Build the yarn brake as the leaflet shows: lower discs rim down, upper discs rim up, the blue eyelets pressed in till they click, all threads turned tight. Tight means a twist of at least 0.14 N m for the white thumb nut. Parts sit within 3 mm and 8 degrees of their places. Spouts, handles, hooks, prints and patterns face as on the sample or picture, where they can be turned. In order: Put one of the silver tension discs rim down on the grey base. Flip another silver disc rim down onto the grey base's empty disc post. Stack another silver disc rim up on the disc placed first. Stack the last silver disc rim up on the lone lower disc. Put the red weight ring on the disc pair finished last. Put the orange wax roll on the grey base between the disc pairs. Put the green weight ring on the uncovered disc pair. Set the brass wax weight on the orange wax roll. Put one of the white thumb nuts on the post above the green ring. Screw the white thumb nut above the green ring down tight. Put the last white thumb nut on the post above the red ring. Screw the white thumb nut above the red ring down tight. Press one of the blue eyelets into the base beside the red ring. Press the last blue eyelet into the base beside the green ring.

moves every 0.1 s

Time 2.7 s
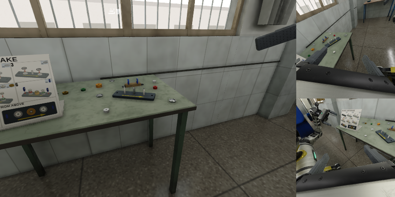C526 R540504292412541523525499597110e614550280 L433511300564538566552542426110e375553236 E484526

hold
E510504
E535512
E565522
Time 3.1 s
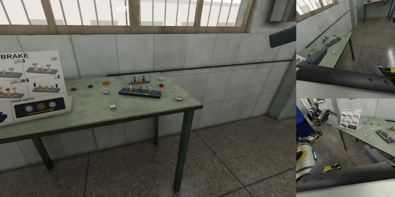C527 R543504291413541527529499596110e616549275 L437511303567538564549542423110e376552241 E489528

E586529
E587529
E566522
hold
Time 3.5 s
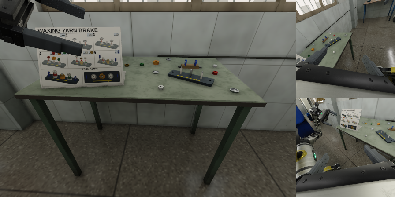C534 R566503271427541555560499580110e629548231 L470510318584538537520542411110e391551281 E508534

hold
hold
hold
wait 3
R500498500 L500498500
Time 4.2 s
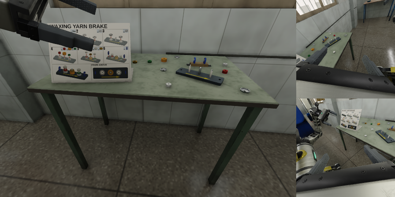C535 R568500271430541559564499577110e629545228 L475507323586538533515542410110e395548290 E510535

R500495500e500495500 L500495500e500495500
R500489500e500490501 L500489500e500489499
R500484500e499484501 L500484500e500484499
R500480500e500480501 L500480500e500480499
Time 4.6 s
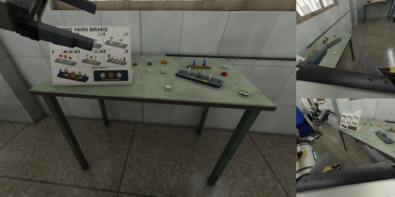C535 R568499272430541559564499576110e629545229 L475506326587538532515542410110e395548293 E510535

R500476500e501475499 L500476500e500476501
R500473500e502471494 L500473500e501474503
R500476500e501475495 L500476500e501477502
R500478500e500479500 L500479500e501479500
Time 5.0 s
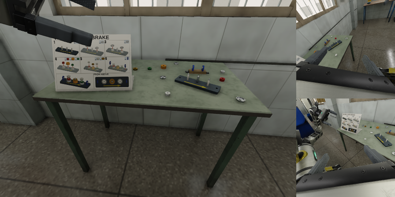C535 R566498273430541558563499578110e629543229 L473505324586538534516542411110e393547291 E510535

R500478500e500479501 L500479500e500479500
R500479500e500480501 L500479500e500479500
R500479500e500480500 L500479500e500479500
R500479500e500479500 L500479500e500479500
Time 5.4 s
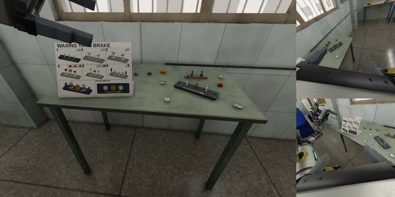C535 R565498272430541559564499577110e627543228 L472505325586538533516542410110e392547293 E510535

R500480500e500481501 L500481500e500480499
R500479500e500479501 L500479500e500479500
R500480500e500480501 L500479500e500479500
R500480500e500480500 L500480500e500480500
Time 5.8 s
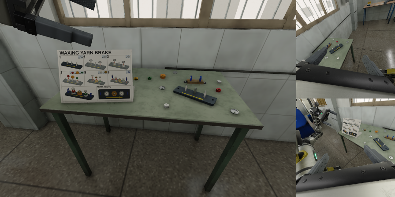C535 R568498271430541559564499577110e630542227 L475504324586538533515542410110e395546292 E510535

R500481500e500481500 L500481500e500481499
R500480500e500480501 L500480500e500480499
R500479500e500479501 L500479500e500479500
R500480500e500480501 L500480500e500480500
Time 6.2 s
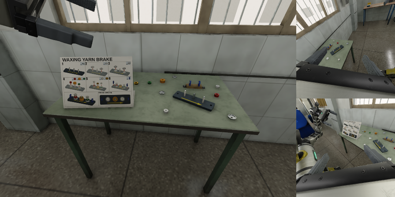C534 R566498272430541559564499577110e628543228 L473505325586538533515542410110e393547292 E510535

R500480500e500480500 L500480500e500480500
R500481500e500482501 L500482500e499481499
R500485500e499486503 L500485500e499484498
R500491501e498492505 L500491500e499489497
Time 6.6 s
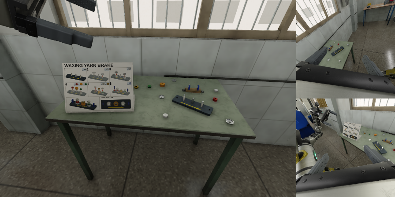C535 R567497272430540559564499577110e629542229 L473504325586539533516542410110e394545292 E510535

hold
R500500500
L500499500
hold
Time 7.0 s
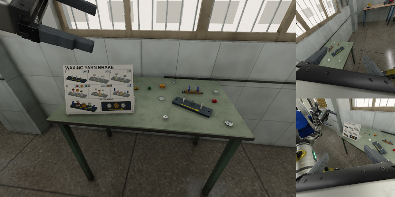C536 R567502271430541559564499577110e628547228 L474509323586538533515542410110e394550290 E510535

hold
B501500500
B508500499
B520500496
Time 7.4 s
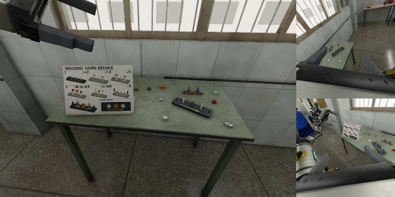C535 R565501271431540560565498576110e626547228 L473508325587538532515542410110e392549292 E510535

B534500493
B546500491
B555499490
R500500501 B560499489
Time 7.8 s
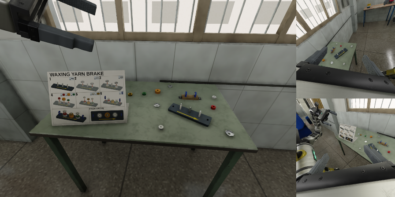C535 R570503273430541559564499577110e631549228 L477510326586538533515542410110e396552290 E510535

B560499489
B557500490
B550500491
B540500493
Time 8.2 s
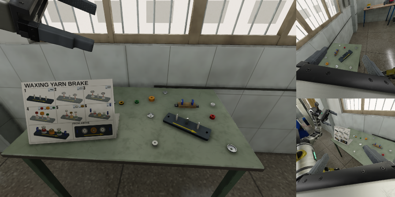C535 R570503274430541559564499577110e630548229 L476510327586539533515541410110e396551291 E510535

B527500495
B513500497
B507500504
B514500518
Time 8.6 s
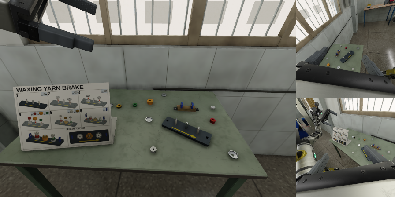C535 R565502268430540559564498577110e627548225 L472509321586538533516542411110e392551288 E510535

B528501534
B542502548
R499501504 L499502503 B553502559
R499500502 B559503566
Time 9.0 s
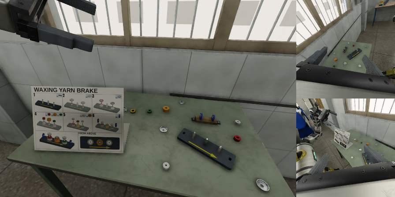C535 R566502278429540557562499579110e628548230 L471509327585538535518542411110e393551292 E510535

B561504569
L499500501 B559504568
B554503562
B545502552
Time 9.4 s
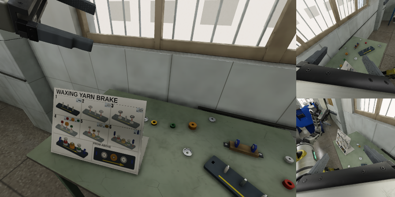C535 R561504275429541558563499578110e623549228 L467511326586538534517541411110e388552291 E510535

B534502540
B521501525
L500499498
R501499496 L502499498
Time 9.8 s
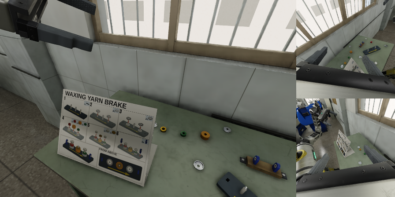C537 R567499267430541559564499577110e628545224 L474506320587538532515541410110e393548287 E510535

hold
R500500500 L500500500
hold
hold
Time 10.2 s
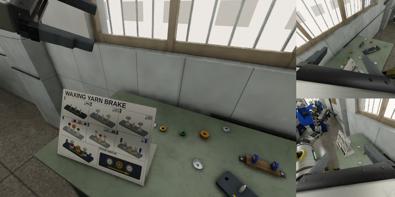C535 R567501271431541560565499576110e628546227 L474508324587538532515542410110e394549291 E510535

hold
E497501
E479506
E450514
E416523
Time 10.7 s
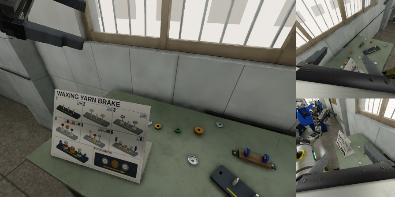C538 R565499271428541556561499579110e628545230 L469506319585538536519542411110e391548283 E508536

E388530
E374534
E377533
E396528
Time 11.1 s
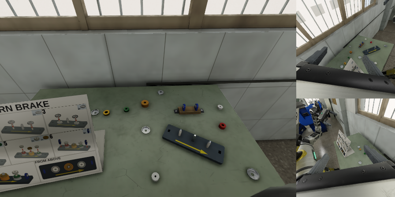C543 R535501301410541517518499598110e609546294 L428507301559538571557542430110e374549233 E477544

E429519
hold
hold
hold
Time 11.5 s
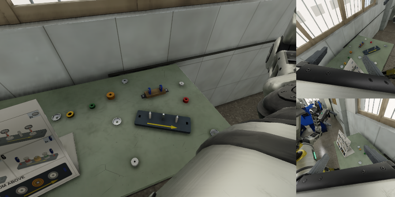C548 R513497308409541490488499599110e586542323 L411503276536538585576542449110e380545195 E463548

hold
hold
hold
R500500500500500500460
R498502503500500500460
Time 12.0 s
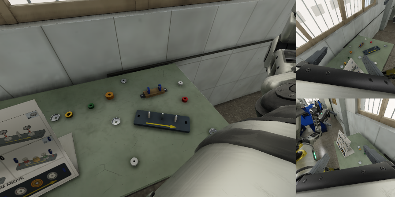C548 R512497308409541489488499599092e586542324 L410503276535538585576542450110e380545194 E463548

R496505507500501500460
R491513517499503499479
R486522526499505498500
R482529533499507498500
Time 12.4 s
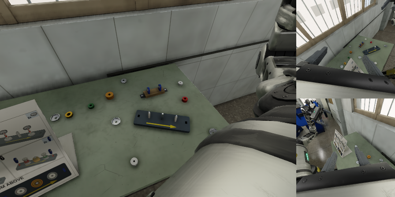C548 R508504317410542493493500600056e583547324 L410503276535538585576542450110e380545194 E463548

R481532536500507498500
R481535536500507498500
R481536535500508498500
R482538534500508498500
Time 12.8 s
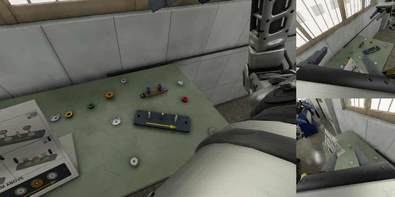C548 R499519332411545503504501600056e579558322 L410503276535538585576542450110e380545194 E463548

R483539534499508498500
R483539534499508498500
R484539533500507498500
R484540532500507498500
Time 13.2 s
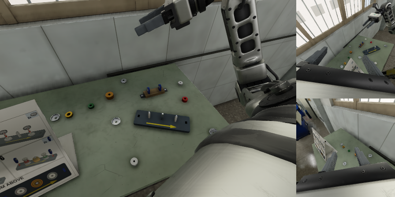C548 R492537347413547512514501599056e576568318 L410503276535538585576542450110e380545194 E463548

R484541531499508497500
R485541531499508497500e492515493
R485541531500508498500
R486542530500508498500
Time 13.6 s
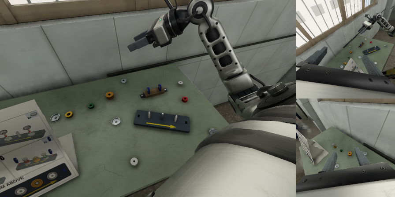C548 R485555360416551521525502597056e573575315 L410503276535538585576542450110e380545194 E463548

R486542529500507498500
R486542529499507498500
R486543529499508498500
R487543528500508498500e483513495
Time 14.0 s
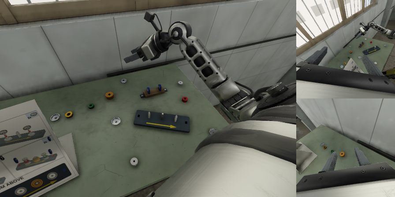C548 R479574373421554529536502593056e568580313 L410503276535538585576542450110e380545194 E463548

R487543527500508498500e481513495
R487544527499508498500e480511497
R487544527500507498500
R487544526500507498500
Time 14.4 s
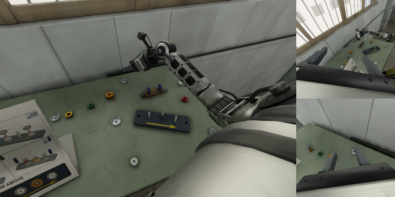C548 R474594384426556537545501589056e560585311 L410503276535538585576542450110e380545194 E463548

R487544525500508498500
R488542523499508499500
R489538520499507499500
R492529515500505499500
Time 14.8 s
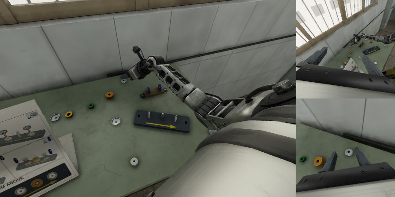C548 R469610393431558543553501584056e550587312 L410503276535538585576542450110e380545194 E463548

R494520510500504499500
R497512506
R498506503
hold
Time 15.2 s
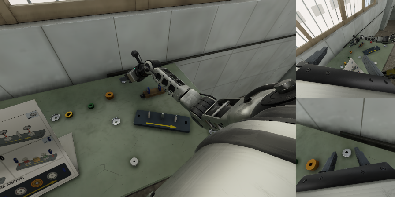C548 R467616396433559545556500583056e546587312 L410503276535538585576542450110e380545194 E463548

R500500501
hold
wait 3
R499502501
R497505502
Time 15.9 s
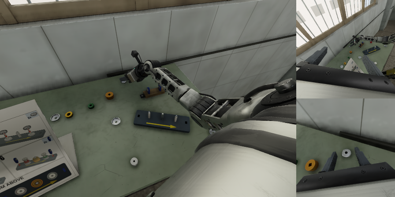C548 R467617396433559545556500583056e546587312 L410503276535538585576542450110e380545194 E463548

R493510503
R491514505
R491513505
R495511503
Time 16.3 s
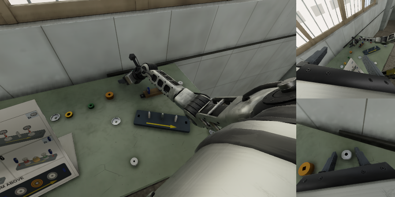C548 R464622398433559545556500583056e541586313 L410503276535538585576542450110e380545194 E463548

R497508502
R498507501
R499504501
R500502500
hold
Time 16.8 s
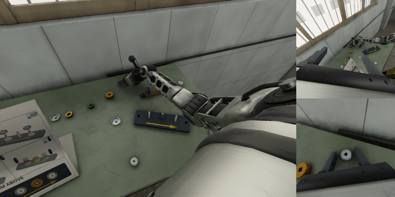C548 R463626400433559545556500583055e540587316 L411505277534538586577542451110e382546195 E463548

R500502500
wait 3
R500501500
R500500500
hold
R500499500
R500499500500500500460
R500499500500500500460
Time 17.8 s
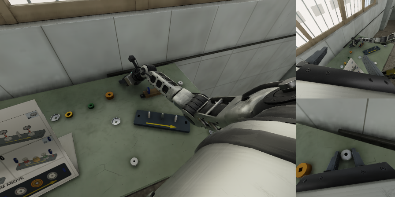C548 R463624398433559545556500583034e540586314 L410503276535538585576542450110e380545194 E463548

R500500500500500500462
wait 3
R500498500
R501495500
R503486498500497500500e505500500
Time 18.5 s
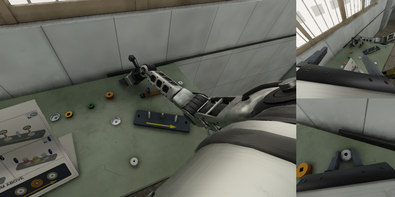C548 R463623398433559545556500583034e540586314 L410503276535538585576542450110e380545194 E463548

R507476494500494500500
R515469487500490500500
R524466481500486500500
R531468475500486500500
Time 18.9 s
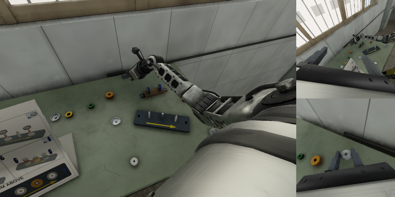C548 R470611393428559536544500590034e550585314 L410503276535538585576542450110e380545194 E463548

R535474470500487500500
R538480467500489500500e543498486
R540484465499491500500e542498481
R540488463499493501500
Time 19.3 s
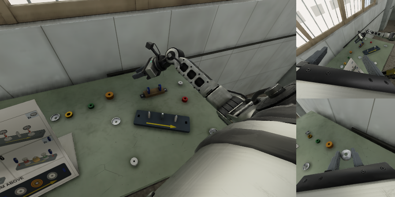C548 R486601379423559524530500595034e569583308 L410503276535538585576542450110e380545194 E463548

R539491462500495501500
R538495461
R538497460e536497460
R538499460499502500500e530500453
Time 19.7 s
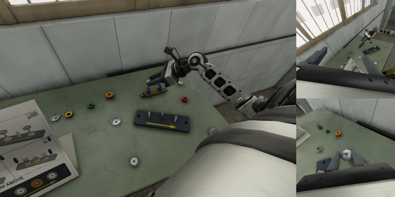C548 R500598365422559521526499597034e587581294 L410503276535538585576542450110e380545194 E463548

R537502460499504500500e524501446
R536504459500507500500
R535506459500509500500
R534508459500511500500
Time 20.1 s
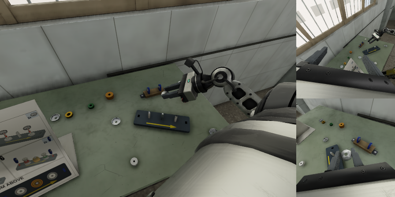C548 R518599344424559528535500594034e595581268 L410503276535538585576542450110e380545194 E463548

R533511460500513500500
R530513463500514500500
R526514467500514500500
R518513475500511500500
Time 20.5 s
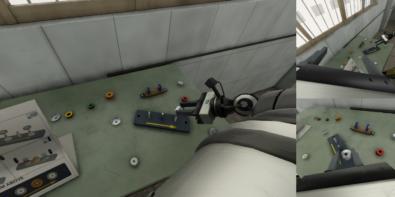C548 R531606330431559542552500585034e593578239 L411505277534538586577542451110e382546195 E463548

R510511484500508500500e479498466
R505507492499505500500e479506481
R501504497e485507491
R500502499e493504498
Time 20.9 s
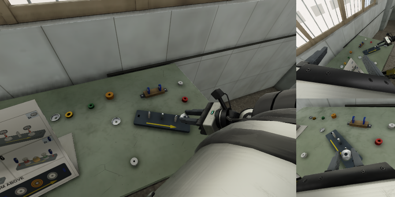C548 R534608324435559548560500580034e584577226 L410503276535538585576542450110e380545194 E463548

Re498502499
hold
hold
hold
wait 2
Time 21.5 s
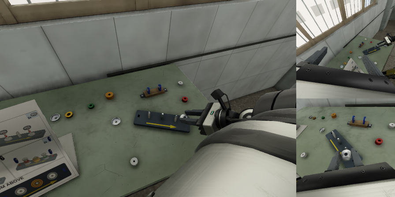C548 R534608323435559548559500580034e583578226 L410504276535538585576542450110e380545194 E463548

R498500502
R494500504
R489500508
R486500511
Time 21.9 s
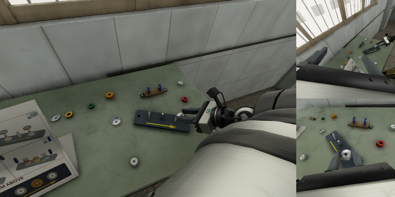C548 R530608326435559548559500581034e583580229 L410504276535538585576542450110e380545194 E463548

R488502509
R491505506
R495506503
R498507501
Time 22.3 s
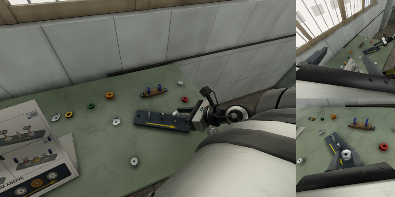C548 R527610328435559548559500580034e582583233 L410504276535538585576542450110e380545194 E463548

R500505500
R500503500
hold
hold
hold
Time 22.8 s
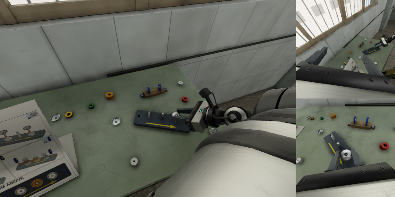C548 R527611328435559548559500580034e581584232 L410504276535538585576542450110e380545194 E463548

R500502500
R500506500
R500512500
R500516500
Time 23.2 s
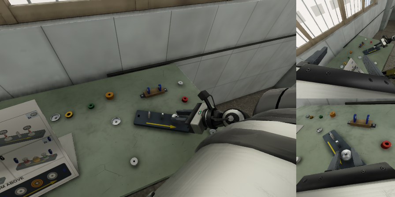C548 R527615328435559548559500580034e581584232 L410504276535538585576542450110e380545194 E463548

R500515500
R500513500
R500509500
R500504500
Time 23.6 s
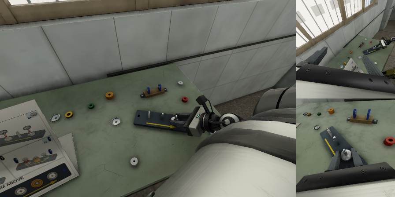C548 R527620328435559548559500580034e579585232 L410504276535538585576542450110e380545194 E463548

hold
hold
R500500500500500500512
hold
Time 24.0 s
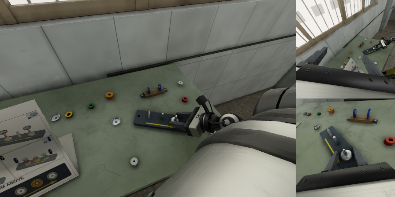C548 R527620328435559548559500580046e579585232 L410504276535538585576542450110e380545194 E463548

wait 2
R501500499
R502498498
R504495497
R507487495500499500500
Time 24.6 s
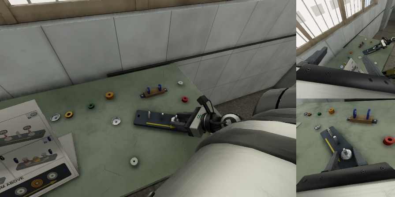C548 R528619328435559548559500580046e580584231 L410504276535538585576542450110e380545194 E463548

R509479495500497500510
R501472500500492499500
R489468508500487499500
R476468515499485499500
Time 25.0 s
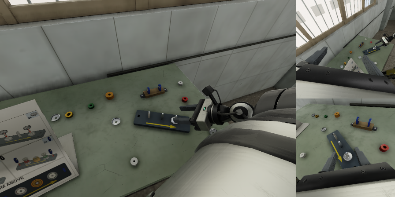C548 R528609330430560540549500587056e589582240 L411505277534538586577542451110e382546195 E463548

R466469518499484498500
R459472517500484498500
R455476513500485498500
R452482507500487498500
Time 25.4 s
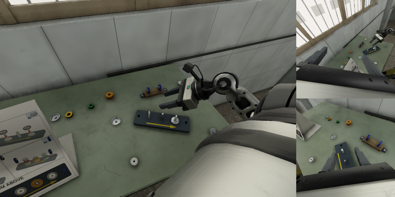C548 R511596335425562522528499596056e592584267 L410504276535538585576542450110e380545194 E463548

R450487501500489498500
R449497495500491498500
R450507491499493499500e472511533
R453518488499494499500e468516518
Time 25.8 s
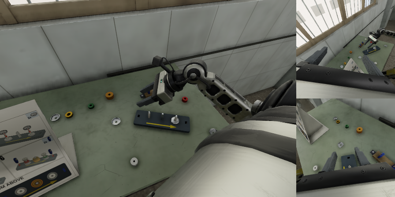C548 R489594334425565511514499599056e584586288 L410504276535538585576542450110e380545194 E463548

R456527487500496499500
R462533489500498499500
R469536491499499499500
R476534494
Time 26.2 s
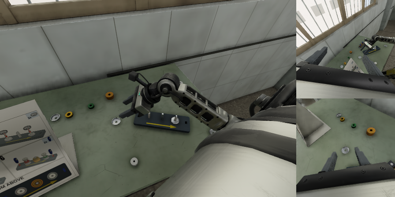C548 R473607330426567508510500599056e572593290 L410504276535538585576542450110e380545194 E463548

R482528496500500499500
R489518498
R495509499
R499504500
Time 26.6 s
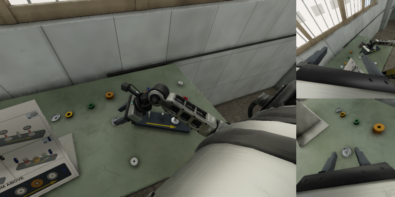C548 R467616329427568508510500600056e568595288 L410504276535538585576542450110e380545194 E463548

hold
hold
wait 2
R498502500
R496505500
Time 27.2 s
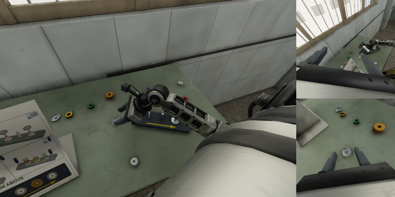C548 R467617329427568508510500599056e567595288 L410504276535538585576542450110e380545194 E463548

R492511501
R490515501
R491514500
R494512500
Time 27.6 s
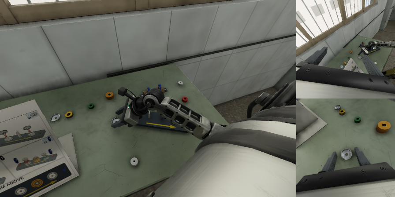C548 R463622329427568507510500600056e564597287 L410504276535538585576542450110e380545194 E463548

R497508500
R499504501
hold
hold
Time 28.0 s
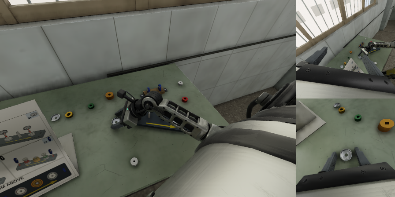C548 R463624329427568508510500599056e563597287 L410504276535538585576542450110e380545194 E463548

R500500500499500500460
R500500500499500500460
R500500500500500500460
R500500500500500500490
R500500500500500500490
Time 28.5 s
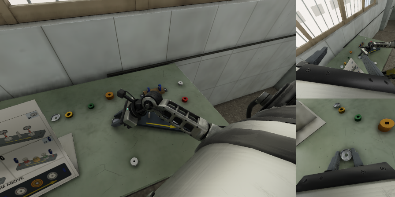C548 R462624329427568507510500599034e563597287 L410504276535538585576542450110e380545194 E463548

R500500500500500500490
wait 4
R500497500 L502501501500501501460
R501493500499500500500 L505502502500502503460
R503486499494500499500 L511504504500505507460
R506481498489500498500 L517506506501508510486
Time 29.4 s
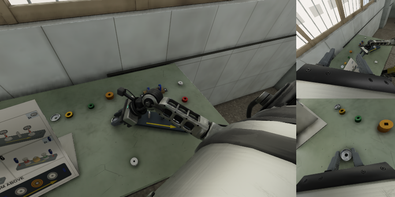C548 R463621329427568505510504599034e563596289 L413504277536540584572546447058e380545196 E463548

R509479498485499498500e498496513 L521508509501510513500
R512478497482499498500 L522510509501511515500
R514478496481499497500 L523511509500511515500
R514479496481498497500 L523511509501512515500
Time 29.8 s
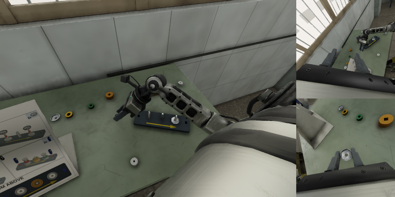C548 R468612327430570486510528595034e563594295 L422509280540547579552559438056e380543204 E463548

R512478496481498498500 L523511509501512515500
R510476495481499497500 L522511510501511515500
R507475494480499497500 L522512510501511515500
R504474494480499497500 L521513509501511515500
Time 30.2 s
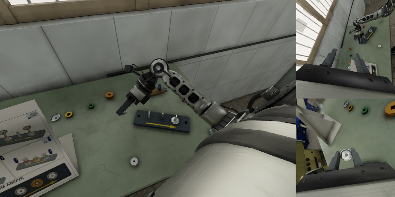C548 R472601325433565465510555583034e562591302 L432514285541555572525569433056e381541213 E463548

R499474494481499497500 L521513509501512514500
R496474494481499498500e481498512 L520513509501512515500
R492475493481498498500 L520514509501511515500
R489476493481498497500e484493514 L519515510501511515500
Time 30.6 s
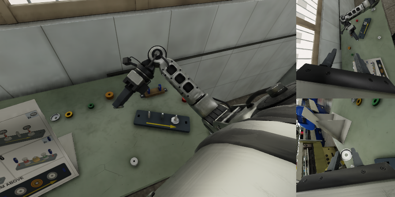C548 R471590322436554446511576564034e554589307 L441519289540564566497573432056e383539222 E463548

R487477493481499497500e488490516 L518516510500511515500
R486478494481499497500e485493511 L518517509500511514500
R484478494481499498500 L517518509501511514500
R482479494481499498500 L515518509501511515500
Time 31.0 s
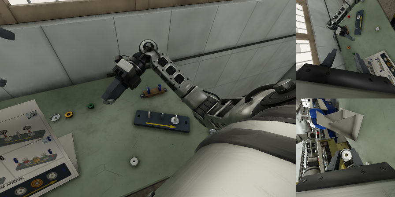C548 R465580320439539431513591540034e547586312 L449527293535571560469570435056e386538230 E463548

R482480494481499497500 L513520509501511515500
R481480495481499497500 L512521510501512515500
R480481495481500498500 L510522509501512515500
R480482495481500498500 L507523509501511515500
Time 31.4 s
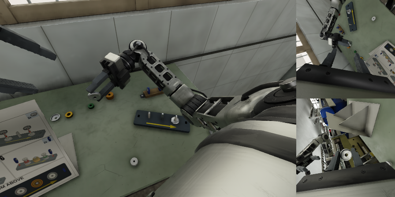C548 R457571317441520421517598512034e537586314 L454536297528578556443560444056e390537236 E463548

R480483495482499498500 L504524509501511515500
R481484496483499497500 L500524509501511515500
R486489498487499498500 L497524508501511514500
R492494499492500499500 L495524508501511514500
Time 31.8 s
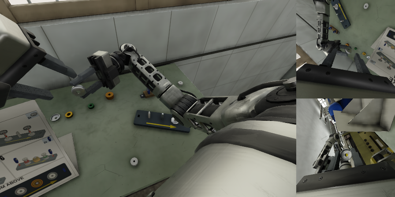C548 R449565316443503418520597490034e530585313 L455546300520582553425548455056e391538239 E463548

R496497499 L493523510501511515500
L492521510501511514500
R500500500500500500500 L493518511501509512500
L495516511501507510500
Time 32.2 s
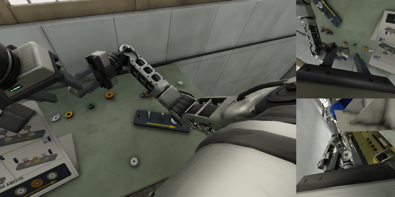C548 R448564315443500418520597485034e529585312 L452556305510585552409529471056e392539239 E463548

L497516514500505507500
L498517517500503504500
L498515517
L499512513
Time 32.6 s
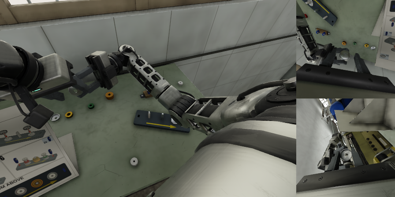C548 R448564316443500418520597485034e529585312 L451563312507585552406522476056e394541241 E463548

L500507507
L500503504
hold
hold
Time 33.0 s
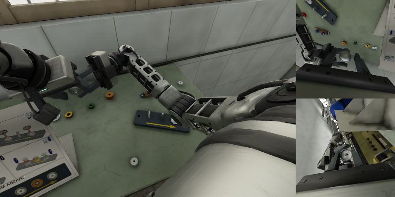C548 R448564316443500418520597485034e529585313 L451565314507585552406522476056e394542242 E463548

L500500500500500500460
L500500500500500500460
L500500500500500500460
L500499500500500500490
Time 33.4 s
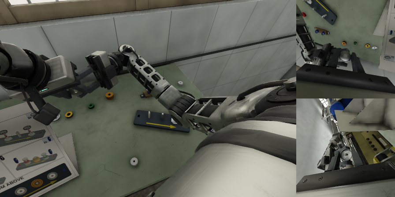C548 R448564316443500418520597485034e529585313 L451565314507585552406522476035e394542242 E463548

L500499500500500500490
L500500500500500500490
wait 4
R500500500500500500516
hold
hold
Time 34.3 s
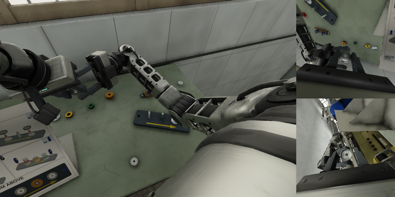C548 R448564316443500418520597485050e529585313 L451565314507585552406522476035e394542242 E463548

hold
R501500502 L500499499
R503500506 L501499497e500504499
R506501513501500500500 L500497491499498498500
R509504521504501500500 L500493483498496496500
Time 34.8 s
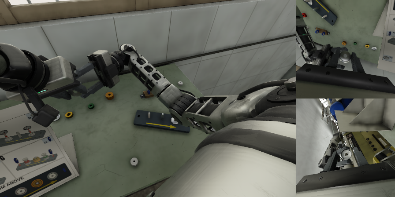C548 R449564318443500418520597486050e529584314 L451565313507585551406523475035e394543242 E463548

R507509524508501500500 L497487477496492493500
R501515521513502500500 L493479475495489490500
R495521517517503501500e498493507 L488475478494488488500
R494524515519503501500 L484472482493487488500
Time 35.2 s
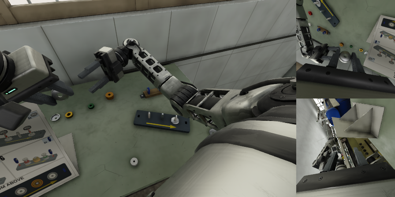C548 R450571328440514421520598503050e529580318 L448557303512587547415533459035e390541237 E463548

R497524515519503501500 L481471488493487488500
R502524516519503501500 L481471494493487487500
R507521516519503501500 L487480500493487487500
R511519516519504501500 L497494507494487488500
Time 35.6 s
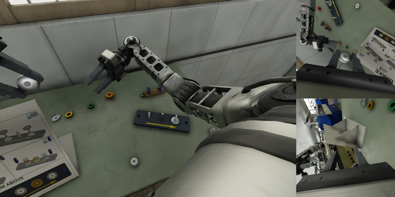C548 R451580334437535431519594530050e533578321 L440545299520589541433543440035e388536234 E463548

R515516516518504501500 L509508511494487488500
R519513516518503501500 L519521512494487488500
R521510515519503501500 L524527512494487488500
R521508514519503501500 L526529512494487487500
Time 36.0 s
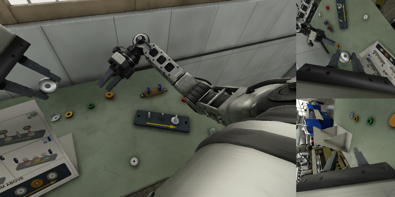C548 R458586341433552447520582554050e543579321 L447552304529588537454546424035e391542237 E463548

R522506514518503501500e525503496 L526529511494487487500
R523505514518503501500e525503494 L525530511494487488500
R523504513518503501500 L525529510494487488500
R524502513518503501500 L526529510494487487500
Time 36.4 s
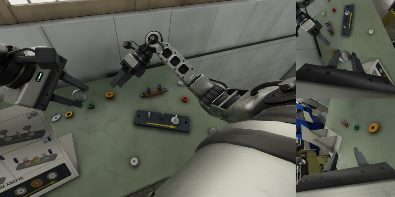C548 R468589347430563466522564574050e555580318 L458565309538586535479545413035e396551241 E463548

R524501513519503501500 L526529511494487487500
R524500512519503501500 L526529511494487488500
R524499512518503501500 L525528511494486488500
R524499512518503501500 L525529511494486488500
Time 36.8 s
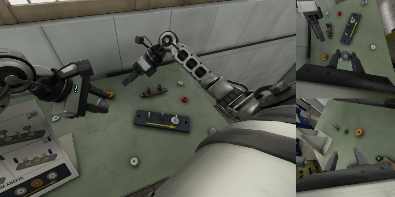C548 R479589353428568488525541588050e568579314 L470578314547581536506537407035e402562242 E463548

R524498512518503501500e525500485 L524529512494487487500
R524497511518503501500 L524528512494487487500
R523497511518503501500 L524528512494487488500
R523496511518503501500 L525528513495487488500e524525498
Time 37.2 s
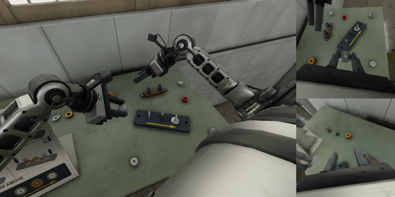C548 R490588358427568511529516595050e579578307 L480590319554575538530525408035e411572242 E463548

R519496509515502501500 L524529514494487488500
R513498505510502500500 L523528514494487488500
R507499503505501500500 L522527514494487488500
L520525513495488489500
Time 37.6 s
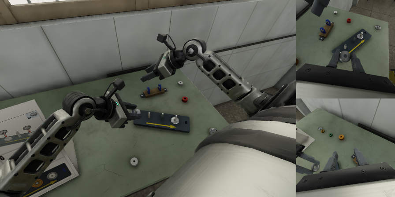C548 R496586360427564524531500595050e584578301 L491603325560568543551508415035e422581241 E463548

R500501500500500500500 L516519510496491491500
L509511506498495495500
L504505503499497498500
hold
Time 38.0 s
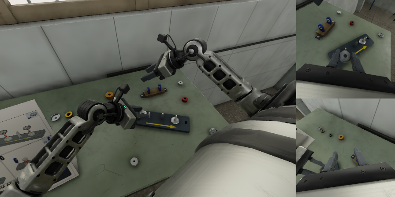C548 R496586360427564524531500595050e584578301 L495609328561565545559500419035e427584241 E463548

L500500500500500500500
hold
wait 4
L502500502
L505500504
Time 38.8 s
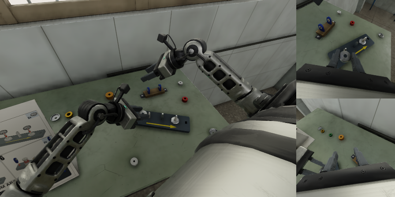C548 R496586360427564524531500595050e584578301 L496609329561564546560500420035e427584241 E463548

L511500508
L514501511
L512502510
L508504507
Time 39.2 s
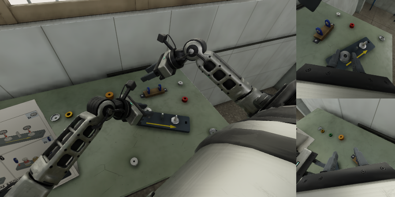C548 R496586360427564524531500595050e584578301 L501609333561565545560500420035e432583245 E463548

L505506503
L502507501
L500506500
hold
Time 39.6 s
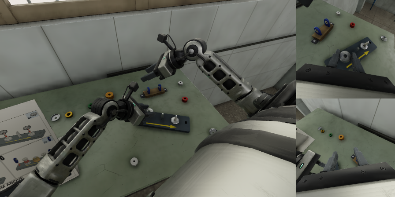C548 R496586360427564524531500595050e584578301 L502612334561564546560500420035e434583245 E463548

L500501500
hold
L500500500
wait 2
L500502500
L500505500
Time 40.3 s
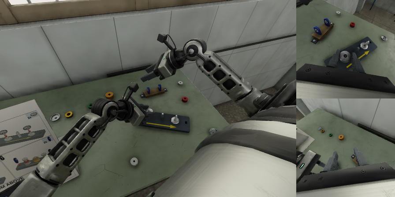C548 R496586360427564524531500595050e584578301 L502612334561564546560500420035e434583245 E463548

L500511500
L500515500
L500515500
L500513500
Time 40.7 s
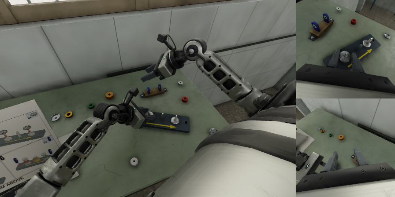C548 R496586360427564524531500595050e584578301 L502618334561564546560500420035e435585244 E463548

L500509500
L500504500
hold
hold
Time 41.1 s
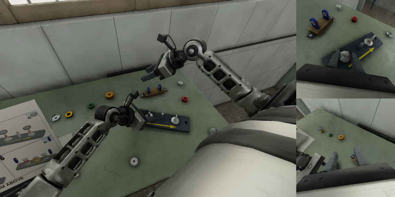C548 R496586360427564524531500595050e584578301 L502620334561564546560500420035e435585244 E463548

L500500500500500500511
hold
hold
hold
R502500500500500500506 L498499499
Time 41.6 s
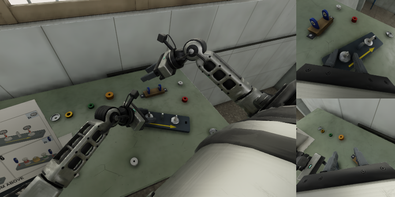C548 R496586360427564524531500595050e584578301 L502620334561564546560500420046e435585244 E463548

R505502500 L496495497
R513507498 L491487493500499500500
R524512496 L483478488500498500500
R535517493 L477469484500495500504e478503484
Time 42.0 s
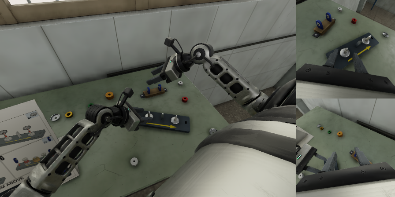C548 R504590359427564524531500595056e588579296 L496613330560564547562500421046e430585241 E463548

R542520490500501500500 L475463482500492500500
R544521486499503500500 L474460480500489500500
R544520483499505500500 L473458480500488500500
R544519481500507499500e507506450 L472458481500489500500
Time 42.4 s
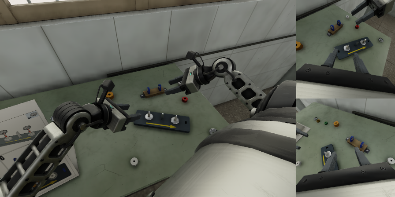C548 R523599353428564527536501593056e595580278 L485595321552564556573501432050e420586234 E463548

R544518479500509499500 L471458481500489500500
R543516476499511499500 L469459481500489500500
R542515473499512499500 L468460481499490500500
R540514471499514498500 L466462482499491500500
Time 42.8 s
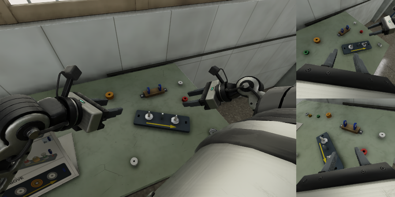C548 R542606342435565539552501586056e595580254 L471578313542564564583500444050e412582230 E463548

R538512470499516498500 L463464483500492500500
R535510468499517499500 L461466483500492500500
R532509468499517499500e469496446 L459468483500493500500
R529508469499517498500e455504452 L457471483500493500500
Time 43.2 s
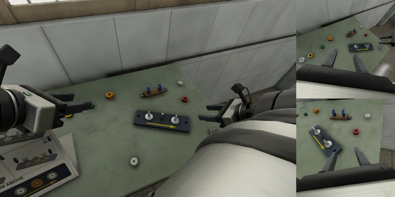C548 R557611330448567553571501570056e588578232 L454564307534564569589501455050e403577227 E463548

R525507470499518498500e454501457 L454474484500494500500
R521508471499517499500 L453477485500494500500
R518508473499516499500e472484467 L452480486500495500500e484489478
R514508478499514499500e479483474 L450483487499496500500e487490476
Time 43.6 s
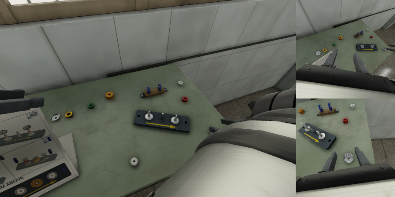C548 R566613315464569563587500549056e569574212 L433553299529564571592500462050e393570216 E463548

R509509485499511500500e484488483 L449487488499496500500
R505507492499507500500e492492491 L450491489500496500500
R502505497499504500500e500494495 L452495491500497500500
Re503496498 L461496493500498500500
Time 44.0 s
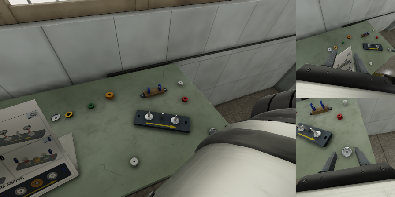C548 R568616312471570566591500541056e565570207 L411550294526564572594500467050e389566206 E463548

R500501500 L476499496
L489500499500499500500
L496500500
hold
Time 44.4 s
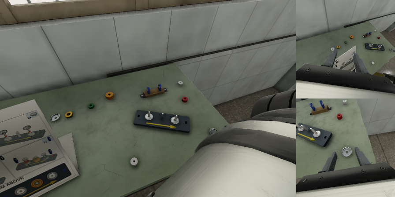C548 R568616312471570566591500541056e566570207 L407549293525564572595500467050e388565203 E463548

hold
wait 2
R499502502
R498505504
R497511507e506504505
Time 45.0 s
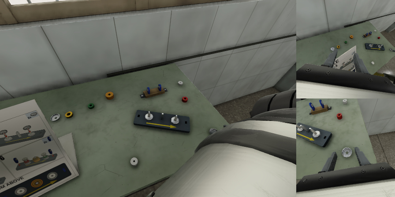C548 R567618313471570566591500541056e566571207 L407549293525564572595500468050e388565203 E463548

R496515509e507506507
R497515508e505506507
R498512506e505503505
R498508503e504501503
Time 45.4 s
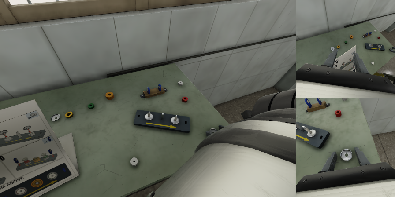C548 R566624316471570565591500541056e569573210 L407550293525564572595500468050e388566203 E463548

R499504501
R500502500
hold
R500500500500500500460
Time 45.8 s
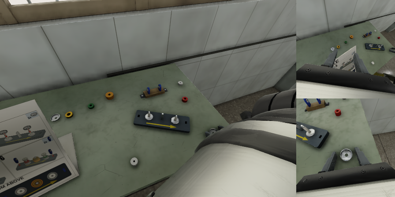C548 R566624317471570566591500541056e569573211 L407550293525564572595500468050e388566203 E463548

R500499500500500500460
R500500500500500500460
R500500500500500500490
R500500500500500500490
R500500500500500500490
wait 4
R500498500
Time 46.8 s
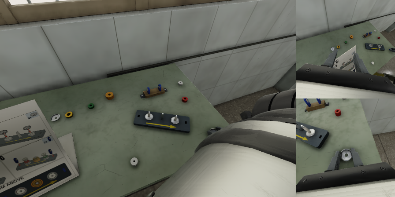C548 R566624317471570566591500541034e569573211 L407549293525564572595500468050e388566203 E463548

R499495501
R496488503500497500500
R491483507500492500500
R480484514500487500500e512512517
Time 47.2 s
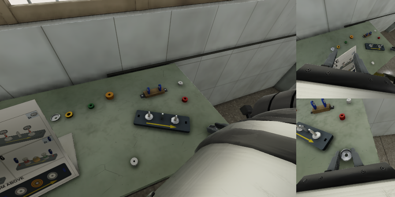C548 R563619319466570563588500548034e572572212 L407549293525564572595500468050e388566203 E463548

R469487519500484500500e510521526
R461489517500482500500e514518528
R457488511500481500500
R458486503500482500500
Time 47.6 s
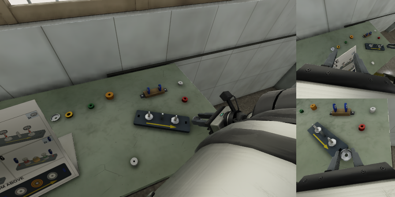C548 R546614325450570551572500570034e578580224 L407549293525564572595500468050e388566203 E463548

R462484497500484500500
R471486496500487500500
R480490496500491501500
R488495498500495501500
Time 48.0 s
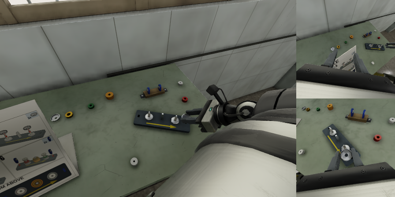C548 R534608323442570542559500581034e583581231 L407550293525564572595500468050e388566203 E463548

R494498499
R498500500500499500500
R500500500
hold
hold
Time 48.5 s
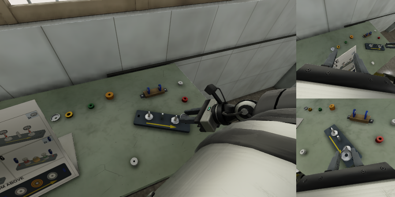C548 R533608323441570541558500582034e583582232 L407550293525564572595500468050e388566203 E463548

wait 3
R498500501
R495500504
R490500508
R486501510
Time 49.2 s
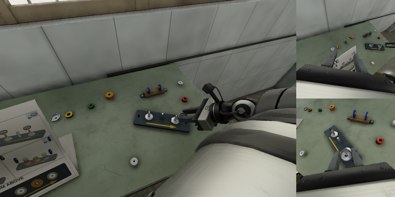C548 R531608325441570541558500582034e583583234 L407550293525564572595500468050e388566203 E463548

R487502510
R490503507
R494505504
R497507502
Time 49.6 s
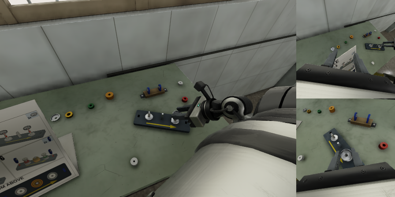C548 R527610328441570541558500582034e582587239 L407550293525564572595500468050e388566203 E463548

R500508500
R500508500
R500506500
R500503500
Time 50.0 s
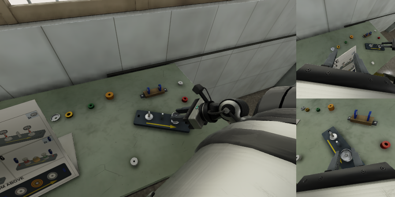C548 R527613329441570541558500582034e581587238 L407550293525564572595500468050e388566203 E463548

hold
hold
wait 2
R500503500
R500506500
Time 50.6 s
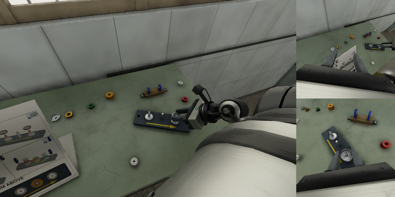C548 R527614329441570541558500582034e581587238 L407550293525564572595500468050e388566203 E463548

R500510500
R500512499
R500509499
R500505500
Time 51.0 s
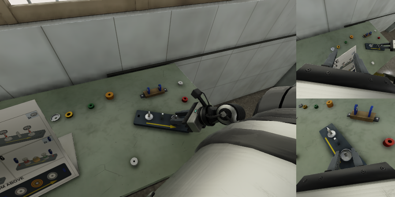C548 R527618328441570541558500582034e580587237 L407550293525564572595500468050e388566203 E463548

hold
hold
hold
R500500500500500500512
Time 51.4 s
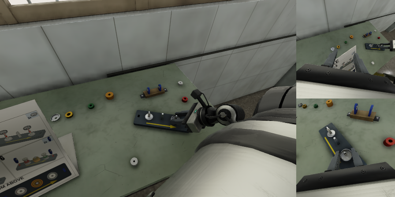C548 R527618328441570541558500582035e580587237 L407550293525564572595500468050e388566203 E463548

hold
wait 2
R501499500
R503497498
R507490495
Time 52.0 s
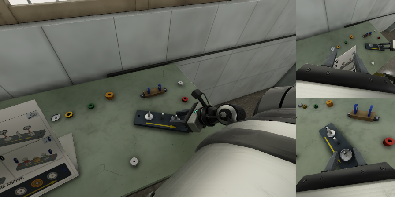C548 R527618328441570541558500582046e580587237 L407550293525564572595500468050e388566203 E463548

R512480492500499500500
R511470494500498500510
R504462501500496500500
R492459510500494500500
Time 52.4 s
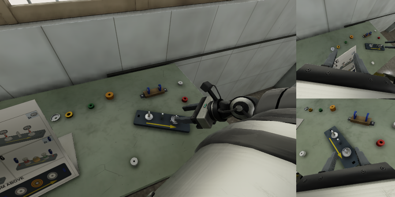C548 R531607329440570539554500584056e587584241 L407551294524564573595500468050e390567204 E463548

R479460518500493501500
R468465522500493501500
R461470523500493500500
R456474522500493500500e494504574
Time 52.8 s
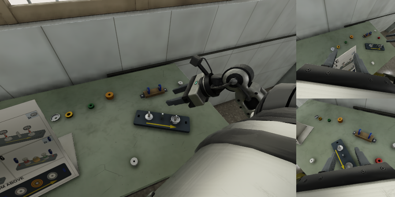C548 R518590335436569533546500589056e591585265 L407550293525564572595500468050e388566203 E463548

R453478520500493501500
R451482518500494501500
R448486515500493501500
R446489512500493501500
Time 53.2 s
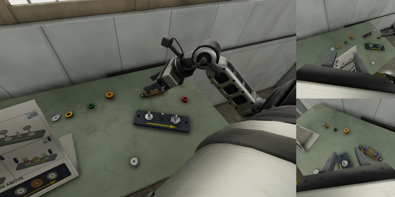C548 R497582343433569526537501593056e584583294 L407549293525564572595500468050e388565203 E463548

R445493510501493502500e461500541
R444496507501493502500e455505532
R442499504500492502500e452505525
R442502501500492502500e451504518
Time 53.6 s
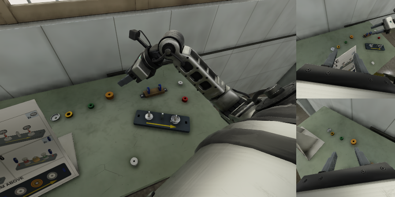C548 R476580347430569520528501596056e565583311 L407549293525564572595500468050e388565203 E463548

R442506499500493502500e452505512
R443509496501493502500e454505508
R443511494501492502500e455504503
R444514492500492502500
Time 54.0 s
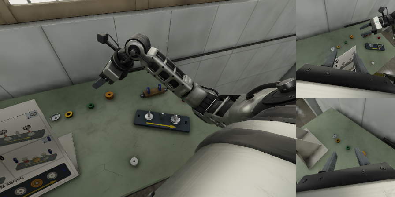C548 R449583346427567512517501599056e545584315 L407549293525564572595500468050e388565203 E463548

R444517490500493503500
R446521488501493503500
R448523487501492503500
R449526486500492502500
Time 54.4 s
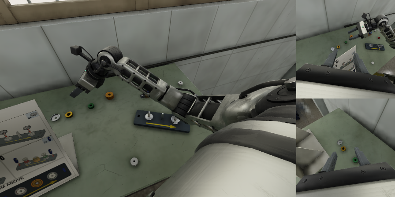C548 R427592343424565504506500600056e529584314 L407549293525564572595500468050e388565203 E463548

R451530485500493502500
R455532485501493503500
R460534486501493503500
R466534488500494503500
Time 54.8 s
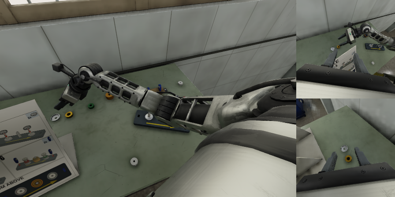C548 R408605338423563497496500600056e515582310 L407549293525564572595500468050e388565203 E463548

R472531489500495502500
R481524492500496502500
R489515494500497501500
R495507497
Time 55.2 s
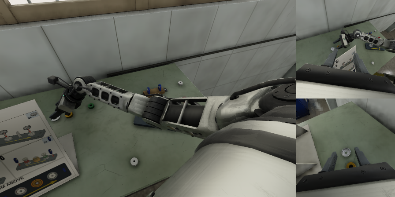C548 R400615335422562492490500600056e507580307 L407549293525564572595500468050e388565203 E463548

hold
R499501499
hold
hold
hold
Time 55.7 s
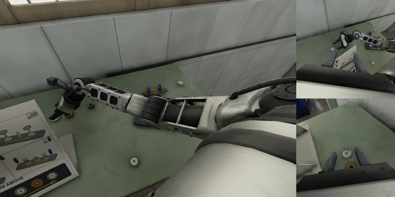C548 R399616335422562492490500599056e506579307 L407549293525564572595500468050e388566203 E463548

R498502499
R496505499
R492511498
R490515498
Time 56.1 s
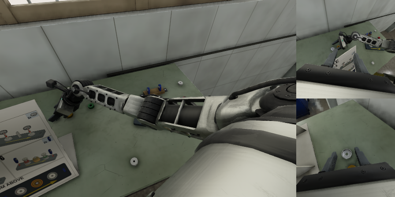C548 R396619334422562492489500599056e504578306 L407549293525564572595500468050e388566203 E463548

R491515498
R494512500
R497508500
R498504500
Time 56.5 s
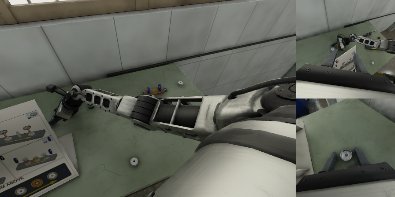C548 R394624334422562492490500599056e499576304 L407549293525564572595500468050e388566203 E463548

hold
hold
R501500500500500500460
R501500500500500500460
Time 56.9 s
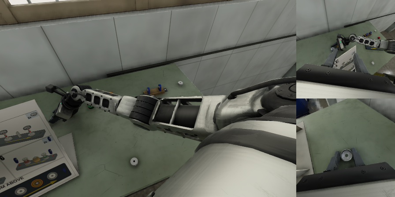C548 R394624334422562492490500599034e499576304 L407549293525564572595500468050e388566203 E463548

R500501500500500500462
hold
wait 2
R500499500
R501496500
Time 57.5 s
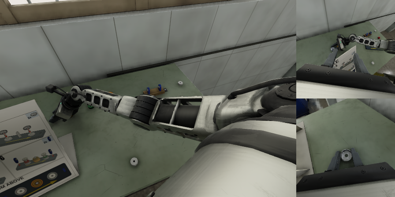C548 R394624334422562492490500599034e499576304 L407549293525564572595500468050e388566203 E463548

R505487500500498501500
R512480499500496501500e516510505
R525477499500494500500e527515507
R538477498500492500500
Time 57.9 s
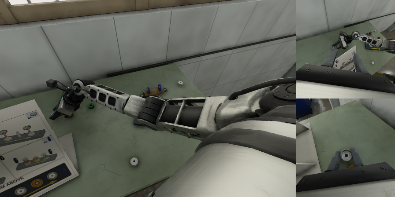C548 R399616334422561488484499599034e506580306 L407549293525564572595500468050e388566203 E463548

R547482497499491500500
R552486496499493500500
R554489497500495500500
R555491497
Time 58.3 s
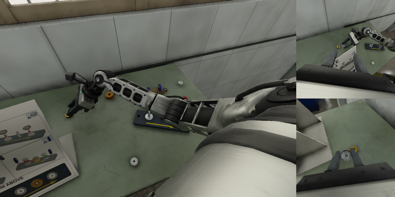C548 R421610332424561481475499597034e527587310 L407549293525564572595500467050e388565203 E463548

R554493497e550510497
R554494497499501500500e550508493
R554495497499504500500
R554496498499507500500
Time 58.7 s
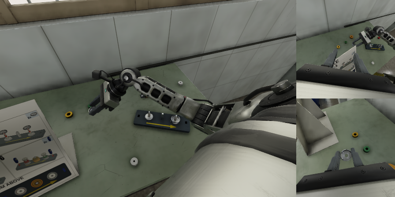C548 R445607331423561482477500597034e549590308 L407549293525564572595500467050e388565203 E463548

R554496498499509500500
R554496498500511500500
R554497498500514500500e555492473
R553498498500516500500e553489467
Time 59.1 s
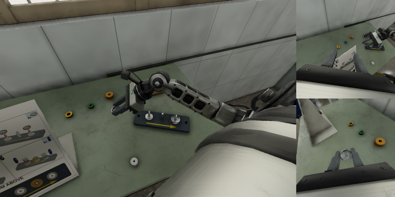C548 R469605330421562495494500600034e574587299 L407549293525564572595500467050e388566203 E463548

R552499498500517500500e549486463
R550499499500518500500e543485458
R547500499500519500500
R543501499500519500500
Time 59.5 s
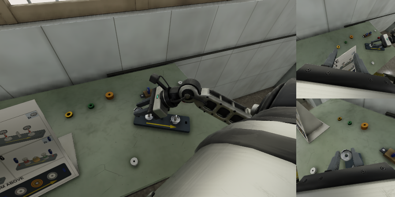C548 R488604329422561513517500599034e593581281 L407549293525564572595500467050e388566203 E463548

R539502500500519500500
R535504500500518500500
R526507501500515500500
R516507502500511500500
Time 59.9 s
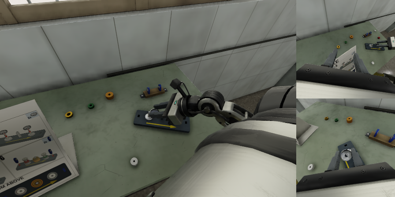C548 R505606328429561535544500590034e597579261 L407549293525564572595500467050e388566203 E463548

R507506502500507500500
hold
R500501501500501500500
R500501501
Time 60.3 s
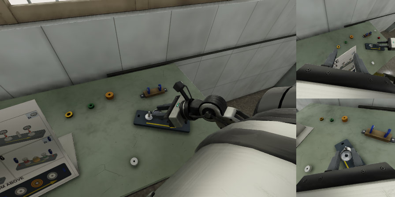C548 R507608329432561539550500587034e596580257 L407549293525564572595500468050e388566203 E463548

hold
hold
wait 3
R497500501
R494500503
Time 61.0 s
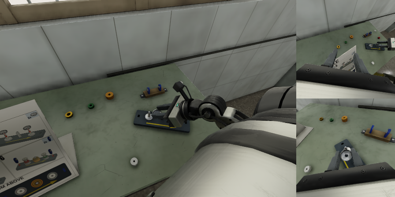C548 R506608329432561539550499587034e595580257 L407549293525564572595500468050e388566203 E463548

R489500507
R484500509499500500500
R485501509
R488503506
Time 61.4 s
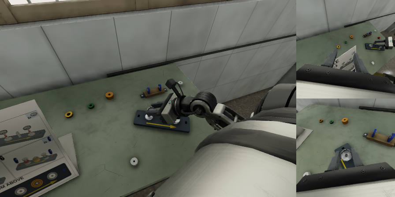C548 R500608332432562539550500587034e591586263 L407549293525564572595500468050e388566203 E463548

R493506503
R498508501
R500508501
R500508500
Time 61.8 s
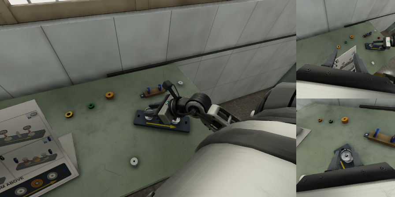C548 R499611333432562539550500587034e589587263 L407549293525564572595500468050e388566203 E463548

R500506500
R500504500
hold
hold
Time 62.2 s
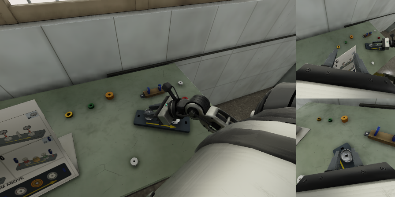C548 R499613333432562539550500587034e589587263 L407549293525564572595500468050e388566203 E463548

hold
R500502500
R500505500
R500510499
R500512499
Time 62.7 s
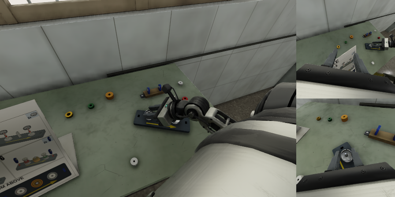C548 R499615333432562539550500587034e588587262 L407549293525564572595500468050e388566203 E463548

R501510500
R500505500
R500502500
hold
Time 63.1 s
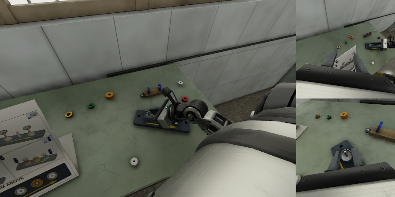C548 R499618333432562539550500587034e588588262 L407549293525564572595500468050e388566203 E463548

hold
R500500500500500500512
hold
hold
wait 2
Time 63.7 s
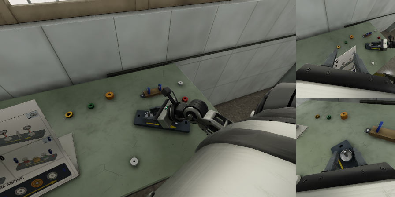C548 R499618333432562539550500587046e588588262 L407549293525564572595500468050e388566203 E463548

R502498499
R504495498
R511489495500501500500
R518482493500502500500
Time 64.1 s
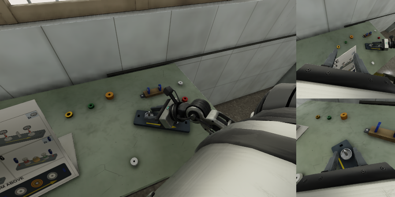C548 R501615332432562539550500586046e590586260 L407549293525564572595500468050e388566203 E463548

R527477494499505500500
R536476499499508499500
R542480508499510499500
R545486517499512499500
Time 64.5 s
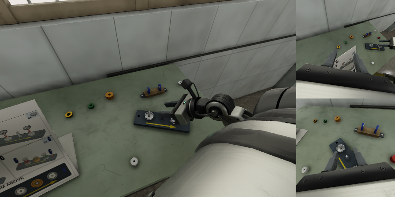C548 R516606332437563546559501581046e598577253 L407549293525564572595500468050e388566203 E463548

R546492524499513498500
R546498528498513498500e507490499
R543504532499513499500e505495505
R540509533499512499500
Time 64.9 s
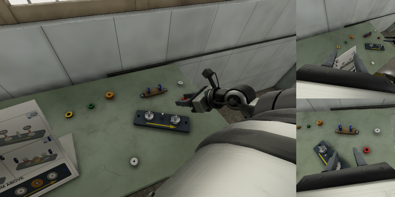C548 R536604344448565555574501568046e601573251 L407550293525564572595500468050e388566203 E463548

R532514531499511498500
R524518528499510498500
R514518521500508499500
R506514513500506499500
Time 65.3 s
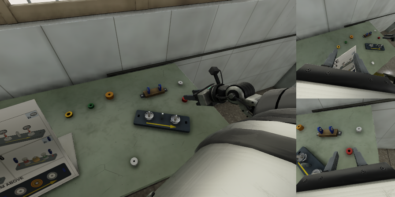C548 R547611355458567561583501556046e599576256 L407549293525564572595500468050e388565203 E463548

R501509506
R500505502
R500502500500501500500
hold
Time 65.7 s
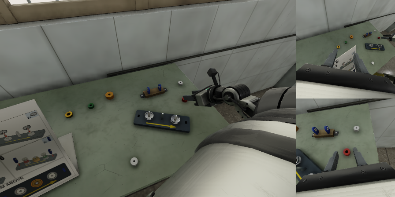C548 R547614357460567562584500553046e597578257 L407549293525564572595500468050e388565203 E463548

hold
hold
hold
R499502502
R498505504
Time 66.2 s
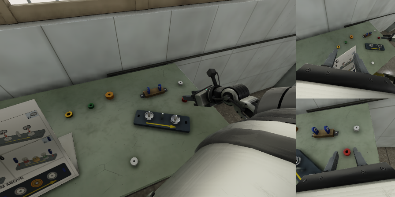C548 R547614358460567562585500553046e597578257 L407549293525564572595500468050e388565203 E463548

R496511507
R494515509
R494515508
R496512505
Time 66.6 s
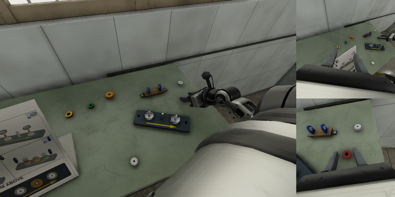C548 R544620361460567562585500553046e595581260 L407549293525564572595500468050e388565203 E463548

R498507502
R500504501
hold
hold
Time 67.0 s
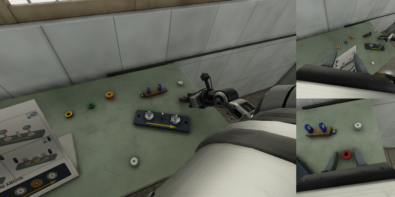C548 R544622361460567562585500553046e594582261 L407549293525564572595500468050e388565203 E463548

R500500500500500500460
R500500500500500500460
R500500500500500500466
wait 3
R500498500
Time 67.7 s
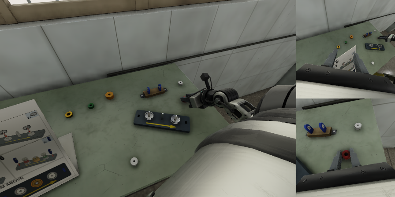C548 R544622361460567562585500553025e594582261 L407549293525564572595500468050e388565203 E463548

R499494499500499500500
R494486497500497500500
R487479495500494500500
R475477489500489500500
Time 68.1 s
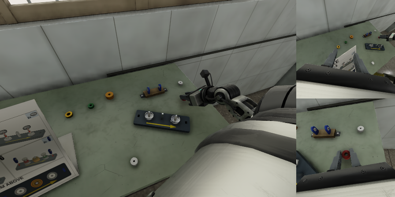C548 R541616360457567561582500557025e596580262 L407549293525564572595500468050e388565203 E463548

R464478483500485500500
R455483477500484500500
R451488472500483500500e502497514
R453492468500482500500e502497513
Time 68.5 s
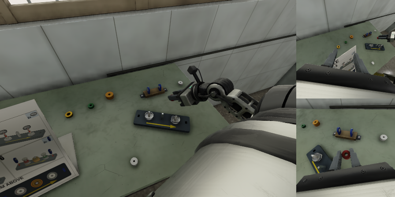C548 R523609351445567549566500575025e598578267 L407549293525564572595500468050e388565203 E463548

R457494465500483500500e500498511
R466494463500484501500
R476494463500485501500
R487496470500489500500
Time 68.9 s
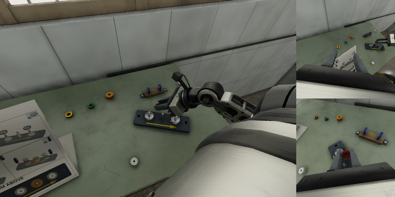C548 R508606335434567535546500589025e599577269 L407550293525564572595500468050e388566203 E463548

R496498480500493500500
R500500490500496500500
R500501497500498500500
hold
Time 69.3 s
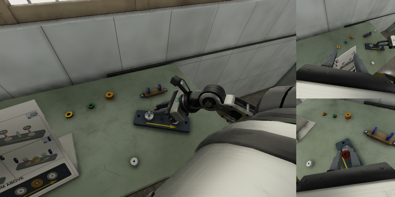C548 R507606329432567530540500592025e600575268 L407549293525564572595500468050e388566203 E463548

R500500500
hold
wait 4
R498500501
R494500503
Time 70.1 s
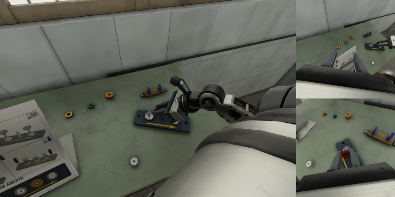C548 R506606330432567530540500592025e600575268 L407549293525564572595500468050e388566203 E463548

R488500505
R484501507499500500500
R485502507
R489503505
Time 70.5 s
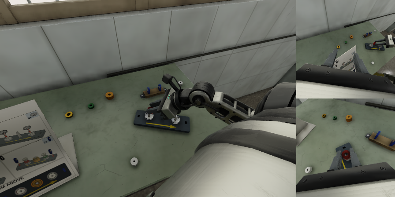C548 R500607332432567529540500592025e596580274 L407550293525564572595500468050e388566203 E463548

R494506502
R497508501
R499508501
R500508500
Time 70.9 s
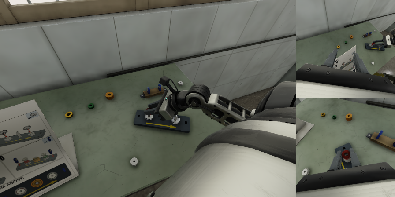C548 R499610333432567529540500592025e594581275 L407549293525564572595500468050e388566203 E463548

R501506499
R500503500
R500501500
hold
hold
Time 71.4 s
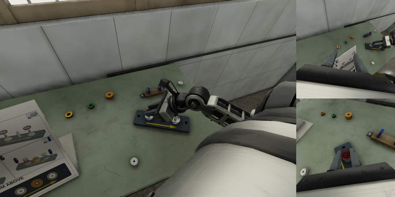C548 R499611333432567529540500592025e594581274 L407549293525564572595500468050e388566203 E463548

hold
R500502500
R500505500
R500509500
R500511500
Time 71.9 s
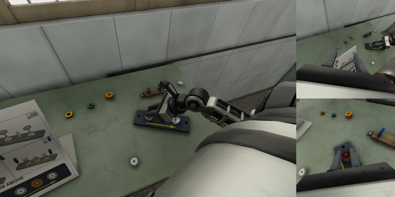C548 R499613333432567529540500592025e594582274 L407549293525564572595500468050e388566203 E463548

R500509500
R500505500
hold
hold
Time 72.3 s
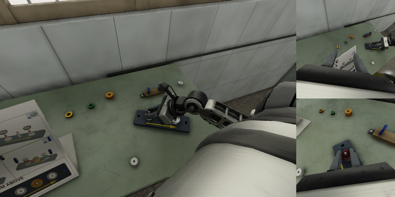C548 R499616333432567529540500592025e593582273 L407549293525564572595500468050e388566203 E463548

hold
R500500500500500500511
hold
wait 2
R501499500
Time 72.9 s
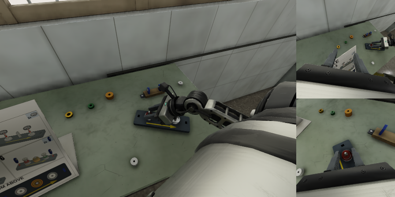C548 R499616333432567529540500592036e593582273 L407549293525564572595500468050e388566203 E463548

R503496499
R507490498
R512483498500499501500
R510476507501499502522
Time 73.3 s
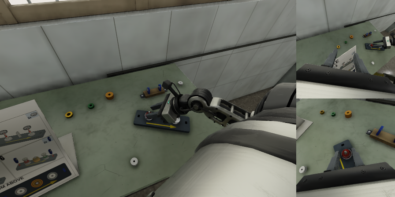C548 R502612332432567529539500592036e597579272 L407549293525564572595500468050e388566203 E463548

R500472520501498504500
R487472531502497505500e497494537
R476472536502496505500e488497546
R469472536502496505500
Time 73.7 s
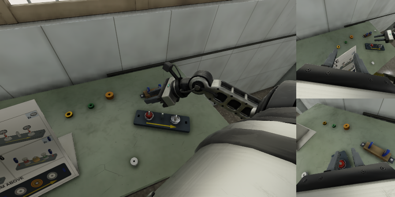C548 R497599344426562528536501593036e595576286 L407549293525564572595500468050e388565203 E463548

R464474533502497504500
R459480530501497503500
R455487527500497502500
R453500523500497501500
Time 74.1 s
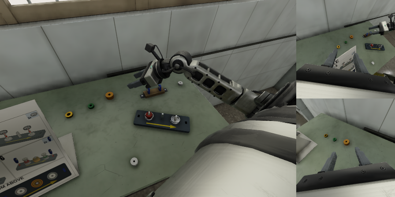C548 R480591358422558525531501595058e581578305 L407550293525564572595500468050e388566203 E463548

R454514518501497500500
R457526513500497499500
R462536509500498498500
R469540506500498497500
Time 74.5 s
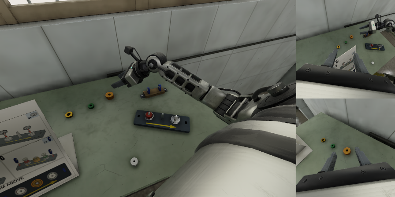C548 R462600365422559521527500596058e562583312 L407550293525564572595500468050e388566203 E463548

R476539504499498497500
R483531503499498497500
R490520501
R496509500e493505497
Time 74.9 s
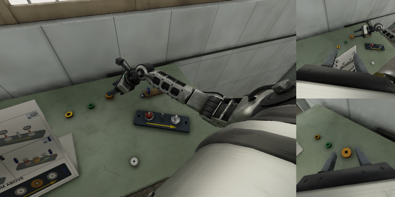C548 R454612366424562518524501597058e553585312 L407550293525564572595500468050e388566203 E463548

hold
R500501500
hold
hold
hold
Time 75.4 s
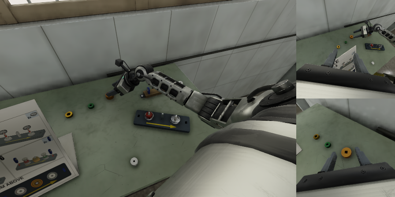C548 R454614366424562519524500597058e552586312 L407549293525564572595500468050e388565203 E463548

R498502500500498500500
R495505501500495500500
R492510501501490500500
R490514501501487500500
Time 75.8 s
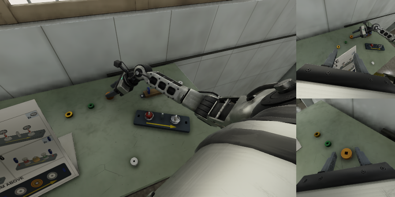C548 R451617367422562511514500599058e550585313 L407549293525564572595500468050e388565203 E463548

R491514501500490500500
R494512501
R497509500500499500500
R499506500
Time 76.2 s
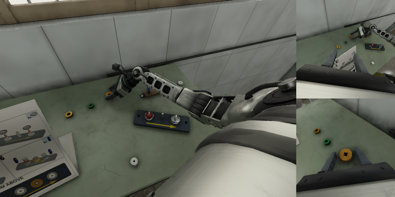C548 R449621367422562506507500600058e545585315 L407549293525564572595500468050e388565203 E463548

hold
hold
R500500500500500500497
R500500500500500500497
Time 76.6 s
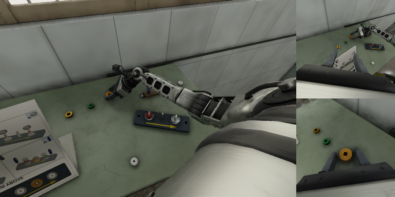C548 R449622367422562506507500600055e544585314 L407549293525564572595500468050e388565203 E463548

R500500500500500500497
hold
R500500500500500500497
hold
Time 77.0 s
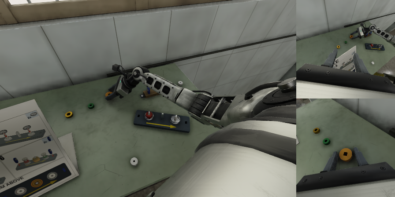C548 R449622367422562506507500600049e544585314 L407549293525564572595500468050e388565203 E463548

R500500500500500500497
hold
R500500500500500500497
hold
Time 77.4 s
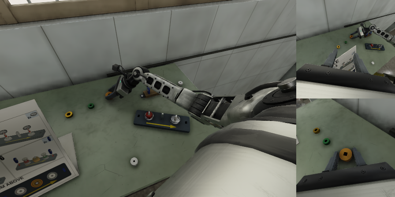C548 R449622367422562506507500600043e544585314 L407549293525564572595500468050e388565203 E463548

R500500500500500500497
hold
R500500500500500500497
hold
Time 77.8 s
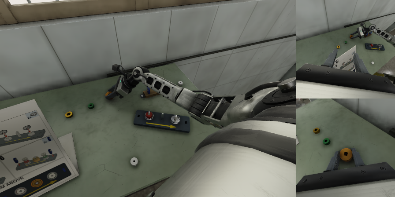C548 R449622367422562506507500600038e544585314 L407549293525564572595500468050e388565203 E463548

R500500500500500500497
hold
R500500500500500500497
R500500500500500500497
R500500500500500500497
R500500500500500500497
R500500500500500500497
R500499500500500500497
R500498500500500500497
R501496499500500500497
R506491497500499500497
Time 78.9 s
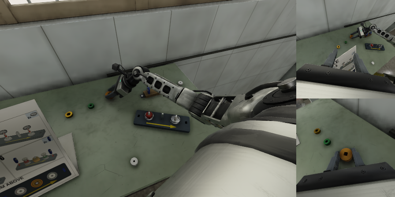C548 R449621366422562506507500600038e545585315 L407549293525564572595500468050e388565203 E463548

R514486494500498500497
R526484490500497500497
R537486485500496500497
R544488482500495500497
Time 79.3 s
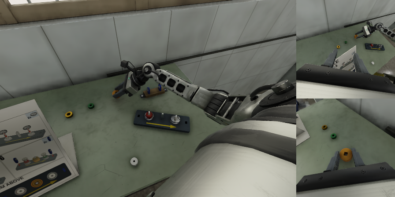C548 R462614361422562502502499600038e557584313 L407549293525564572595500467050e388565203 E463548

R547490480500495500497
R548491479500495500497e545490485
R548492479500494500497
R547493479499494501497
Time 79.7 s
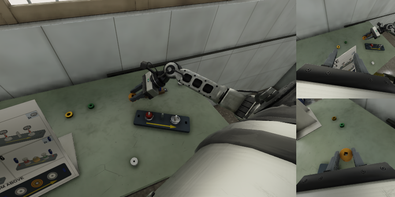C548 R483611352422562496494499600038e577579307 L407549293525564572595500467050e388566203 E463548

R547493479499495501497
R548493479500495500500
R548493479500495500500e535480476
R547493479500495500500e530484472
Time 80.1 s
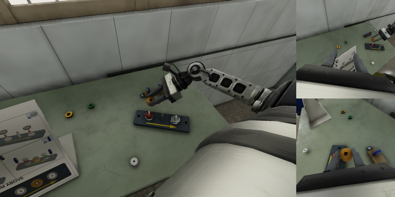C548 R503607343422562490487500599038e595570298 L407549293525564572595500467050e388566203 E463548

R546494478500495500500e525488469
R542495479500495500500
R537497481499495500500
R526500485
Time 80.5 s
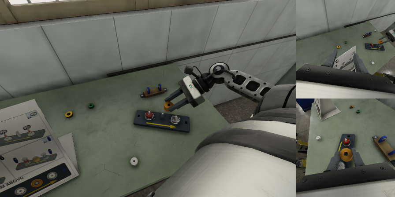C548 R520605334423562485480500598038e604566285 L407549293525564572595500467050e388565203 E463548

R515502490500498500500
R507502495
R503502498
hold
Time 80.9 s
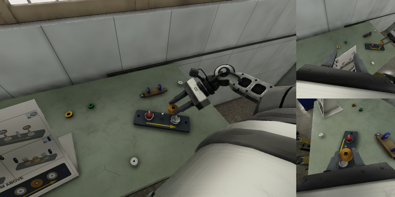C548 R523606331423562484479500598038e605566281 L407549293525564572595500468050e388565203 E463548

R500500500
hold
R500500500
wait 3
R497500500
R494500499
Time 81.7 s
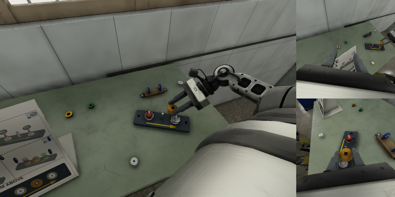C548 R522606331423562484479500598038e605566281 L407549293525564572595500468050e388565203 E463548

R487500497500499500500
R482500496
R481501496500499500500
R484502497
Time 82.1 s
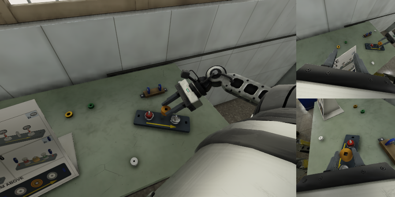C548 R515606330423562482478500597038e604566284 L407549293525564572595500468050e388565203 E463548

R490505498
R496507499
R499510500
R500512500
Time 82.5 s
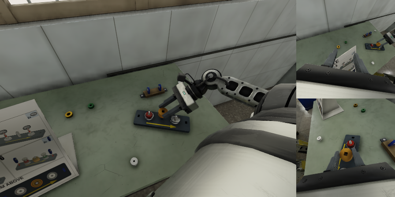C548 R513610330423562482478500597038e602567285 L407549293525564572595500468050e388565203 E463548

R500515500
R500517500
R500516500
R500512500
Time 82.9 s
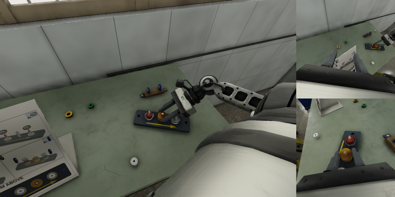C548 R513617329423562482478500597038e601570285 L407549293525564572595500468050e388565203 E463548

R500507500
R500503500
hold
hold
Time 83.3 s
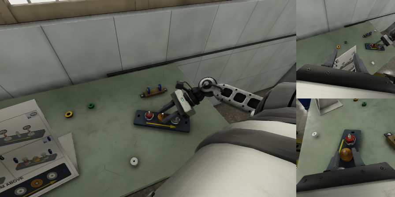C548 R513618329423562483478500597038e600571285 L407549293525564572595500468050e388565203 E463548

R500500500500500500510
hold
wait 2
R501500500
R502498501
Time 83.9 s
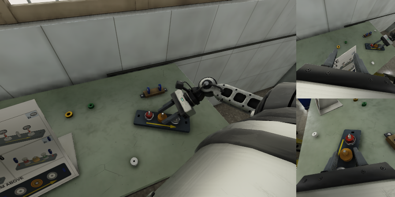C548 R513618329423562483478500597048e601570285 L407549293525564572595500468050e388565203 E463548

R505495501
R511487503
R514480506500501500497
R507475510500502500500
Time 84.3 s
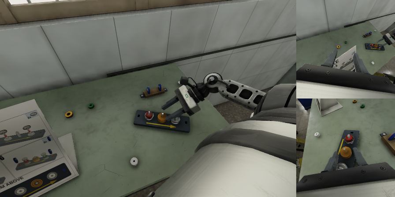C548 R517613331423562483478500598045e603568284 L407549293525564572595500468050e388565203 E463548

R494475513500504500500
R475484514500505500500
R459493514500506501500
R450499513500506501500
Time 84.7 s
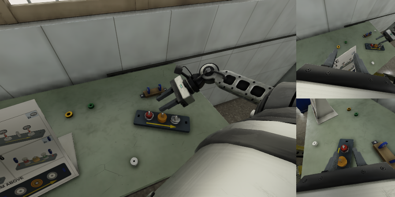C548 R508607339422562488484500599045e601567295 L407550295524564573595500468050e389567204 E463548

R447502511500506500500
R447504510500506500500
R447505510500506501500e463525520
R446505510500506501500e457529515
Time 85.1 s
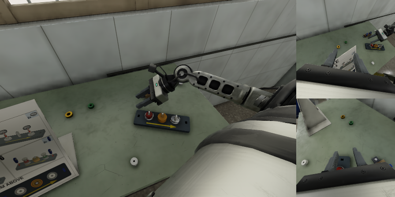C548 R485607342421561495494500600045e588573304 L407549293525564572595500468050e388565203 E463548

R445504509500506500500e454527514
R445504509500506500500e452524512
R446504509500506500500
R446504508500506500500
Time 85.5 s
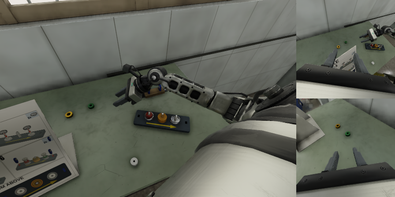C548 R461609346421561502502501600045e567583309 L407549293525564572595500468050e388565203 E463548

R447505508501506500500
R451507508501506500500
R456509507500506500500
R467510505500504500500
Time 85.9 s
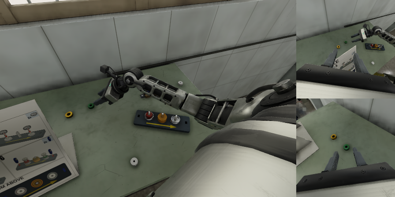C548 R441611350421561509511500599045e547587311 L407549293525564572595500468050e388565203 E463548

R479509503500502500500
R489507501500502500500
R495503500
R499502500
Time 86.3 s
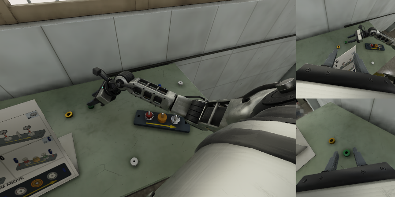C548 R434614350422561511514500599045e541588311 L407549293525564572595500468050e388565203 E463548

hold
hold
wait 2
R498502500
R496505500
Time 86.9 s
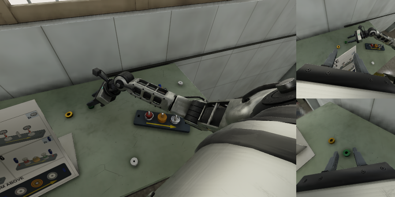C548 R434615350422561511514500599045e541588311 L407549293525564572595500468050e388566203 E463548

R492511500
R489515501501500500500
R490515501
R493512501
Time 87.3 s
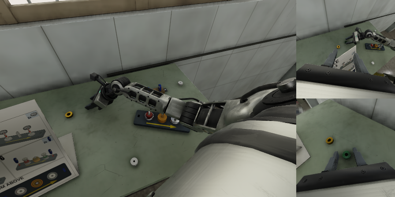C548 R430621351422561511514500599045e537588310 L407549293525564572595500468050e388566203 E463548

R497508500
R499504500
hold
hold
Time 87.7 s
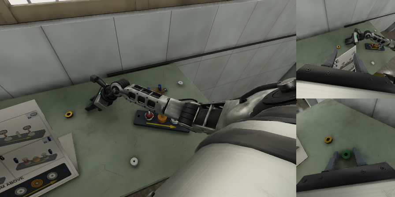C548 R429623351422561511514500599045e536589309 L407549293525564572595500468050e388565203 E463548

R500500500500500500460
R500500500500500500460
R500500500500500500467
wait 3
R500498500
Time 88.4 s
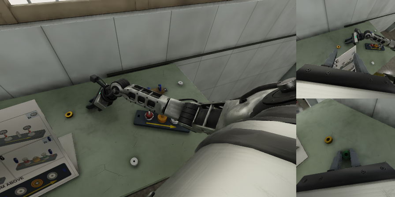C548 R429623351422561511514500599025e535589309 L407549293525564572595500468050e388566203 E463548

R501495500
R503486501500498500500
R507478501500497500500
R516469503500495500500
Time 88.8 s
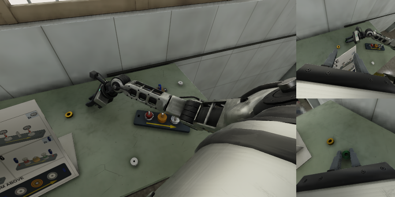C548 R431617351421561510512499599025e537587311 L407549293525564572595500468050e388565203 E463548

R525464504500494500500e522491511
R533464504500493500500
R538468502500494500500
R542471501500496500500
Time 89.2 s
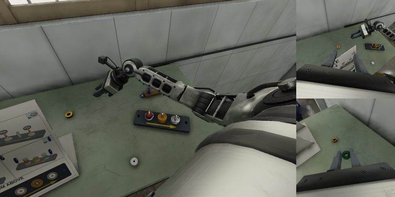C548 R444602352421561503503499600025e549583316 L407550293525564572595500467050e388566203 E463548

R545474499499497500500
R547478496
R549481494
R550485493500501500500e548486488
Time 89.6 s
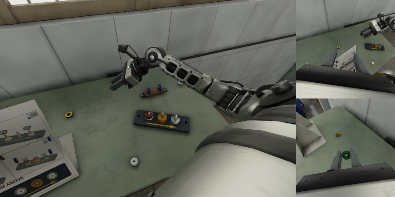C548 R465592351421561501500499600025e569577315 L407550293525564572595500467050e388566203 E463548

R550488491500502500500e549484483
R550491488499503500500e550479478
R549494486499505500500e545485469
R548497485500506500500e534502457
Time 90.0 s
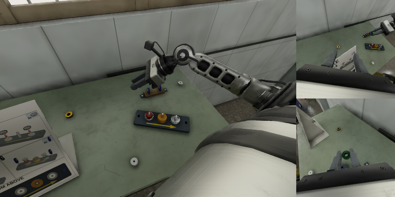C548 R484588347421561503504500600025e589570305 L407550293525564572595500467050e388566203 E463548

R549500484500508500500e528510448
R549504482500510500500e524510441
R548507481500511500500
R548510480500512500500
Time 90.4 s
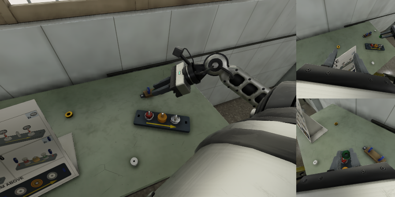C548 R507588338422561515518499598025e599574280 L407549293525564572595500467050e388565203 E463548

R547514479499514500500e500510424
R545518479499515500500e492507422
R542522479500516500500
R535526481500516499500e480498431
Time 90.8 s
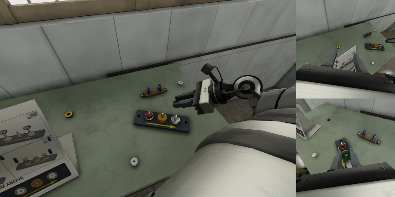C548 R526595328427560531539500592025e597576247 L407549293525564572595500467050e388565203 E463548

R527527485500515499500e469505443
R516524492500512500500e470508462
R506519497499509500500
R501512499499505500500
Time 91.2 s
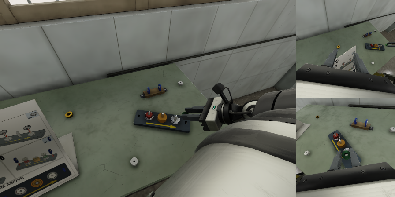C548 R534605324434561544555500584025e586578230 L407549293525564572595500468050e388565203 E463548

R500506500500503500500
hold
hold
hold
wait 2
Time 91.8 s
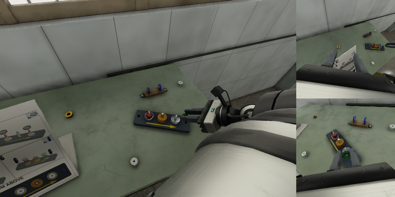C548 R534606324435561546557500582025e585578228 L407549293525564572595500468050e388565203 E463548

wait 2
R498500501
R495500503
R490500507
R486501509499500499500
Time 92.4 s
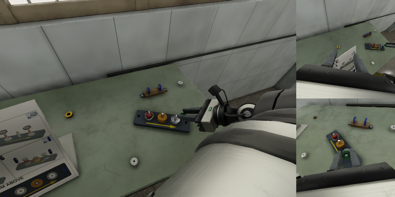C548 R531606326435561546557500582025e584580231 L407549293525564572595500468050e388565203 E463548

R487502508
R490504506
R495506503
R498507501
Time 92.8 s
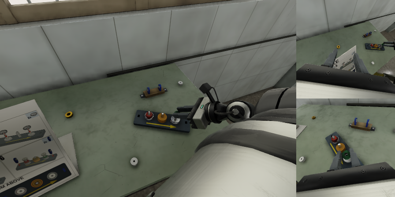C548 R527608328435562545557500582025e583584235 L407549293525564572595500468050e388565203 E463548

R499508500
R500508500
R501506500
R500503500
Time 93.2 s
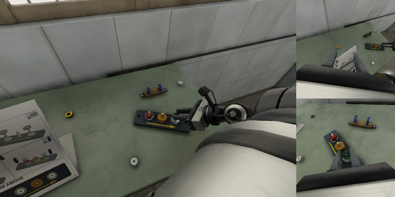C548 R527611328435562545557500582025e582584234 L407549293525564572595500468050e388565203 E463548

hold
hold
hold
R500502500
R500505500
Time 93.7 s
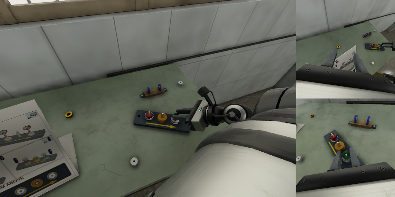C548 R527612328435562545557500582025e582584234 L407549293525564572595500468050e388565203 E463548

R500509500
R500511499
R500509500
R500505500
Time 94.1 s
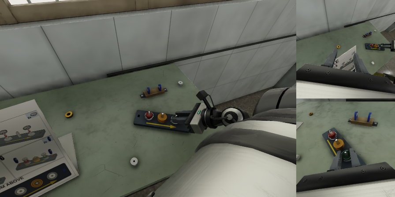C548 R527616328435562545557500582025e581584234 L407549293525564572595500468050e388565203 E463548

hold
hold
hold
hold
R500500500500500500511
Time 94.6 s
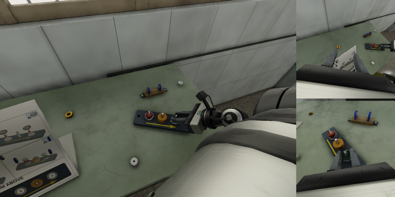C548 R527616328435562545557500582025e581584234 L407549293525564572595500468050e388565203 E463548

hold
hold
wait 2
R502498499
R504496498
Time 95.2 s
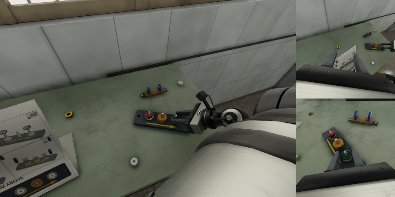C548 R527616328435562545557500582036e581584234 L407549293525564572595500468050e388565203 E463548

R506488495500499500500
R507479493500497500514
R496472496500492500500
R482469501500488501500
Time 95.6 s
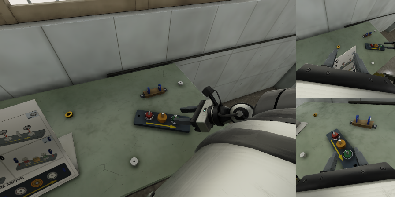C548 R529609328433562541552500586050e587582237 L407551294524564573595500468050e390567204 E463548

R468468507500485501500
R458470509500484501500
R453474511501484501500
R451476511501485501500
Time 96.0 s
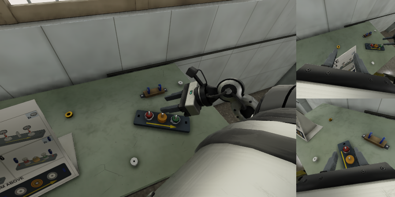C548 R511595330424561525531500595050e591585259 L407549293525564572595500468050e388565203 E463548

R450479511500487501500e486507568
R450481510500488501500e479505565
R449484509500489501500e473502560
R447487508500490501500e466501554
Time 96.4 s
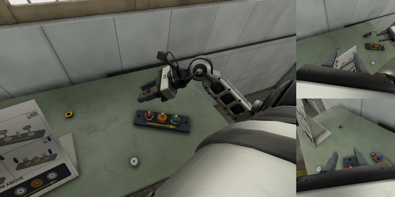C548 R489587334421560510513500599050e583587288 L407549293525564572595500468050e388565203 E463548

R446491507500491501500e459502546
R445494507500491501500e454503538
R445497506500493501500e451503530
R444501504500494501500e450502522
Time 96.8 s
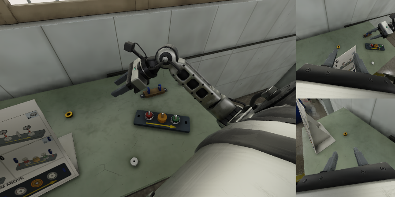C548 R466584337420560500500500600050e564588306 L407549293525564572595500468050e388565203 E463548

R444506502500495501500e450502514
R445510501500496500500e452502508
R446516500
R448521500500499500500
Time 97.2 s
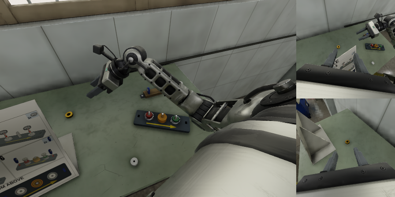C548 R443588339420560496495500600050e543588311 L407550293525564572595500468050e388566203 E463548

R451527499
R454532498
R459536497500502500500
R464537497501503500500
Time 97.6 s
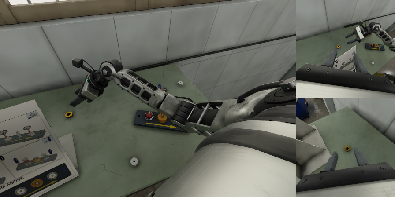C548 R424601339421561496495501600050e529588309 L407550293525564572595500468050e388566203 E463548

R471535497501503500500
R478531498500503500500
R485522498500502500500
R492513499500502500500
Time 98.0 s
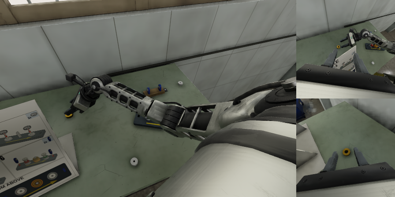C548 R414614338421561499499500600050e521588305 L407550293525564572595500468050e388566203 E463548

R497505499
hold
hold
hold
hold
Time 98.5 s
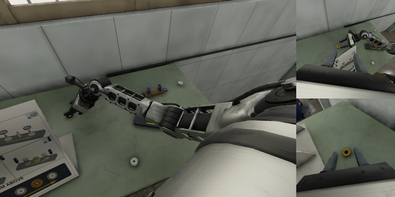C548 R413615338421561500500500600050e520589305 L407550293525564572595500468050e388566203 E463548

R498502500e496501497
R496506499
R492511499
R489515499
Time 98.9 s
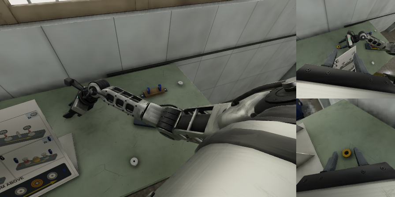C548 R411619338421561500500500600050e518588304 L407549293525564572595500468050e388566203 E463548

R490515499
R494513499
R496507500
R498504500
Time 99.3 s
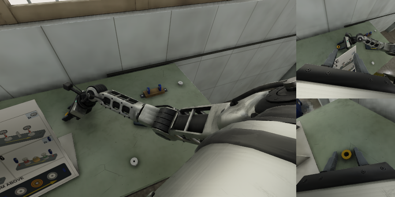C548 R408623338421561500500500600050e515588303 L407549293525564572595500468050e388566203 E463548

hold
hold
R500500500500500500460
R500500500500500500460
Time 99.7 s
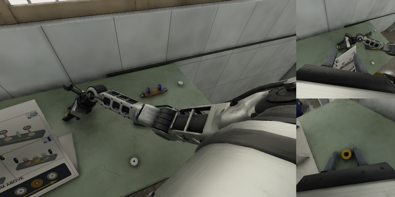C548 R408624338421561500500500600032e514588303 L407549293525564572595500468050e388566203 E463548

R500500500500500500460
R500499500500500500490
R500499500500500500490
R500500501501500500490
R500500501
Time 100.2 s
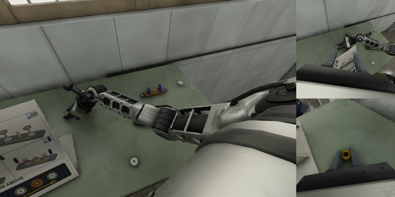C548 R408624338421561500500500600029e514588303 L407549293525564572595500468050e388566203 E463548

R500500500500500500500
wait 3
R500498500
R501495500500499500500
R506487502500498500500
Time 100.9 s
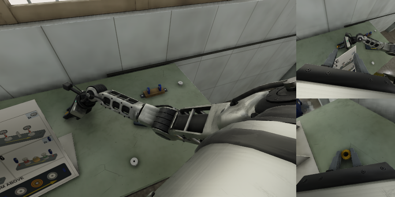C548 R408623338421561500500500600029e515587303 L407549293525564572595500468050e388566203 E463548

R513480504500497500500
R525477508500495500500
R537477511500494500500
R545480512499494500500e535503510
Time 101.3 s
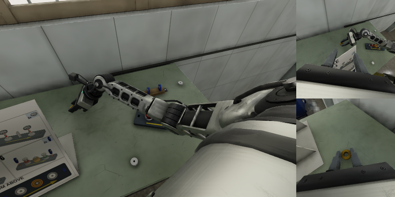C548 R419613341421562495493499600029e524588308 L407549293525564572595500467050e388566203 E463548

R550484511499495500500e538504507
R552486509500496500500e542503505
R553488508
R553490506
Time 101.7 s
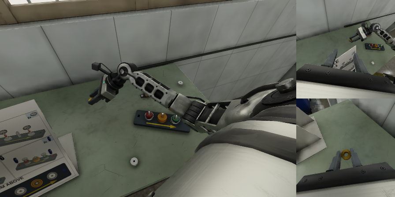C548 R441607345422562491488500599029e542589310 L407549293525564572595500467050e388565203 E463548

R553492504499501500500
R554493502499503500500
R554494500500504500500e548497485
R554495497500506500500e548496480
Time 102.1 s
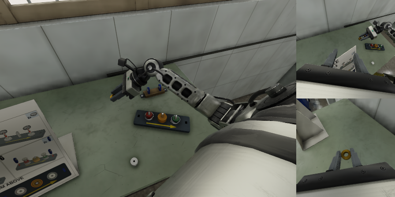C548 R464603346421562494492500600029e562588306 L407549293525564572595500467050e388565203 E463548

R554496495500508500500e550493476
R554497493500509500500e549491470
R553498490499510500500
R552500487499512500500
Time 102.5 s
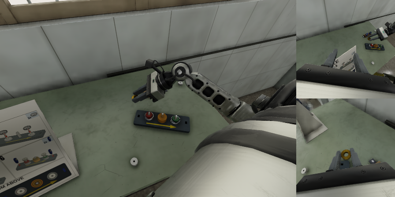C548 R487602342421562504505500600029e583584293 L407549293525564572595500467050e388566203 E463548

R552501485500514500500
R551503482500516500500e528494437
R548505479500517500500
R542507478500517500500
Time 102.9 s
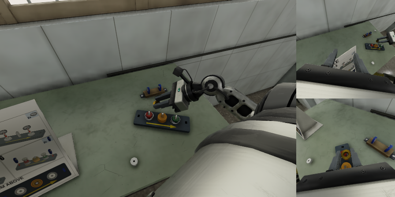C548 R509602334424561521527500596029e596580268 L407549293525564572595500468050e388565203 E463548

R536509479500516500500
R526511484500513500500
R515511490500510500500
R506508495500506500500
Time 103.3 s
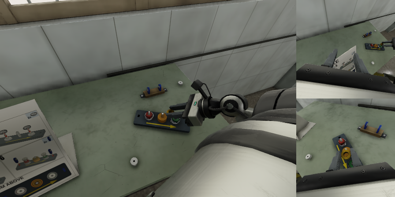C548 R521608329429561535544500590029e597578248 L407551295524564573595500468050e389567204 E463548

R501504498
R500501499
hold
hold
R500500500
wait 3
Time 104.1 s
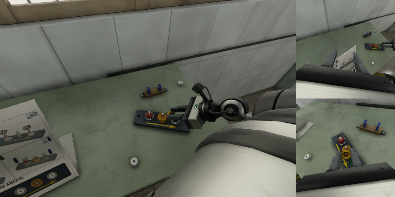C548 R521607326430561537547500588029e595577243 L407549293525564572595500468050e388565203 E463548

R497500502
R494500504
R488500507
R484501508
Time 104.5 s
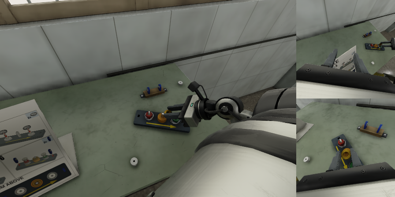C548 R517607329430561537547500588029e594579246 L407549293525564572595500468050e388565203 E463548

R485503508
R490505505
R496508502
R499510501
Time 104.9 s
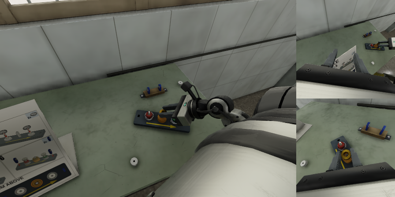C548 R513610330430561537547500588029e591583250 L407549293525564572595500468050e388565203 E463548

R500512500
R500512500
R500508499
R500504500
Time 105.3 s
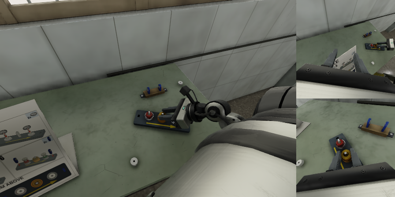C548 R513614330430561537547500588029e590584249 L407549293525564572595500468050e388565203 E463548

hold
hold
hold
R500500500500500499511
hold
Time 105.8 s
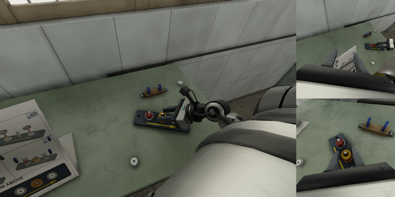C548 R513615331431562537547500588040e590584250 L407549293525564572595500468050e388565203 E463548

hold
hold
R501499499
R503497498
R509491497499500500500
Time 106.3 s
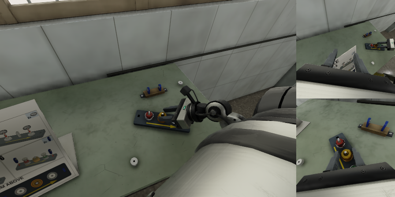C548 R514614330431562537547500588040e591583249 L407549293525564572595500468050e388565203 E463548

R516484497499500499500
R519484505497500495505
R518489519494499490500
R514498535492499486500
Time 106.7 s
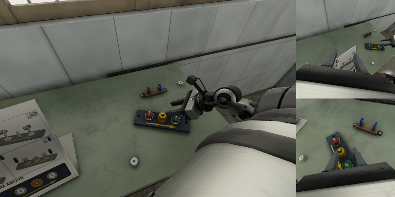C548 R522609335435569533545500589045e598580258 L407551295524564573595500468050e390567204 E463548

R509507546491500484500
R507511551491500483500
R507512552491501483500
R509511551492501484500
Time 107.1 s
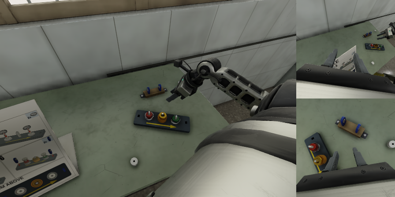C548 R525613357457588521547502588045e596575288 L407549293525564572595500468050e388565203 E463548

R512509549492502484500
R515507547492503484500e475485550
R518504547493503484500e469491543
R522502544493503485500e466493538
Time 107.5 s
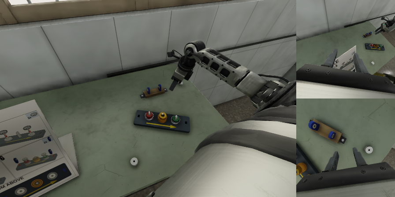C548 R533616377481598510550501586045e586568310 L407550293525564572595500468050e388566203 E463548

R526500539492503485500
R526499532493503487500
R522500522495503490500
R515502512497502493500
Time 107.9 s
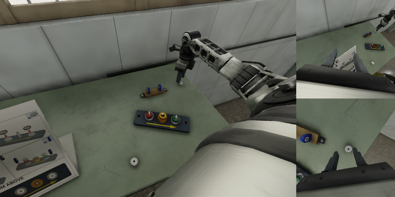C548 R543616389498600500555501584045e574564322 L407550293525564572595500468050e388566203 E463548

R507503505
R503502502500500499500
hold
hold
hold
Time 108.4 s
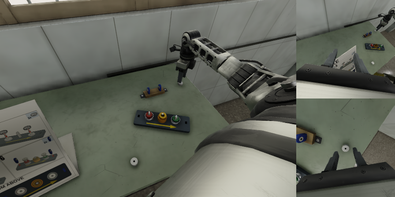C548 R545617390500600500555500584045e572564323 L407550293525564572595500468050e388566203 E463548

hold
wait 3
R500503500
R500506501
R499511500
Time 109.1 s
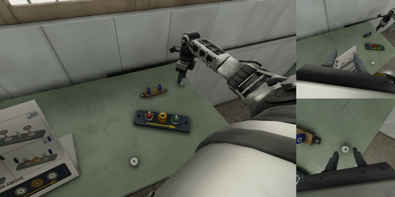C548 R545619390500600500555500584045e572564323 L407550293525564572595500468050e388566203 E463548

R499515500
R500516500
R500513500
R500508500
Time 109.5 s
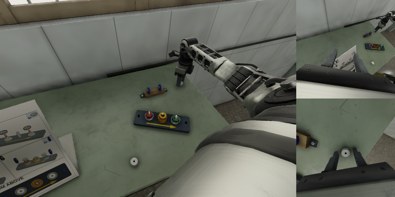C548 R544624390500600500555500584045e570566323 L407550293525564572595500468050e388566203 E463548

hold
R500501500
R500500500500500500493
hold
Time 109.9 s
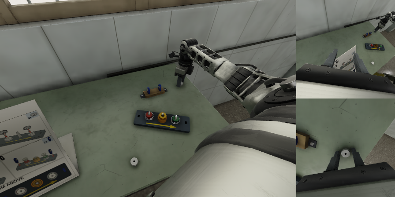C548 R545625390500600500555500584038e570566323 L407550293525564572595500468050e388566203 E463548

R500500500500500500493
hold
R500500500500500500493
hold
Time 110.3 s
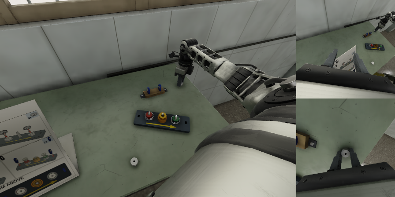C548 R545625390500600500555500584025e570566323 L407550293525564572595500468050e388566203 E463548

R500500500500500500493
hold
R500500500500500500493
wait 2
R500497500
R499492500
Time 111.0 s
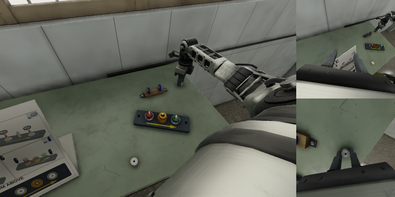C548 R545624390500600500555500584025e570566323 L407550293525564572595500468050e388566203 E463548

R497481497500502500500
R495473490500503500500
R490473477500504500500e517499491
R484478464500505500500e520503487
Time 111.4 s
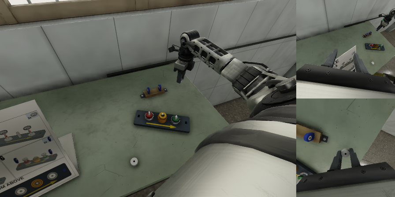C548 R541614383500600501559499581025e575564321 L407550293525564572595500468050e388566203 E463548

R483483458499505500500
R486487458499504500500
R491492470499503500500
R495497483499502500500
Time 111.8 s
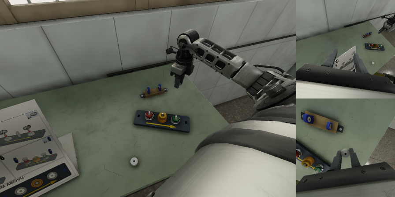C548 R536610371500600501562499578025e584566319 L407551295524564573595500468050e389567204 E463548

R498499494
hold
hold
R500500500
B499500499
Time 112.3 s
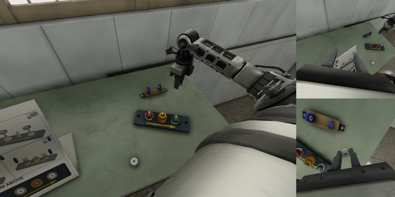C548 R535608367500600500563500577025e584564315 L407549293525564572595500468050e388565203 E463548

B494500489
B486500472
R502500499 L502499500 B478501455
B473502446
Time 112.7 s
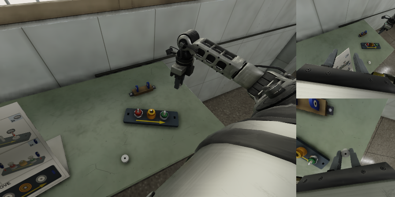C548 R542609365500600500566500575025e586565314 L411550295527564571593500464050e389566204 E463548

L501500500 B472501445
L500500500 B476501453
B484501469
B494500486
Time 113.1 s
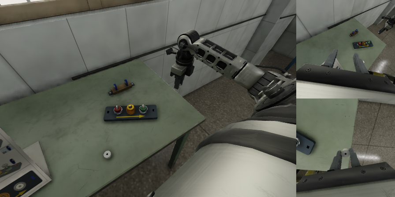C548 R540609367500600500564500577025e587565315 L411550293525564572594500467050e391566203 E463548

L497501500 B500500487
B500500473
L501500500 B498500455
B497500444
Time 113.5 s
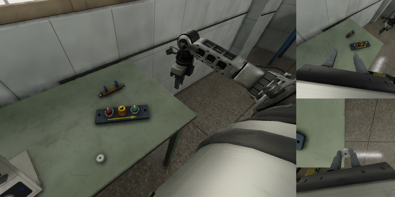C548 R538609368500600500564500577025e584564317 L409549294525564572594500467050e390566202 E463548

R501500500 L501500501 B497500440
B497500444
B497500455
B498500472
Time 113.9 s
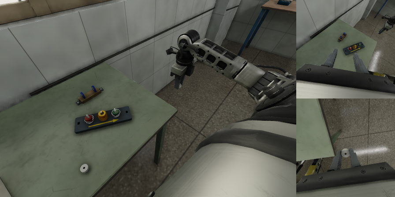C549 R534609365500600500564500577025e582564314 L405550292525564572594500467050e386566201 E463548

R499500500 L499500499 B499500489
R498500500 L498500498
hold
hold
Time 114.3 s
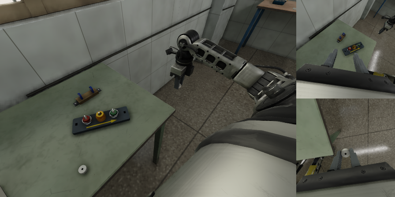C549 R532609366500600500563500578025e581565314 L404550291524564573595500468050e386566200 E463548

hold
R497498498500499500500 L502504505500502500540
R493494494500496500500 L505510511500505500540
R482487488500491500500e500490507 L510521522500510500536
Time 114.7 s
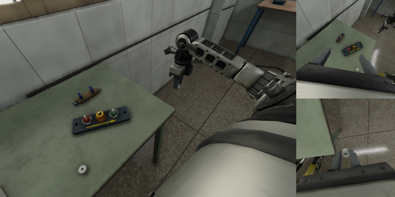C549 R530607364501600500559500581025e581565314 L406553294528564571593500463090e387567202 E463548

R472481481500487500500e498483512 L515530532500515500500
R464478476500483500500e492486514 L517535536500517500500
R459478473499481501500e484490516 L518537536500517500500
R455480473499481501500e478491519 L518539535500517500500
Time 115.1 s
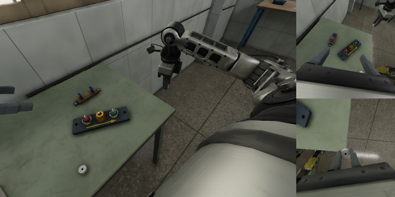C549 R514598353500600500537500593025e578559320 L413568310546564561581499441095e392571213 E463548

R454482474499481500500e472492520 L517540533500517500500
R453486475500481500500e467493520 L516542531500517500500
R451489477500481501500e464492519 L515544529501517501500
R449493478499481501500e460490518 L515546525501517501500
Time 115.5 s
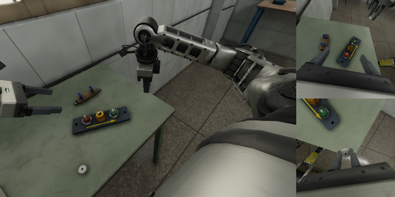C549 R493592343500600500508500600025e564555329 L420587323560564548562500422095e399573227 E463548

R448497480499481500500e457486517 L514548519500517500500
R448504483500481500500e455492512 L511550509500517500500
R450510486500482501500e454500506 L508550499500517500500
R454516489500483501500e458507500 L505543491500515501500
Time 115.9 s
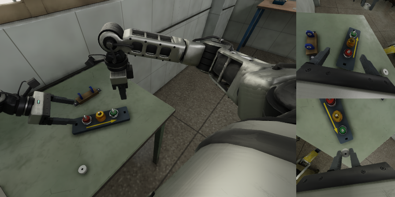C549 R471595335501600500480500598025e544552334 L425608326571564530540499408095e407571239 E463548

R461520492500484501500 L503534487500512501500
R472519495500487501500 L501521489500507500500
R483516498500491500500 L501510494500503500500
R492510500
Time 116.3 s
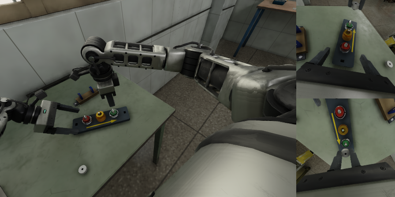C549 R460602334501600500464501593025e532555333 L426616322573564524531500405095e410571241 E463548

R498505500500495501500
R500502500500476501500
R500501500500456500500 L500501500
R500499500500448500500
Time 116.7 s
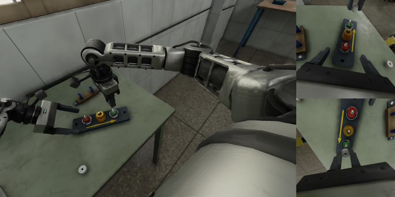C549 R459603334500600500427500568025e531555333 L426617322573564524531500405095e410571241 E463548

R500499500500446500500 L500500500
R500500500500446500500
R500500501500446500500
R500500501500446500500
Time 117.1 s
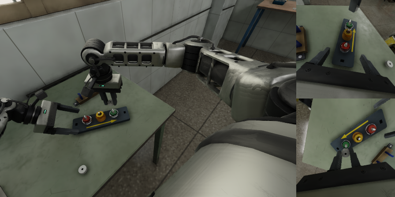C549 R459603334500600500400500494025e531551334 L426617322573564524531500405095e410571241 E463548

R500500500500446500500
R501500500500445500500
R500500500500445500500
R500499500500446500500
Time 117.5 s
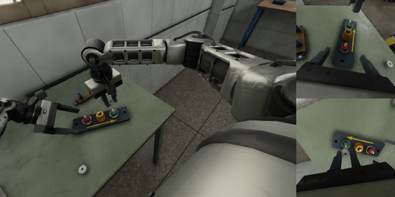C549 R459603334500600500436500423025e532549335 L426616322573564524531500405095e410571241 E463548

R500500500500449500500
R500500500500468500500
R500500500500489500500
hold
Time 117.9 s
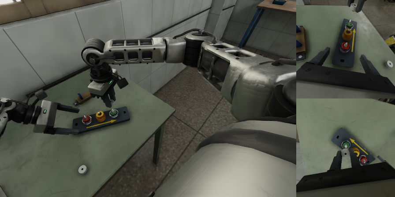C549 R460603334500600500470500405025e532547335 L426616322573564524531500405095e410571241 E463548

R500500500500500500500
hold
L500502500
L501505500
L503510501501501500500
L504514502
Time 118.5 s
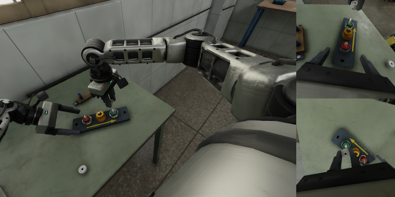C549 R460603334500600500470500405025e532547335 L426619322573564524531500405095e410572242 E463548

L505514502
L504511501
L503508501
hold
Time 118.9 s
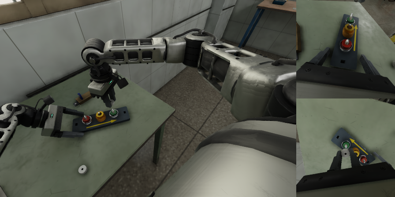C549 R460603334500600500470500405025e532547335 L428624322573564524531500405095e413572244 E463548

L501501501
hold
L500500500500500500460
L499500500500500500460
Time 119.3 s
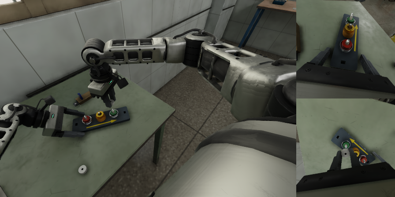C549 R460603334500600500470500405025e532547335 L428624323573564524531500405077e413571244 E463548

L499500500500500500460
L500500500500500500490
L500500500500500500490
L500500500500500500490
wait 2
R499503500
R499507500
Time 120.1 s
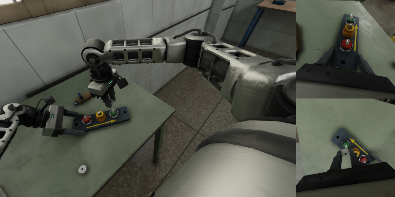C549 R459603334500600500470500405025e532547335 L428624323573564524531500405074e413571244 E463548

R499512500
R499515500
R499515499
R499512500
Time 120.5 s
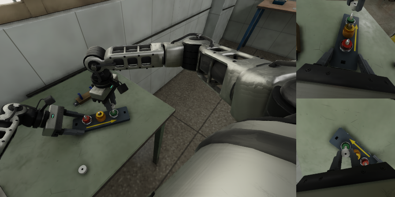C549 R459609334500600500470500405025e531550334 L428624323573564524531500405074e413571244 E463548

R500509500
R500508500
R500506500
R500504500
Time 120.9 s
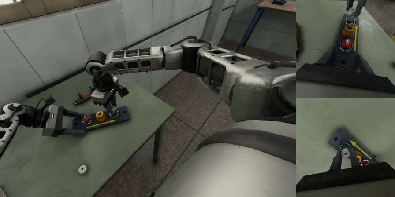C549 R459613334500600500470500405025e531551334 L428624323573564524531500405074e413571244 E463548

hold
hold
R500503500500522500500
R500503500500545500500
R500503500500553500500
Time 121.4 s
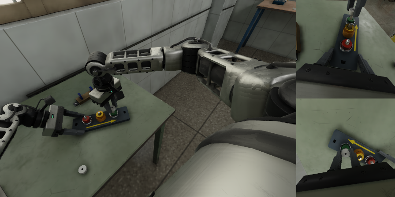C549 R459613334500600500441500419025e531552334 L428624323573564524531500405074e413571244 E463548

R500502500500554500500
R500502500500555500500e500512496
R500502500500555500500
R500502500500555500500
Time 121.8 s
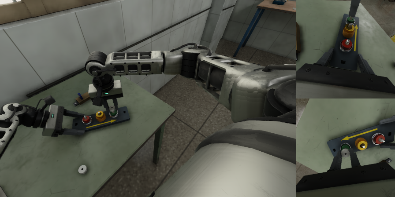C549 R459612334500600500401500486025e531556333 L428624323573564524531500405074e413571244 E463548

R500502500500555500500
R500502500500555500500
R500502500500555500500
R500502500500555501500
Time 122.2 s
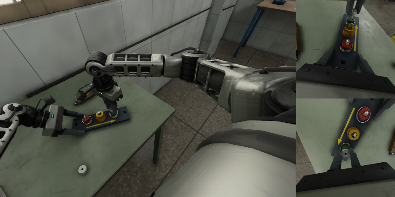C549 R459612334500600500416500554025e531559331 L428624323573564524531500405074e413571244 E463548

R500502500500554501500
R500502500500554500500
R500502500500555500500
R500502500500555500500
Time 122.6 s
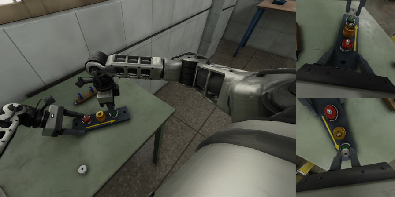C549 R459613334500600500491500600025e531562330 L428624323573564524531500405074e413571244 E463548

R500501500500555500500
R500501500500555500500
R500501500500555500500e498513493
R500501500500555500500
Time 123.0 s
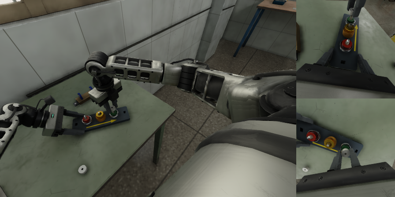C549 R459613334500600500559500581025e530566328 L428624323573564524531500405074e413572244 E463548

R500501500500554500500
R500501500500554500500
R500501500500555500500
R500501500500555500500e498504497
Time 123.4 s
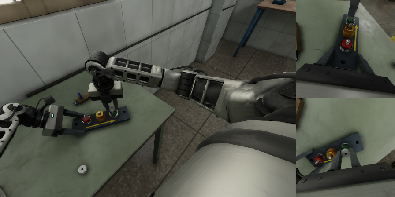C549 R459612334500600500600500503025e529571325 L428624323573564524531500405074e413571244 E463548

R500501500500555500500e500499500
R500501500500555500500e500500500
R500501500500554500500e500498501
R500501500500554500500
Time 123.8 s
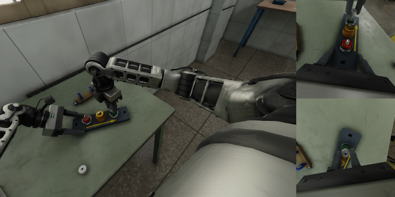C549 R459613334500600500571500429025e529571325 L428624323573564524531500405074e413571244 E463548

R500500500500550500500
R500500500500531500500
R500500500500511500500
hold
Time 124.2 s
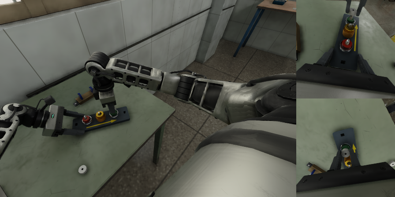C549 R459613334500600500530500405025e529573323 L428624323573564524531500405074e413571244 E463548

hold
R500500500500500500510
R500500500500500500509
R500500500500496500500
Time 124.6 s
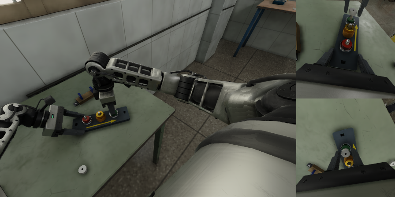C549 R459613334500600500530500405034e529573323 L428624323573564524531500405074e413571244 E463548

R500500500500478500500
R500500500500458500500
R500500500500448500500
R500500500500446500500
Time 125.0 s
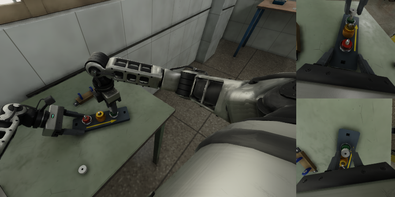C549 R459613334500600500574500433034e530570325 L428624323573564524531500405074e413571244 E463548

R500500500500446500500
R500500500500446500500
R500500501500446500500
R500500500500446500500
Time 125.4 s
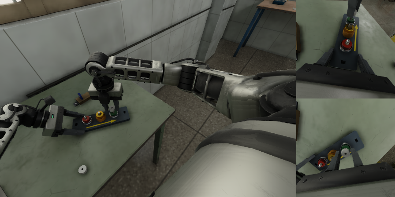C549 R459613334500600500600500507034e531565328 L428624323573564524531500405074e413571244 E463548

R500500500500446500500
R500500500500446500500
R500500500500447500500
R500500500500447500500
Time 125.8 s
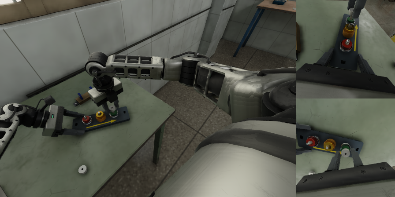C549 R459613334500600500564500577034e531561331 L428624323573564524531500405074e413571244 E463548

R500500500500446500500
R500500500500446500500
R500500500500446500500
R500500500500446500500
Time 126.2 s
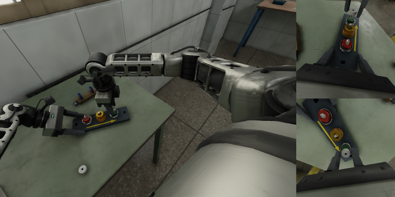C549 R459613334500600500488500599034e531557332 L428624323573564524531500405074e413571244 E463548

R500500500499446500500
R500500500499446500500
R500500501500446500500
R500500500500446500500
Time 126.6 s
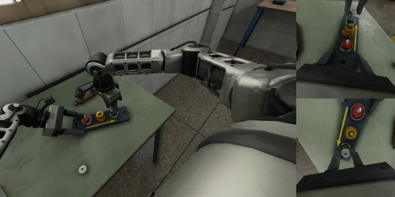C549 R459613334500600500420500559034e531554333 L428624323573564524531500405074e413571244 E463548

R500500500500446500500
R500500500500446500500
R500500500500446500500
R500499500500447500500
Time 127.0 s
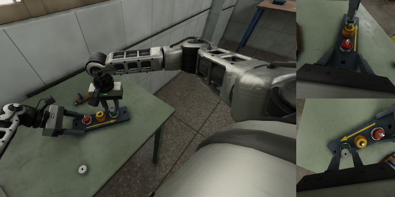C549 R459613334500600500402500483034e531551334 L428624323573564524531500405074e413571244 E463548

R500500500500447500500
R500500500500446500500
R500500500500446500500
R500500500500450500500
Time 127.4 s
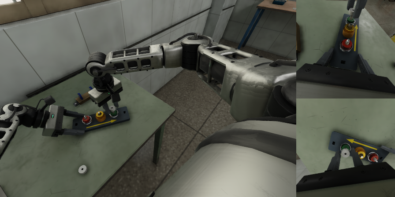C549 R459613334500600500444500417034e530549335 L428624323573564524531500405074e413571244 E463548

R500500500500468500500
hold
hold
hold
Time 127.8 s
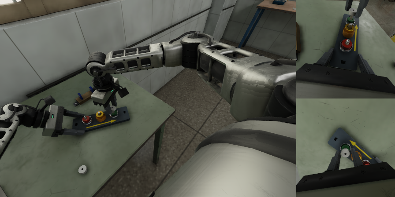C549 R459613334500600500470500405034e530548335 L428624323573564524531500405074e413571244 E463548

R500500500500500500493
hold
R500500500500500500493
hold
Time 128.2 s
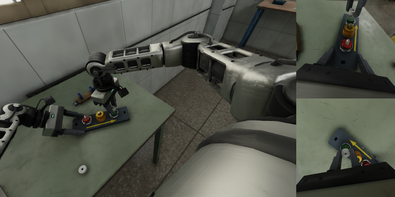C549 R459613334500600500470500405025e530548335 L428624323573564524531500405074e413571244 E463548

hold
hold
R500500500500512500493
R500500500500534500500
R500500500500549500500
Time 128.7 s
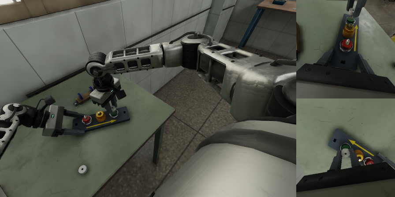C549 R459613334500600500457500410025e530548335 L428624323573564524531500405074e413571244 E463548

R500500500500553500500
R500500500500553500500
R500500500500554500500
R500500500500554500500
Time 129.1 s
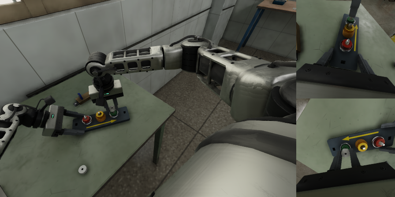C549 R459613334500600500403500477025e531551334 L428624323573564524531500405074e413571244 E463548

R500501500500554500500
R500501500500554500500
R500501500500554500500
R500501500500554500500
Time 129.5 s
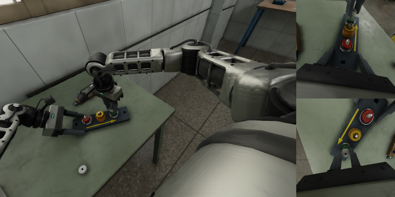C549 R459613334500600500416500555025e531553333 L428624323573564524531500405074e413571244 E463548

R500501500500554500500
R500501500500554500500
R500501500500554500500
R500501500500553500500
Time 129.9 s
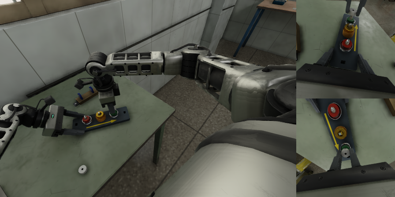C549 R459613334500600500482500598025e531556332 L428624323573564524531500405074e413571244 E463548

R500501500500553500500e500511496
R500501500500554500500
R500501500500554500500
R500501500500554500500
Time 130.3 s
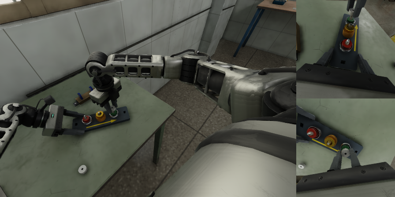C549 R459613334500600500550500587025e531560331 L428624323573564524531500405074e413571244 E463548

R500501500500554500500
R500501500500554500500
R500501500500554500500
R500501500500554500500
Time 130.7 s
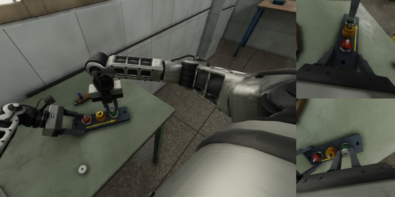C549 R459613334500600500599500513025e531564329 L428624323573564524531500405074e413571244 E463548

R500501500500554500500
R500501500500554500500
R500501500500553500500
R500501500500553500500
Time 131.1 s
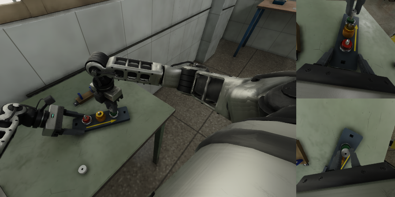C549 R459613334500600500578500438025e530568327 L428624323573564524531500405074e413571244 E463548

R500501500500554500500
R500501500500542500500
R500501500500520500500
hold
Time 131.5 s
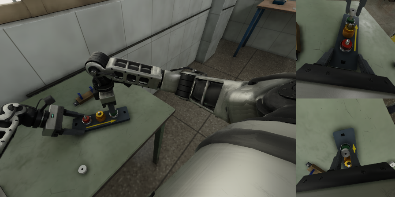C549 R459613334500600500531500405025e529571324 L428624323573564524531500405074e413571244 E463548

hold
R500501500500500500510
R500501500500500500509
hold
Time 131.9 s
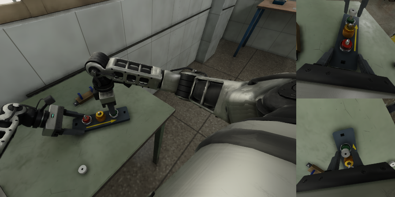C549 R459613334500600500531500405034e529571324 L428624323573564524531500405074e413571244 E463548

hold
R500500500500496500500
R500500500500478500500
R500499501500457500500
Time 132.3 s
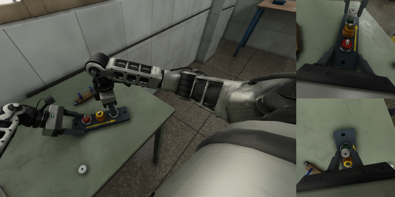C549 R459613334500600500544500410034e530570325 L428624323573564524531500405074e413571244 E463548

R500499501500448500500
R500500500500446500500
R500500500500446500500
R500500500500446500500
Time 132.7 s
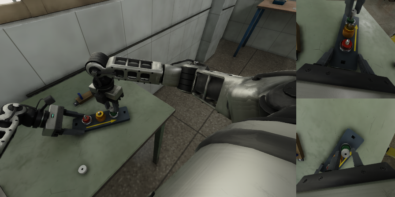C549 R459613334500600500595500468034e530566328 L428624323573564524531500405074e413571244 E463548

R500500500500446500500
R500500500500446500500
R500500500500446500500
R500500500500446500500
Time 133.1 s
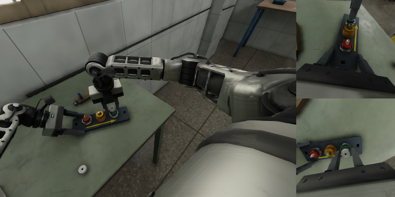C549 R459613334500600500588500547034e531561330 L428624323573564524531500405074e413571244 E463548

R500500500500446500500
R500499500500446500500
R500500500500446500500
R500500500500446500500
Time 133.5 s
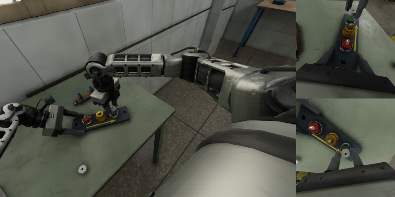C549 R459613334500600500526500596034e531558332 L428624323573564524531500405074e413571244 E463548

R500500500500446500500
R500500500499446500500
R500500500499446500500
R500500500500446500500
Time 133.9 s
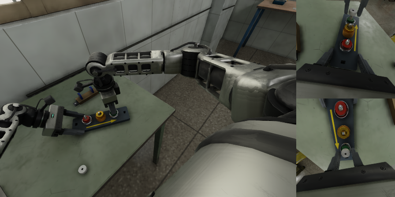C549 R459613334500600500448500585034e531554333 L428624323573564524531500405074e413571244 E463548

R500500500500446500500
R500500500500446500500
R500500500500447500500
R500500500500446500500
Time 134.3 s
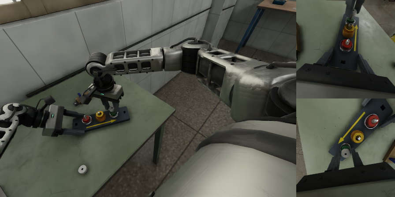C549 R459613334500600500402500522034e531552334 L428624323573564524531500405074e413571244 E463548

R500500500500446500500
R500500500500446500500
R500500500500446500500
R500500501500446500500
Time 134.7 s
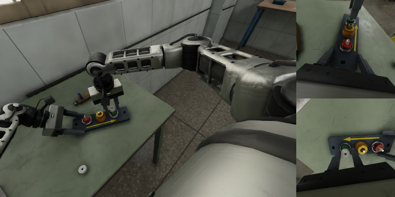C549 R459613334500600500417500444034e531549335 L428624323573564524531500405074e413571244 E463548

R500500500500446500500
R500500500500450500500
R500500500500469500500
R500500500500489499500
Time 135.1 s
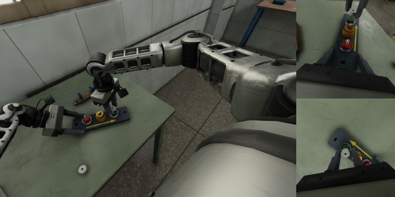C549 R459613334500600500470500405034e530547335 L428624323573564524531500405074e413571244 E463548

hold
R500500500500500500500
R500500500500500500493
hold
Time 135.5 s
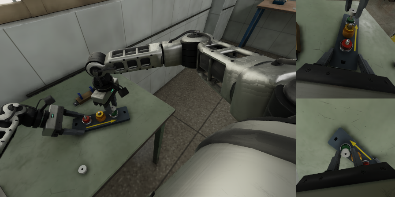C549 R459613334500600500472500404028e530547335 L428624323573564524531500405074e413571244 E463548

R500500500500500500493
hold
R500500500500500500493
hold
R500500500500504500493
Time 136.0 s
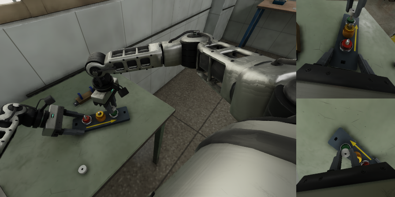C549 R459613334501600500472500404025e530547335 L428624323573564524531500405074e413571244 E463548

R500500500500523500500
R500500500500543500500
R500500500500552500500
R500500500500553500500
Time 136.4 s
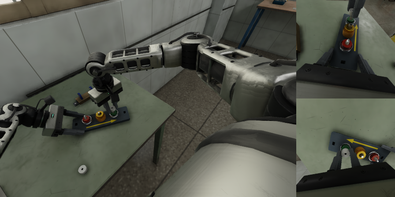C549 R459613334501600500427500432025e530549335 L428624323573564524531500405074e413571244 E463548

R500500500500554500500
R500500500500554500500
R500500500500554500500e502510497
R500500500500554500500
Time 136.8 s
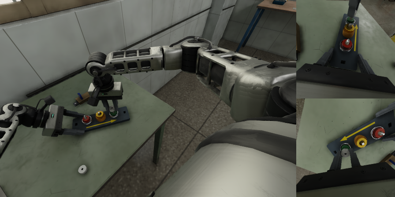C549 R459613334500600500400500506025e531552334 L428624323573564524531500405074e413571244 E463548

R500500500500554500500
R500500500500554500500
R500500500500554500500
R500500500501554500500
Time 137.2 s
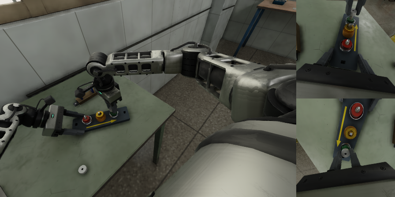C549 R459613334500600499435500576025e531555333 L428624323573564524531500405074e413571244 E463548

R499500500500554500500
R499500500500554500500
R499500500500554500500
R500500500500554500500
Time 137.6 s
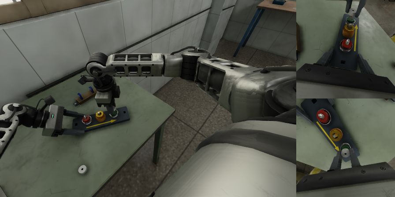C549 R459613334500600500511500599025e531558332 L428624323573564524531500405074e413571244 E463548

R500500500500554500500
R500500500500554500500
R500500500500554500500
R500500500500554500500
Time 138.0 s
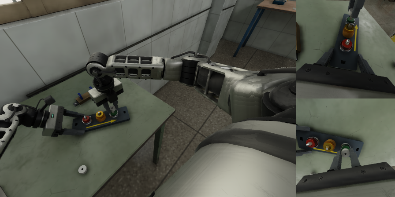C549 R459613334500600500580500560025e531561330 L428624323573564524531500405074e413571244 E463548

R500500500500554500500
R500500500500554500500
R500500500500554500500
R500501500500554500500
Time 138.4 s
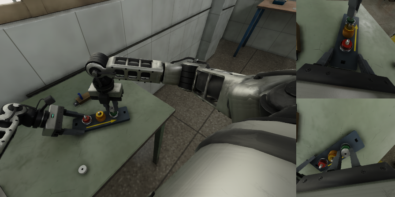C549 R459613334500600500599500484025e531565328 L428624323573564524531500405074e413571244 E463548

R500501500500554500500
R500501500500554500500
R500501500500554500500
R500501500500550500500
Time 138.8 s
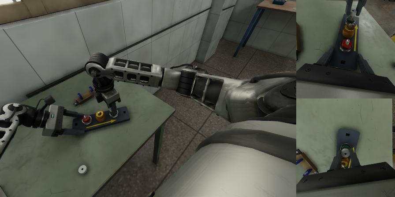C549 R459613334500600500556500417025e530570325 L428624323573564524531500405074e413571244 E463548

R500501500500532500500
hold
hold
hold
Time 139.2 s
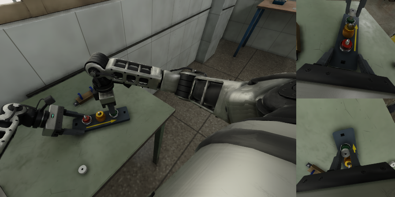C549 R459613334500600500531500405025e529571324 L428624323573564524531500405074e413571244 E463548

R500501500500500500510
R500501500500500500509
hold
hold
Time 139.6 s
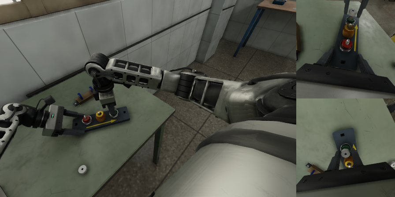C549 R459614334500600500531500405034e529571324 L428624323573564524531500405074e413571244 E463548

R500499500500488500500
R500499500500466500500
R500500500500451500500
R500500500500447500500
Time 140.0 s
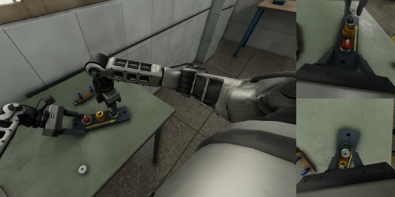C549 R459614334500600500575500434034e530569326 L428624323573564524531500405074e413571244 E463548

R500500500500446500500
R500499500500446500500
R500500500500446500500
R500500500500446500500
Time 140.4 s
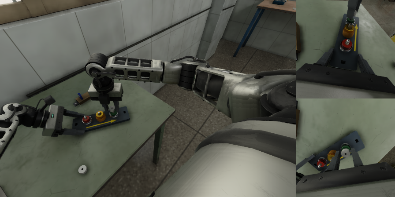C549 R459614334500600500600500509034e531564329 L428624323573564524531500405074e413571244 E463548

R500500501500446500500
R500500500500446500500
R500500500500446500500
R500499500500446500500
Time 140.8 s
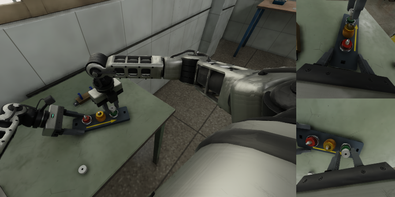C549 R459614334500600500562500578034e531560331 L428624323573564524531500405074e413571244 E463548

R500500500500446500500
R500500500500446500500
R500500500500446500500
R500500500500446500500
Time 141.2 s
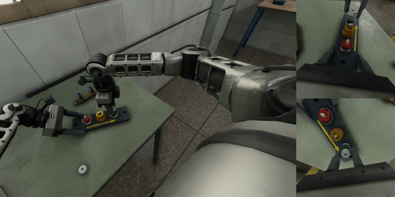C549 R459614334500600500486500599034e531556332 L428624323573564524531500405074e413571244 E463548

R501500500500446500500
R500499500500446500500
R500500500500446499500
R500500500500446499500
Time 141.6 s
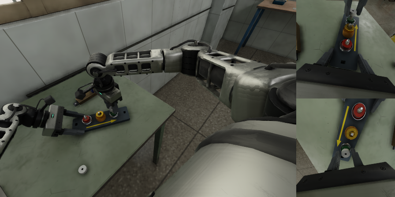C549 R459614334500600500419500558034e531553333 L428624323573564524531500405074e413571244 E463548

R500500500499446500500
R500500500499446500500
R500500500500446500500
R500500500500446500500
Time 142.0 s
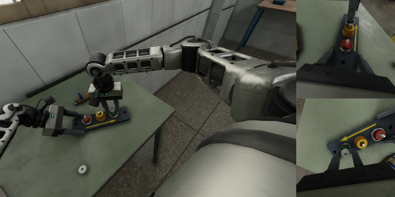C549 R459614334500600500402500481034e531551334 L428624323573564524531500405074e413571244 E463548

R500500500500446500500
R500500500500446500500
R500500500500446500500
R500500500500446500500
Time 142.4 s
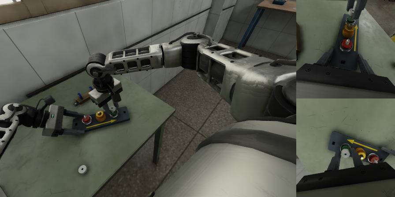C549 R459614334500600500447500416034e530548335 L428624323573564524531500405074e413571244 E463548

R500499500500458500500
R500500500500480500500
R500500500500495500500
hold
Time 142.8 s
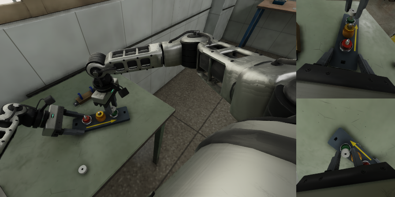C549 R459613334500600500472500404034e530547335 L428624323573564524531500405074e413571244 E463548

hold
R500500500500500500493
hold
hold
R500500500500500500493
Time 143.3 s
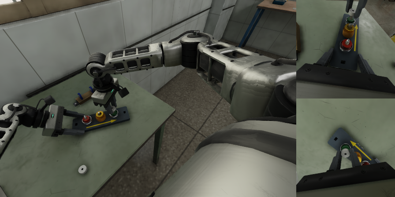C549 R459613334500600500472500404027e530547335 L428624323573564524531500405074e413571244 E463548

hold
hold
R500500500500512500500
R500500500500534500493
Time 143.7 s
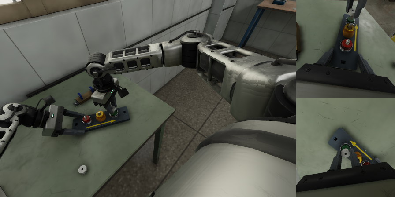C549 R459613334500600500466500406025e530547335 L428624323573564524531500405074e413571244 E463548

R500500500500548500500
R500500500500552500500
R500500500500553500500
R500500500500553500500
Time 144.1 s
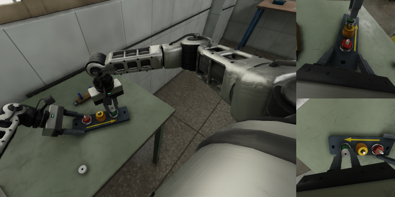C549 R459613334500600500411500455025e530550334 L428624323573564524531500405074e413571244 E463548

R500500500500553500500
R500500500500553500500
R500500500500553500500
R500500500500553500500e501510497
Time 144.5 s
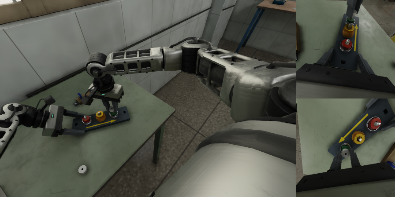C549 R459614334500600500405500532025e531552334 L428624323573564524531500405074e413571244 E463548

R500500500500553500500
R500500500500553500500
R500500500500553500500
R500500500500553500500
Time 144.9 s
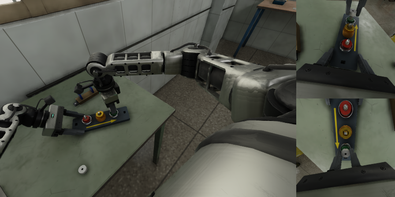C549 R459613334500600500457500590025e531556333 L428624323573564524531500405074e413571244 E463548

R500500500500553500500
R500500500500553500500
R500500500500553500500
R500501500500553500500
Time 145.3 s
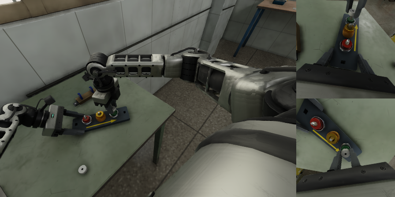C549 R459613334500600500534500594025e531559331 L428624323573564524531500405074e413571244 E463548

R500501500500553500500
R500501500500554500500
R500501500500554500500
R500501500500553500500
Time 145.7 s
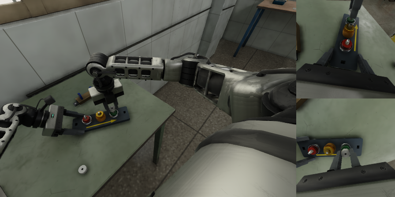C549 R459614334500600500587500549025e531562330 L428624323573564524531500405074e413571244 E463548

R500501500500553500500
R500501500500553500500
R500501500500553500500
R500501500500553500500
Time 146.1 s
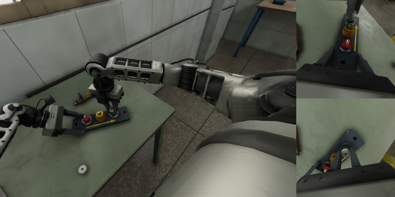C549 R459614334500600500593500464025e530566328 L428624323573564524530500405074e413571244 E463548

R500501500500554500500
R499501500500555500500
R498501500500547500500
R499500501500531500500
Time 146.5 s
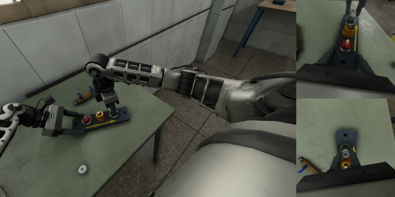C549 R459614334501600500544500410025e529570325 L428624323573564523530500405074e413571244 E463548

R499500501500516501500
hold
R499500501500503500493
hold
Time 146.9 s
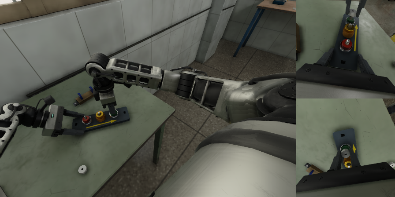C549 R459614333501600500532499405024e529571325 L428624323573564523530500405074e413571244 E463548

hold
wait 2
R499500501500502500510
R499500501500502500509
hold
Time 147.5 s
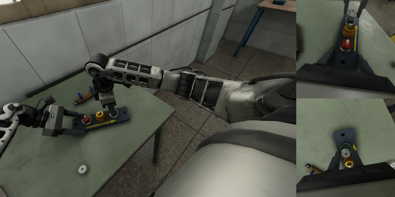C549 R459614334501600500531500405033e529571325 L428624323573564523530500405074e413571244 E463548

hold
hold
hold
R500499500500478500500
R500499500500457500500
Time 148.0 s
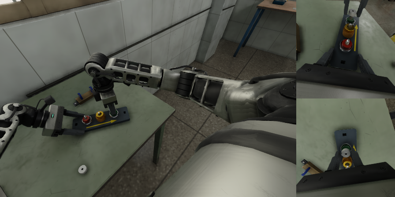C549 R459614334501600500542499409033e529570325 L428624323573564523530500405074e413571244 E463548

R500498501500450501500
R500498500500449501500
R500498500500449500500
R500498500500449500500
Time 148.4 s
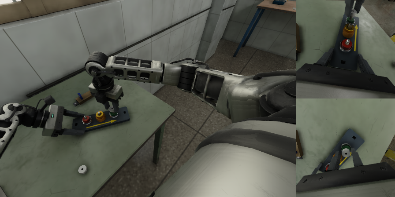C549 R459613334500600500596500473033e530565328 L428624323573564523530500405074e413571244 E463548

R500498500500449500500
R501498500500453500500
R501499500500470500500
hold
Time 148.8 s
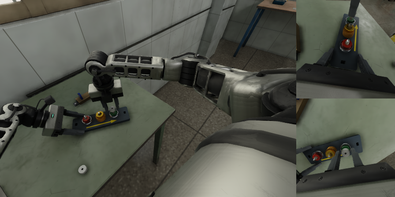C549 R459612334500600500596500527033e531562330 L428624323573564523530500405074e413571244 E463548

hold
hold
L500500500500500500522
hold
hold
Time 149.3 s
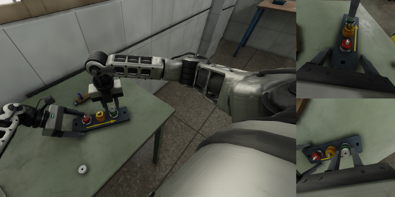C549 R459612334500600500596500527033e531562330 L428624323573564523530500405096e413571244 E463548

hold
R499498500 L499499500
R500494500 L498496500
R500486501502499501500 L496489499500500501500
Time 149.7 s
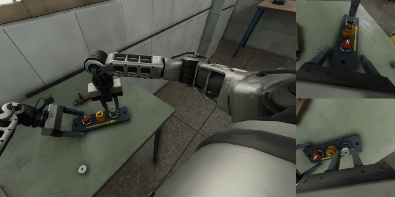C549 R459610334500600500596500527033e531561330 L428623323573564523530500405096e413571244 E463548

R501477503505498502500 L493480497500500502500
R503470508510496504516 L493473494498501506460
R506468514514495506500 L496469492497501511460
R510469519515494507500 L503469488496501514467
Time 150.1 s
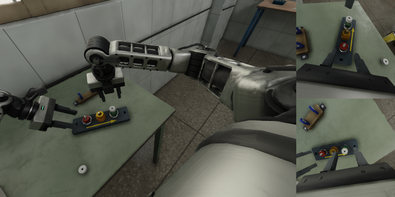C549 R461597338492598517594502533049e535556333 L426611320565573521529501404045e407571239 E463548

R513472523516494507500 L510473482495501516500e488502485
R515475526516494507500 L517478476495502517500
R517478528516494507500 L522484471495502518500
R518480530517494507500 L523491466495501518500
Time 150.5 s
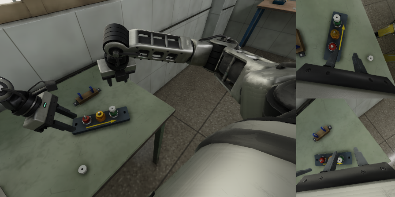C549 R468587350479590539590503543049e548551334 L433602308543589514527502404045e402571232 E463548

R519482530517494507500 L522497462495501517500
R519484529516494507500 L519504458494502517500
R518485529515494507500 L516511456494502518500e492499488
R515487524513495506500 L512519457495502517500e491497488
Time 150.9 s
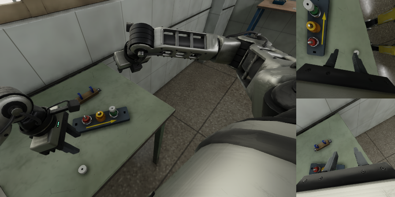C549 R476580363466576556586501551049e564547331 L441605290517598506525501403045e398572227 E463548

R510492515509497504500 L507525462495501515500e490495490
R504496507505499502500 L503526471496501511500e494497494
R501499503 L501522483497501508500e500502496
L500516491498501505500
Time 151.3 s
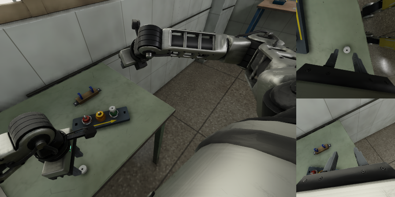C549 R477578366463571560585500553049e570546329 L442615279501600501524500403045e396571223 E463548

L500509497
L500504499499500501500
R500500500
hold
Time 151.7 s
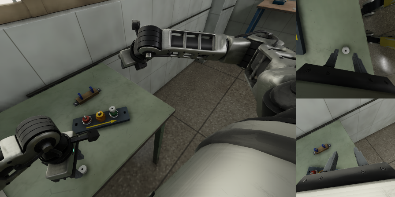C549 R477578365463571560585500553049e569546329 L442617279500600500523500403045e397572223 E463548

hold
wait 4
L500502500
L499505500
L499512499
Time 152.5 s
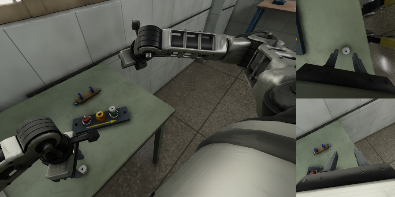C549 R477578365463571560585500552049e569546329 L442619279500600500523500403045e397573223 E463548

L500516499501500500500
L500516499
L500512500
L500507500
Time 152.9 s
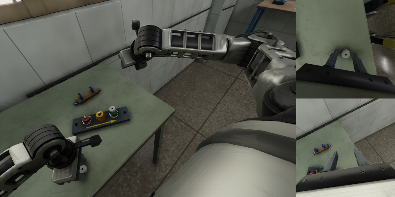C549 R477578365463571560585500552049e569546329 L442625278500600500523500403045e397574221 E463548

L500504500
hold
hold
L500500500500500500493
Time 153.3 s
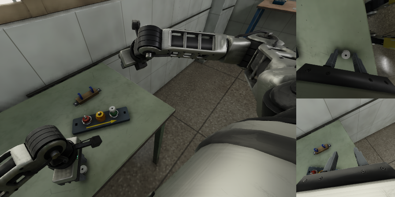C549 R477578365463571560585500552049e569546329 L442626278500600501523501403045e398575221 E463548

hold
L500500500500500500493
hold
L500499500500500500493
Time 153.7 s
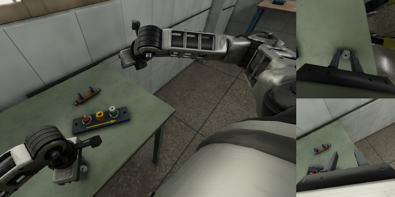C549 R477578365463571560585500552049e569546329 L442626278500600501523501403025e398575221 E463548

hold
L500500500500500500493
hold
L500500500500500500493
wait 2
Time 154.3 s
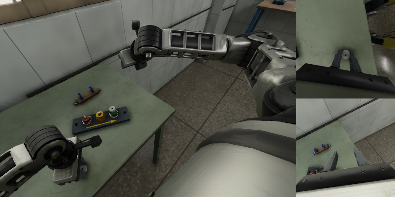C549 R477578365463571560585500552049e569546329 L442625278500600501523501403024e398575221 E463548

R496499502500498500540 L500498500
R491497506500495500540 L500496501
R482493513500490501540 L498490507500497500500
R473490519500486501513 L496485514500494500500
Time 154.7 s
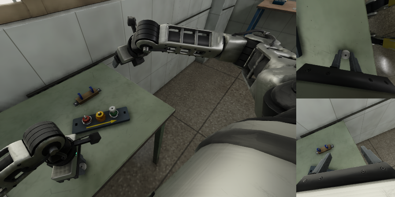C549 R472576370456571556579500561096e568546330 L441622281500600501526501403024e398574222 E463548

R468488522500483501500 L491484528500489500500
R466488522500482501500 L487485540500485500500
R464489521501482502500 L487485547500482500500
R464493518501482502500 L488484549501481500500
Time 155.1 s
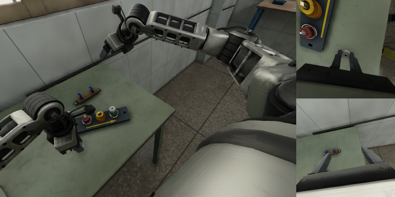C549 R456572379442570542560501580096e558546334 L436616298500600500548500412024e401570233 E463548

R468501508501482501500 L490481549501482500500
R475511496501482501500 L492477548500482500500
R491521482500482501500 L495476544500483501500
R506528471500482502500 L497478538501485501500
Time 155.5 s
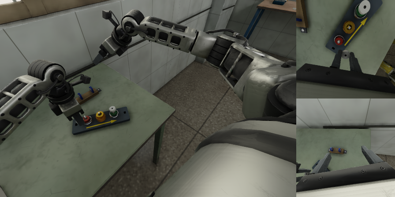C549 R449578375432569525536502593096e551548334 L433606318500600499569500428024e409561248 E463548

R515530465501482502500 L498484528501488501500
R517530463501482501500 L499492518501492500500
R519530463500482501500 L499498510501496500500
R520531463500482501500 L499500504500495500500
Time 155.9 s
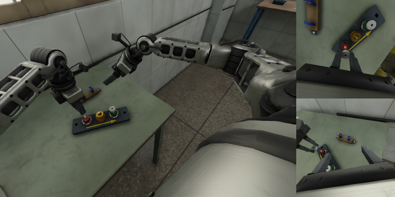C549 R457591359426567506510502600096e563553330 L432603325500600500577500436024e415556255 E463548

R521532463500482501500 L500500502500477500500e505505501
R521533463500482502500 L500500500500457500500
R519535465500483502500 L500501499500448500500
R517535467501484501500 L500500500500446501500
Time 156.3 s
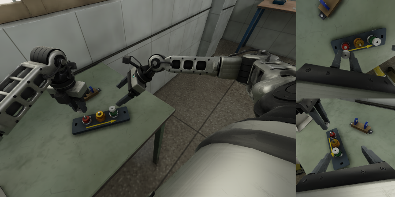C549 R465605343425565487484501599096e572556325 L432603325500600500600500493024e416558255 E463548

R511533473501486501500 L500500500500445500500
R506528480500488501500 L500501500500445500500
R503519488500492500500 L500500500500446500500
R501511494500496500500 L500500500500446500500e499498500
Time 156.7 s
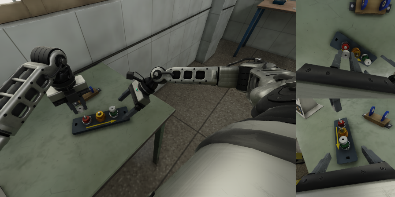C549 R468616336427564477470500595096e572561322 L433603325500600500573500568024e419561255 E463548

L500500500500446500500
L499500500500445500500e500500500
L501500500500445500500
R500500500 L500500500500446500500e499499500
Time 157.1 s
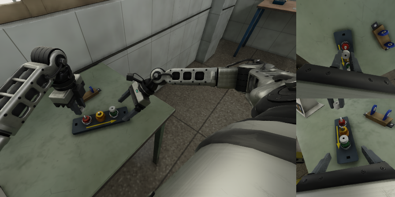C549 R468617335427564476469500595096e572562322 L433603325500600500500500600024e419561255 E463548

L500500500500446500500
L500500500500445500500
L501500499500445500500
L500500500500449500500
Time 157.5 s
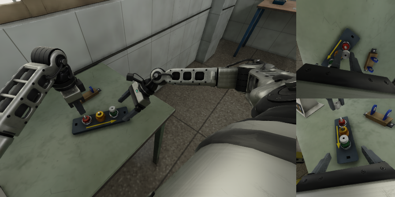C549 R468617335427564476469500595096e572562322 L433603325500600500434500575024e420562255 E463548

L500500500500468500500
hold
hold
L500500500500500500500
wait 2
R500502500
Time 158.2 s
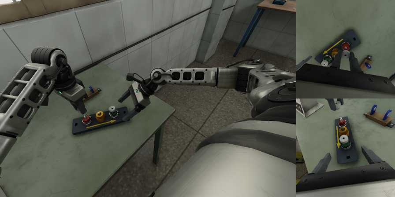C549 R468617335427564476469500595096e572562322 L433603325500600500415500553024e421563255 E463548

R499505500
R497509499
R495513498501500500500
R495514498
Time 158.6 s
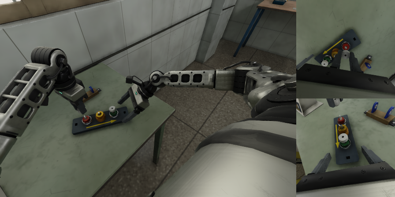C549 R467620335427564476469500595096e570564322 L433603325500600500415500553024e421563255 E463548

R495512498
R497508499
R499504499
hold
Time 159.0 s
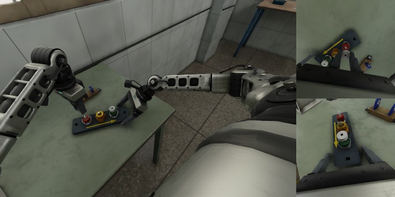C549 R465624334427564476469500595096e569566322 L433603325500600500415500553024e421563255 E463548

hold
R500500500500500500460
R500500500500500500460
R500500500500500500460
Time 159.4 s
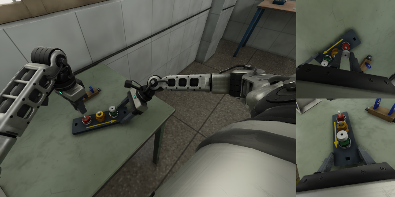C549 R465624334427564477469500595073e569566322 L433603325500600500415500553024e421563255 E463548

R500500500500500500490
R500500500500500500490
R500500500500500500490
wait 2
L500503500
L500507500
L499512500
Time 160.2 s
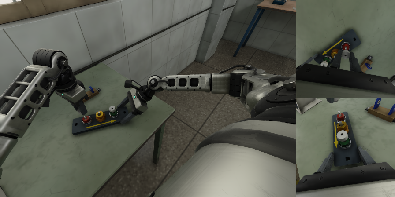C549 R465624334427564477469500595073e569566322 L433605325500600500415500553024e421563255 E463548

L499515500
L499515500
L500512500
L500510500
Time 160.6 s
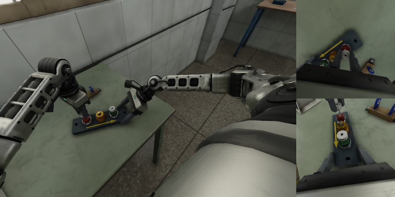C549 R465624334427564477469500595073e569566322 L432611325500600500415500553024e422565254 E463548

L500508500
L500506500
hold
L500503500
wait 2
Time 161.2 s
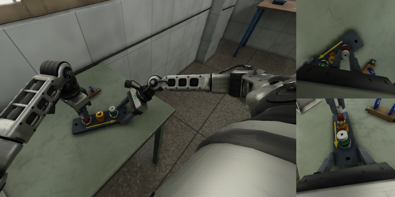C547 R472624338427564476469500595073e576565325 L439612328500600500415500553024e429565257 E463548

L500503500500522500500
L500503500500545500500
L500502500500554500500
L500502500500554500500
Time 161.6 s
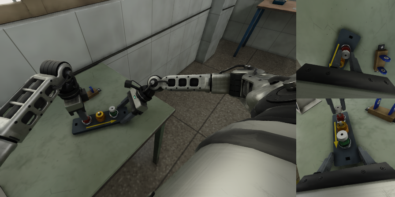C549 R465624334427564477469500595073e569566322 L432612325500600500463500593024e420564254 E463548

L500502500500554500500
L500502500500555500500
L500502500500555500500
L500502500500555500500
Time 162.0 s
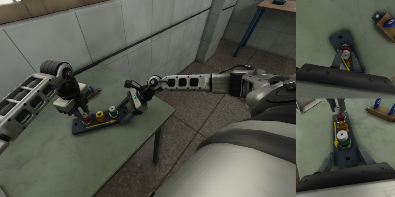C549 R465624334427564477469500595073e569566322 L432612325500600500542500591024e417561254 E463548

L500502500500554500500
L500502500500554500500
L500502500500555500500
L500502500500555500500e499498501
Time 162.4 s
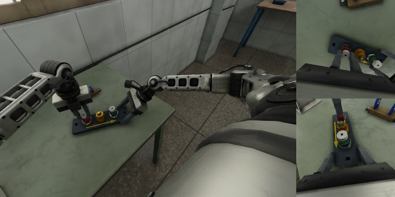C549 R465624334427564477469500595073e569566322 L432612325500600500595500533024e415558255 E463548

L500502500500555500500
L500502500500555500500
L500501500500555500500
L500501500500554501500
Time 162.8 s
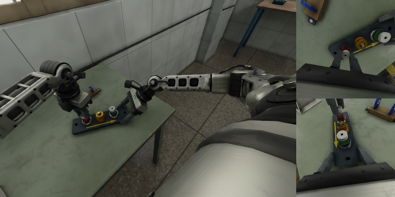C549 R465624334427564477469500595073e569566322 L432613325500600500589500453024e414556255 E463548

L500501500500554501500
L500501500500554500500
L500501500500554500500
L500501500500554501500
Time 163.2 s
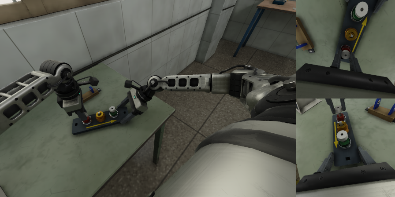C549 R465624334427564477469500595073e569566322 L432613325500600500537500407024e413553255 E463548

L500501500500554501500
L500501500500554500500
L500501500500554500500e499499500
L500501500500554500500
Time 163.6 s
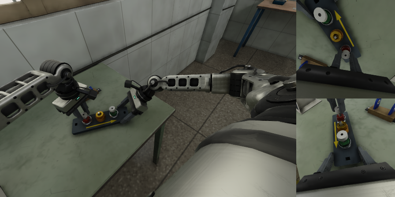C549 R465624334427564477469500595073e569566322 L432612325500600500449500414024e412551256 E463548

L500501500500554500500
L500501500500554500500
L500500500500554500500
L500500500500551500500
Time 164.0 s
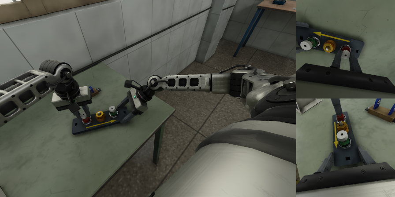C549 R465624334427564477469500595073e569566322 L432612325500600500403500477024e412549256 E463548

L500500500500532500500
hold
hold
L500500500500500500500
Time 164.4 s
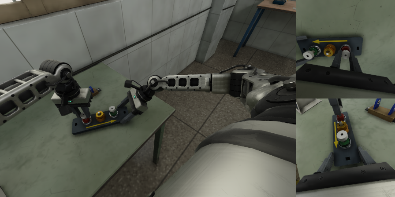C549 R465624334427564477469500595073e569566322 L432612325500600500400500496024e412549256 E463548

L500500500500500500510
hold
L500500500500496500500
L500500500500478500500
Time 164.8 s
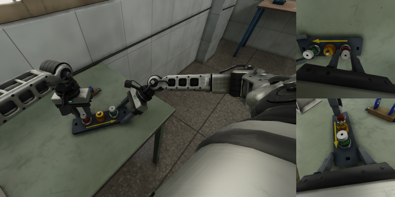C549 R465624334427564477469500595073e569566322 L432612325500600500401500489034e412549256 E463548

L500500500500458500500
L500500500500448500500
L500500500500446500500e502507498
L500501500500446500500
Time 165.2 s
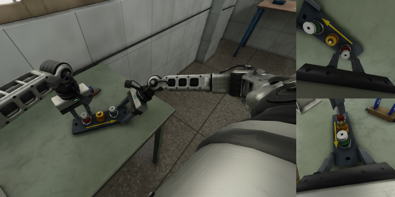C549 R465624334427564477469500595073e569566322 L432613325500600500436500423034e412550256 E463548

L500501500500446500500
L500500500500446500500
L500500500500446500500
L500500500501446500500
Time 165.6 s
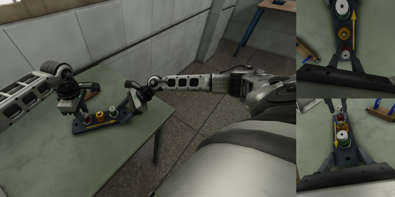C549 R465624334427564477469500595073e569566322 L432613325500600500512500401034e413552255 E463548

L500500500501446500500
L500500500500446500500
L500500500500446500500
L500500500500446500500e504508500
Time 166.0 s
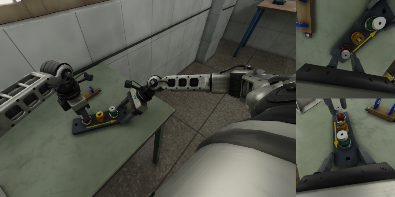C549 R465624334427564477469500595073e569566322 L432613325499600500580501440034e413554255 E463548

L500500500500446500500
L500500500500446500500
L500500500500446500500
L501500500500447500500
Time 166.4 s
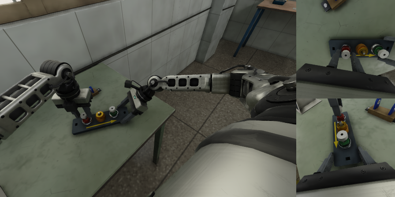C549 R465624334427564477469500595073e569566322 L432613325500600500599500517034e415557255 E463548

L501500500500447500500
L500500500500446500500
L500500500500446500500
L500500500500446500500
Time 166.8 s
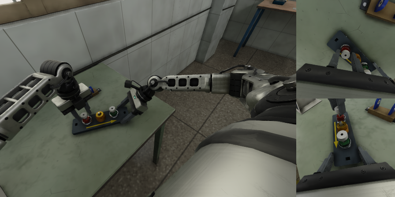C549 R465624334427564477469500595073e569566322 L432613325500600500556500583034e416559255 E463548

L500501500500446500500e506509499
L500501500500446500500
L500500500500446500500
L500500500500446500500
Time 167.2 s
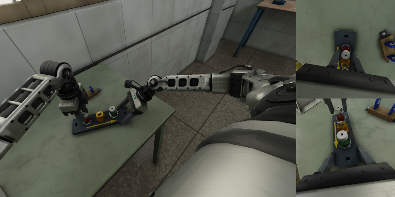C549 R465624334427564477469500595073e569566322 L432613325500600500478500598034e418562254 E463548

L500500500500446500500
L500500500500446500500
L500500500500450500500
L500500500500469500500
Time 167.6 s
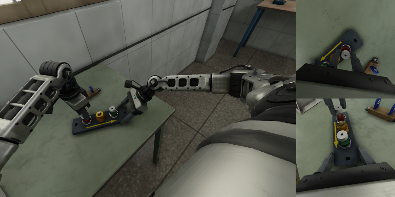C549 R465624334427564477469500595073e569566322 L432613325500600500418500557034e420565254 E463548

L500500500500489500500
hold
hold
L500500500500500500493
hold
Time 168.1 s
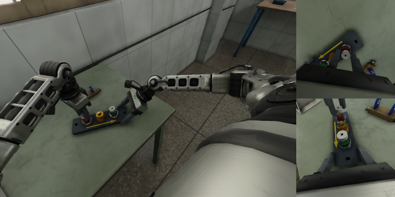C549 R465624334427564477469500595073e569566322 L432613325500600500415500553032e421565254 E463548

hold
L500500500500501500493
hold
L500500500500500500493
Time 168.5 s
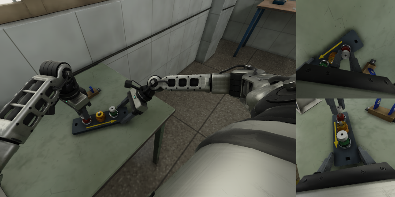C549 R465624334427564476469500595073e569566322 L432613325500600500416500554025e421565254 E463548

L500500500500503500500
L500500500500522500493
L500500500500543500500e497496502
L500500500500553500500
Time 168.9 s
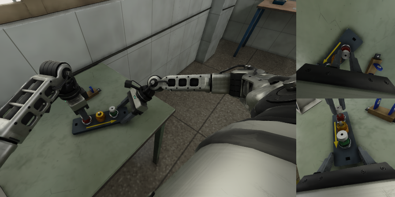C549 R465624334427564476469500595073e569566322 L432613325500600500437500578024e420564254 E463548

L500500500500554500500
L500500500500554500500
L500500500500554500500
L500500500500554501500
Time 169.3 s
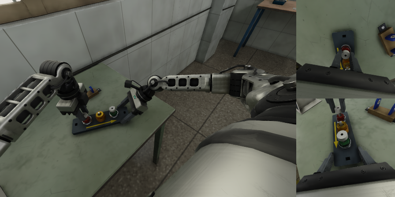C549 R465624334427564476469500595073e569566322 L432613325501600500514500599024e417561254 E463548

L500500500500554500500
L500500500500554500500
L500500500500554500500e498497500
L500500500500555500500
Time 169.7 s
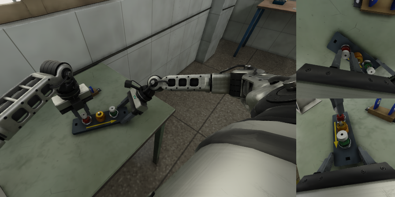C549 R465624334427564476469500595073e569566322 L432613325500600500581500558024e416558255 E463548

L500500500500555500500
L500500500500554500500
L500500500500554500500
L500500500500554500500
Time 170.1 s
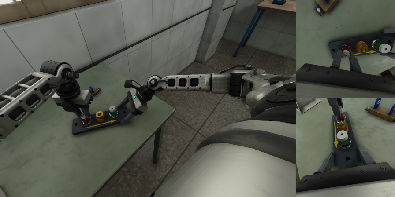C549 R465624334427564476469500595073e569566322 L432613325500600500598500480024e415556255 E463548

L500500500500554500500
L500500500500554500500
L500500500500554500500
L500500500500554500500
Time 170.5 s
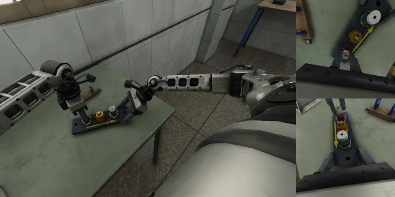C549 R465624334427564476469500595073e569566322 L432613325500600500553500415024e413553255 E463548

L500500500500554500500
L500500500500555500500e499499499
L500501500500555500500
L500501500500554500500
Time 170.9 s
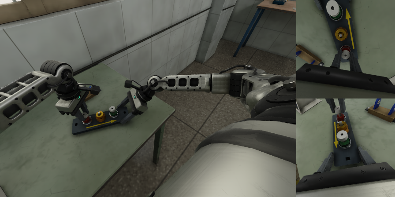C549 R465624334427564476469500595073e569566322 L432613325500600500475500403024e413552255 E463548

L500501500500554500500
L500501500500554500500
L500501500500554500500
L500501500500554500500
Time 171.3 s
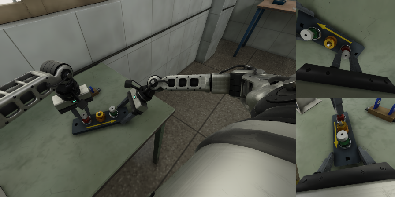C549 R465624334427564476469500595073e569566322 L432613325500600500412500452024e412550256 E463548

L500501500500551500500
L500501500500532500500
L500501500500511500500
hold
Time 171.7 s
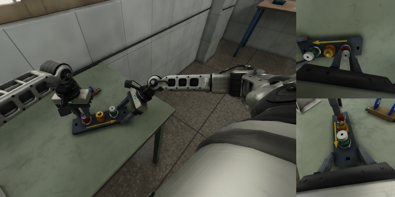C549 R465624334427564476469500595073e569566322 L432613325500600500400500499024e412549256 E463548

hold
L500501500500500500510
hold
hold
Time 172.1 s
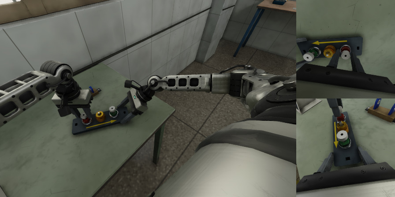C549 R465624334427564476469500595073e569566322 L432613325500600500400500499034e412549256 E463548

hold
L500499501500487500500
L500499500500466500500
L500500500500451500500
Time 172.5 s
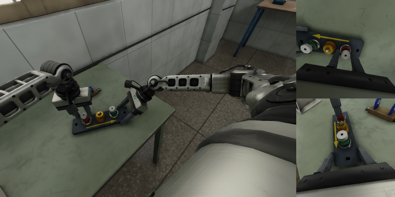C549 R465624334427564476469500595073e569566322 L432613325500600500406500466034e412549256 E463548

L500500500500446500500e501506498
L500500500500446500500
L500500500500446500500
L500500500500446500500
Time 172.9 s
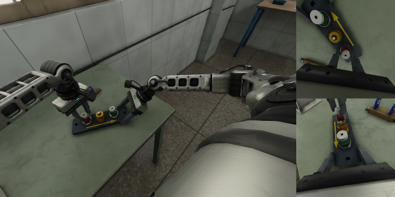C549 R465624334427564476469500595073e569566322 L432613325500600500460500408034e413551256 E463548

L500500500500446500500
L500500500500446500500
L500500500500446500500
L500501500500445500500e503508498
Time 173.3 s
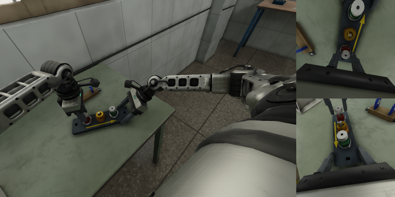C549 R465624334427564476469500595073e569566322 L432613325500600500539500408034e413552255 E463548

L500500500501445500500
L500500500500446500500
L500500500500446500500
L500500500500446500500
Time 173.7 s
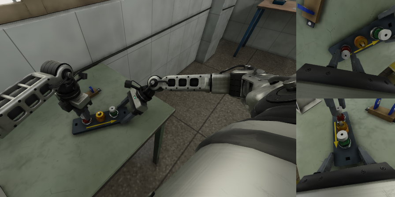C549 R465624334427564476469500595073e569566322 L432613325500600500590500456034e414555255 E463548

L500500500500446500500
L500500500500446500500
L501500500500446500500
L501500500500446500500
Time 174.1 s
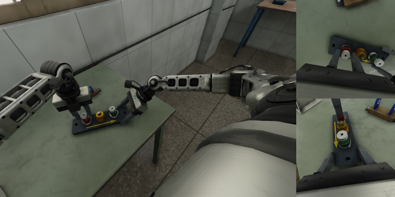C549 R465624334427564476469500595073e569566322 L432613325500600500590500545034e415557255 E463548

L500500500500446500500e505509499
L500500500500446500500
L500500500500446500500
L500500500499446500500
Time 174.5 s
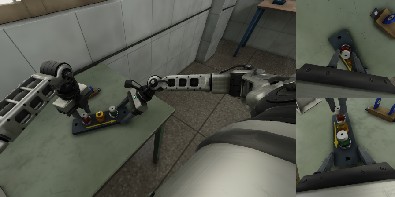C549 R465624334427564476469500595073e569566322 L432613325500600500529500596034e417560254 E463548

L500500500500446500500
L500501500500446500500
L500501500500446500500
L500500500500446500500
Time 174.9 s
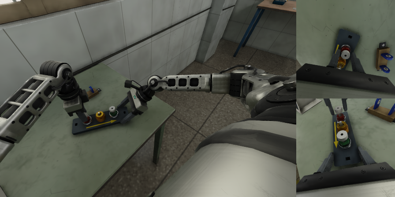C549 R465624334427564476469500595073e569566322 L432613325501600500451500587034e419563254 E463548

L500500500500445500500
L500500500499457500500e508507500
L500500500499480500500
L500500500500495500500
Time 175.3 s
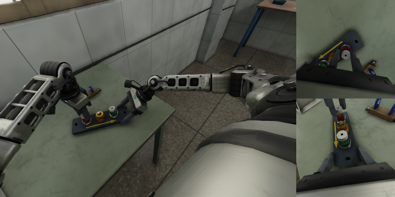C549 R465624334427564476469500595073e569566322 L432613325501600500415501553034e421565254 E463548

hold
hold
L500500500500501500493
hold
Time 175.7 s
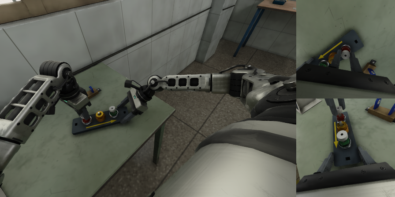C549 R465624334427564476469500595073e569566322 L432613325501600500415501553027e421565254 E463548

L500500500500500500493
hold
L500500500500500500493
hold
L500500500500512500493
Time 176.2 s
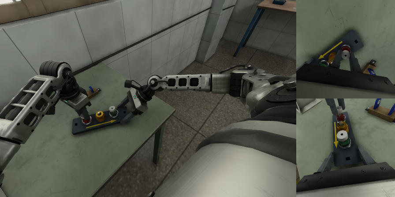C549 R465624334427564476469500595073e569566322 L432613325501600500417501555025e421565254 E463548

L500500500500534500500
L500500500500549500500
L500500500500553500500
L500500500500554500500
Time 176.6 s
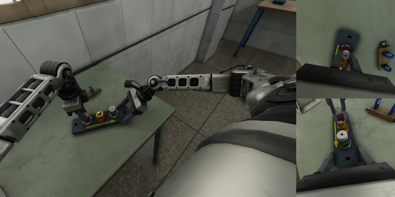C549 R465624334427564476469500595073e569566322 L432613325500600500473501596025e419563254 E463548

L500500500500554500500
L500500500500554500500
L500500500500554500500
L500500500500554500500
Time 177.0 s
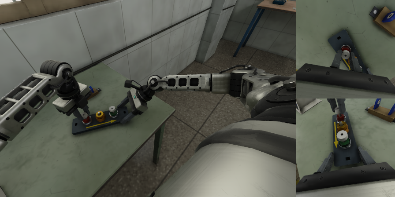C549 R465624334427564476469500595073e569566322 L432613325500600499542501591025e417559255 E463548

L500500500500554500500
L500500500500554500500e498497500
L500500500500554500500
L500500500500555500500
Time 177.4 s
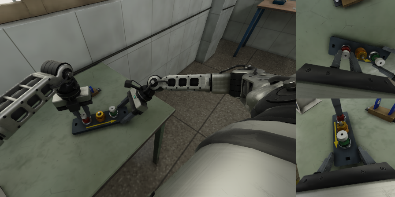C549 R465624334427564476469500595073e569566322 L432613325500600500598500522025e415557255 E463548

L500500500500555500500
L500500500500554500500
L500500500500554500500
L500500500500554500500
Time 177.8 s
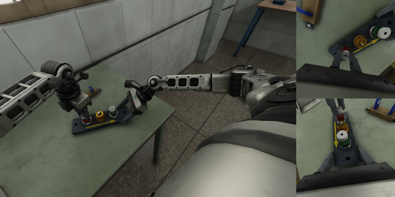C549 R465624334427564476469500595073e569566322 L432613325499600500583501444025e414555255 E463548

L500500500500554500500
L500500500500554500500
L500500500500554500500
L500501500500554500500
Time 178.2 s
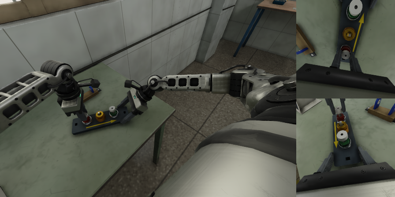C549 R465624334427564476469500595073e569566322 L432613325500600500516500401025e413552255 E463548

L500501500500554500500e500499500
L500501500500554500500
L500501500500554500500
L500501500500554500500
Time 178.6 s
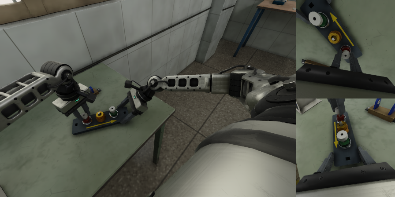C549 R465624334427564476469500595073e569566322 L432613325500600501439501420025e412551255 E463548

L500501500500554500500
L500501500500555500500
L500501500500555500500
L500501500500542500500
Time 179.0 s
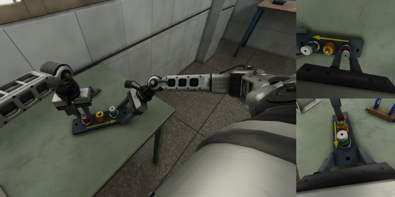C549 R465624334427564476469500595073e569566322 L432613325501600500401501488025e412549256 E463548

L500501500500520500500
hold
hold
L500501500500500500510
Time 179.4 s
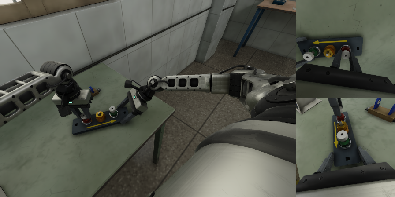C549 R465624334427564476469500595073e569566322 L432613325501600500400501498025e412549256 E463548

L500501500500500500509
hold
hold
L500499500500496500500
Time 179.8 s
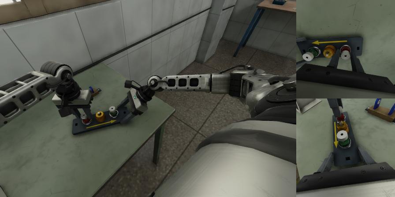C549 R465624334427564476469500595073e569566322 L432614325501600500400501497034e412549256 E463548

L500499500500478500500
L500500501500458500500
L500500500500449500500e502508500
L500500500500448500500
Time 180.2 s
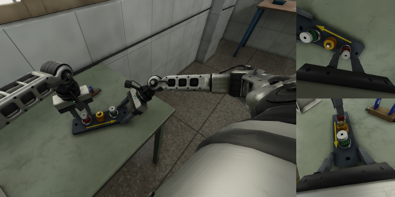C549 R465624334427564476469500595073e569566322 L432613325500600500420500440034e412550256 E463548

L500500500500448500500
L500500500500447500500
L500500500500447500500
L500500500500448500500
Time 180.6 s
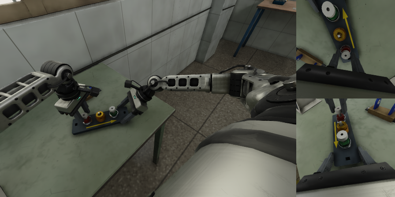C549 R465624334427564476469500595073e569566322 L432613325500600500486500401034e413552255 E463548

L500500500500448500500
L500500500500447500500
L500500500500447500500
L500501500500448500500
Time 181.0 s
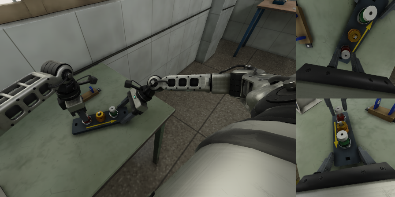C549 R465624334427564476469500595073e569566322 L432613325500600500560500420034e413553255 E463548

L500500500500448500500
L500500500500448500500
L500500500500447500500e503507499
L500500500500447500500
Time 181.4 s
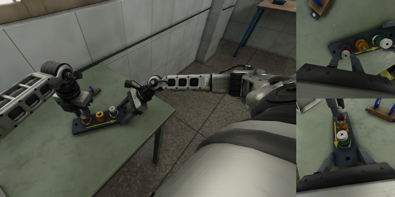C549 R465624334427564476469500595073e569566322 L432613325500600500599500487034e414556255 E463548

L500500500500448500500
L500500500500448500500
L501500500500448500500
L501500500500447500500
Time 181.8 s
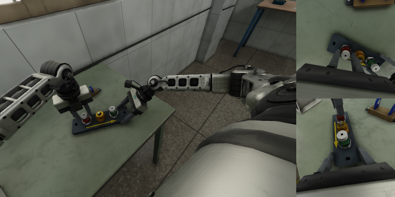C549 R465624334427564476469500595073e569566322 L432613325500600500585500552034e415558255 E463548

L500500500500447501500e505508499
L500500500500448500500
L500501500500448500500
L500500500500447500500
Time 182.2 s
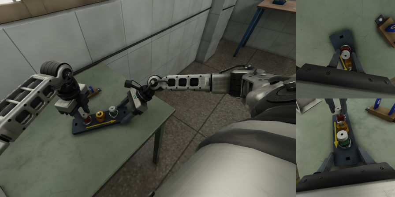C549 R465624334427564476469500595073e569566322 L432613325500600500513500599034e417561254 E463548

L500500500500447500500
L500500500500448500500
L500500500500448500500
L500500500500451500500
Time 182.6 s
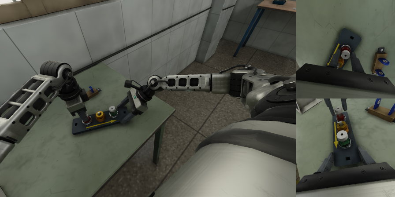C549 R465624334427564476469500595073e569566322 L432613325500600500439500579034e419563254 E463548

L500500500500469500500
hold
hold
hold
L500500500500500500493
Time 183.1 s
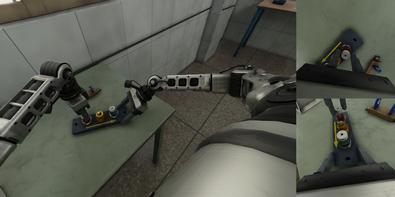C549 R465624334427564476469500595073e569566322 L432613325500600500426500567034e420564254 E463548

hold
L500500500500500500493
hold
L500500500500500500493
hold
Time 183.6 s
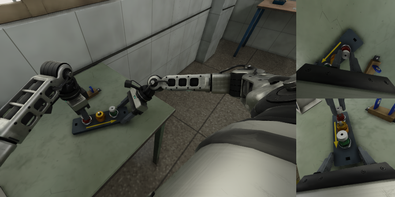C549 R465624334427564476469500595073e569566322 L432613325500600500426500567024e420564254 E463548

L500500500500512500493
L500501500500533500500e500498501
L500501500500547500500
L500501500500551500500
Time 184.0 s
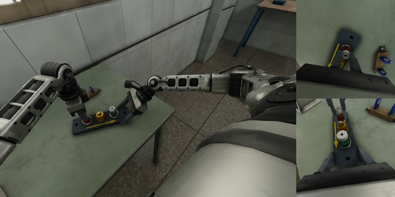C549 R465624334427564476469500595073e569566322 L432614325500600500459500591024e419563254 E463548

L500501500500551500500
L500501500500551500500
L500501500500552500500
L500501500500552500500
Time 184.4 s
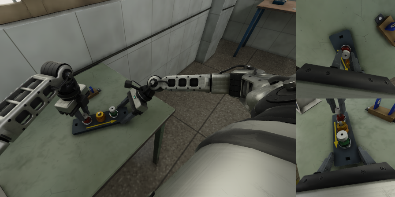C549 R465624334427564476469500595073e569566322 L432614325500600500535500594024e417560254 E463548

L500501500500552500500
L500501500500552500500
L500501500500552501500
L500501500500552500500e499498501
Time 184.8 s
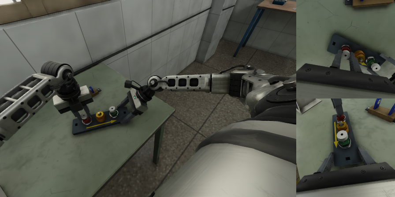C549 R465624334427564476469500595073e569566322 L432614325500600500591500542024e415557255 E463548

L500501501500551500500
L500501501500551500500
L500501501500552500500
L500501500500552500500
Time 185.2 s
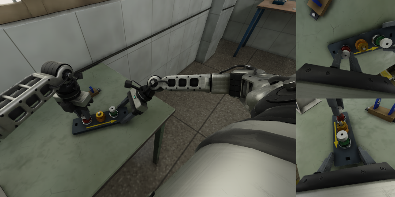C549 R465624334427564477469500595073e569566322 L432614325500600500594500467024e414555255 E463548

L500501500500552500500
L500501500500552500500
L500501500500552500500
L500501500500552500500
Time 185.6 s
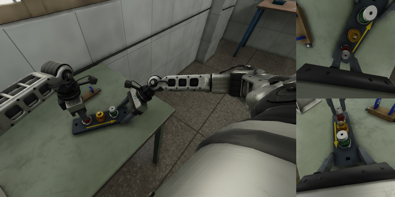C549 R465624334427564477469500595073e569566322 L432614325500600500544500410024e413553255 E463548

L500501500500552500500
L500501500500552500500
L500501500500552500500
L500501500500551500500e499500499
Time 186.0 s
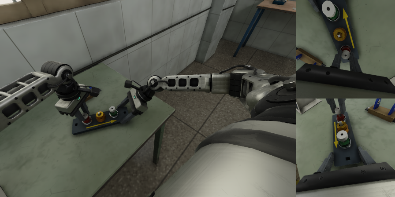C549 R465624334427564477469500595073e569566322 L432614325500600500468500405024e413551256 E463548

L500501500500551500500
L500501500500552500500
L500501500500554500500
L500501500500555500500
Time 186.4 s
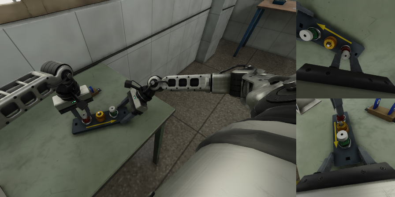C549 R465624334427564477470500595073e569566322 L432613325500600500412500453026e412550256 E463548

L500501500500546500500
L500501500500530500500
L500501500500517500500
hold
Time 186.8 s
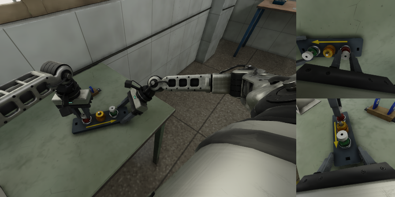C549 R465624334427564478470500596073e569566322 L432614325500600500400500497025e412549256 E463548

L501500500500504500500
hold
hold
L501500500500502500510
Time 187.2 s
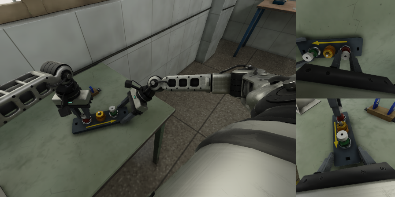C549 R465624334427564478470500595073e569566322 L432614325500600500400500499025e412549256 E463548

L501500500500502500509
hold
L499500500
hold
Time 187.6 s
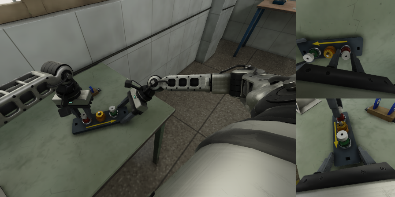C549 R465624334427564477469500595073e569566322 L432614325500600500400500500034e412549256 E463548

hold
hold
L500499500500478500500
L500498500500456500500
L500498500500448500500
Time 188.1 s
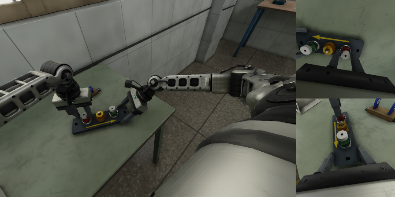C549 R465624334427564477469500595073e569566322 L432613325500600500405500469034e412549256 E463548

L500499500500448500500
L500499500500448500500e501505498
L500498500500448500500
L500498500500448500500
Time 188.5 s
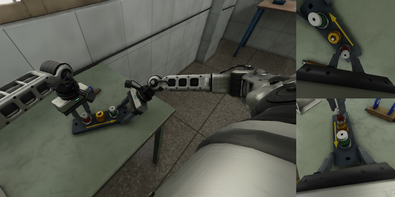C549 R465624334427564477469500595073e569566322 L432613325500600500455500411034e412551256 E463548

L500498500500451500500
L500499500500469500500
hold
hold
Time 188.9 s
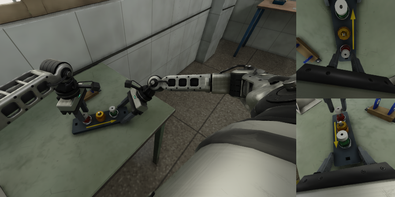C549 R465624334427564477469500595073e569566322 L432612325500600500500500400034e413551256 E463548

hold
R500500500500500500522
hold
hold
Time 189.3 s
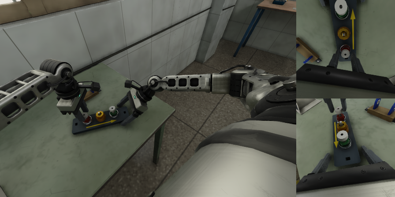C549 R465624334427564477470500595095e569566322 L432612325499600500499500400034e413551256 E463548

hold
R500499500 L500498500
R501496501 L500494500
R505489502500500501500 L500485499501498498516
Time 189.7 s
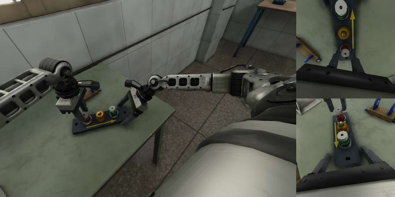C549 R466623335427564477469500595095e569565322 L432610325500600500500500400040e412551256 E463548

R508480502499501502500 L501472497502496496500
R511474501499503505460 L501461492504493493500
R512473499498505510460 L500456485505489490500e472495479
R514473496497508514460 L498455480506487488500
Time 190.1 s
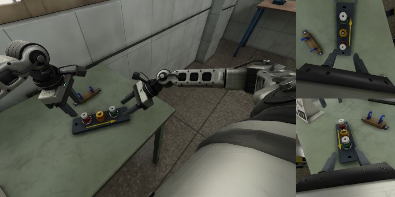C549 R470612335419555480475499597055e577561320 L432593320511599508513506401050e403547250 E463548

R515474492496509516474 L496456476506487487500
R513475489497510517500 L494457472505488487500
R509474487498511516500 L492459470505488487500
R498475490499512515500 L490461469505487487500
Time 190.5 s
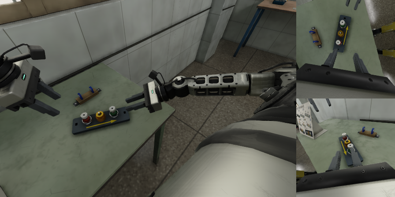C549 R475601330406534492491499600030e589557312 L429575308527594520533511406050e390546235 E463548

R482478497499513514500 L488463469506487487500
R467483505500515513500 L485466468506487487500
R456489513501516510500 L481468467505487487500
R450494518501516506500 L477470468505488487500
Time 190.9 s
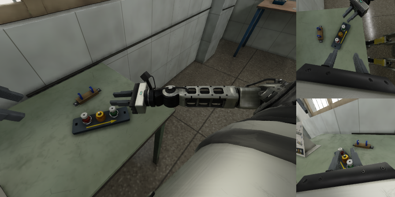C549 R460594333403517514514498599030e584568309 L422559293539585535553510416050e381546216 E463548

R449497522500517503500e453515526 L472474469505488487500
R450501524499518499500e448510527 L468479470506487487500
R452506523498517494500e444504526 L463484473506487488500
R456508523496516491500 L460492478505488488500
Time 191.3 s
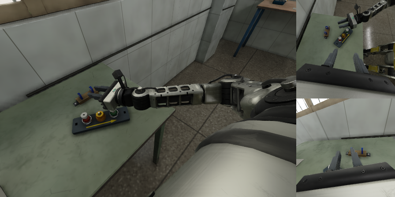C549 R438595343410521538539499592030e562573320 L407551281545573551570506429050e379546193 E463548

R461510522495515489500 L458500485505489488500
R465512520494514488500 L465504491505491491500
R469513518492513487500 L478504496503494495500
R474514516491512487500 L490503499501497497500
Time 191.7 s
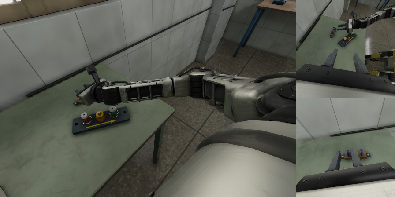C549 R424600352425541552557500582030e539570326 L395552278547565560578501438050e380546180 E463548

R478516515490510487500
R483517511491508488500
R488514508492507491500
R494511505494505494500
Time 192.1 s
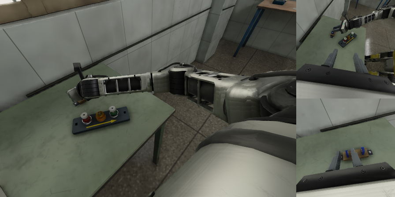C549 R417607356439558554566500575030e523566326 L394552277547564560579500438050e381546179 E463548

R497507503497503496500
R499504501
hold
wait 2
R500500500499500500500
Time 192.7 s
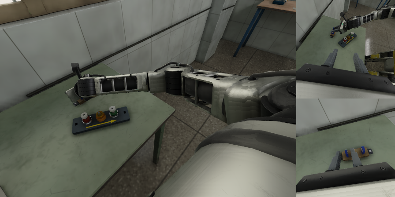C549 R416608356441561554567499574030e520566325 L394552277547564560578500438050e380546180 E463548

hold
R500499500500500500500
hold
R500500500
R499502501
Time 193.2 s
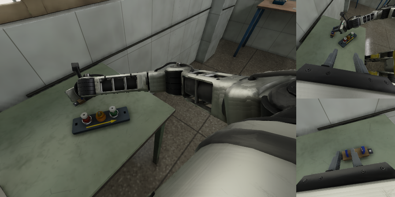C549 R416608356441561553567500574030e520566326 L394552277547564560578500438050e380546180 E463548

R498505502
R495511503
R493518506500499500500
R492520506
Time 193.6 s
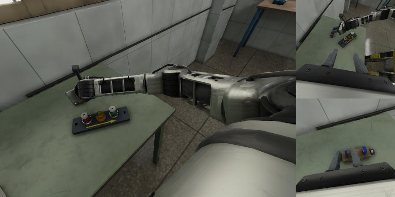C549 R414613358441561553567500574030e517567324 L394552277547564560578500438050e380546180 E463548

R495517505500499500500
R497512502
R499507501
R499503500
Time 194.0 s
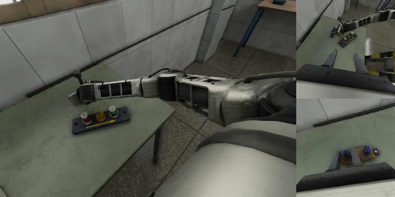C549 R413618359441561552566500575030e515569322 L394552277547564560578500438050e380546180 E463548

hold
hold
R500500500500500500470
hold
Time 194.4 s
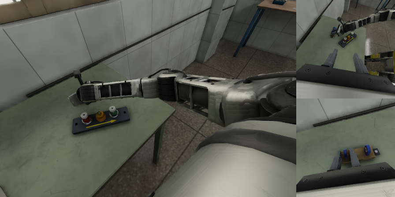C549 R412619359441561552566500575009e515569322 L394552277547564560578500438050e380546180 E463548

hold
hold
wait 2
R500498500
R500494499
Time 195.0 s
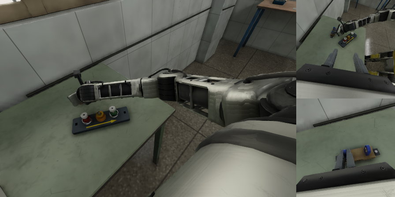C549 R412618359441561553566500575007e515569322 L394552277547564560578500438050e380546180 E463548

R500486495500502500500
R500480488500505500500
R500481473500509500500
R501486460500513500500
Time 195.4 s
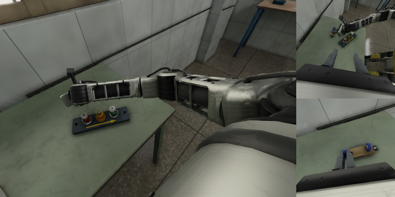C549 R413611351446561558573500568007e514568322 L394552277547564560578500438050e380546180 E463548

R504493451500515500500
R507497448500516500500
R511502447500516500500
R514504448500516500500
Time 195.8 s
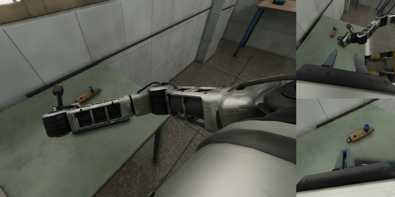C549 R416610328461561569587500549007e508574314 L394552277547564560578500438050e380546180 E463548

R516506452500515500500
R517508459500514500500
R515509472500511499500
R511508484500507499500
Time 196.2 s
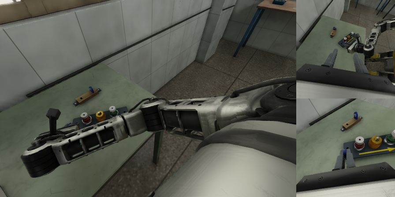C549 R423613313474561575595500532007e503580304 L394552277547564560578500438050e380546180 E463548

R506506494500504500500
R502504498
R501502500
hold
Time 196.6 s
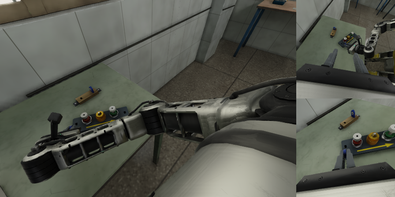C549 R424614312476561575595500530007e502581302 L394552277547564560578500438050e380546180 E463548

hold
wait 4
R499500502
R498500505
R496500512
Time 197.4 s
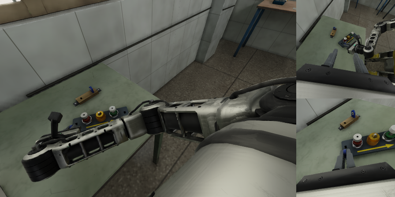C549 R424614313476561575595500530007e502581302 L394552277547564560578500438050e380546180 E463548

R494500518500500499500
R493500519
R494501517
R496503513
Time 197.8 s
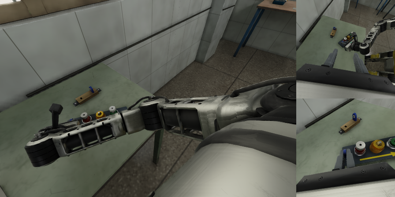C549 R421615321477561575595499530007e502579304 L394552277547564560579500438050e380546180 E463548

R497504508
R499505504
R499506501
R500505500
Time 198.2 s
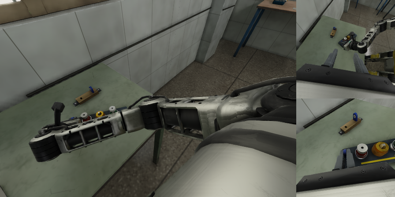C549 R420617323476561575595500530007e502579304 L394552277547564560578500438050e380546180 E463548

R500503500
hold
hold
hold
R500501500
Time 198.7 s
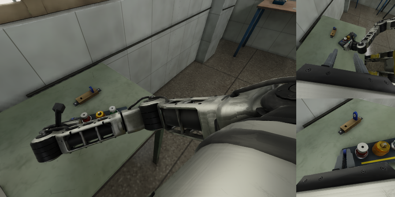C549 R420618323476561575595499530007e502579304 L394552277547564560578500438050e380546180 E463548

R500503500
R500505499
R500507499
R500509500500500500500
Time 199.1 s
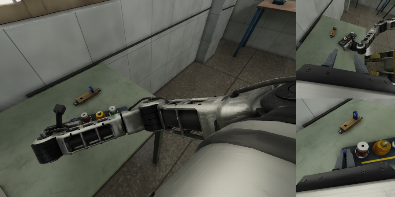C547 R427618327476561576595500530007e509579307 L402552281547564560579500438050e388546183 E463548

R500512500
R500513500
R500514500
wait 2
R500512500
R500510500
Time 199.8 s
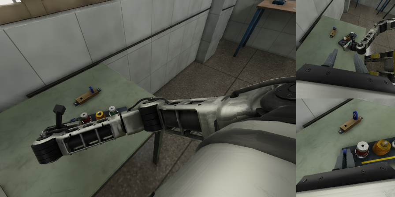C547 R427618327476560576595500530007e508579307 L401552281547564560579501438050e387546183 E463548

R500506500
R500502500
R500500500
R500499500
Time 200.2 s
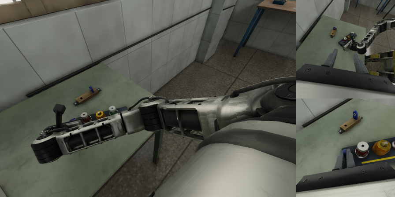C549 R420618323476561576595500530007e502580304 L394552277547564560578500438050e380546180 E463548

hold
hold
R500499500500500500514
hold
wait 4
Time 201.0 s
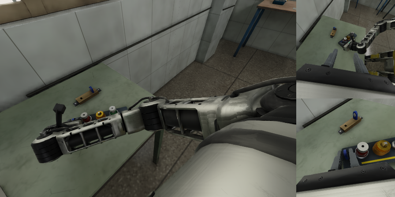C549 R420618323476561576595500530021e502580304 L394552277547564560578500438050e380546180 E463548

hold
hold
R501499499
R501497497
R503490493
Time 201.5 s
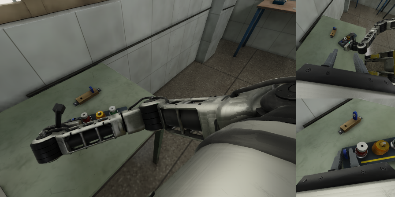C549 R421617322476561576595500530021e502580304 L394552277547564560578500438050e380546180 E463548

R505480487501499500500
R508473491501496499509
R510470503500492499500
R511475521500489500500
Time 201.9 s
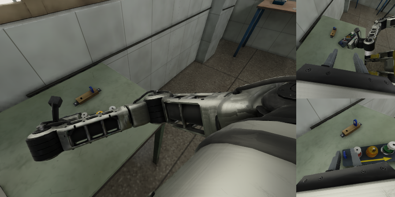C549 R424605321470561574592499538030e505578309 L394552277547564560578500438050e381546180 E463548

R510484538501488501500
R507492548501487501500
R505497551500486500500
R503499553500486500500
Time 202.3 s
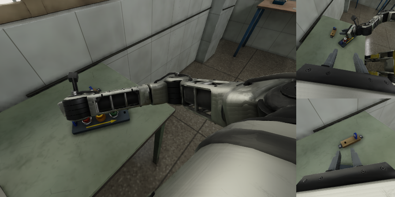C549 R427602342456560566583499556030e520572321 L394552277547564560578500438050e380546180 E463548

R502502553501486501500
R501505550501487501500
R500509545500488500500
R498510536500490501500
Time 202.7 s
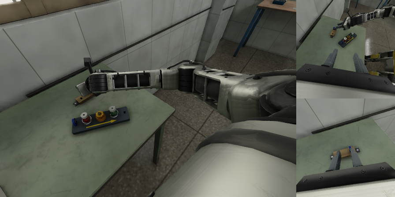C549 R427605363444559558571499570030e530566328 L394552277547564560579500438050e380546180 E463548

R497511524500492501500
R497508513500495500500
R498505506
hold
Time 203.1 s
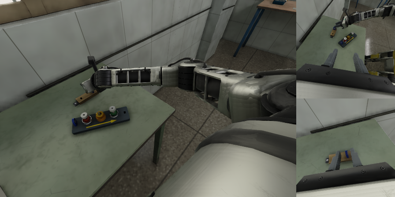C549 R426608368440559554567500575030e530564329 L394552277547564560579500438050e380546180 E463548

hold
hold
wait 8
R499504501
R497508503500499500500
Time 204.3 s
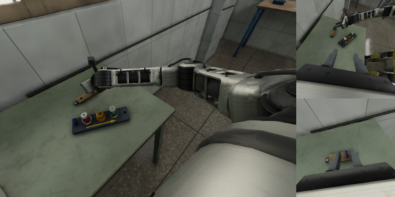C549 R426608368440559554567500575030e530565328 L394552277547564560578500438050e380546180 E463548

R494515505
R492519507
R493519506
R496515504
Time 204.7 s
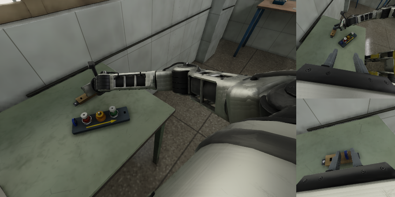C549 R423616371440559553566500575030e525567326 L394552277547564560579500438050e380546180 E463548

R498509502500500501500
R499505501
hold
hold
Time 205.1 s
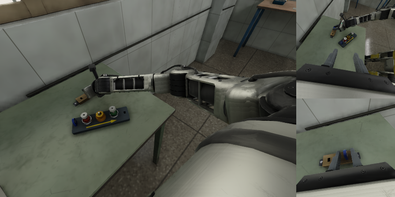C549 R423619371439559553566500575030e524568325 L394552277547564560578500438050e380546180 E463548

R500500500500500500470
R500500500
hold
hold
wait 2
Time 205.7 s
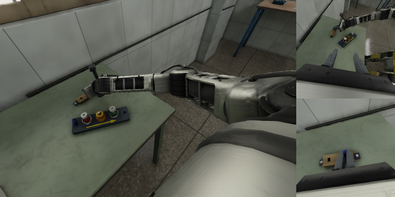C549 R423619371439559553566500575007e524568325 L394552277547564560578500438050e380546180 E463548

R500498500
R501494500
R504486499500501500500
R510479498500503500500
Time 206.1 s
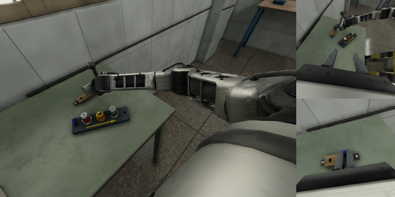C549 R424615371440559554567500574007e526567326 L394552277547564560578500438050e381546179 E463548

R523477493500506500500
R536481489500508500500
R545490484500510500500
R549497480500511500500
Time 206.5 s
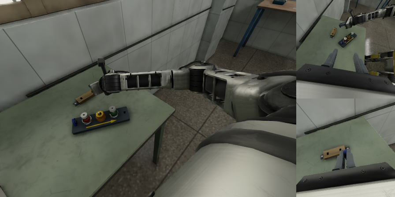C549 R440608365447559561576500565007e539566328 L394552277547564560578500438050e380546180 E463548

R548502476500512500500
R547505473500512500500
R544507468500512500500
R542507465500512500500
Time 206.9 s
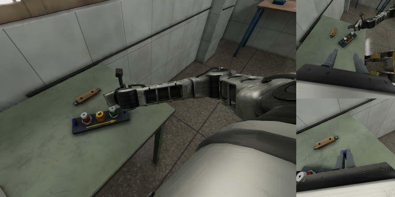C549 R460609352458558570586501551007e553569325 L394552277547564560578500438050e380546180 E463548

R537507461500511499500
R531507457500511499500
R523507457500511500500
R514507460500510500500
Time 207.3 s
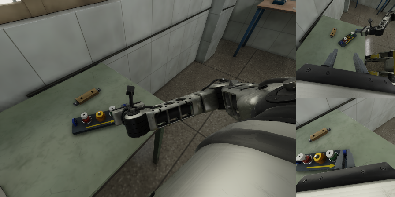C549 R472612337468558575592500539007e557576319 L394552277547564560578500438050e380546180 E463548

R506507470500508500500
R500507481500505500500
R499505492
R499503498499501499500
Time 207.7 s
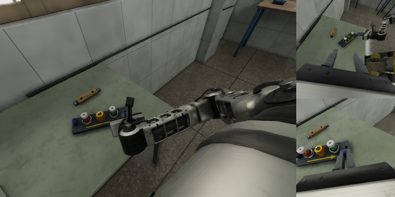C549 R473614328475558577595500531007e553581315 L394552277547564560578500438050e380546180 E463548

R499501500
R499500500500500500500
hold
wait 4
R499500502
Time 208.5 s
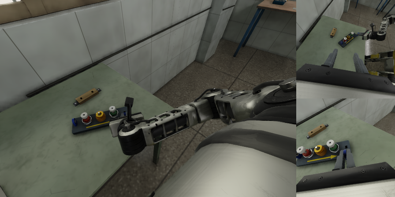C549 R473614328475559577595500531007e552582315 L394552277547564560578500438050e380546180 E463548

R498500505
R497500512
R496500518
R495500520
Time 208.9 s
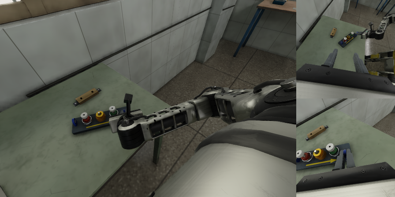C549 R471614333475559577595500531007e552580317 L394552277547564560578500438050e380546180 E463548

R495501518500501500500
R496502513
R498505508
R499506504
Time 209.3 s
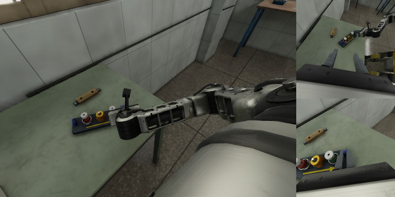C549 R470615339476559577595500530007e552579318 L394552277547564560578500438050e380546180 E463548

R500506501
R500505499
R500503500
hold
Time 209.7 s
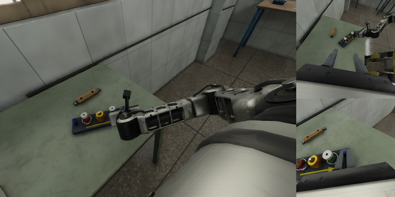C549 R470617339476559577595500530007e552580317 L394552277547564560578500438050e380546180 E463548

hold
hold
R500501500
R500503500
R500506499
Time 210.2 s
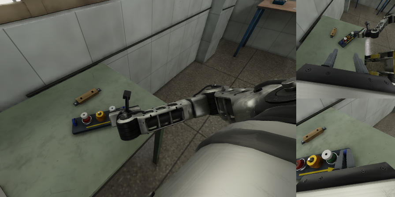C549 R470618339476559577595500530007e552580317 L394552277547564560578500438050e380546180 E463548

R500507499
R500509500
R500512500
R500513500
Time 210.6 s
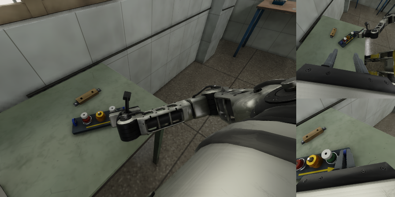C547 R476618343476558578595500530007e558580321 L401552281547564560579501438050e387546183 E463548

R500514500
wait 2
R500512500
R500510500
R500506500
R500502500
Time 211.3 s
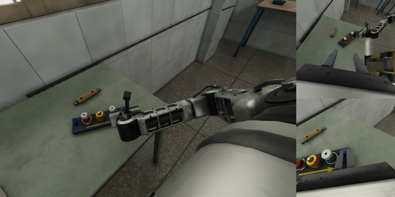C547 R476618343476558578595500530007e558580321 L401552281547564560579500438050e387546183 E463548

R500500500
R500499500
hold
hold
R500499500499500500514
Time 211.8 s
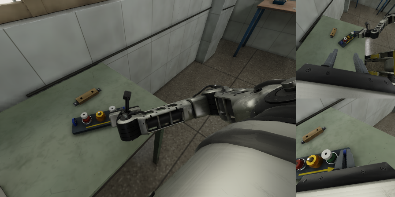C549 R470619339476559577595500530007e552580317 L394552277547564560578500438050e380546180 E463548

hold
hold
hold
R500499498
R501496496
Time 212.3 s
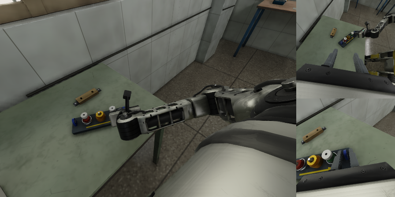C549 R470618339476559577596500530021e552580317 L394552277547564560578500438050e380546180 E463548

R503489492500499500500
R505480487
R505475492499496500539
R504475505497492499500
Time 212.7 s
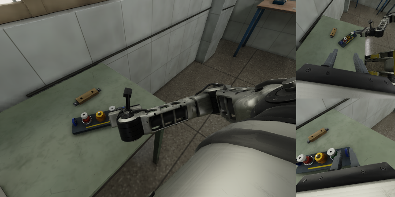C549 R471610335473560576595501533036e553578318 L394552277547564560578500438050e380546180 E463548

R504480520496490498500
R502488530497489498500
R500494528498491499500
R500497517499495500500
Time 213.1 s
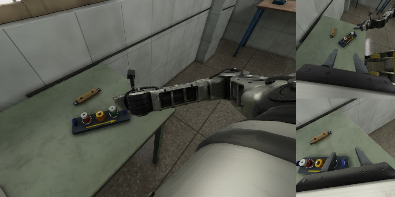C549 R472604344465564569589500545060e562568323 L394552277547564560578500438050e380546180 E463548

R500498508499498500500
hold
hold
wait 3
R500501499
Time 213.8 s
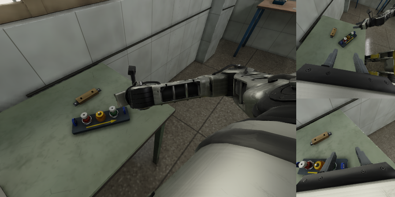C549 R472604347463564567588500548060e563566324 L394552277547564560578500438050e380546180 E463548

hold
hold
hold
hold
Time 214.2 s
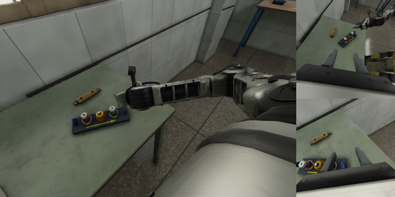C549 R472604347463564567588500548060e563567324 L394552277547564560578500438050e380546180 E463548

hold
hold
hold
hold
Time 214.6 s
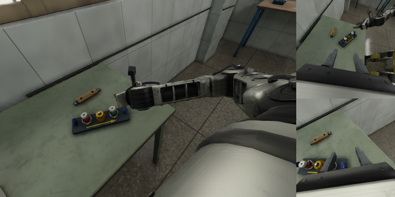C549 R472604347463564567588500548060e563567324 L394552277547564560578500438050e380546180 E463548

done
